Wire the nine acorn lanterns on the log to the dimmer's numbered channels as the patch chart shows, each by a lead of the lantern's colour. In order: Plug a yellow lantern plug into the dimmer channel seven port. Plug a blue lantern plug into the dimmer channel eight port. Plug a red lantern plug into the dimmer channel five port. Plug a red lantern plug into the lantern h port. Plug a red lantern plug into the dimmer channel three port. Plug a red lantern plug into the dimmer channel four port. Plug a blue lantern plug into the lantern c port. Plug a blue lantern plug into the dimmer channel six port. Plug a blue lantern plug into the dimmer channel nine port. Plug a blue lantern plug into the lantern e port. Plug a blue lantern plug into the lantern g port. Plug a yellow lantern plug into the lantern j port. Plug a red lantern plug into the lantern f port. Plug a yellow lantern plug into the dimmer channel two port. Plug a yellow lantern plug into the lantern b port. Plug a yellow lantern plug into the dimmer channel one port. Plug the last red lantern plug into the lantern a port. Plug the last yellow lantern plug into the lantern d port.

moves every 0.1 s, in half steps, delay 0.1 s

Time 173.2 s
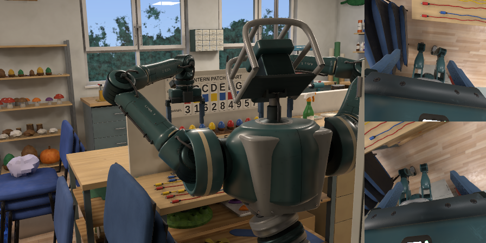C512 R587569585500600500596500529110e654527556 L500568565500600500596500529110e453527510

hold
R500496500 L500496500
R500482500e500482500 L500482500e500482500
R500466500e500464500 L500466500e500464500
R500454500e500456500 L500454500e500456500
R500446500e498456499 L500446500e503456499
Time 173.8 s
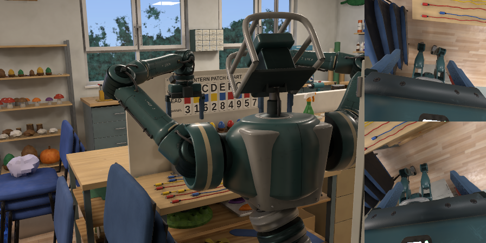C512 R587564585500600500596500529110e654523556 L500562565500600500596500529110e453523510

R500452500e498458499 L500452500e503458499
R500462500e500460500 L500460500e500460500
R500464500e502460501 L500464500e499460502
R500462500e502460501 L500462500e499460502
R500468500e502462501 L500468500e497462501
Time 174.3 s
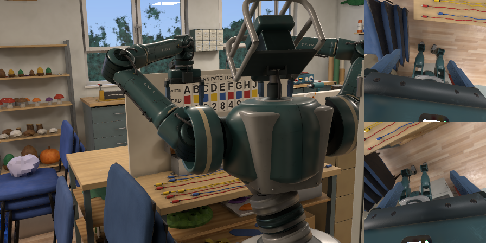C512 R587552585500600500596500529110e654511556 L500550565500600499596500529110e453512510

R500482500e502474501 L500484500e497474501
R500496500 L500496500
hold
hold
hold
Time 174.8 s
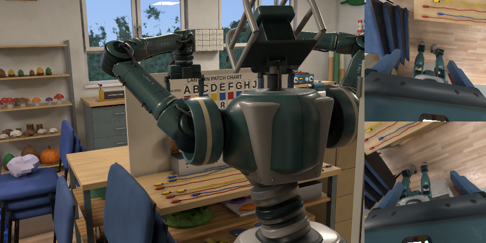C512 R587549585500600500596500529110e654506556 L500547565500600499596500529110e453506510

hold
B501499500
B503496501
B506491503
B508487504
B511483504
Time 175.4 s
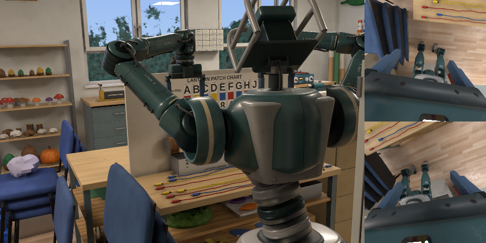C512 R588548587500600500596500529110e655506559 L502547567500600500596500529110e454506511

B513480505
B515476506
B517473507
B519471508
B521469509
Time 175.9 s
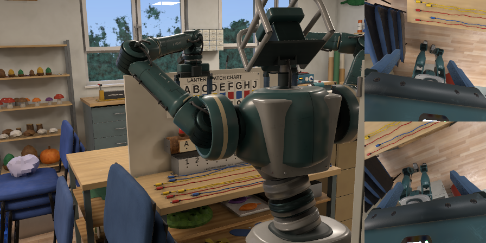C512 R596548599500600500595500532110e663506571 L510547577500600500595500531110e463506519

B523466510
B524465510
B524464510
B524463510
B524462510
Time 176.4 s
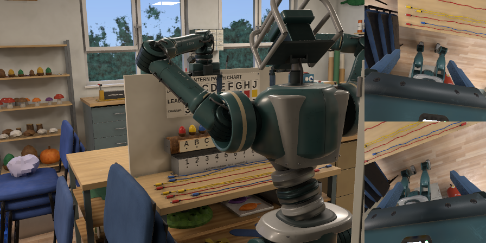C512 R605548619500600500594500535110e674506592 L521547593500600500594500535110e475506533

B525463510
B524463510
B523465510
B522466509
B521468509
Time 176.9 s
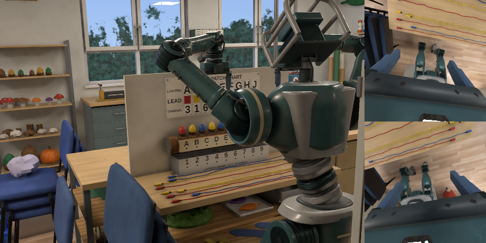C512 R616548639500600500592500539110e685506615 L532547610500600500592500539110e489506549

B520470508
B518473507
B516476506
B514479506
B511482505
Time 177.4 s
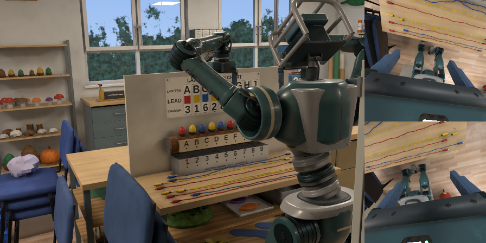C512 R623548654500600500591500541110e693506634 L540547624500600500591500541110e499506561

B509486504
B506491503
B504495502
hold
hold
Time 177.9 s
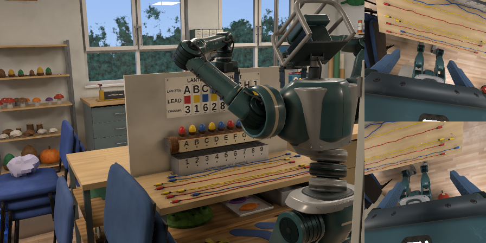C512 R625548660500600500591500542110e696506642 L542547629500600500591500542110e503506567

hold
hold
hold
R504514512503504499460 L489516502501494503460
R506532526506510499460 L474534502503486507460
R509550543510514500460 L460554502505476511460
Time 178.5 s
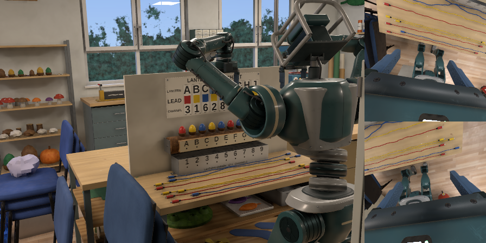C512 R625549661500600501591499541105e696506642 L541548628500600500590501544105e503507566

R513562555513518499460 L450568502505470513460
R516570562514522500460 L444574503505468513460e482516487
R517574563516522499460e511536522 L444574503505468513460e485516490
R517574563516522499464 L446574501505468513460e486518493
R514572564514522500500e505540525 L444576503505468513463
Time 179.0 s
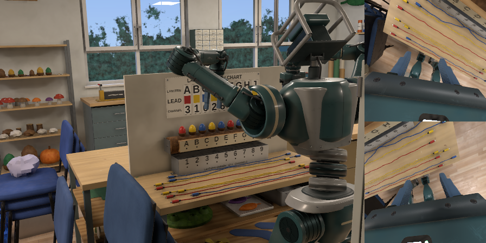C512 R629567676502599512597495524060e699513647 L528566629487599502574508567060e498511563

R514572564514522500500e505542525 L444576503506466516500
R517574563516522499500e498538523 L444576503506466516500
R517574563517522500500e497544525 L446574501507468515500e483536510
R516572562517522500500e494542523 L446574501505468513500e478546514
R513572562516522499500e487536523 L444576503505468513500e480552518
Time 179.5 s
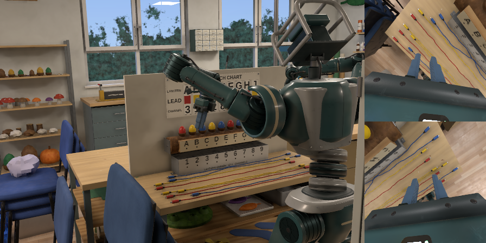C512 R633587693507597525600492503033e699524654 L513587630473596501548513587023e494518564

R514572564516520499500e486542524 L446576504507468515500e483552517
R516572562514520500500e486542524 L446576504507468515500e486554517
R516572562514522500500 L444574503506468516500e487554518
R516572562516522499500e477540523 L446574501506468516500e492550522
R514572561516522499500e477550523 L447574502505468513500e494556520
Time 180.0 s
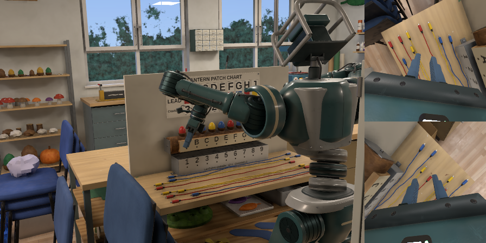C512 R638607710514592536598492481033e694535660 L498608630460592495516512598023e490533569

R514574561514522500500 L447576502505468513500e497556522
R513572562516522501500 L444576503507468515500
R514572561517520500500 L443572505507468515500
R514572561516520499500 L444570507507468515500e508552527
R513570558514520500500 L440564512506468516500e511558530
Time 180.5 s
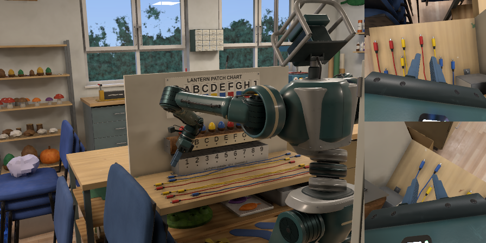C512 R642627727523586545592495461033e685547666 L482629631452586485483508598023e489547576

R511564554513520499500e475528507 L438556516505470513500e516554533
R509550543510516500500e455542508 L450540516505476511500
R506536531507512500500 L465524512504484508500
R501518516504506501500 L483510507
hold
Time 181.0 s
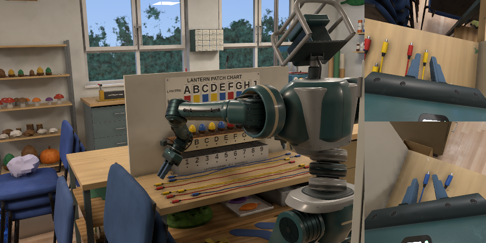C512 R645643740531581549585499447033e673559669 L468642634447581475459501591023e493559584

L500500500
L500500500
R502502501 L500502500500498500500
R505516503 L494516498500496500500
R509530508500498500500 L489530495500496500500
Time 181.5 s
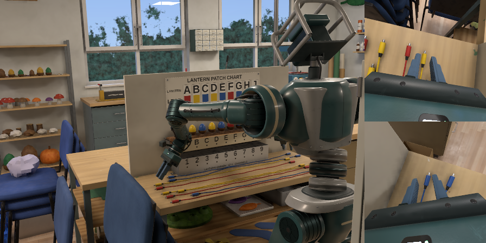C512 R645643740532581549584500446033e673559669 L467643635447581475458500591023e494560585

R505534506 L492536494
R502532501 L498532499
R500518500 L502520501
R500506500 L500506500
hold
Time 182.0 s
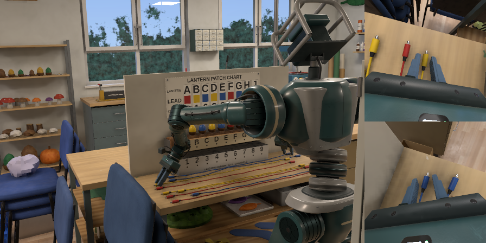C512 R646651741531581550585500447033e671564668 L466651634447581474456500590023e495564586

R500500500500500500467 L498500499500498500477
R500500500 L500500500
hold
hold
hold
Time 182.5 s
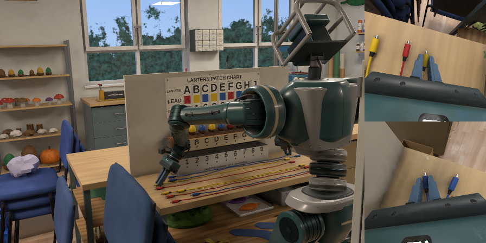C512 R646651741531581550585500447013e671564668 L466651634447581474455500589012e495565586

hold
R500500500 L500496500
R500494500 L503478502500502500500
R499484497 L509460504502506501500
R498472492500498500500 L517456504503516499500
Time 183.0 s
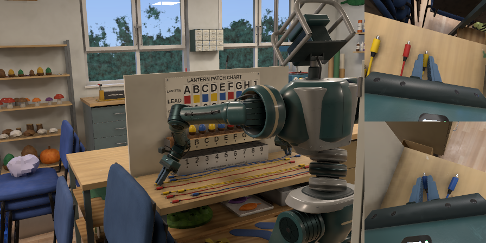C512 R646650741531581550585500447012e671564668 L466649634447581474456500590011e495563586

R500468483500496500500 L523460502503528499500
R503470471500490500500e549480493 L528462502503534499500
R505474457501484498500e562482487 L528462505504536498500
R507476451501480498500 L527464504504536498500
R507476451500480500500 L528464502504536498500
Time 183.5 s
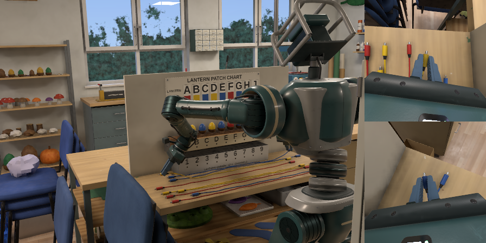C512 R646643735527581552589500454012e681558667 L472637635443582491481497598011e490554578

R507478451500482500500 L531466504504536498500
R507478451500482500500 L538468509504534498500
R507478451500480500500 L549474517503534499500
R508480450500480500500 L564480527503536499500
R508480450500480500500e553506469 L580490539502534497500e510490524
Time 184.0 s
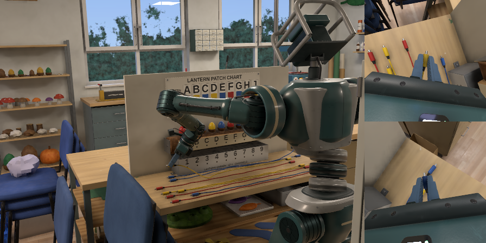C512 R648637720517581557596500471012e696553662 L482628638445582514515493599011e486548569

R507478451501480498500 L592498547502530497500e520494545
R507480451500480500500 L597506550504526498500e528498558
R506480453498482499500 L595510549504524498500e533506562
R501482457498482499500 L595510549503524499500
R494486459500480500500 L597508550503524499500
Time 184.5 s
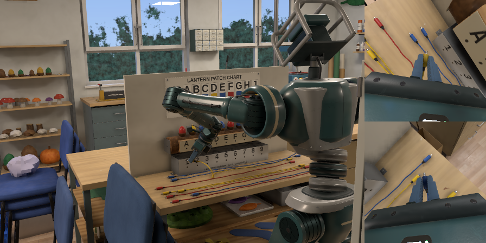C512 R650631706506581559599500490012e710553654 L507628650453582531541490591011e492547582

R488490465500480500500 L597508550504524498500
R483492471501480498500 L597508550504524498500
R478496475500480500500 L596508552504524498500
R472500478500480500500e504510498 L597510550501524498500
R465502483500480500500e497512505 L597508550503524499500
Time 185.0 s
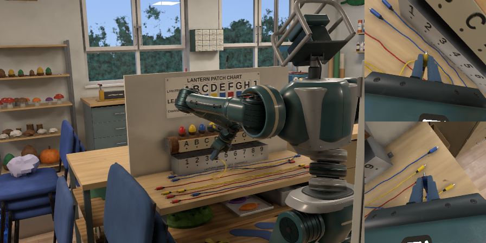C512 R646628697495581559600500509012e715553649 L533630664462582543560487579011e504551597

R461506490500480500500 L595508549504524498500
R453508494500480500500 L597508550504524498500
R448512498499480502500 L597508550503524499500
R447512502499480502500 L596512552503526499500
R447512502500480500500 L592518554504526498500
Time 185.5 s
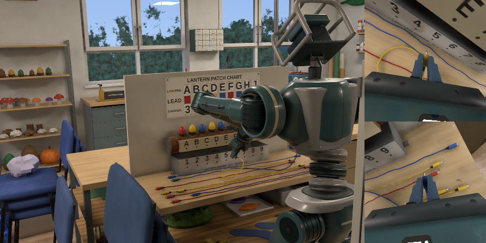C512 R634630694484581557596500527012e711555653 L559633678473581552576485563011e520555610

R453512501500484500500 L582528557504524498500
R463510501500486500500 L572536557504524498500
R473506501500490500500 L553534546503520499500
R482504502500494500500 L530526533503512499500
R490502500 L512516518503506499500
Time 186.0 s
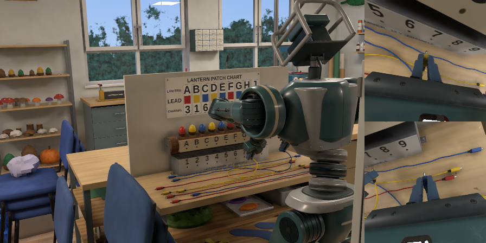C512 R623633695476581554591500541012e703555658 L580641693486580558588483544011e537564617

hold
hold
hold
hold
hold
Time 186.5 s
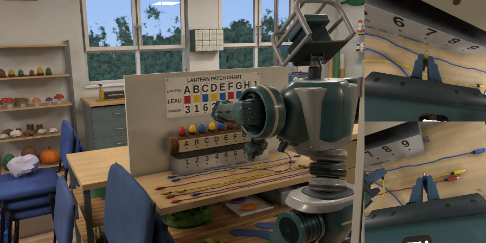C512 R622633695475581553591500542012e702556659 L582643696488579560589482542011e539566617

hold
hold
hold
hold
hold
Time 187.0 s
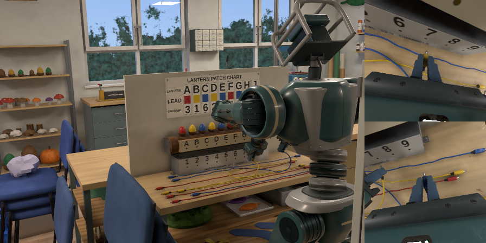C512 R622633695475581553591500542012e702556659 L582643696488579560589482542011e539566617

hold
hold
hold
hold
L492498509
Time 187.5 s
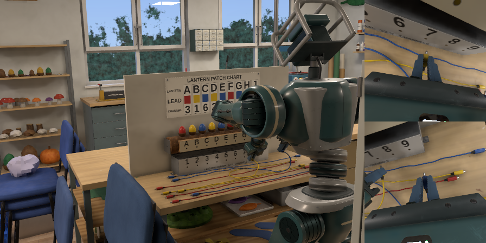C512 R622633695475581553591500542012e702556659 L582643696488579560589482542011e539566617

L480498518498500499500
L478498521
L484498520
L487498518
L490498518
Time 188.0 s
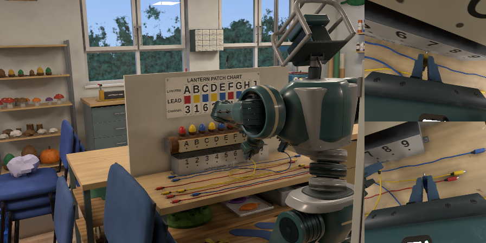C512 R622633695475581553591500542012e702556659 L578642700488580559589482542011e539566617

L493498517
L492498519502498501500
L491498520
L490498522
L488498521
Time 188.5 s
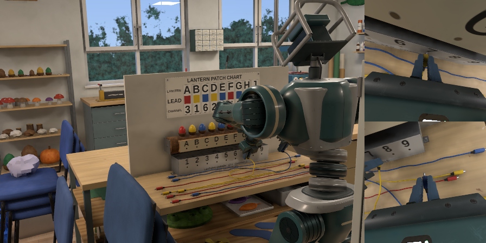C512 R622633695475581554591500542012e702556659 L577642702488581558589483543011e541567617

hold
L497498505
L499498497
L501496496
hold
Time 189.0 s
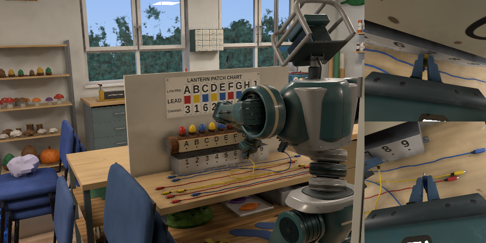C512 R622633695475581553591500542012e702556659 L576642703488580559589482542011e541567617

L501498496
hold
L501498496500500500512
hold
hold
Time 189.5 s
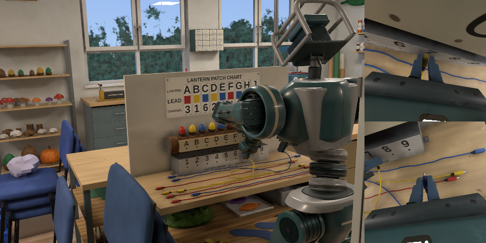C512 R622633695475581553591500542012e702556659 L576642703488580559589482542019e540567617

hold
L501496498
R494500501 L505482489
R489500502 L503468475500496500500
R483500503 L489462449497486501500
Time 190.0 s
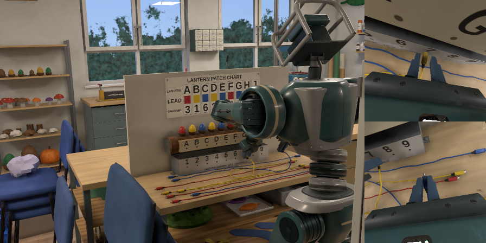C512 R621633695475581553591500542012e702556659 L577639701488580559589482542023e539565617

R481500504e479496512 L470464423496476502500
R474500506e472494512 L454476412496468502500e450460485
R468500507 L439492412494466501500e449470482
R463502508 L430504415494466501500
R460504509 L426508417494466501500
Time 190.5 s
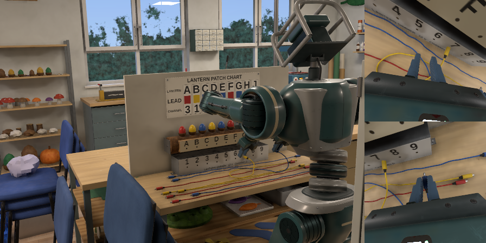C512 R614633697475581554591500542012e695555662 L566633679473581552576485564023e527556614

R460506509 L426510417494466501500
R461508507 L426510417496466502500
R463512508 L426510417496466502500
R462514510 L424510416494464501500
R463518508 L424512416493464503500
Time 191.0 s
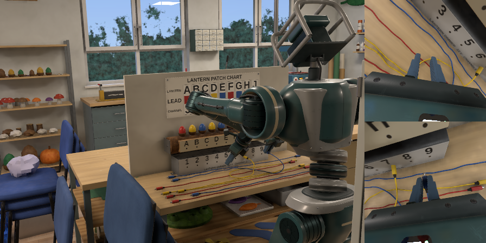C512 R604636699476581554591500542012e684557666 L547635657458582538552488584023e513554605

R465520508499500502500 L426512417493466503500
R470520508 L427510415494466501500
R475518507 L427510415496466502500
R481516504 L426510417496466502500
R485514504 L428510418494466501500
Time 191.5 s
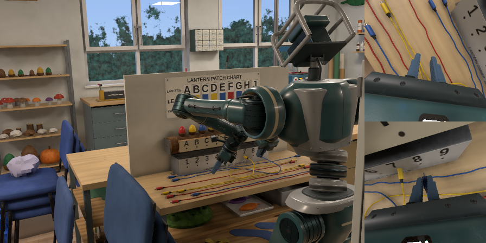C512 R595641702475581553591500542012e675561668 L527637633447583519523492597023e500555593

R489510505 L428508418494466501500e461496441
R492508502 L428508418496468502500
L428508418496468502500
L428510418494466501500e463518413
L429508419496466502500e468518412
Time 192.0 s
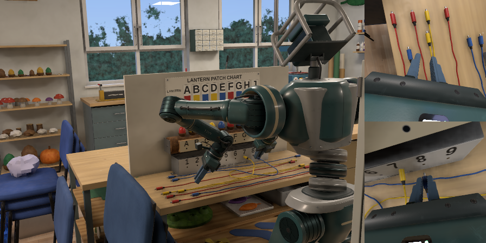C512 R593643702475581553591500542012e672562669 L507640611444583499492496600023e488555575

L429508419495468504500
L433508422496470502500e481510411
L435506426496470502500e487516410
L447506439496476502500e493510432
L464504461497484501500e497498459
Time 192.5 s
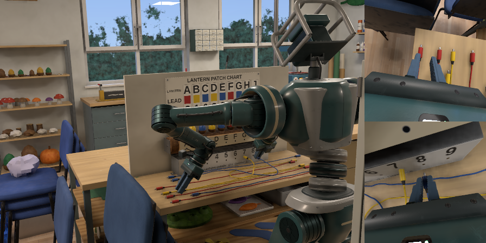C512 R593643702475581553591500542012e672562669 L489642589446581479463499593023e482559550

L482500480499492502500e499498480
L495500494e499498494
L500500500500500500500e500500500
hold
R499500502
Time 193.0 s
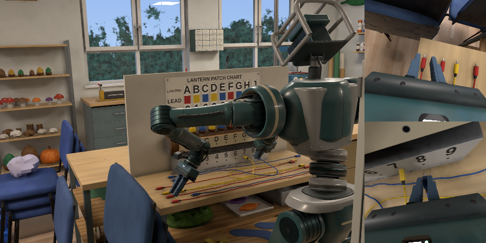C512 R593643702475581553591500542012e672562669 L485642585447581476458500591023e482559544

R499498509500498500500
R496496517498494499500
R495496521
R495498518500496500500
R493498517500498500500
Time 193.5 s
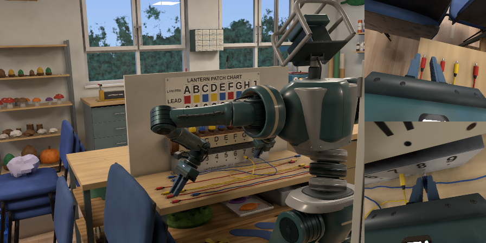C512 R592643706474581552589500545012e671561669 L485642585447581476458500591023e482559544

R493500514
R491498516
R490498518
R490498522
R490500522
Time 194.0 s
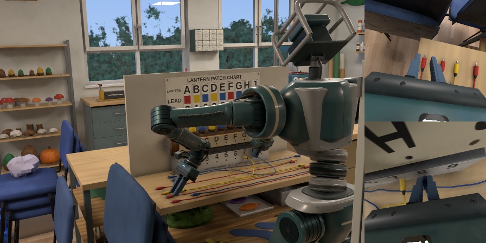C512 R591643708475582551589500545012e669561669 L486642585447581476458500591023e482559544

R490500518
R493498514
R497498505
R499498497
R501498496
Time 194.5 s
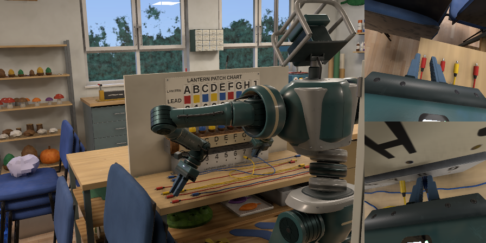C512 R591643709474582551589500545012e669561669 L485642585447581476458500591023e482559544

hold
hold
R499496497500500500510
hold
hold
hold
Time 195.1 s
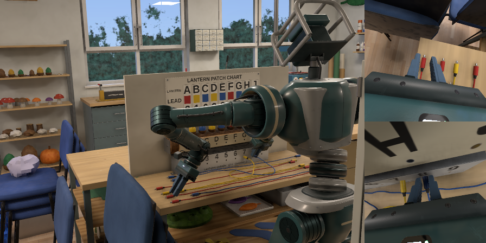C512 R591642709474581552589500545021e669561669 L485642585447581476458500591023e482559544

R505492493
R509474484
R522466476500510500500
R539472469500524500500
R548482465500532500500e524488497
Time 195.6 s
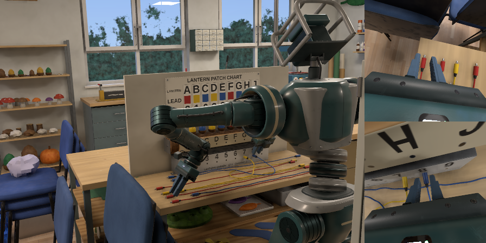C512 R593638706475581553591500542022e673559669 L485642585447581476458500591023e482559544

R550486467500536500500
R552488468500538500500 L500500500
R552492468500538500500
R552498468499536497500
R552502470499536497500
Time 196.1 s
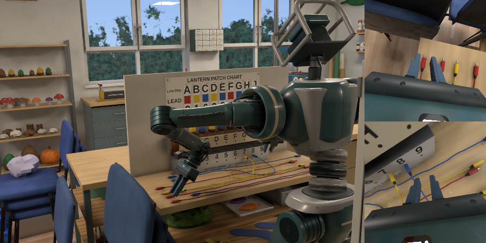C512 R607634696494581558599501510022e678558668 L485642585447581476458500591023e482559544

R554506472500538500500
R555510470500538500500
R553512469500536500500
R552512470500536500500
R554512472498536499500
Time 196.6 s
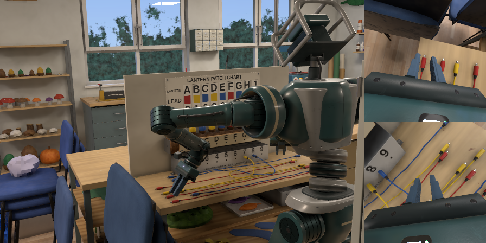C512 R622635688514581557597500475022e682561667 L485642585447581476458500591023e482559544

R555510470498536499500
R555510470500536500500
R554512472501536498500
R552512470499536497500
R555512470498538499500
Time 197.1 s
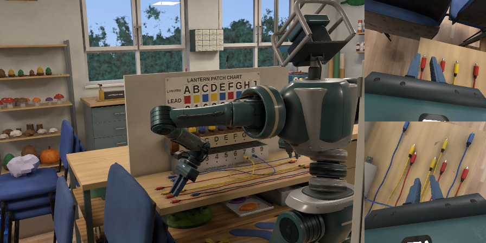C512 R637638680533581549583500444022e686564665 L485642585447581476458500591023e482559544

R555510470500538500500
R555510470500536500500
R552510470500536500500
R552512470500536500500e525500488
R546510476500530500500e522498489
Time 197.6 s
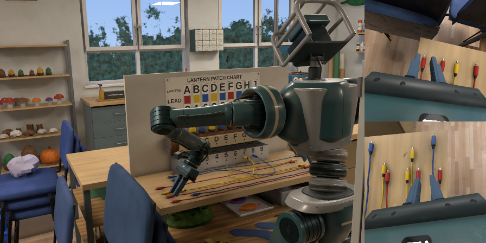C512 R652641671548581534558500419022e694567662 L485642585447581476458500591023e482559544

R534506482500522500500
R521504488498514499500
hold
hold
hold
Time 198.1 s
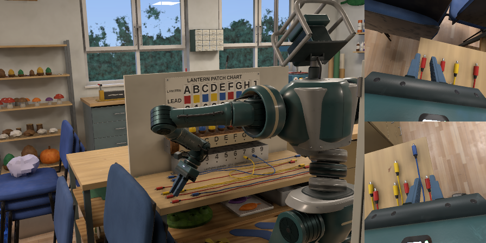C512 R660643667553581525542500409022e698567660 L485642585447581476458500591023e482559544

R501518496 L503518502500498500500
R500534493503500499500 L507534505
R498538496 L505540503
R497532498500498500500 L502534501
R500518500 L500520500
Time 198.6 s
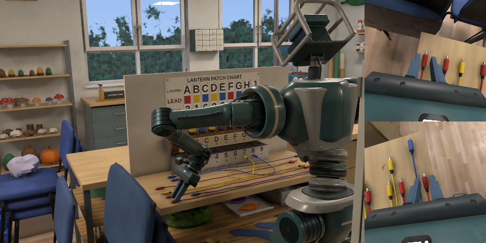C512 R660649666554580526543500410022e696570660 L486649586447581475457500590023e482561548

L502506501500500500500
L500500500
R500500500500500500478 L500500500500500500477
hold
hold
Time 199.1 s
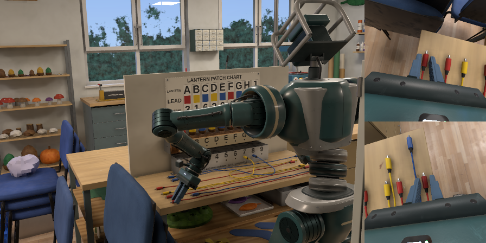C512 R660650666554580526543500410017e695571660 L486650586447581475457500590014e482562549

hold
L500498500
R500490500 L500488500
R500478500 L500476500
R500470500 L500470500
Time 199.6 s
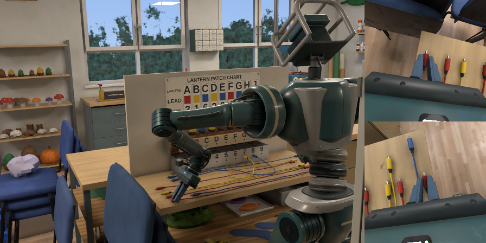C512 R659649666553581526543500410012e696571660 L486649586447581475457500590011e482562549

R500470500 L498472499
R500482500 L498482499
hold
hold
hold
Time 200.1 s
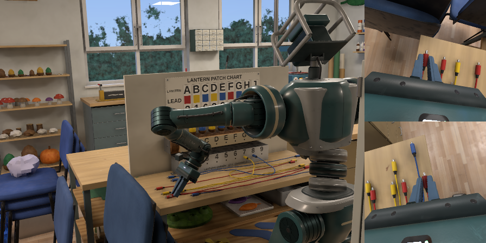C512 R660644666553581526543500410012e697568660 L486644586447581475457500590011e482560546

hold
R498480496 L507482505
R491462489500496500500 L514464515500504500500
R482462470500484500500 L531470539500516500500
R473472455500472500500 L548484565500528500500e507492568
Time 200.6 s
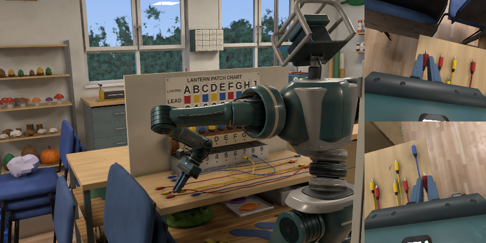C512 R658639664553581527546500411012e698567660 L488639588446581477460500592011e482559546

R464476471500464500500 L556494578500534500500
R456476496500464500500e465480519 L557496579500536500500
R451474522500464500500e462466520 L557498579500536500500
R447470538500464500500e473464515 L556496580500536500500
R448468544500466500500e479468510 L557496579500536500500
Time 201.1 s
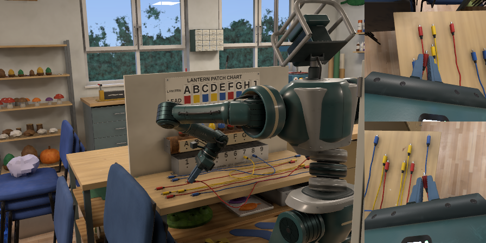C512 R647632662541581543572500431012e690563664 L503637610441581495491500600011e485559567

R446468543500466500500 L559496577501536498500
R445470545500464500500 L557496579501536498500
R445470545500464500500 L556496580500536500500
R448468544500464500500 L556496580500536500500
R446468543501464503500 L557496579500536500500
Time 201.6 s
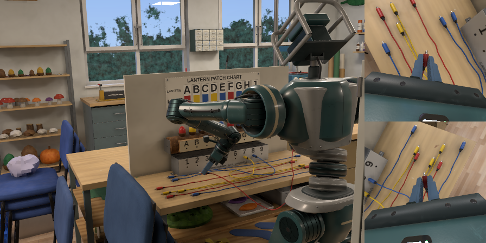C512 R632623674525581554591500459012e685555666 L519636632443581515526500597011e494559585

R445468545501464503500 L557496579501536498500
R446470543500464500500 L557496579501536498500
R446470543500464500500 L557496579500536500500
R446472543500464500500 L556496578500536500500
R446478543500464500500 L556494578501536498500
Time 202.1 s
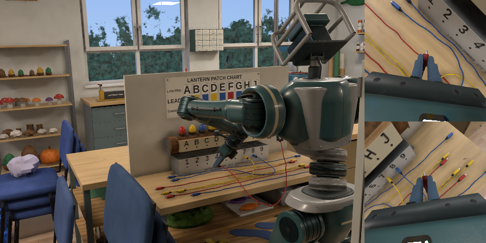C512 R617615686505581559600500492012e684549666 L534635654451581533557501583011e504558598

R445488540502464501500 L557496579503536499500
R445498537502464501500 L557504576502536501500
R443510536500464500500 L554512574500536500500
R443520533499466502500 L550524571500536500500
R445526530501466503500 L544532567501534498500
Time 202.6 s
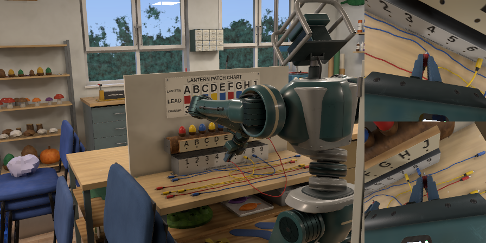C512 R601614697485581557597500526012e681547667 L549637675465581547581501559011e515559607

R458526522502472501500 L532530552501526498500
R473520515500482500500 L522522532500518500500
R485510507 L511512515
R494504501500498500500
R500500500 L500502500
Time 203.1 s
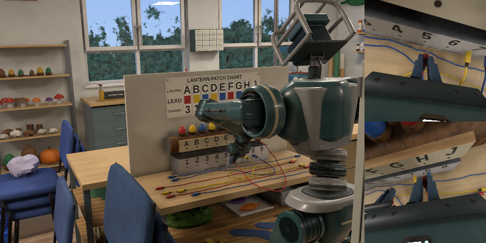C512 R593619702475581553590500543012e677550668 L556642685474581553590500544011e522563611

L498502499
hold
hold
hold
L498500499
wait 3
R500498510500498500500 L492498504500502500500
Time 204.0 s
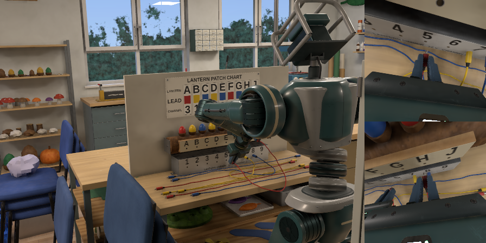C512 R593619702474581554590500543012e677550668 L556643685474581553590500544011e522563611

R498496520 L485496511
R496496524500498500500 L483496515
R495498521500498500500 L487496515500502500500
R495500518 L490498515
R494500515 L491500516
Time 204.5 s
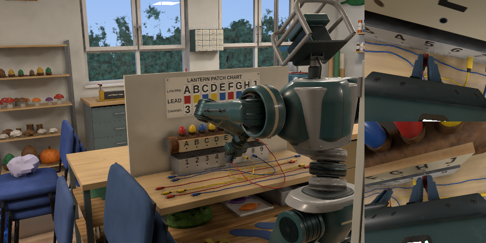C512 R592619706474581553590500544012e676550668 L553642688475581553591500543011e521563610

R491500516 L494500515
R491500520 L490500518
R490500522 L491500520
R488500524 L490500522
L490500522
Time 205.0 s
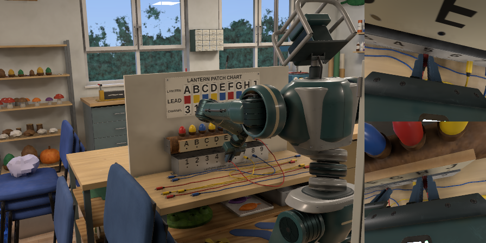C512 R591619709474581552590500544012e675550668 L552642690475582552591500542011e522563611

L491500516
R497498505 L498500503
R501498498 L501498496
R502498497 L502498494
hold
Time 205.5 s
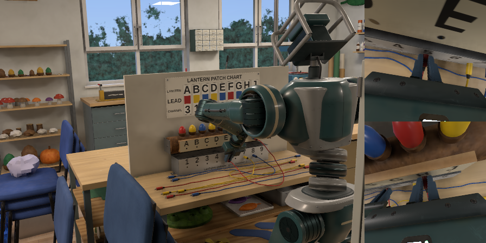C512 R591619709474581553590500544012e675550668 L551642691475581553591500542011e522563611

hold
R499498497500500500520 L501498496500498500511
hold
hold
hold
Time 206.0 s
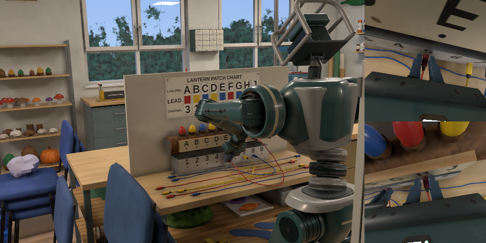C512 R591619709473581553590500544026e675550668 L551642690475581553590500543022e522563611

hold
hold
R502492497 L502492494
R506482492 L506474485
R515474486500504500500 L500462466500492500500
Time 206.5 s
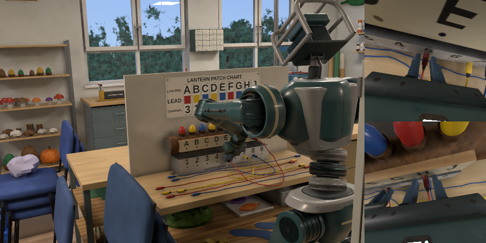C512 R591618708473581553590500544032e676550668 L551641690475581553590500543022e521563610

R528470481500514500500 L482462441498478499500
R538472480500520500500 L465472427498468499500
R543478484500526500500 L455484425500464500500
R547488489500528500500 L448494427499464502500e467486477
R546498490498528499500 L440504429499464502500
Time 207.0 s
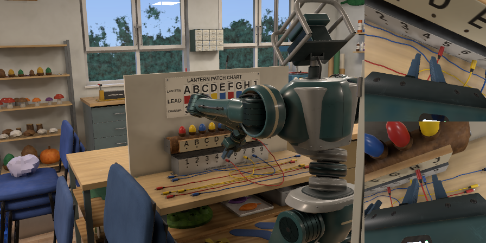C512 R599611704481580556595501531032e681547667 L546633674465581547580499560022e513557605

R543510494498528499500 L437510430500462500500
R539518496500528500500 L437510430500462500500
R540528498500528500500 L437510430499464502500
R539532503500528500500 L439510431499464502500
R539536503498528499500 L439512431500464500500
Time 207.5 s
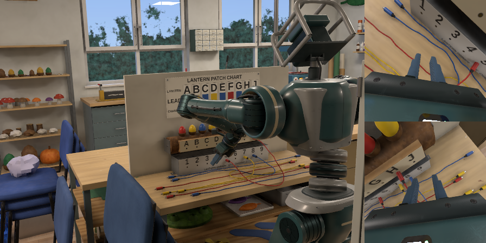C512 R611614702496581559600501505032e684549666 L529634655451581532555500584022e503556597

R538536502498528499500 L439512431500464500500
R538536502500528500500e499510502 L439510431500464500500
R538536502500528500500 L439510431498464499500
R538536502500528500500 L437510432500464500500
R538538502501528498500 L439510431499464502500
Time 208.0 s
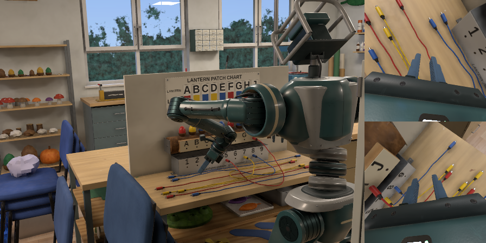C512 R622624703512581557598501478032e684553666 L513637635443581514523500597022e494557585

R538536502500528500500 L439508431499464502500
R538534502500528500500 L439510431500464500500
R539534503498528499500 L439510431500464500500
R538536502498528499500 L439508431500464500500
R536536501500526500500 L440508432500464500500
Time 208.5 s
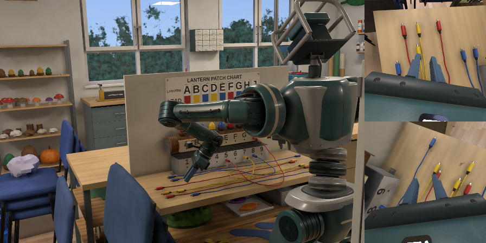C512 R632634704528581552588500453032e684558666 L496640616442581494489499599022e486558570

R533532501500524500500 L439508433499466502500
R529526503500522500500 L448508442499470502500
R520520502500516500500 L464506458500478500500
R512512501500508500500 L478502475500486500500
L491500489
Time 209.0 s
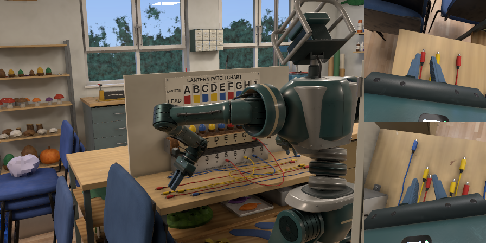C512 R641641704538581545576500435032e684563666 L482642600446581477461499592022e483559555

hold
hold
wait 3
L501500503
hold
L502500501
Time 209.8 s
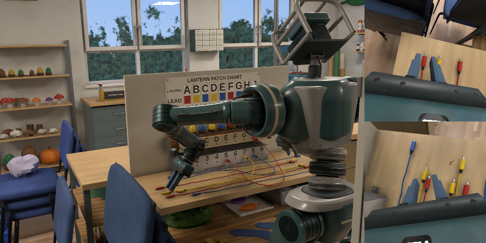C512 R641642704539581545576500435032e684563666 L481642598446581476458499591022e482559554

hold
hold
R515504506500508500491
R533510513500516500500
R545514519500524500500
R553516522500528500500
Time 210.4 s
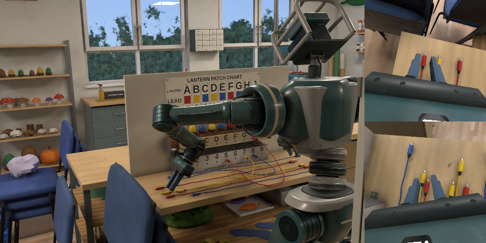C512 R645643706541581542572500430023e685563665 L481642598446581476458499591022e482559554

R548522519500524500500
R536526515500518500500
R517526507500510500500
R500526500
R487516494
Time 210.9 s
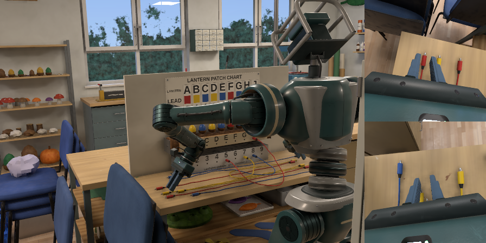C512 R655649710549581533557500418023e686566665 L481642598446581476458499591022e483559554

R480504491
R476500488
R475502487
R475502487
R475500487
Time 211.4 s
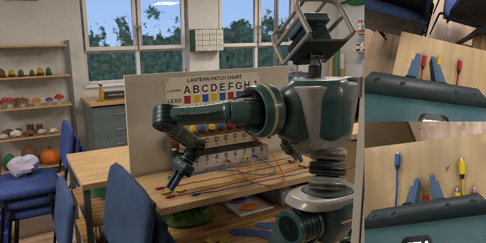C512 R650651708549581534557500418023e683568665 L481642598446581476458499591022e483559554

R476500488
R476500488
R476500488
R475500487
R476500488
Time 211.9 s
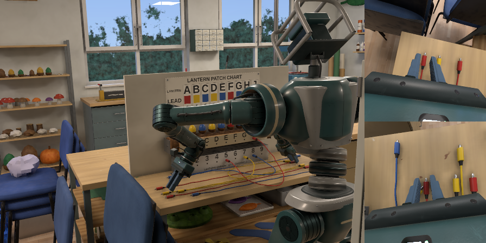C512 R644651704549581534557500418023e678569666 L481642598446581476458499591022e483559554

R480502491
R486502495
hold
R500500500
hold
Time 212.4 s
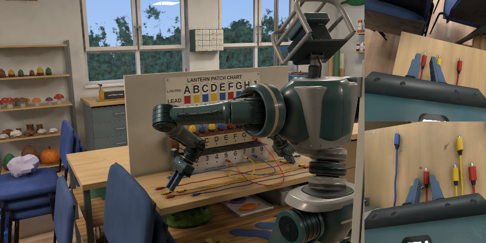C512 R639651702549581534557500418023e675570667 L481642598446581476458499591022e483559554

hold
hold
hold
R504498501499502502500 L498518499500498500500
R508496503 L497534501
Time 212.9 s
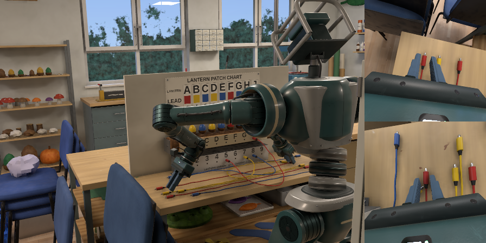C512 R639651702548581534557500418023e675570667 L481642598446581476458499591022e483559554

R509496504500502500500 L497538501498498499500
R508496503 L498534499
R504498501 L500520500501498498500
hold
hold
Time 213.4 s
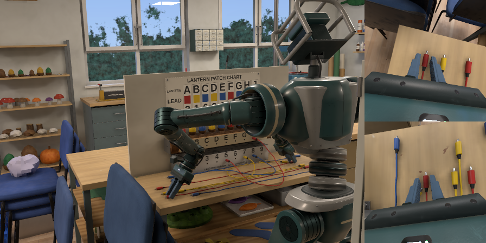C512 R641650703549581533556500417023e677569667 L480650598447581474456500590022e483562558

R500500500500502500477 L500500500500500500477
hold
R500500500500500500500
hold
L500498500
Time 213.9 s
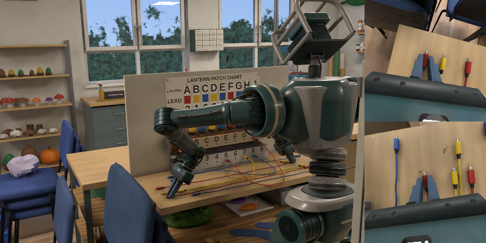C512 R641650703549581533555500417012e677569667 L480650598447581474456500590012e483562557

R500490500 L500488500
R500478500 L500478500
R500470500 L500470500
R502470501 L500472500
R500480500 L500482500
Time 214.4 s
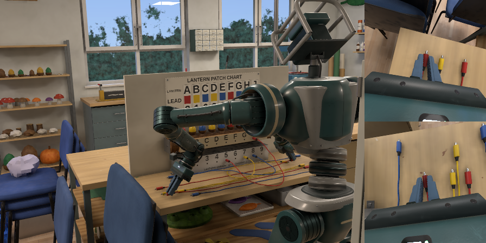C512 R641646703549581533555500417012e678567667 L480646598448581474456500590011e483561556

R500494500
hold
hold
R495478497500498500500 L502482504
R491456492500494500500 L504464508500504500500
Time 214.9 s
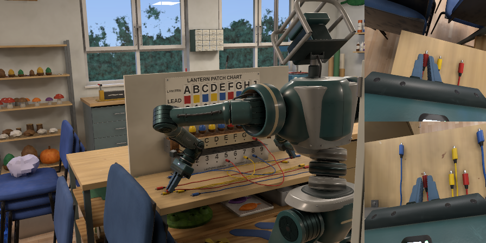C512 R641643703549581533555500417012e678566667 L480643598447581474456500590011e483560555

R480446484501482503500 L505464521500516500500
R473446476501470503500 L502474536499526502500
R468446473502464504500 L499480543499532502500
R468448473502464504500 L498484545500534500500
R466450472501464506500 L499484543500534500500
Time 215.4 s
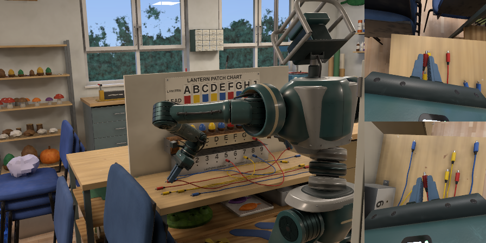C512 R634629697537582544574503432012e683559667 L481636607443581485476500597011e483557555

R464452471501462506500 L501484544500534500500
R454456468502462504500e502472501 L501484544500534500500
R440460463502464504500 L499484543500532500500
R420470457499464504500 L498484545500532500500
R407482452499466504500 L498486545500534500500
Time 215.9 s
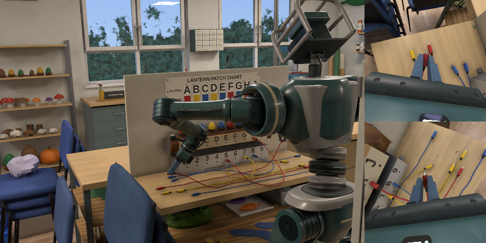C512 R621617688516582554592507462012e685552666 L481631619441581503507501600011e483554557

R399492452501472503500 L499484543502534501500
R398500454502474504500 L500484542501534498500
R394508456501476506500 L504488539501534498500
R395514459499476504500 L509492536500532500500
R396520464499474504500 L517496531500532500500
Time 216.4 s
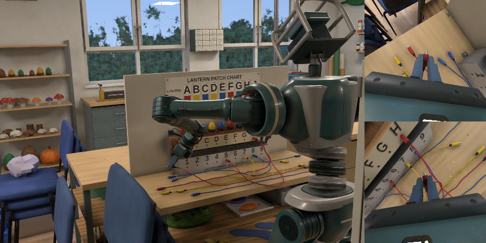C512 R593616675498582557599511487012e664553669 L481627630446581523539500592011e483552556

R395526469499474504500 L522498528500534500500
R396530471502476504500 L530504521500534500500e499494494
R395532473502476504500e420518481 L536508515500534500500e499496494
R395536476499474504500 L541512511500534500500e499498497
R396536481499474504500 L545514509501532498500e500502500
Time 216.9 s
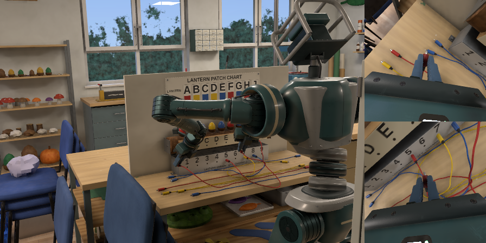C512 R564624667483582555599513511012e641558666 L489628637455581539566500575011e483551556

R399542491501474506500 L545514509501532498500
R400548504501474506500 L543514508500534500500
R409554519502474504500 L542514510500534500500
R418554531502476504500 L540512508500530500500
R438546533499480504500 L533510506500524500500e498512496
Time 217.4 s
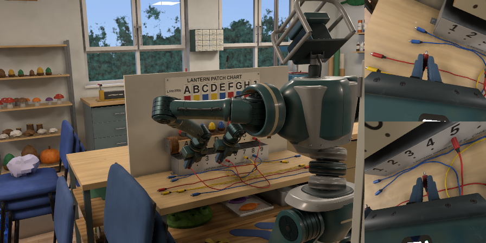C512 R537637668468580550593516534012e624566658 L500632639470581551586500551011e483552556

R461532529501486503500 L521506505500516500500e497516493
R483516517 L510502502498508499500
R497504508
hold
hold
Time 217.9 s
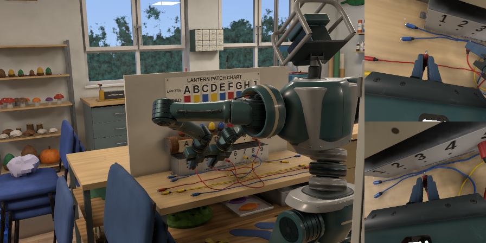C512 R529642672462580547589517542012e619571654 L505633640475581553591500542011e482554555

hold
hold
hold
hold
R499498512500496500500
R498496523500492500500
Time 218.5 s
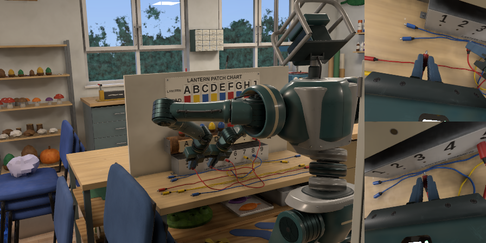C512 R529643672463580547589517542012e619571654 L505633640475581553591500542011e482554555

R498496528499492502500
R496498524499494502500
R494498520500496500500
R493500517
R491500516
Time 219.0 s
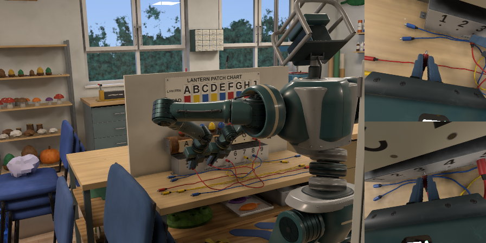C512 R529642678460580544586517547012e620571655 L505633640475581553591500542011e482554555

R490500518
R490500522
R488500524
hold
L499502502
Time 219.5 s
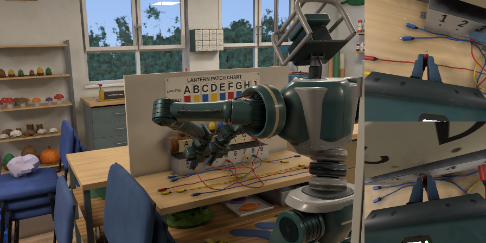C512 R528642680461581543587517547012e619571653 L505633640475581553591500542011e482554555

R497498508
R500498500
R501498498
R501498498
R501498498502500501500
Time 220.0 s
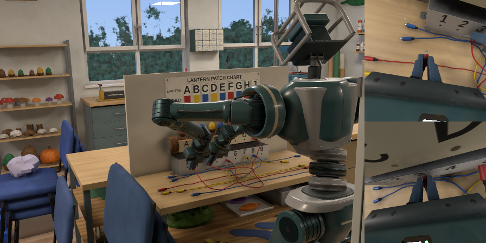C512 R528642680460580544586517547012e619571654 L504633640475581553591500542011e482554555

hold
hold
R501498498500500500511
hold
hold
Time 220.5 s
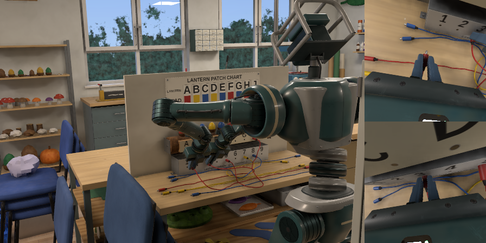C512 R528642680459580545586518547012e620571654 L504633640475581553591500542011e482554555

hold
R501498498
R505480489 L505500503
R510458478 L510500510
R517436465500504500500 L517500514
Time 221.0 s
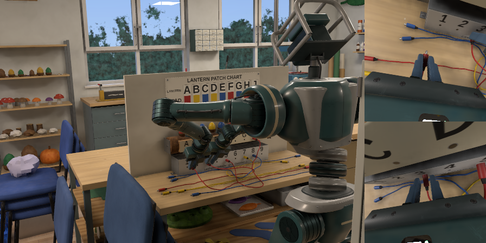C512 R528640679459580545586517547023e620570655 L505633641475581553591500542011e483554556

R524418455498508499500 L522502518
R531410451499512497500 L527500524
R542412456499514497500 L534500528
R565426477498520496500 L537500531
R588444500498528496500 L536502532
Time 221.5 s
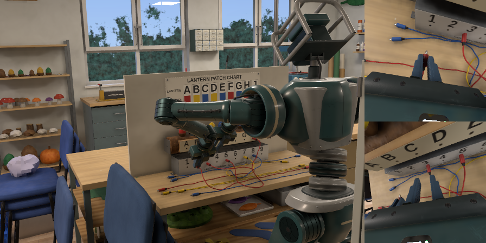C512 R536619668464580548590517540023e626556660 L511633646475581553591500542011e484555564

R601470523498532496500 L536500532
R604490540499532494500 L538500533
R605500548499534494500 L539502532
R607502550498534496500 L537502531
R607502550498534496500 L536500532502498501500
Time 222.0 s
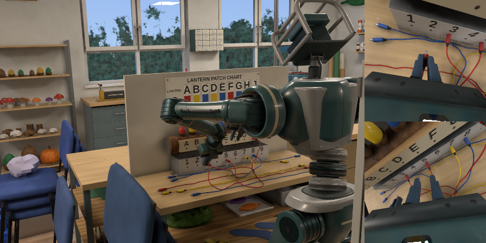C512 R562611674481581555598514513023e642549666 L521634655475581553591500542011e489557577

R607502550499534494500 L536500532
R606504547499534494500 L538504533
R608506541499534494500 L536506532
R609514532499534494500 L533508533
R610522520499534494500 L532510534
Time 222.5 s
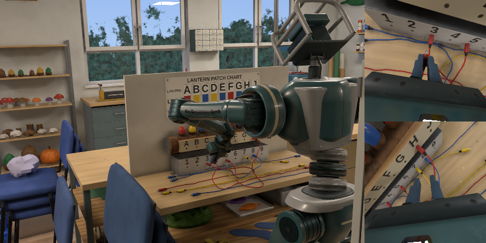C512 R592611687502582557598511481023e662549669 L531635664474581553590501543011e496559588

R608530509498534496500 L532514534
R608534499498534496500 L530516533
R608538495499532494500 L526518533
R606540491499532494500 L523520530
R606542488498532496500 L521518526
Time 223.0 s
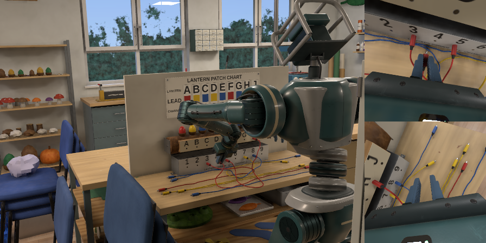C512 R622619689522583552587507452023e681553667 L539639674474581553590501543011e505563598

R604542490498532496500 L517514521501500498500
R606542491499532494500 L510510514
R606542488501532496500e555510473 L506508509
R606540488499532497500
R604540490498532496500
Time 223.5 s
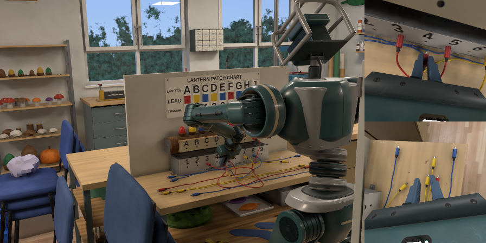C512 R651631686539582541569503427023e698557661 L543642679475581553590500543011e510566602

R603542489498532496500
R597538490499530494500
R579530491499524497500
R555520494498516499500
R528510498499508497500
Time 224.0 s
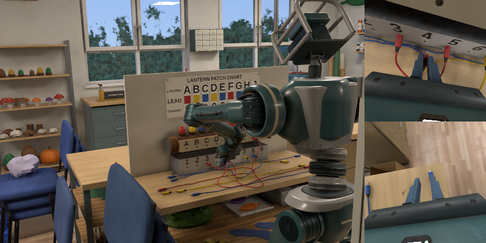C512 R677641683552581527546501411023e712560652 L543643679475581553590500543011e510566602

hold
R498500499500500500500
hold
L499500502
R499500502 L493498507
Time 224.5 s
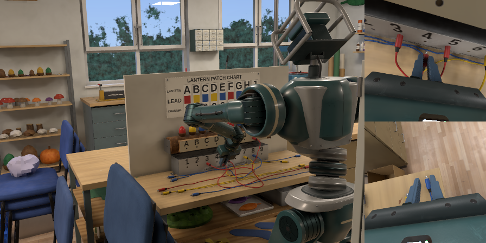C512 R681643682553581525542500409023e713560651 L543642679475581553590500543011e510566602

L485496511497500501500
L484496513496500499500
L485496514
L489498516
L491500516
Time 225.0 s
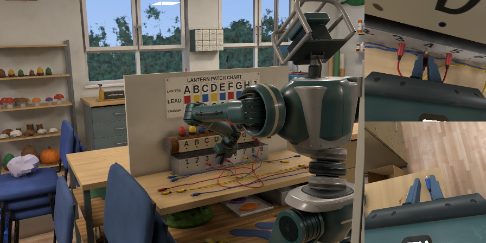C512 R681643682553581525542500409023e713560651 L540642682475582551590500543011e510565602

L493500514
L492500519
L491500520
L490500522
L490500522
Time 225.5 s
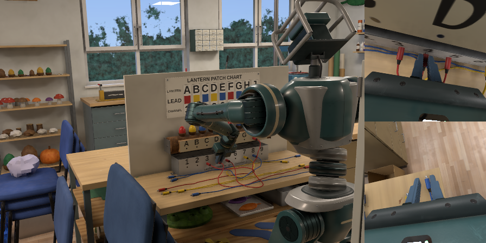C512 R681642682553581525543500410023e713560651 L539642684476583550590500543011e511565603

hold
L497498505506500502500
L501498498
L502498497
hold
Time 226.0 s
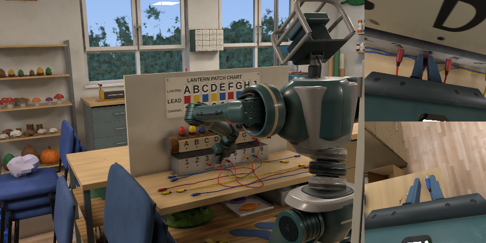C512 R681643682553581525543500409023e713560651 L538642685475582552590500543011e511565603

hold
L502498497500500500512
hold
hold
hold
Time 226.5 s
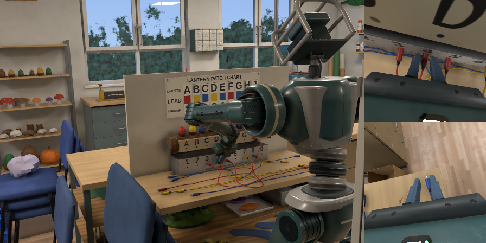C512 R681643682553581525543500409023e713560651 L539642684475582552590500543023e511565603

L501490496
L504474483
L500464468500490500500
L487468452500476500500
L477474442500468500500
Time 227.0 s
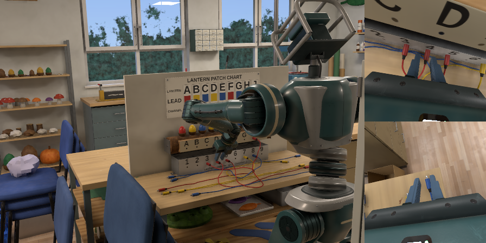C512 R681643682553581525542500409023e713560651 L539636679472582551588500548023e508562601

L474482439500466500500
L472490439500464500500e486488488
L472500439500462500500e488494489
Re500496500 L473506437497464501500e484506484
L472510435497464501500e485512483
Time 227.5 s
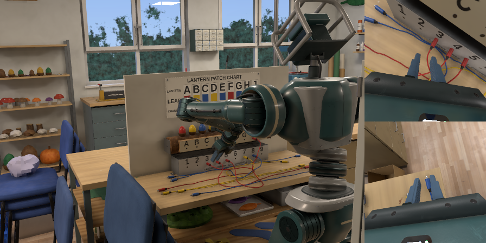C512 R681643682553581525543500409023e713560651 L532633662457582539567500574023e503559597

L471510436500464500500
L473512437500464500500
L474510436499464502500
L472510435499464502500
L473510437500464500500
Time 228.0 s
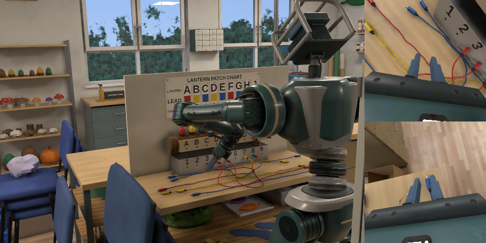C512 R681643682553581525543500409023e713560651 L524635645446581522538501592023e499563591

L473512437500464500500
L473512437500464500500
L473510437500464500500
L473510437499464502500
L472510435499464502500
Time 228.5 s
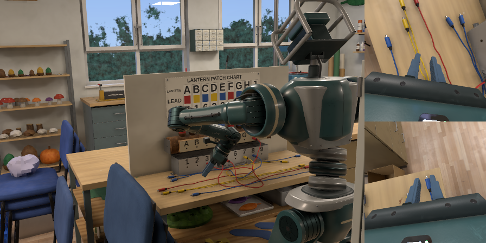C512 R681643682553581525543500409023e713560651 L517638627442581503505500600023e494566584

L472510435500464500500
L473510437500464500500
L473510437500466500500
L473510437500466500500
L477508445499470502500
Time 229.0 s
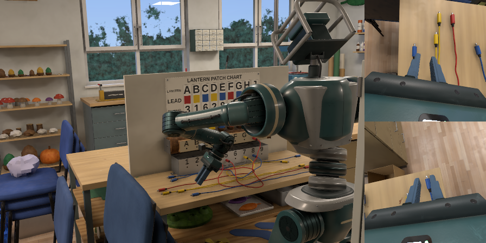C512 R681643682553581525543500409023e713560651 L510641609444581484472500596023e489568573

L483506461499478502500
L490504479500486500500
L497502491
hold
hold
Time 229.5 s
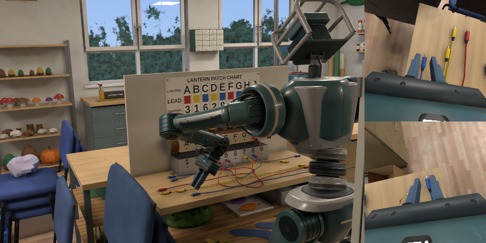C512 R681643682553581525542500409023e713560651 L506642602447581475458500591023e487569567

hold
R498518496500496500500 L501516503498502499500
R497536493500492500500 L501532506
R499540494500492500500 L502538504500502500500
R499534497 L502532501
R500520500 L502518501500502500500
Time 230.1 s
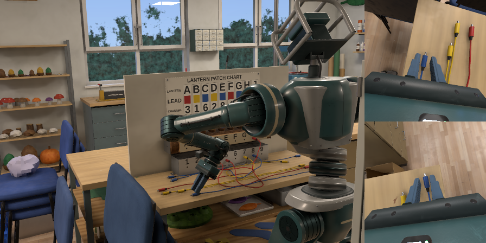C512 R680649681552581527546500411023e711562652 L507648602447581475459500591023e488572568

hold
R500500500
R500500500502500501477 L498500499500500500477
hold
L500500500
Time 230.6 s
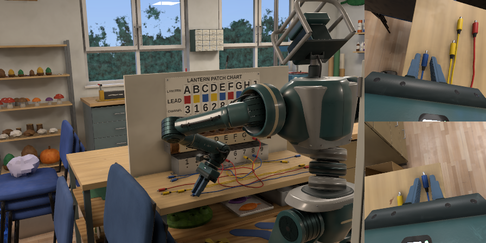C512 R680651681552581528547501412022e711563652 L507650603446581476459501591020e489573569

hold
R500496500 L502498501
R494478498 L503482502
R481460499500496500500 L506466509500504500500
R449454506498482499500 L510460524500514500500
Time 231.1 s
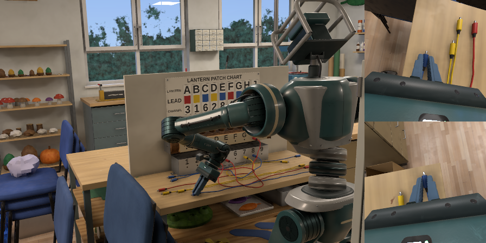C512 R680649681552581528547501412012e711562652 L507649603446581476459500591011e488572569

R420456513498470499500 L515462542500524500500
R405458517500464500500 L515466552500530500500
R404458519500462500500e450486533 L514468554500532500500
R404458519500462500500e446484533 L515468552500532500500
R403460518500464500500e447480531 L517470553500532500500
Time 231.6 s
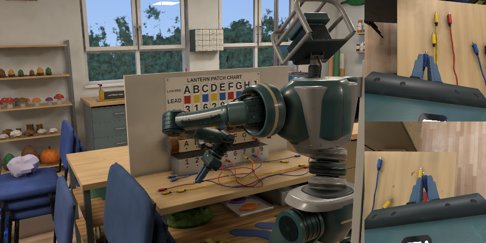C512 R660637685543581540569500427012e703559658 L510639614443581488481501598011e489567574

R403460518500464500500 L516470555502532501500
R404458519502462501500 L516470555502534501500
R405460517502462501500 L514470554500534500500
R403460518499462502500 L514468554500532500500
R403460518500464500500 L514470554500532500500
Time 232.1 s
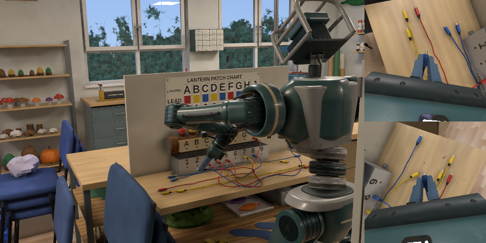C512 R633626690526581553590500456012e688554665 L515630628441581507512500599011e492562580

R405458517500464500500 L515470552500532500500
R405460517500462500500 L517470553500534500500
R404460516499462502500 L516470555500534500500
R403466506499462502500 L514470554500532500500
R403472496502462501500 L515470552500532500500
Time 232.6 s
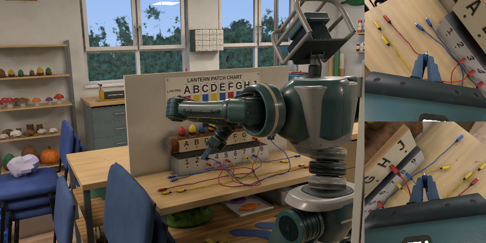C512 R606615694506581558599500490012e674549668 L519622643446581524542501591011e493556584

R403482482502462501500 L517468553501532498500
R403492472499464502500 L517472553501532498500
R408516468500464500500 L517478553502534501500
R414542470502466501500 L518486551502534501500
R435570484501474503500 L520496548500532500500
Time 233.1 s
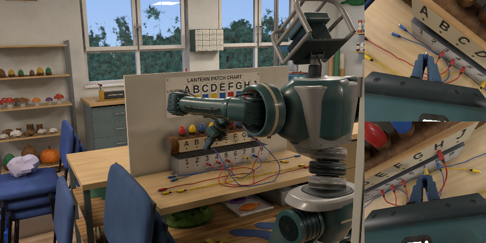C512 R580612689486581557597500525012e659548669 L523614658457581540568500573011e495551586

R458592500499482502500 L521506546500532500500
R476604510500488500500 L524516546500532500500
R485602511500492500500 L525522541500530500500
R490582510500494500500 L520520531500524500500
R494556508500496500500 L512516518500516500500
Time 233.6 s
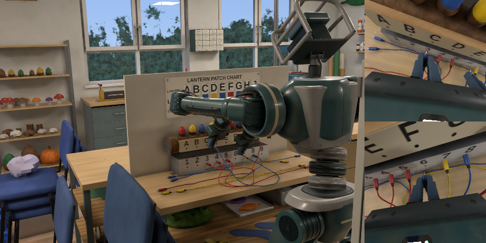C512 R568636689476581554591500541012e649562668 L529616671470581551587501550011e497552590

R498530503 L506508509
L503502502501502498500
hold
L500500500500500500500
R502500501 L497500501
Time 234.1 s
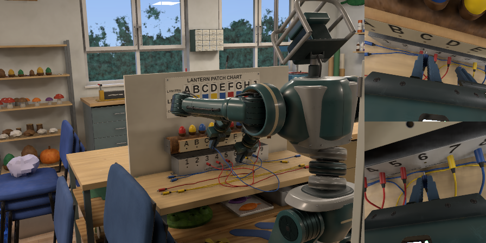C512 R567644690475581553590500543012e648566667 L531619673475581553590500543011e498553590

R502498511 L491498506
R502496521 L483494510
R500496524499498502500 L483494515500502500500
R497498522 L484498516
R495498518500500500500 L489498516
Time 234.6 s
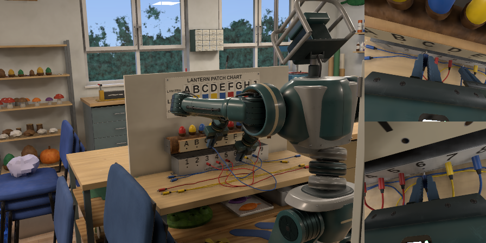C512 R567643694474581552590501544012e648566667 L528618676475581553591500542011e497553590

R493498514 L491500516
R493498517 L491498516
R492500519500500500500 L489498519
R491500520 L488498524
R491500523 L487498525
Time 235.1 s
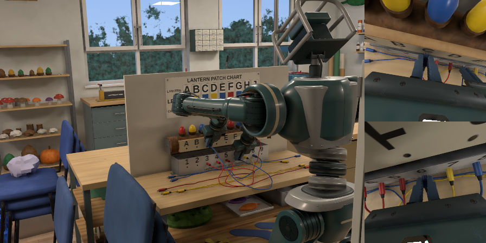C512 R566643696475582551590500543012e647566667 L526618678476582552591500542011e498553591

R491500523
R493500517 L491498516
R498498506 L494498508
R501498498 L498498499
R502498497 L499498497
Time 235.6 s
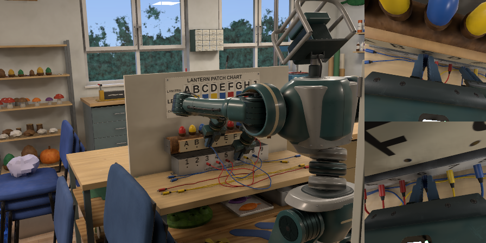C512 R566643697475582552590500543012e647566667 L526618679475582552591500542011e499553592

hold
hold
R502498497500500500512 L498498499502500501523
hold
L501498498500498500500
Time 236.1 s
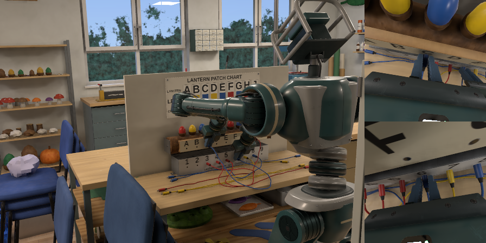C512 R566643697474581552590501544019e647566667 L526618679475581554591500542017e498553591

hold
hold
hold
R503490495 L501494496
R506472487 L504482491
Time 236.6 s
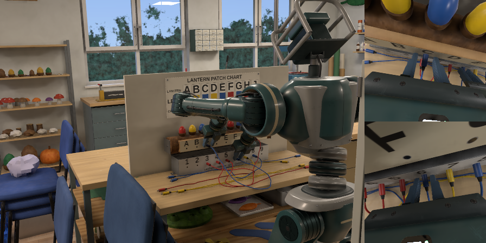C512 R566643697474581552590500544024e647566667 L526618679475581553590500543034e498553591

R512446479500502500500e514462507 L502472480500496500500e496476492
R514422473500506500500 L495468465500486500500e492472487
R521406473500510500500 L488472458500478500500e488480482
R526402477500512500500 L482480456500472500500e492488487
R541412487501520498500 L480488459500470500500e494498491
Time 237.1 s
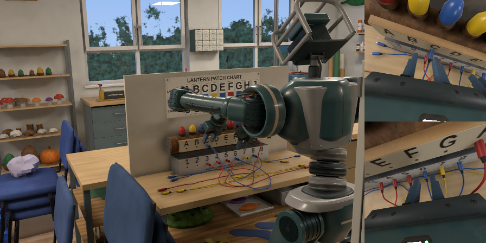C512 R570623691477581554592501539024e652555669 L525611670468581550585500553034e496548588

R559432502499528497500 L476496464500472500500e494500491
R575458518498534499500 L472508471498472499500
R583484531500536500500 L468518476497470501500
R583500538500538500500 L466524479500470500500
R581512537500538500500 L464530482500472500500
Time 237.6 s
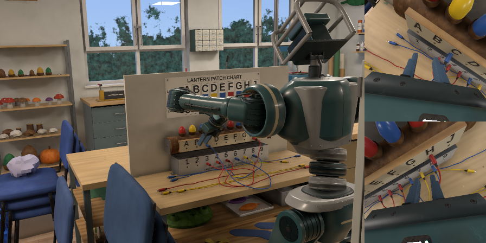C512 R589611694493581558599501511024e663546669 L517612662456581539567500575034e494548586

R581520534500536500500 L460532484500472500500
R582526533499536497500 L461532485500470500500
R580530531499536497500 L463532484500470500500
R579534530500536500500 L463532484500472500500
R579536530500536500500 L463534484500472500500
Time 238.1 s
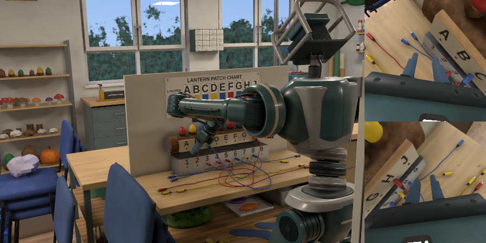C512 R611617703514581557597500477024e673549669 L507621657447581525543500590034e494553586

R579536530501536498500 L463532487500472500500
R579536530501538498500 L464532485499470502500
R579534530500538500500e523512494 L463532484499470502500
R579536530500536500500e518510495 L464532485500472500500
R579536530500536500500 L463530487500472500500
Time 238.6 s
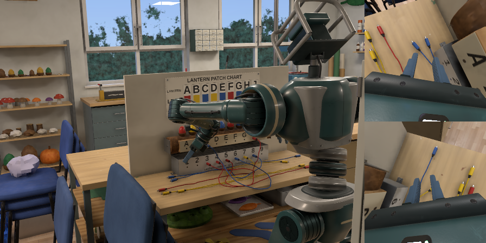C512 R633627712533581549583500444024e681554667 L496630653442581509516501599034e495559586

R576536531500536500500 L463532484500472500500
R571536535500534500500 L463532484502472501500
R562538541500534500500 L464532485502472501500
R552540548500536500500 L466530486500474500500
R537536548500530500500 L471524489500478500500
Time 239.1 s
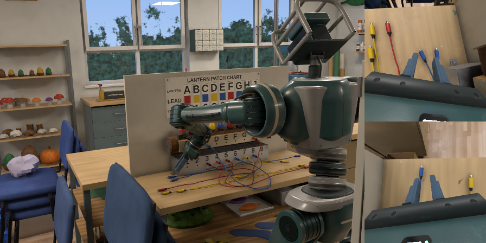C512 R652637722547581535559500420024e683560666 L486639648441581494489500599034e496564587

R523528538500522500500 L480518491500484500500
R511516522502514501500 L489510495500490500500
R503506509
R501502503500500500500
hold
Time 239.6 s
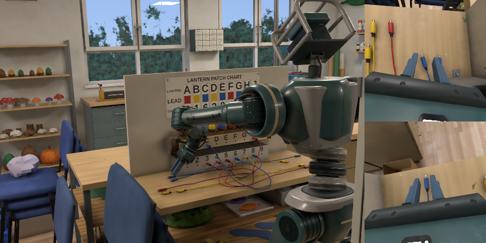C512 R657642730552581528546500411024e676565667 L483642647442581487479500598034e497567588

hold
R498518499500502500500 L499518502500506500503
R497534501500504500500 L499534502501510498500
R497540501 L499540502501508498500
R499534502500502500500 L499534502502506501500
R500520500 L502520501
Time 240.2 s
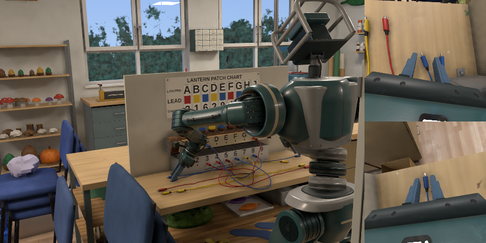C512 R656648730553581527545500411024e673569667 L482648647442581490483500599037e498569588

hold
hold
R500500500500500500477 L500500500500500500463
hold
hold
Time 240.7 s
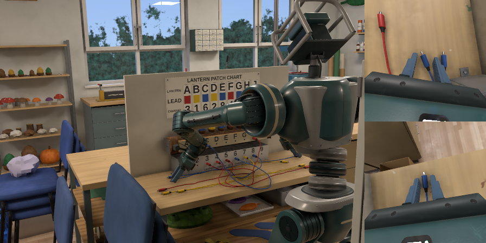C512 R657651730553581526545500410020e671570667 L482650647442581492485500599032e498571588

hold
hold
hold
R497496501 L500498500
R496478499 L503486499
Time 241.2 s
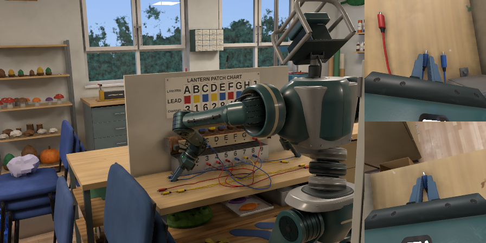C512 R657651730553581526545500410012e671570667 L482650647441581492485499599012e498571588

R492460494500496500500 L508472498500502500500
R490454486501484503500 L526462494500508500500
R489456478504472505500 L545456485498516499500
R488458472504466505500 L558456479498522499500
R486460471503466507500 L565460477500524500500
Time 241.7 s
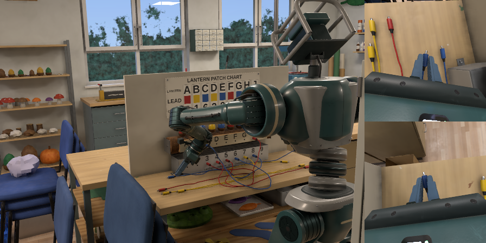C512 R654641726546582535558503418012e680563667 L490641645441581497494500600012e495566586

R485462473503466507500 L566462478500524500500
R486464471503466507500 L568462479498526499500
R485466473501464506500 L570462480498528499500
R482466473501464506500 L571462486500528500500
R477468474503466507500 L574466495500526500500
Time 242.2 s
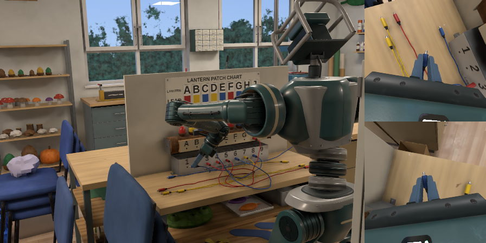C512 R649631717526583549581508442012e696556662 L509630640443581512520500598012e492560582

R470472477503466507500 L575468504500526500500
R465478481503466507500 L577470512500528500500
R459482482503466507500 L578472520500528500500
R451488483503466507500 L578476527498528499500
R447490485503466507500 L576478531498528499500
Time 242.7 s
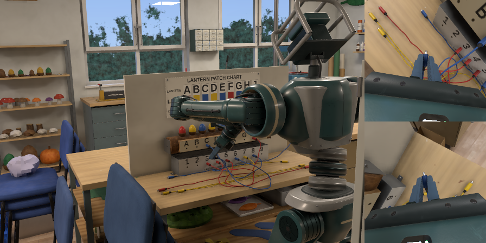C512 R640624711504583556595515472012e704554658 L530622643447581527545500590012e497557589

R446490487503464507500 L575478535500528500500
R446490487503464507500 L573478538500528500500
R444490486503464507500 L567480547500528500500
R443492485503464507500 L561484557501528498500
R444496486501466506500 L551488567501528498500
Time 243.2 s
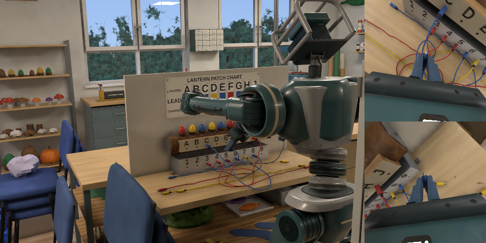C512 R624621707479581555598521505012e704553658 L549616654456581539567500574012e507554600

R445502488501466506500e484490509 L541490575502528501500e516496516
R446526494503466507500e480502515 L527498580502530501500e525494520
R445552498503468507500e473520515 L517506580500530500500
R457576506501474506500e463532518 L504514578500528500500
R468584512501482506500 L494518569501524498500
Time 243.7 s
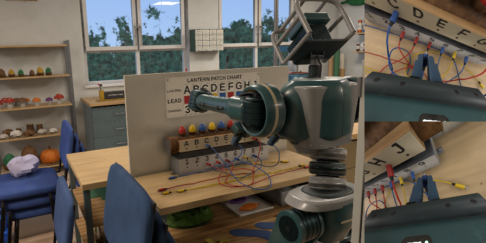C512 R609629705459578547590526535012e699555661 L558615675468581549584500554012e515552607

R480572511501490503500 L491516552501518498500
R489550509 L493512534500512500500
R495526504500498500500 L496508517502506501500
hold
hold
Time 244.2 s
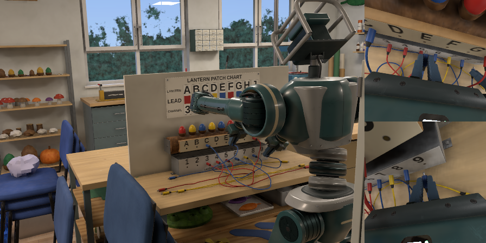C512 R605643707454578543587527542012e691562663 L556619686475581553590500543012e517555608

hold
hold
hold
R499500512 L491498506500502500500
R498500520 L483496510
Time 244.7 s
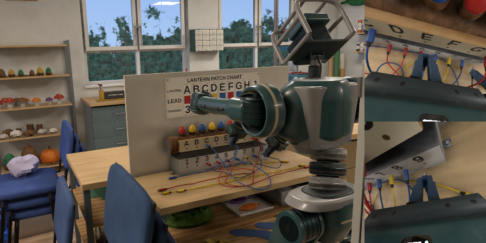C512 R605643707454578543587527542012e692562663 L556619685475581553590500543012e516555608

R495500521498500499500 L481496514500504500500
R496500519 L485496514
R495500518 L489498516
R493500517 L493498517
R490498518 L490498518
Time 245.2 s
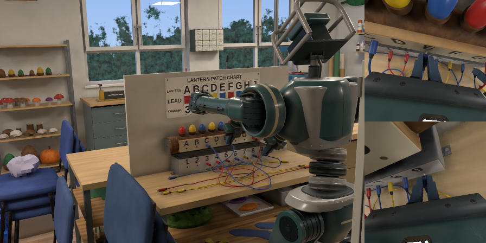C512 R605643713455579543587527542012e688561665 L552618689476581554591500541012e515554607

R489498519 L489500519
R488498521 L490500522
R487500525 L487500525
L488500521504500501500
R491498516
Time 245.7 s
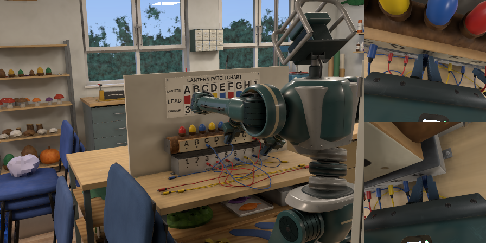C512 R604643715456579542587527541012e685561666 L551618691477582552591500541012e517555608

R495498507 L494498508
R500498500 L498498499
R499498497 L499498497
hold
hold
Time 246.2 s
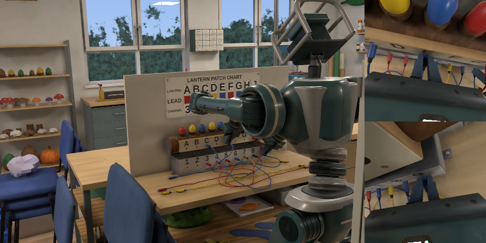C512 R604643714455578543587527541012e687561665 L551618691476581554591499541012e516555607

R498498499499500502530 L498498499502500501530
hold
hold
hold
hold
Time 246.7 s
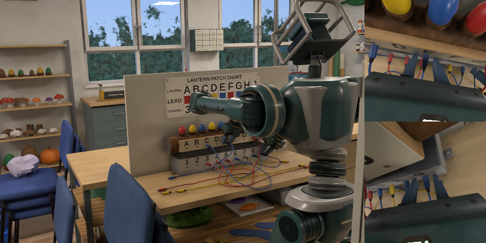C512 R603643714455578543587528541040e687561665 L551618691476580555591500541038e515555607

hold
R501498498 L501500498
R506482492 L505496489
R510462482e521474495 L510492478
R517436473501506498500 L515484461500498500500
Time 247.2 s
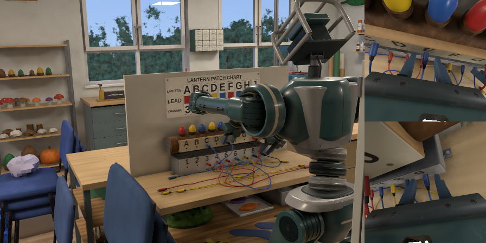C512 R604640713455578542587528541042e688560665 L552617689476580555591500541042e515554607

R524420468499510497500 L514480449500496500500
R531420466498518496500 L499474441500490500500
R534434468499526494500 L486472436498484499500
R532468478497530493500 L470478435498480499500
R528500488497534493500 L457490439498480499500
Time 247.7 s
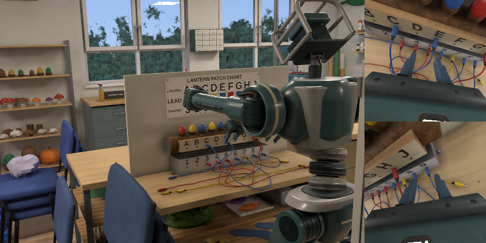C512 R612622704465580549593525526042e698552661 L552611674472580552587499549042e510550603

R527516492497536493500 L445508450497478501500
R527518492497534493500 L437522461499478502500
R527520492497534493500 L434530469500480500500
R527522492497536493500e478504511 L433532470498482499500
R526522491498536492500e474500513 L434534469498482499500
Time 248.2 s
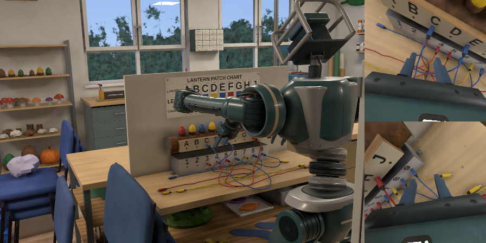C512 R620626702487583555598520494042e696553662 L536615662462581546576499565042e500551594

R527520492498534492500e475506512 L436532470500482500500
R527520492497534493500 L434532472500482500500
R527520492497534493500 L434532472499480502500
R526520491497534493500 L434532472500480500500
R526522494497536493500 L436532470500482500500
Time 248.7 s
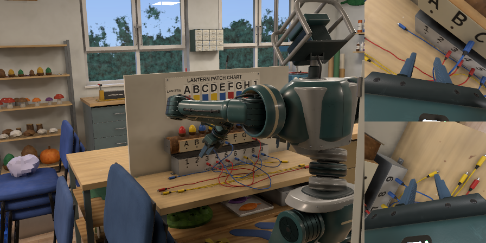C512 R627632700511584554592512462042e690555665 L518624653455581538564500577042e493555584

R525522495497536493500 L436532470500482500500
R522520500497534493500 L436530473500482500500
R518520505497534493500 L433532478500480500500e488504475
R516518511497534493500 L431534487500480500500e493506483
R515518517497534493500 L433534498500480500500
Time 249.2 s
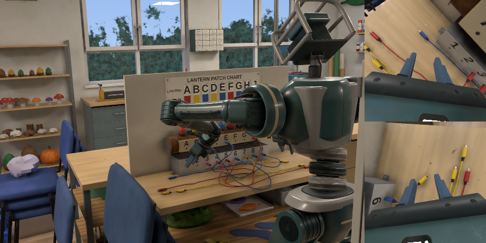C512 R633637700533583545574506433042e683559667 L500633646449581529549499587042e488558575

R514520522497534493500 L433534505497480501500
R510518524499534494500 L440528517500482500500
R508516523499532494500 L448524522500484500500
R506512519498526496500 L463520518500488500500
R505510513498518496500 L478510514500494500500
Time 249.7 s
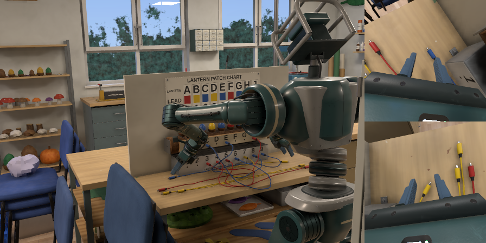C512 R637642707550581530550501413042e673564668 L484641649445581519533500594042e489562576

L490504508500498500500
hold
hold
hold
R494506498500494500500 L497508508502498501500
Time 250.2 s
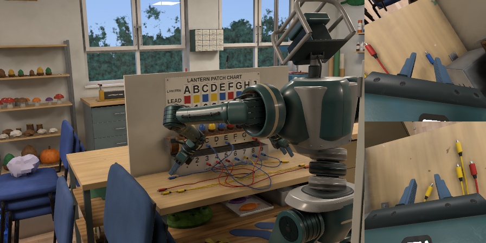C512 R637642708553581527545500411042e670565668 L482642651445581518531500595042e490563578

R489514495500488500500 L495518514
R482524490500484500500 L495528518
R478530490500482500500 L495532521499498502500
R482530490 L496528517
R489526495502496501500 L497520508
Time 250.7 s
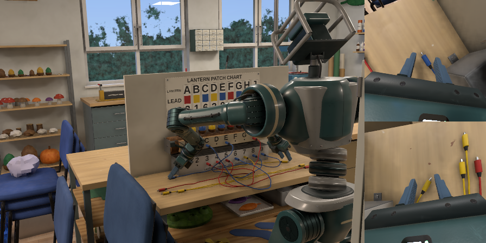C512 R633648706549581533555500417042e668567668 L480648655444581517529500596042e493567582

R495514497
R498504499 L500502500
hold
R500500500499500502460 L500500500500500500460
R500500500499500502460 L500500500500500500460
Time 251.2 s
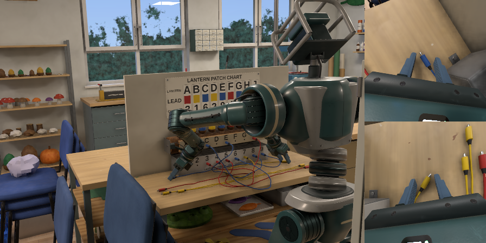C512 R632651705549581534556501417042e667569668 L480650655443581517529500596041e495568583

R500500500500500500460 L500500500500500500463
hold
hold
hold
hold
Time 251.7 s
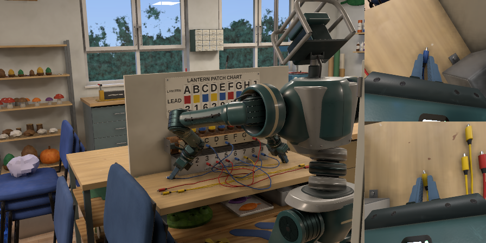C512 R632651705548581533556501417012e667569668 L480650655443581517529500596012e495568583

hold
R502498501 L501498498
R509488504 L502488494
R516478509 L505478489
R520470509 L509470484
R520470509 L507472483
R514482507 L504482491
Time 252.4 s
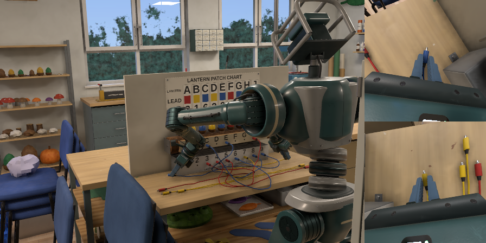C512 R636646707548581533556501417012e671566668 L481645653443581517530500596012e493566581

hold
R500500500 L500500500
hold
R500496500 L501498498
R505482503 L507482493501502498500
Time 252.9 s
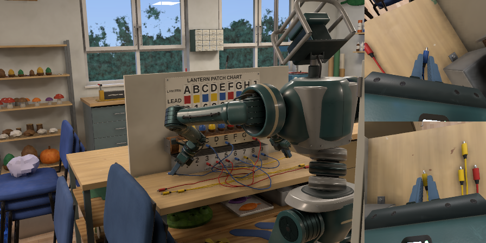C512 R637644707548581533556501417012e672565668 L482644652443581517529500596012e492565580

R510470502500498500500 L519466484501504498500
R509472487500486500500 L548462470503510499500
R509480470500474500500 L576466458504518498500
R506488460501470498500 L586468453502522497500
R504494459501468498500 L590470455502522497500
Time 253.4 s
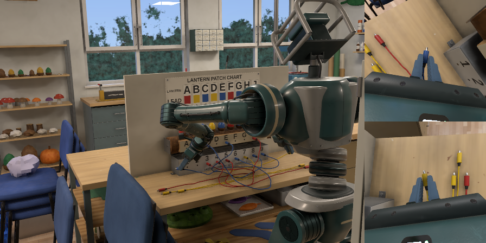C512 R639638703543581539567501425012e679561667 L494635644447581525539497592012e488560573

R503496461500468500500 L594472463502522497500
R502496462500468500500 L600470475502522497500e505490513
R500494466500468500500 L603470491503522495500e515486535
R499490470500468500500 L604472509503520495500e522492549
R493484478500468500500 L599472525502518497500
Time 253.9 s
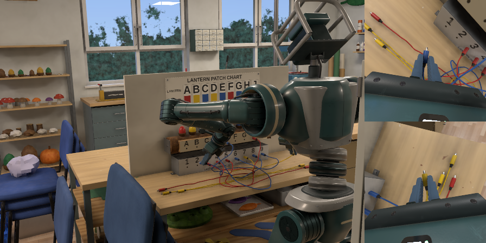C512 R639637693529581551586501449012e688558665 L521627638456581538558493581012e488557574

R490480486498468499500 L599472537502518497500
R487476494499468497500 L600474542502516497500
R483472500501468498500 L597474546504516498500
R479468505500468500500 L595476549504516498500
R480464508500468500500 L593478552502516497500
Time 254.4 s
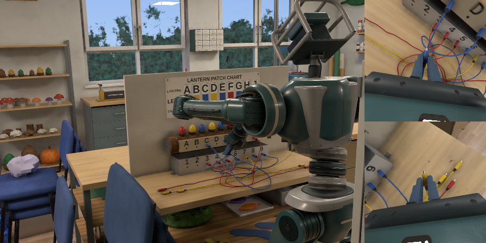C512 R635630690513581558598500478012e695554663 L548619649465581547570490571012e499556593

R479464510500468500500 L590482560502518497500
R478464511500468500500 L585484566504518498500
R478464511500468500500 L581486573504516498500
R479464510502468501500 L575490578504516498500
R479464510502468501500e519478486 L564496586505518496500
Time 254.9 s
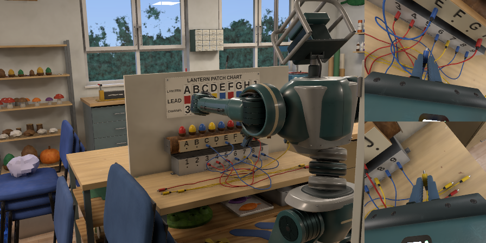C512 R629620693495581559600500509012e701549659 L571615667474581553579487559012e517556608

R478464511500468500500 L555502592505518496500
R476464510498468499500 L535510597504518498500
R480466508500470500500 L518516597504518498500
R485474507500476500500 L504518578504514498500
R489484505500484500500 L495514553502510497500
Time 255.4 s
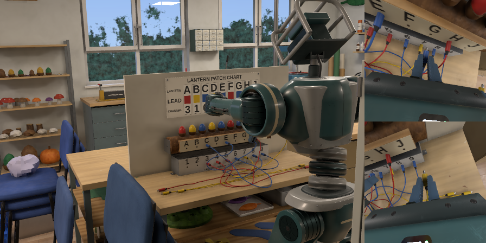C512 R623611695478581555593500538012e706545656 L582617693485580558587483546012e532558615

R494492501 L493508527
hold
L497500501502500501500
hold
hold
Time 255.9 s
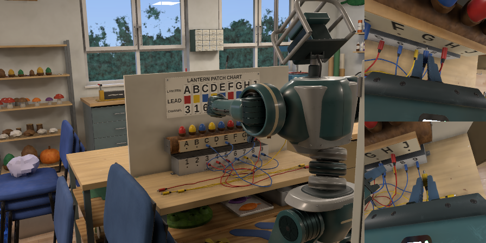C512 R622609695475581554591500542012e707544655 L581618697487579560589482542012e534560616

hold
hold
L493498500498502499500
L487498501497504498500
L487498505498504499500
L489498509
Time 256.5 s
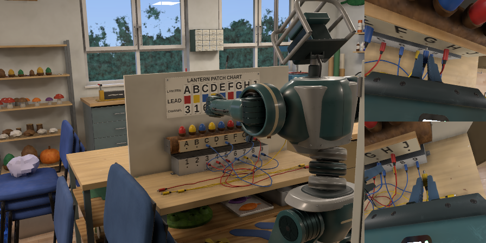C512 R622609695475581554591500542012e707544655 L579618698489580559589482541012e532560616

L489498512499502502500
L491500513
L491500516500500500500
L491500520
L490500522
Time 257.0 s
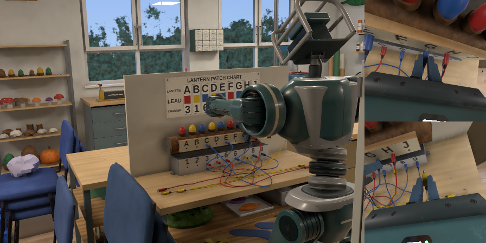C512 R622609695475581554591500542012e707544655 L578618700490581558590483540012e532560616

L488500524
L490500518
L491498516
R499502504 L495498507
L498498499
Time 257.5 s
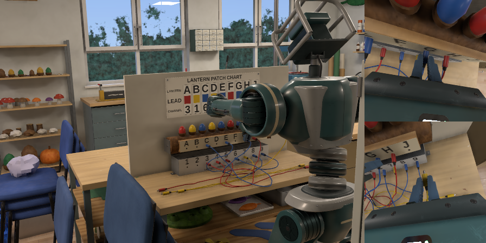C512 R622609695475581554591500542012e707544655 L577618701490582557590483540012e533560616

L499498497
hold
hold
hold
L501498498500500500511
hold
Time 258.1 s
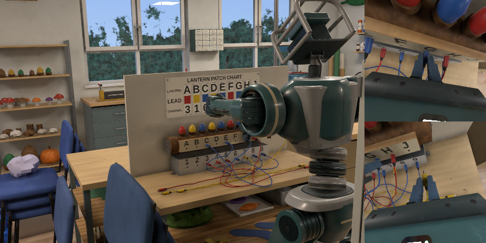C512 R622609696475581554591500542012e707544655 L577618701490580559590482540012e532560616

hold
hold
L502492494
R494500501 L504474483500498500500
R490502500 L495462465500490500500
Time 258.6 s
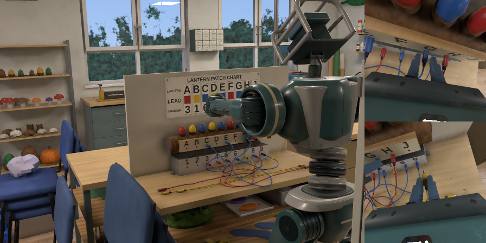C512 R622609696475581554591500542012e707544655 L577617700490580558590482540023e532559615

R486502503 L476462440497478501500
R482502505 L455474428494470501500
R479504505 L439494426494466501500
R477508506 L429512431496464502500
R473508511499498502500 L422524436496462502500
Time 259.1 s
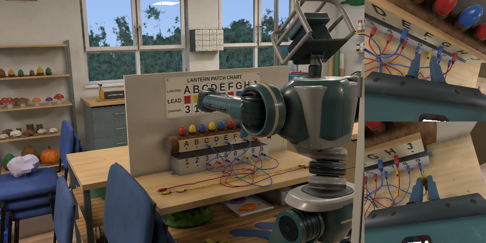C512 R618610697475581554591500542012e702544658 L569610685478582553580484558023e522553611

R474510513 L421528438494462501500
R476514517 L420530437494464501500
R476516517 L420530437494464501500
R477516518 L421530438493464503500
R481518521 L421530438495464504500
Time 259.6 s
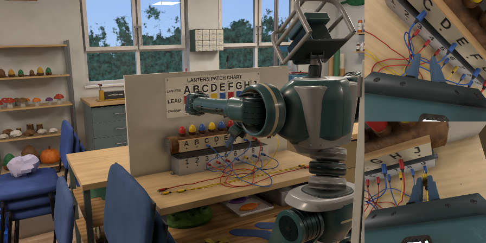C512 R611613701475581553590501543012e695544662 L548616667461583540556487582023e510555603

R484518520 L421528438496464502500
R486516517 L421528438494464501500
R487514515500498500500 L421528438494464501500
R490512515 L423528439496464502500
R492510512 L421528438496464502500
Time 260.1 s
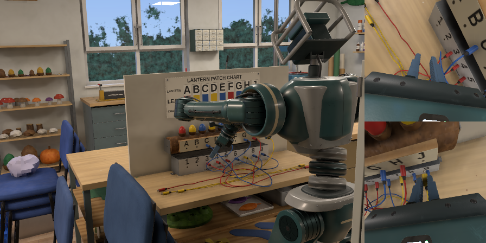C512 R607618706474581553590500543012e689546664 L526624650449584520525492597023e499559592

R494506508 L423528439496466502500
R495504507 L421528438496464502500
L421528438494464501500
R499502502 L421526438494464501500
L423526439496466502500
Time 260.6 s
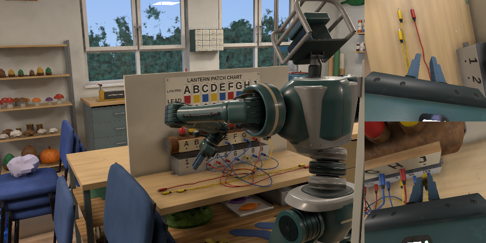C512 R605620708474581553590501543012e687547665 L505632633444583498491496600023e491562579

L421528438496466502500
L423528439496464502500
L425526440496466502500
L435522450496470502500
L451516461496478502500
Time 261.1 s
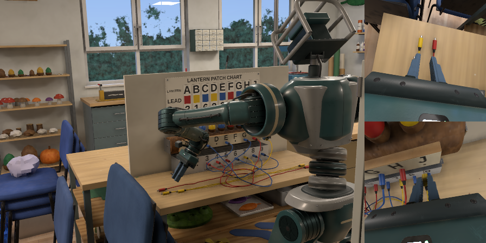C512 R605620708474581553590501543012e687547665 L484639616447582477459499591023e486564566

L470510477499488502500
L488504492500496500500
L498500499500498500500
hold
hold
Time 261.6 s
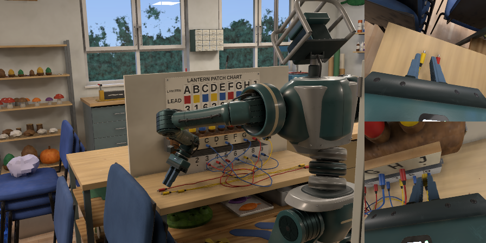C512 R605620708474581553590501543012e687547665 L477642610450581470449500586023e485565562

R501496506500498500500e498488499
R501492513500496500500e498486499
R500494514498496499500e500498500
R498496513498496499500e497498501
R497500515
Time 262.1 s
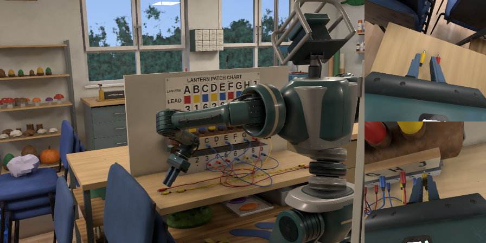C512 R605619710473581552589500545012e687546665 L477642610450581470449500586023e485565562

R493500514
R491500516
R489500519
R490500522
R488498524
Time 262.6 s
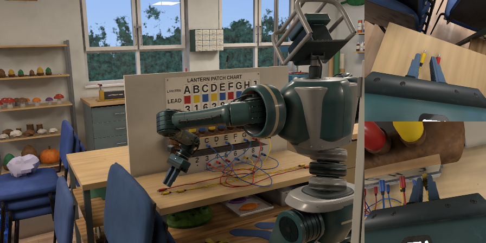C512 R605619713474582551589500546012e685546666 L477642610450581470449500586023e485565562

hold
hold
R495496507
R498496499
R499496497
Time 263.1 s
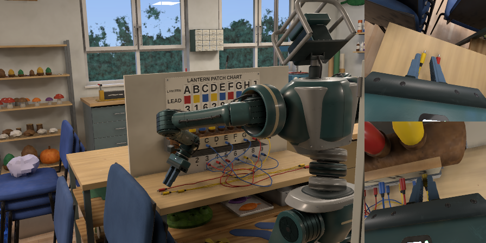C512 R604619714474582550589500546012e684546666 L477642610450581470449500586023e485565562

hold
hold
R499498497502500501511
hold
R501500498
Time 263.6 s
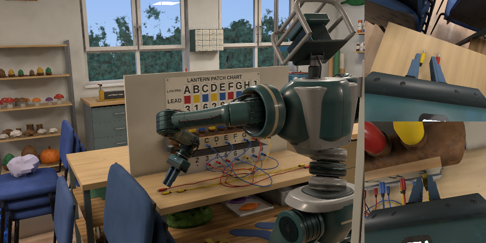C512 R604619714473581552589500546018e685546666 L477642610450581470449500586023e485565562

hold
R503490495
R510472485498502499500
R523464482498510499500
R536470483500524500500
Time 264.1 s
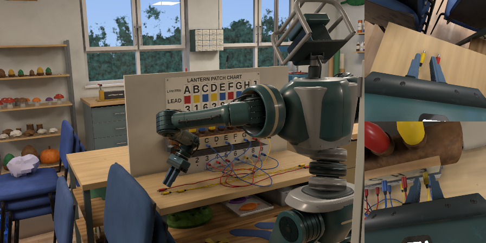C512 R605616712473581552589500545023e687545665 L477642610450581470449500586023e485565562

R544480486500536500500
R544486489500538500500
R541494487500538500500
R540502484500538500500
R537512482500538500500
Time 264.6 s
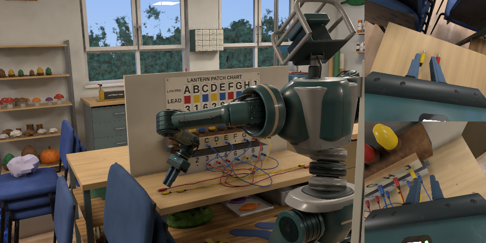C512 R616610708490581558599501517023e691543663 L477642610450581470449500586023e485565562

R535522481499538497500
R532528478499538497500e482506509
R530530477500538500500e483506507
R530532474500538500500
R532532476500538500500
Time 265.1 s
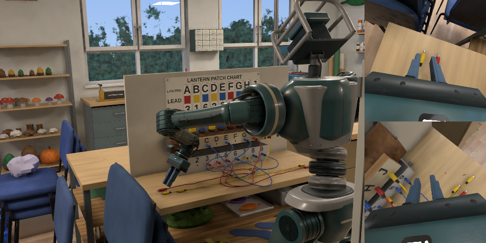C512 R625616702511581557598500480023e688544665 L477642610450581470449500586023e485565562

R530530477500538500500
R530530477498538499500
R530530477498538499500
R530532474500538500500
R530532474500536500500
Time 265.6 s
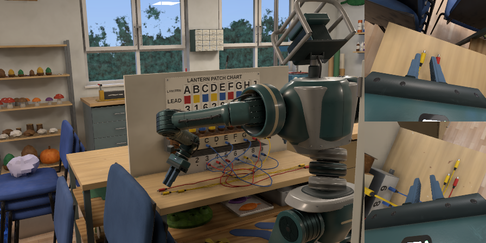C512 R634624696532581549584500446023e685549666 L477642610450581470449500586023e485565562

R532530476500538500500
R530530477500538500500
R530532477500538500500
R530530477500538500500
R532530476498536499500
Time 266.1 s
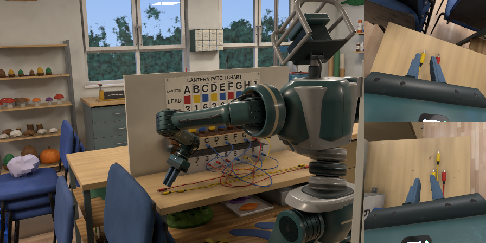C512 R643633689547581535560500420023e683556667 L477642610450581470449500586023e485565562

R532530476498536499500
R529530476500538500500
R526526479500534500500
R520520485500524500500
R511512491500514500500
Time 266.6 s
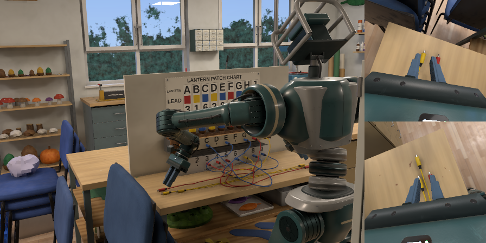C512 R651641683557581517529500404023e685561666 L477642610450581470449500586023e485565562

hold
hold
R500500500
hold
R500502500500496500497 L498502499500502500500
R501504498500492500497 L498506496500504500500
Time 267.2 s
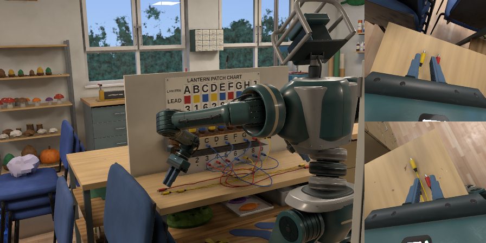C512 R652642682558581514523500403023e685562666 L477642610450581470449500586023e485565562

R502508497500486500500 L497510493500508500500
R503512495500480500500 L496514492500512500500
R503518495500476500500 L496520492500512500500
R502522497502478501500 L498528496
R502526497500484500500e500502500 L498528499500502500500
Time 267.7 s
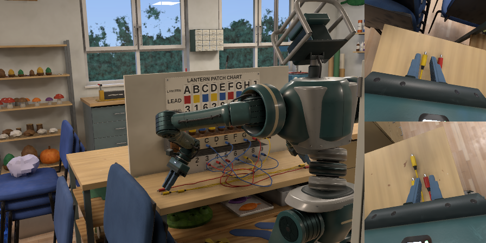C512 R653646681554581523539500408020e687563665 L476646608447581474456500590023e484566560

R501530498 L500522500
R500524500500498500500 L500514500
hold
hold
R498500499500500500480 L500500500500502500477
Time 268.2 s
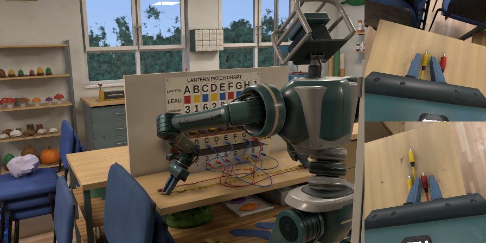C512 R653651680553581526544500410020e686565665 L476650608447581474456500590023e485568561

L500500500
R500500500
hold
R500496500 L502496501
R496482499 L503478502
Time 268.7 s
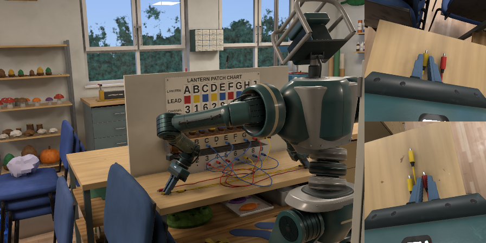C512 R653651680553581526544500410012e685565665 L476650608447581475457500590011e485568561

R488466499500496500500 L506462509502504501500
R470460501500486500500 L506458526503516499500
R451462505500476500500 L508458542504528498500
R439464507500470500500 L507462549507532497500
R435468506500468500500 L506464551507534497500
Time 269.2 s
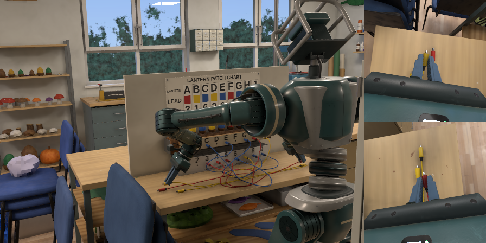C512 R645642681549581533556500417012e683561666 L478640615445582485471498596011e484564560

R435468506500466500500 L505464549507536497500
R435468509500466500500 L506464551507536497500
R435468509500468500500 L507466549507534497500
R437470507500468500500 L510468548507534497500
R437470507501466503500 L517470549507536497500
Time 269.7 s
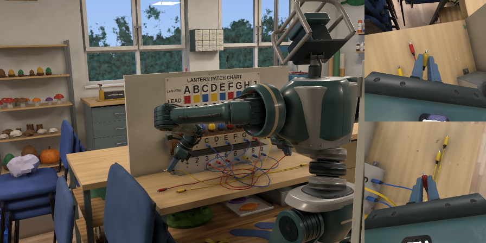C512 R627633683537581546579500438012e674556669 L479631629446584509504492600011e483560559

R437470507499466502500 L525474544507534497500
R437468507500466500500 L534478543508534498500e498486499
R437470507500468500500e470476501 L540484540507536497500
R437470507500468500500 L547486537507536497500
R437470507500468500500 L554488538507534497500
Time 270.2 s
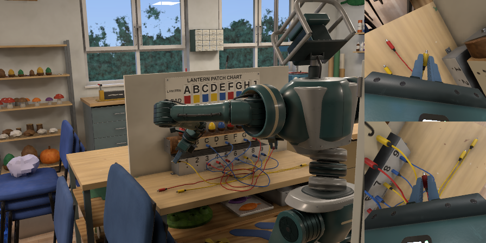C512 R610625685520581555594500466012e666551669 L488624641454583531536485592011e483556559

R438470508502466501500 L557490537507534497500
R437468507501466503500 L558492535507534497500
R437468507499468502500 L558492535507534497500
R437472507500468500500 L558492535507536497500
R437476507500466500500 L555494536507536497500
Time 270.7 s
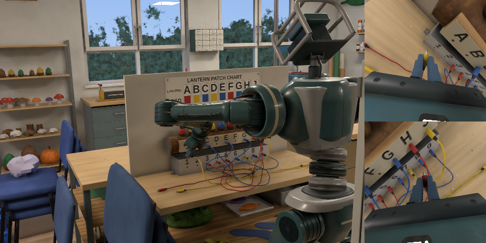C512 R592617687502581558600500497012e660546669 L503622651469581549564479574011e484556561

R438484508500466500500 L554500538507534497500
R439496507502468501500 L552522541507534497500e509508528
R442506506502468501500 L545548544507534497500e512516532
R444518507500468500500 L530570540504526498500
R449526506499470502500 L516582533504518498500
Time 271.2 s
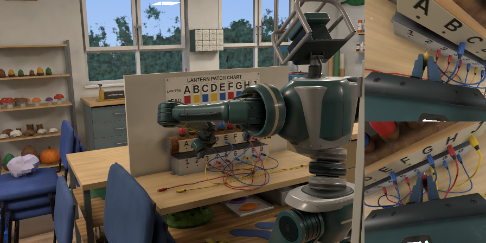C512 R575615689484581557596500528012e654544668 L517628662489579561583474549011e486558568

R461524504499476502500 L506572523503512499500
R474518502500484500500 L500550514501508498500
R487508501502492501500 L500524507
L499508502500500500500
R500500500
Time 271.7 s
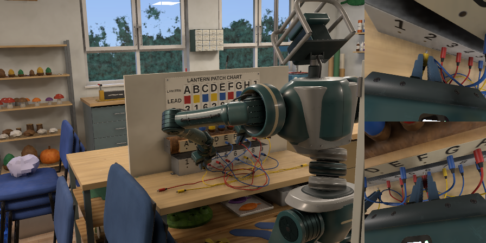C512 R567620690474581553590500543012e650548668 L518642667495578563587472541011e489566574

hold
hold
hold
hold
hold
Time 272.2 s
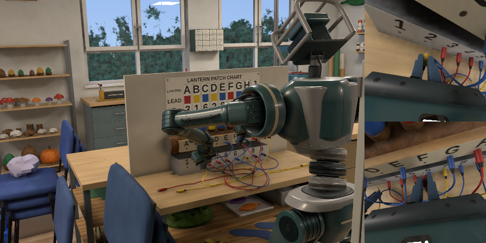C512 R567620690474581553590500543012e650548668 L518642667495578563587472541011e489566574

hold
R500498510498498499500 L492500504
R500496522 L485498511
R497496525 L483498515498500499500
R497498522 L485500514
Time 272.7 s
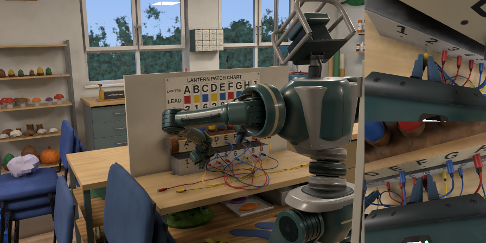C512 R567619693474581552590500544012e651548668 L516642669495578563587472541011e489566574

R495500518 L489500516
R493500517 L491500516
R493498517 L491498516
R491498520 L489498519
R490500522 L490498522
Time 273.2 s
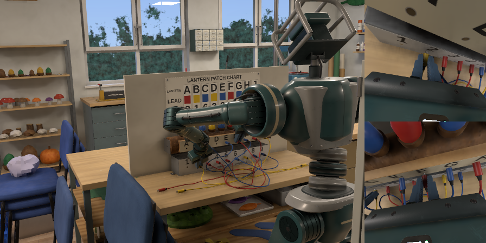C512 R566619696475582552590500544012e650548668 L514642672496579561587472542011e490565577

R488500524 L488498524503498502500
R491500520
L493498514
R497498508 L495498507
R500498500 L499498497
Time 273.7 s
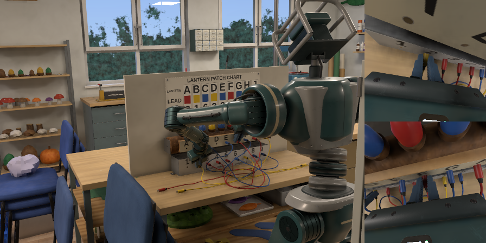C512 R566619698475582551590500544012e649549668 L513642673495579561587473542011e491565578

R501498498503498502500
L499498497
hold
hold
R500498500500500500511 L499498497500500500512
hold
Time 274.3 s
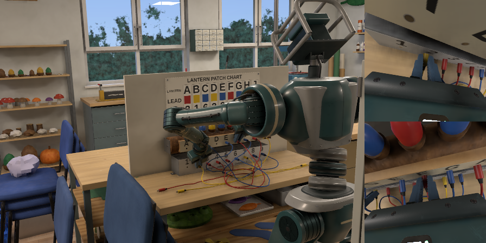C512 R566619698474581552590500544012e650548668 L513642673495578562587472542011e490566577

hold
hold
R503492495 L503490495
R507476486 L507472486
R522466479500508500500 L509446472500496500500
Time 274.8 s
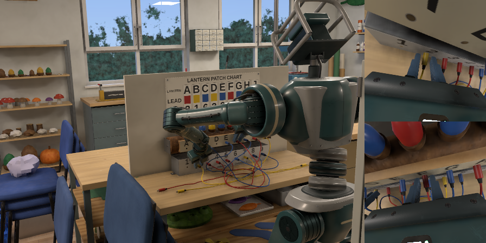C512 R566618697474581552590500544023e650548668 L514641672495578562587472542023e490565576

R546464476501520498500 L513424460497490501500
R564472478501530498500 L510420454496482502500e483454469
R567484483500534500500 L504434449494472501500
R570500490500534500500 L495462451494466501500
R571512496500534500500e526496501 L485494458493464503500
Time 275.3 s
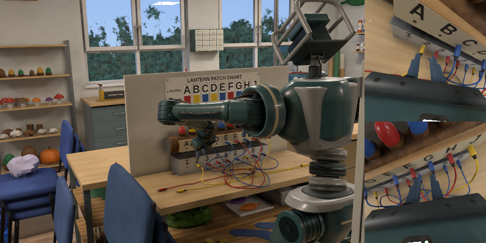C512 R579611691485581557597500526023e657543668 L516623661486579559581474553023e486556569

R572522501500534500500 L480514462492464502500
R573528504498534499500 L480520462492464502500
R571530503498534499500 L479518464493462503500
R571530503500534500500 L479518464493462503500
R573530504500534500500 L479520464493464503500
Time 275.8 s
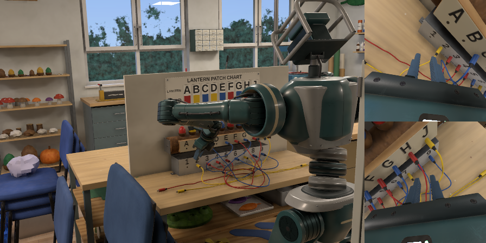C512 R598616691503581558600500494023e665544669 L511625650466582546558480579023e486557569

R571528503499534497500 L479520464493464503500
R571528503499534497500 L480520462493464503500
R571530503500534500500 L480518462493464503500
R573530504500534500500 L479518464493464503500
R573528504500534500500 L479518464492462502500
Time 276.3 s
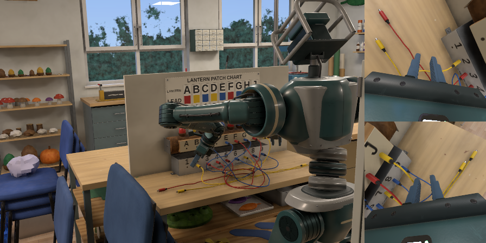C512 R618624692522581554593500462023e674549669 L506630640452584526527486595023e487560571

R571528503500534500500 L479518464492462502500
R571528503500534500500 L480518462493464503500
R572530501498534499500 L480520462493464503500
R571528503498534499500 L479520464493464503500
R571528503500532500500e531508490 L479518464493464503500
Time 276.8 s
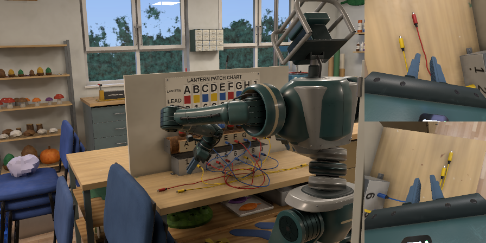C512 R638632693538581544576500435023e683554667 L500635629445584502493493599023e488564572

R571528503500532500500 L479518464493464503500
R571528503500534500500 L480518462493464503500
R568528503500532500500 L482518463493464503500
R558524504500526500500 L483514469493468503500
R542516502500520500500 L487512476496478502500
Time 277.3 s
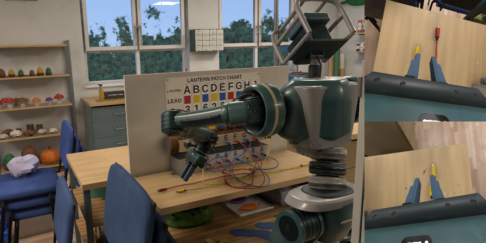C512 R658640694550581530552500414023e692557663 L495640619447582478459498591023e488567572

R524510500500512500500 L492508487497486501500
R510504500
hold
hold
hold
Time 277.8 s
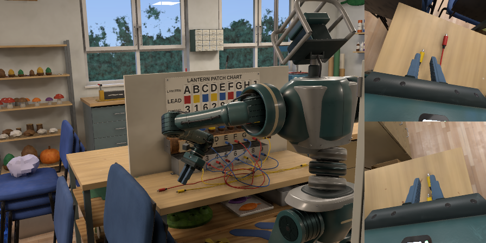C512 R664643694553581525543500410023e695558662 L493642616449581469449500586023e489569572

R502508497 L499504494502506501500
R504518491501500498500 L498512489502510501500
R505528489 L496524485501512498500
R505534493501498498500 L495530487501512498500
R502530497 L496530492500510500500
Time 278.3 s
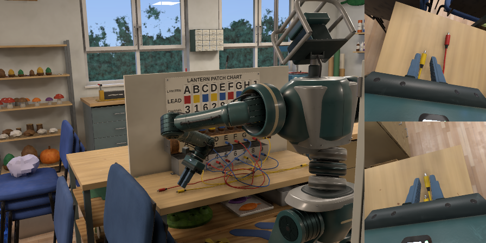C512 R665647692553581525543500410023e695560662 L492646613448581474455500589023e488569569

R500522500 L499526497
R499510502
L500504500
hold
R500500500500500500477 L500500500500500500477
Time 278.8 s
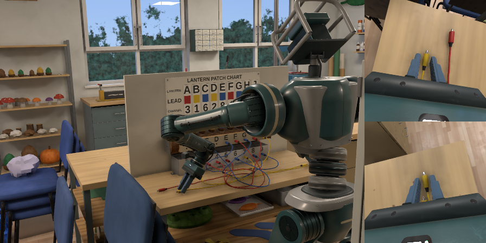C512 R665651692553580526544500410023e693562663 L492650613447581475458500591023e488571569

hold
hold
hold
hold
hold
R497490498 L503488502
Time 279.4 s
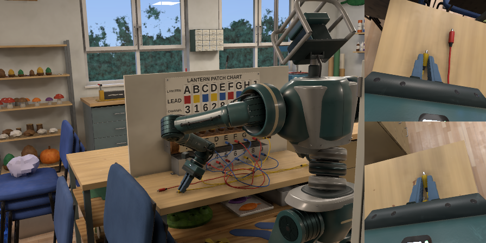C512 R665651692553580526544500410012e693562663 L492650613447581475458500591011e488571569

R492470497500498500500 L505468506500502500500
R471460492500490500500 L509458516500512500500
R439462482500478500500 L512466525500526500500
R417466476498470499500e457482519 L512474532500534500500
R409468476500466500500 L511478537500536500500e500482510
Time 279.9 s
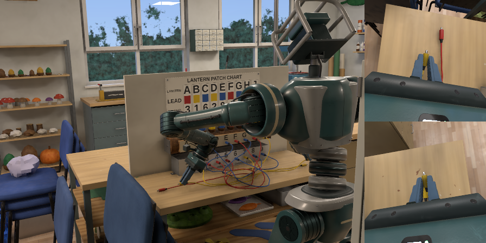C512 R656643689550581532554500416012e692559663 L494642617444581483471500596011e487568569

R409470476500464500500 L511478537500538500500e500476510
R409472476500464500500 L513478538500538500500
R409472476500466500500 L513478538500538500500
R408472475500466500500 L511478537500538500500
R408472475500464500500 L511478537500538500500
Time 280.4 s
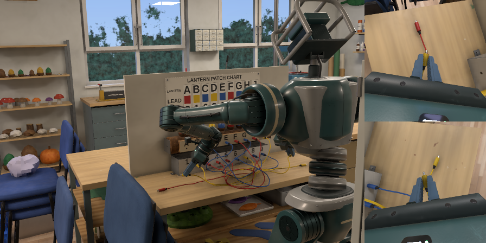C512 R631635683537580547579500438012e677556668 L497636627441581504506500600011e487563571

R409472476500464500500 L512478535500536500500
R408470475499464502500 L511476537500536500500
R408470475499466502500 L511478537500538500500
R409472476500466500500 L511478537500538500500
R409472476500464500500 L510478534500538500500
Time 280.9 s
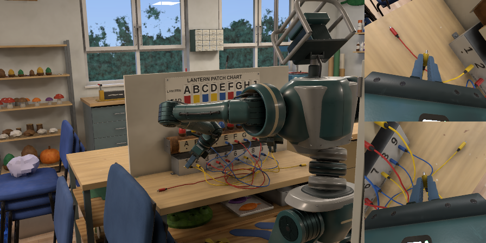C512 R605627676519581556595500468012e660552669 L500630637446581524541500591011e486558570

R408472475500464500500 L512478535500538500500
R408470475499464502500 L513478538501538498500
R409470476499464502500 L511478537501538498500
R409470476500464500500 L511478537500536500500
R411472475500466500500 L511494540500536500500
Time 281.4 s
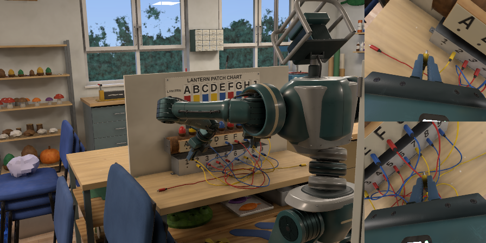C512 R580619670499581559600499502012e645548667 L503624647459581542571499571011e485555567

R409472473499466502500 L511516544500538500500
R409472476501464503500 L509546543500534500500
R411472477502464501500 L506576541502526501500
R426476480500470500500 L504584532502518501500
R445482484499478502500 L502568521500512500500
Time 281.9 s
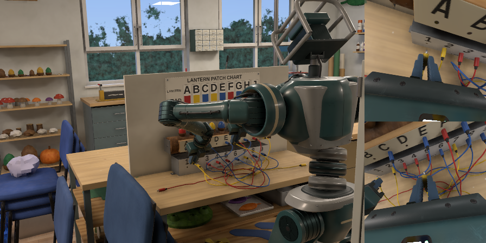C512 R555611663480581556594499534012e632544662 L505635659473581552588500547011e487558571

R468488490499486502500 L499540512
R486494495 L499516504
hold
L501500498
hold
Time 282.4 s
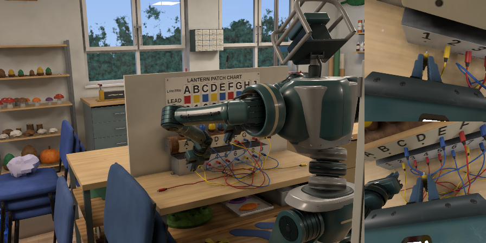C512 R549609661475581554591500542012e628543661 L505642661475581553590500543011e489563574

L496498502e501494503
L487496508498500499500e501488506
L483494515
L484496516
L487498515
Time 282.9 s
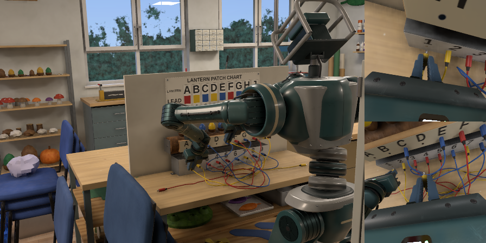C512 R549609661475581554591500542012e628543661 L503642663475581552590500543011e489561575

L490500515
L493500514
L490500518
L491500520
L490500522
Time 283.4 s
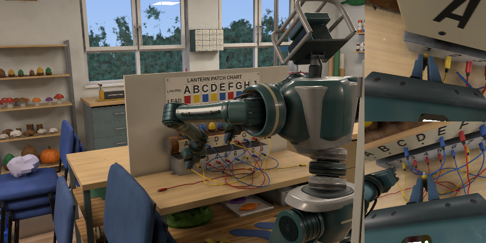C512 R549609661475581554591500542012e628543660 L501642666476582551590499543011e490561577

L490500522
hold
L492498512
L498498503
L499496497
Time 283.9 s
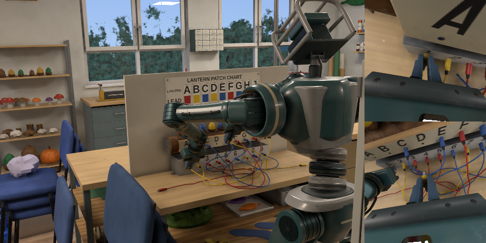C512 R549609661475581554591500542012e628543660 L501642667476582551590500543011e490561578

hold
L501498498
hold
hold
R500500500 L501498498500500500512
hold
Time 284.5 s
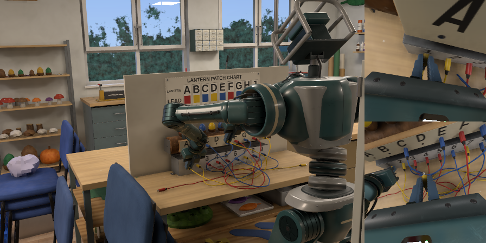C512 R549609661475581554591500542012e628543661 L501642667475581552590500543011e490561577

hold
hold
L502490494
L506472485
L509448472500496500500
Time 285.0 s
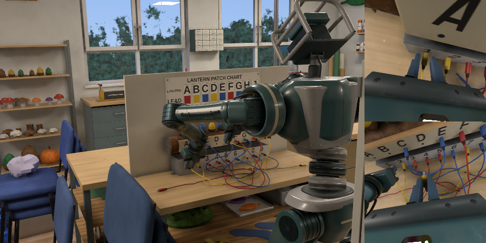C512 R549609661475581554591500542012e628543661 L501641666475582552590500543023e489561576

L513424463500490500500
L509420455500482500500
L500432451500472500500
R499500502 L490460452500466500500e494476481
R494500501 L480490459498464499500e499492494
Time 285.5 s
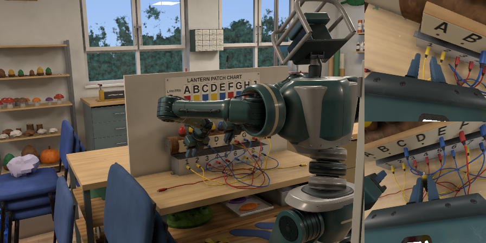C512 R549609661475581554591500542012e628543661 L503623656468581549584500555023e486553568

R490502500499500502500 L473510465498464499500e499508497
R486500503499500504500 L472518466500462500500e498512499
R483498503498500506500 L472516466499462502500e501508503
R481502504497500508500 L472514466499464502500e499504502
R476502503497500508500 L473516465500464500500
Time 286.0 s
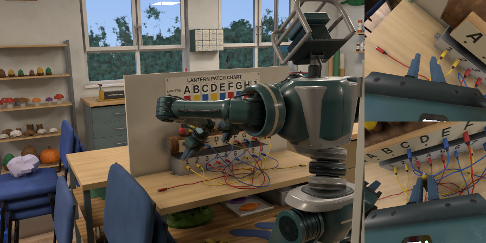C512 R546609662473580553591503542012e627544660 L497624645454581535560500580023e485553567

R471502504497500508500 L471516465500462500500
R469502506496498509500 L471516465500462500500
R468502504496498509500 L474514467500464500500
R467502506496500509500 L473514465500464500500
R465504505495500511500 L473514465500464500500
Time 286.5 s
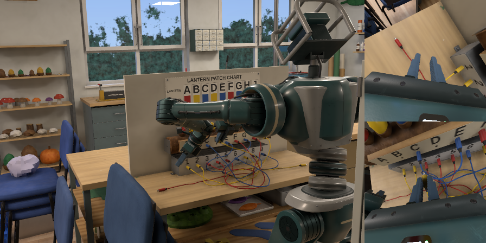C512 R539610663467580550590511542012e625547659 L489628635444581517528500596023e485556566

R467506506495500511500 L472516466499464502500
R468506504496500509500 L472516466499464502500
R468508504496500509500 L472516466500464500500
R469510506495500511500 L471518468500464500500
R468512507495498511500 L472520471500462500500
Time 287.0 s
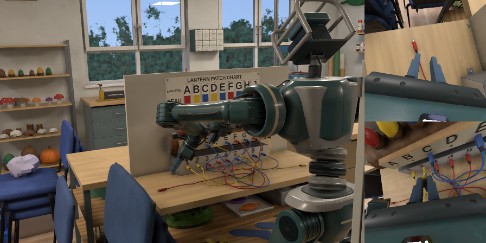C512 R529611664459579546589521541012e621551658 L482632626442581496494500600023e485559565

R469516506496498509500 L473522476502462501500
R472516505496500509500 L472526478500464500500
R475516507496500509500 L471528482500466500500
R478514507496500509500 L477526487500470500500
R481512504497500508500 L484520491500478500500
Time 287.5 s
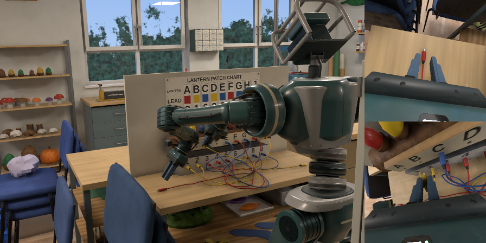C512 R521615666452577543586531541012e619556656 L474639619446581476460500592023e486563567

R484512501498500506500 L489512495500486500500
R488510504498500503500
R492508504498500503500 L500502500
R493506500
hold
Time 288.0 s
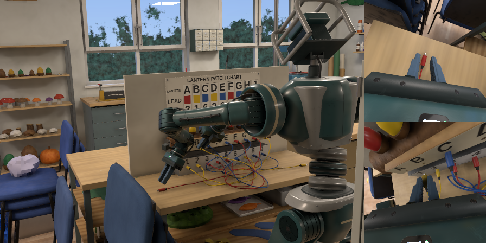C512 R517618667448575541584537540012e617560655 L471642618450581470449500586023e487565568

hold
hold
hold
hold
R499500512
R498500523
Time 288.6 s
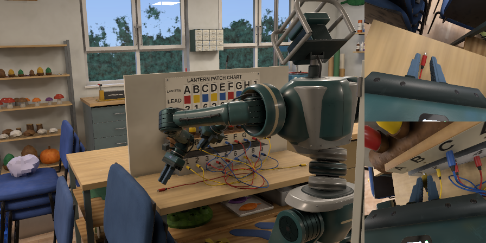C512 R517619667448575541584537540012e617560654 L471642618450581470449500586023e487565568

R497500525499498502500
R495500521
R495500518
R494500515
R490498518
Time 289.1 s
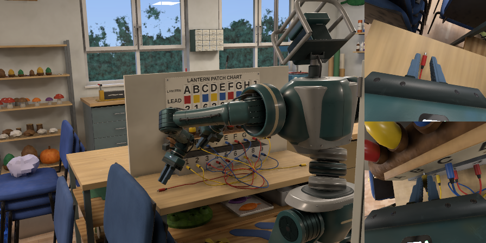C512 R516619673447575539583537541012e617561654 L471642618449581470449500586023e487565568

R491498520
R490498522
R487500525
hold
R493498517
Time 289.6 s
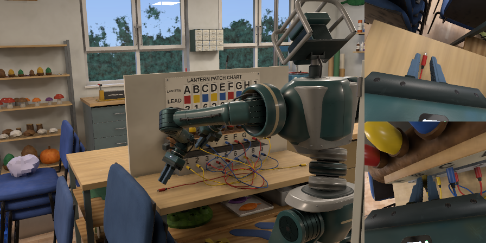C512 R515619674448576538584537540012e616561653 L472642618449581471449500586023e487565568

R496498509
R499498502
R500498500
hold
R500498500
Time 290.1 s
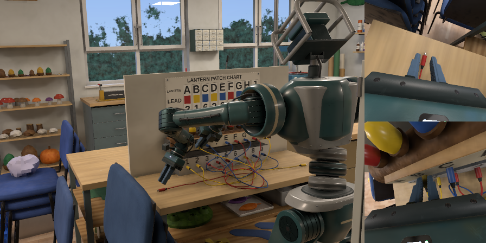C512 R515619674447575540583537540012e617561654 L471642618450581470449500586023e486565568

hold
R500498500502500501512
hold
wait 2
R501498498
R508482488498502499500
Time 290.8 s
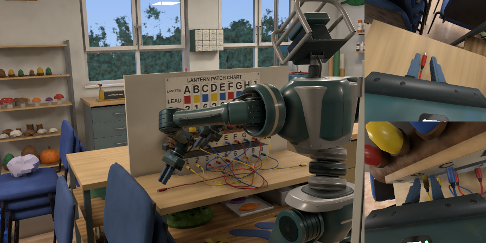C512 R515619674447574540583538541024e617561654 L471642618450581470449500586023e487565568

R519464476499504497500
R543462459498516496500
R571470450497530493500
R588482454496536492500
R595490468496536492500
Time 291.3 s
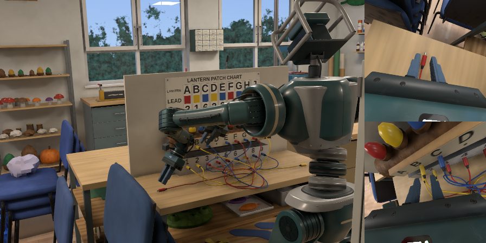C512 R524611666454577545589536530024e621554657 L471642618450581470449500586023e487565568

R600502489497536491500
R603510506495538489500
R606514515495540489500
R607516518495538489500
R608516519495538489500
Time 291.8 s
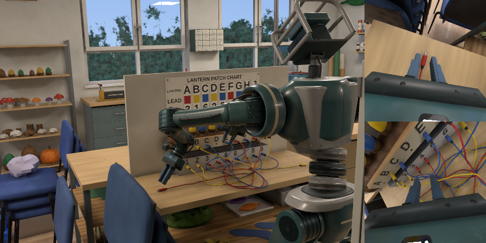C512 R552612664477581554595529496024e631551663 L471642618450581470449500586023e487565568

R610516518495538489500
R610518518495538489500
R608518519494538491500
R608516519496538492500
R607518518497538491500
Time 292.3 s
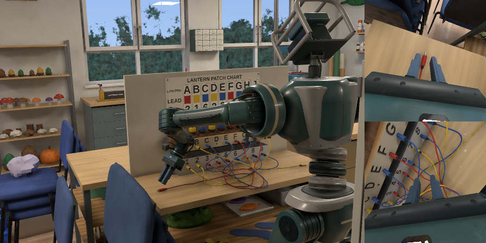C512 R581616668503584554590521462024e646552668 L471642618450581470449500586023e487565568

R606522520495538489500
R603524523495538489500
R601530526495538489500
R597536528496538492500
R594540533496538492500
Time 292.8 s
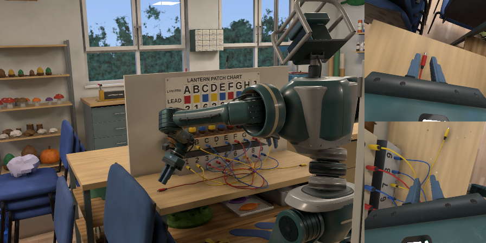C512 R610622674528585545572512432024e663555669 L471642618450581470449500586023e487565568

R591544534497536491500
R591548534497536491500
R590548535496536492500
R588548534496536492500
R584546534496536492500
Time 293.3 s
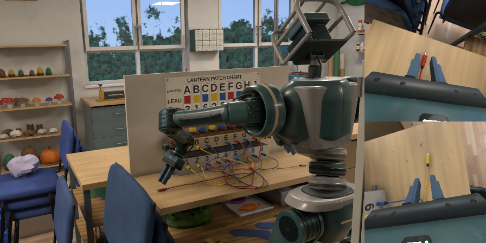C512 R635634684548583528544505411024e678560668 L471642618450581470449500586023e487565568

R568536525497528493500
R546524517498518496500
R523512509499510497500
hold
hold
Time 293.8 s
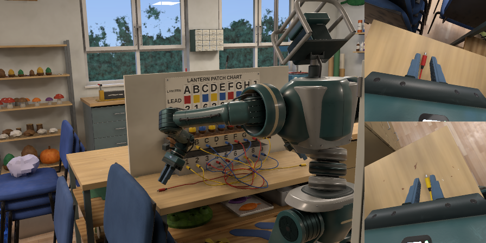C512 R651642690557581514523500403024e684564666 L471642618450581470449500586023e487565568

hold
hold
hold
R498518499499496502500 L498518499499502502500
R497536498499492502500 L497534498499506502500
R499542497500492500500 L496540499500506500500
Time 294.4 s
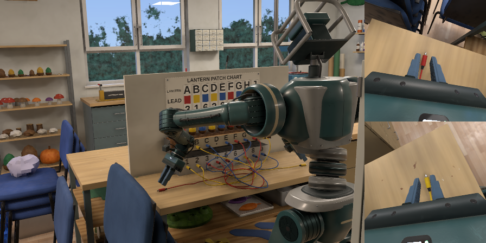C512 R651645689557581514525500403024e684565666 L471645618449581471450500587023e487565569

R498534499500494500500 L497532501500504500500
R498520499 L500520500500502500500
L500506500
R500502500
R501500498500500500477 L500500500500500500477
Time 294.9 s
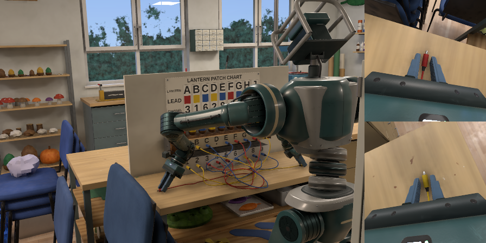C512 R651651689556581517528500404024e682568666 L471650618448581472453500588023e488568570

hold
R500500500 L500500500
hold
hold
hold
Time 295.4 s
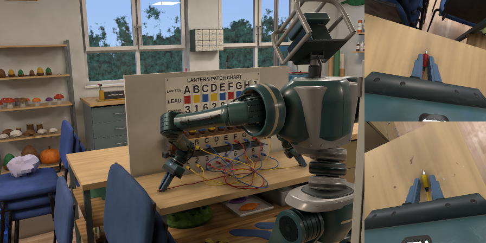C512 R651651689556581517528500404018e682568666 L471650618448581472453500588012e488568570

hold
hold
R500496500 L500496500
R494480498500498500500 L503482502500502500500
R483462496500496500500 L508466506500504500500
R459458493500484500500 L516458516500514500500
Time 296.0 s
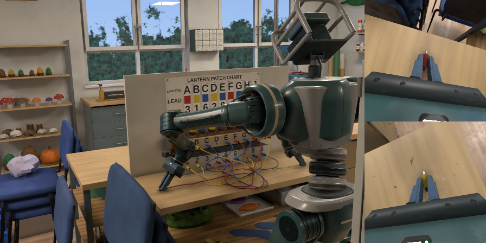C512 R650649689556581517529500404012e682567666 L471649618448581472453500588012e487568569

R433462488500470500500 L522460525500526500500
R421466484500464500500 L524464532500532500500e498476503
R418468485500464500500 L526468530500534500500e497476501
R418470485500464500500 L527468531500534500500
R419470483500464500500 L526468530500532500500
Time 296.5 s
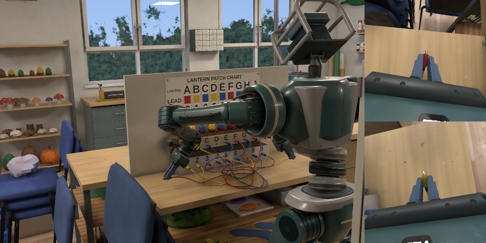C512 R633639686550581531552500415012e673563668 L477638624443581486476500597012e486562569

R419470483500464500500 L524468532500532500500
R419468483500464500500 L524470532500534500500
R419470483500464500500 L526468533500534500500
R419470483501464503500 L526468530500534500500
R419470483501464503500 L526468530500534500500
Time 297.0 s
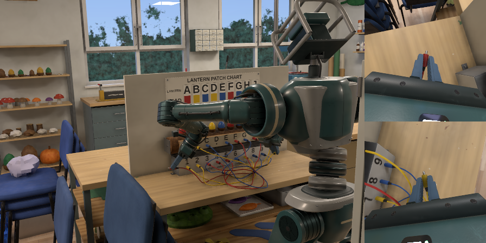C512 R611631681537581546578500438012e659560669 L484629633441581504507500600012e486557568

R419468483500464500500 L526470530500534500500
R420468486500464500500 L524468532500534500500
R420470486500464500500 L526468530500534500500
R419470483500464500500 L526468530500532500500
R419470483500464500500 L527470531500534500500
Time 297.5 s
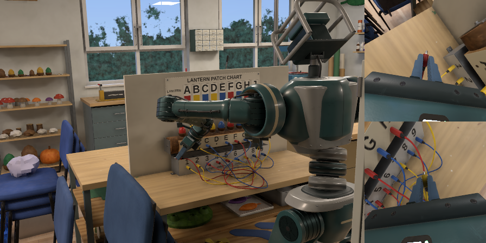C512 R588622677519581556595500468012e645555667 L491621641445580523539500592012e485553567

R419470483501462503500 L526470533500534500500
R420470486501462503500 L526474530500534500500
R420476489500464500500 L524482532501534498500
R423482495500464500500 L524492532501534498500
R426494502499464502500 L523502533500534500500
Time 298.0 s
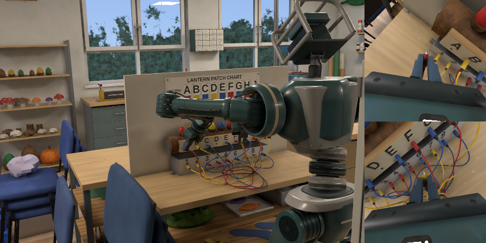C512 R566614673499581559600500502012e634550664 L498613650456581540566500575012e485550566

R427506510499464502500 L525510534500534500500
R430520520502464501500 L523518533500532500500e503500509
R436528526502466501500 L521524529500530500500
R450526524499472502500 L517520524500524500500
R467518519499482502500 L513514516500516500500
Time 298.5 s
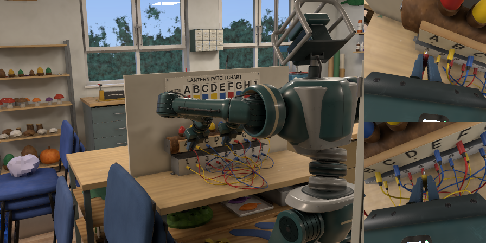C512 R546617676479581555593500536012e628552661 L504617659470581551586500551012e486550569

R485512511500490500500 L507506507500508500500
hold
hold
hold
hold
R500500500
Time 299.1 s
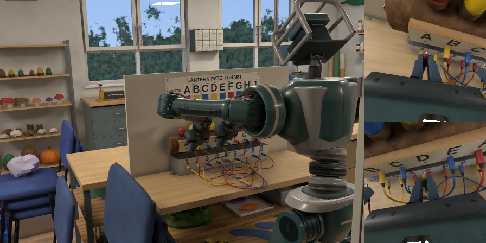C512 R542620679474581552590500544012e627554661 L506619661474581553590500544012e486551570

R499498504 L495500504500502500500
R500496514 L486498510500504500500
R500496522 L481498514
R500498522 L484498516500502500500
R497498518 L489498516500502500500
R495500518 L489500516
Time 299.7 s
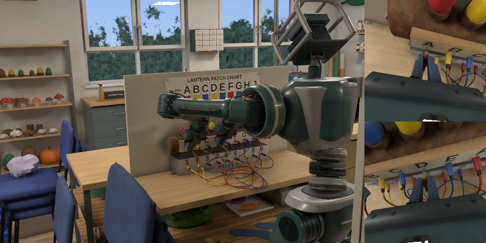C512 R542619683474581552590500544012e627554661 L502618664475581554591500542012e486551570

R491500516 L491500516
R492500519 L490500518
R491500520 L490500522
R488500524 L487500525
R488500524 L488500524
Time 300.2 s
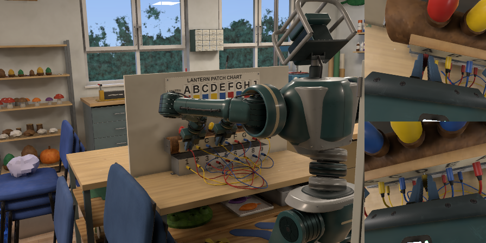C512 R541619685475582551590500544012e626555660 L501618666476582553591500541012e487551572

L490498518
R495500511 L492498512
R499500502 L498498503
R501500498 L498498499
hold
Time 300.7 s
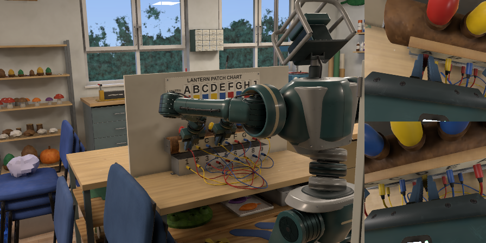C512 R540619686475582552590500544012e626555660 L501618667476581553591500542012e487551572

hold
R501498498500500500514 L500498500502500501514
hold
hold
hold
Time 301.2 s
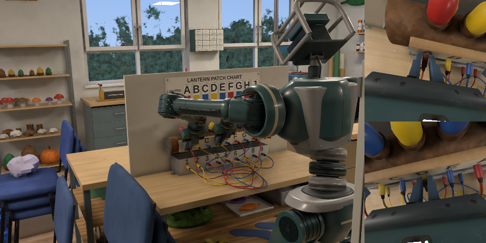C512 R540619686474581552590500544012e626555660 L501618667476581554591500541023e487551572

hold
L500500500
R500500500
hold
R501500498 L502500497
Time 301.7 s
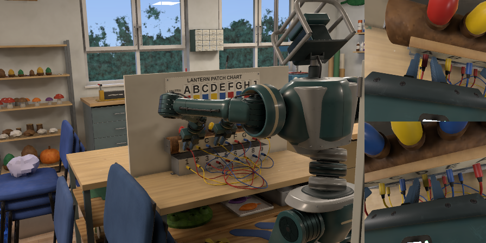C512 R541619686474581552590500544026e626554660 L501618667476580554591500541026e487551572

R505496489 L507494483
R512490476 L515486464
R520482460 L524480444
R530474450 L531478427
R540466450 L534478416498500499500e485486441
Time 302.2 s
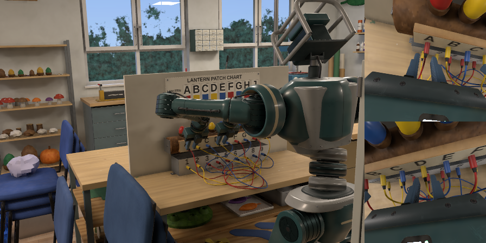C512 R544616679474581552590500544026e628552661 L505615658476580554591500541026e485550566

R545460453500502500500 L534476412e489488442
R536452452 L535476410e488494436
R523444450 L535468417e494494445
R508438450 L532446440
R503440451500502500514 L525430464498498499514
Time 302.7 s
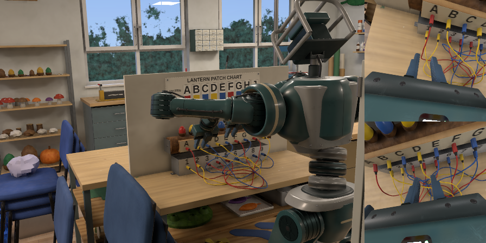C512 R553603665474581553590500543026e635543663 L515607635476581554591500541026e482548549

R511452459 L501430496
R525468471501502498525 L474444516500500500527
R527490492 L462474523
R522506503 L466502518
R512508504 L479510510
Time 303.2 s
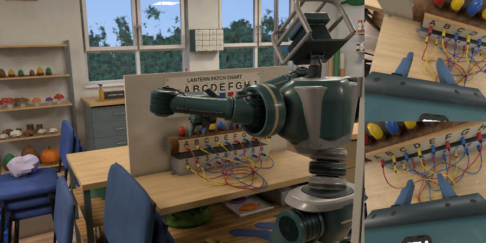C512 R558594658475581554591500542054e636537663 L511593635476581554591499542054e482544544

R503504502
L500500500499500502500
hold
hold
hold
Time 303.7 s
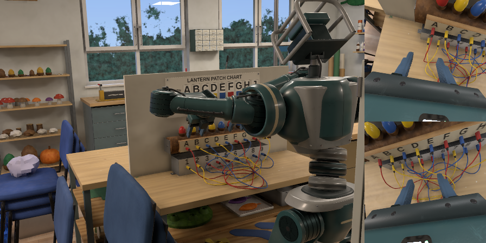C512 R559595659475581554591500542054e637537663 L509595636475581553591500542054e482544544

hold
hold
hold
hold
hold
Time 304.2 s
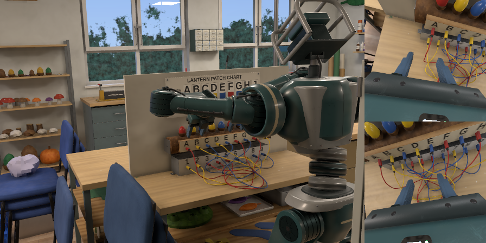C512 R559595658475581554591500542054e637537663 L509595636475581553591500542054e482544544

hold
hold
hold
hold
hold
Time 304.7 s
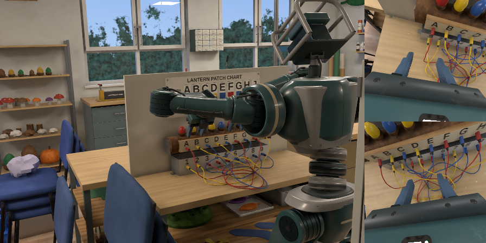C512 R559595658475581554591500542054e637537663 L509594636475581553591500542054e482544544

done
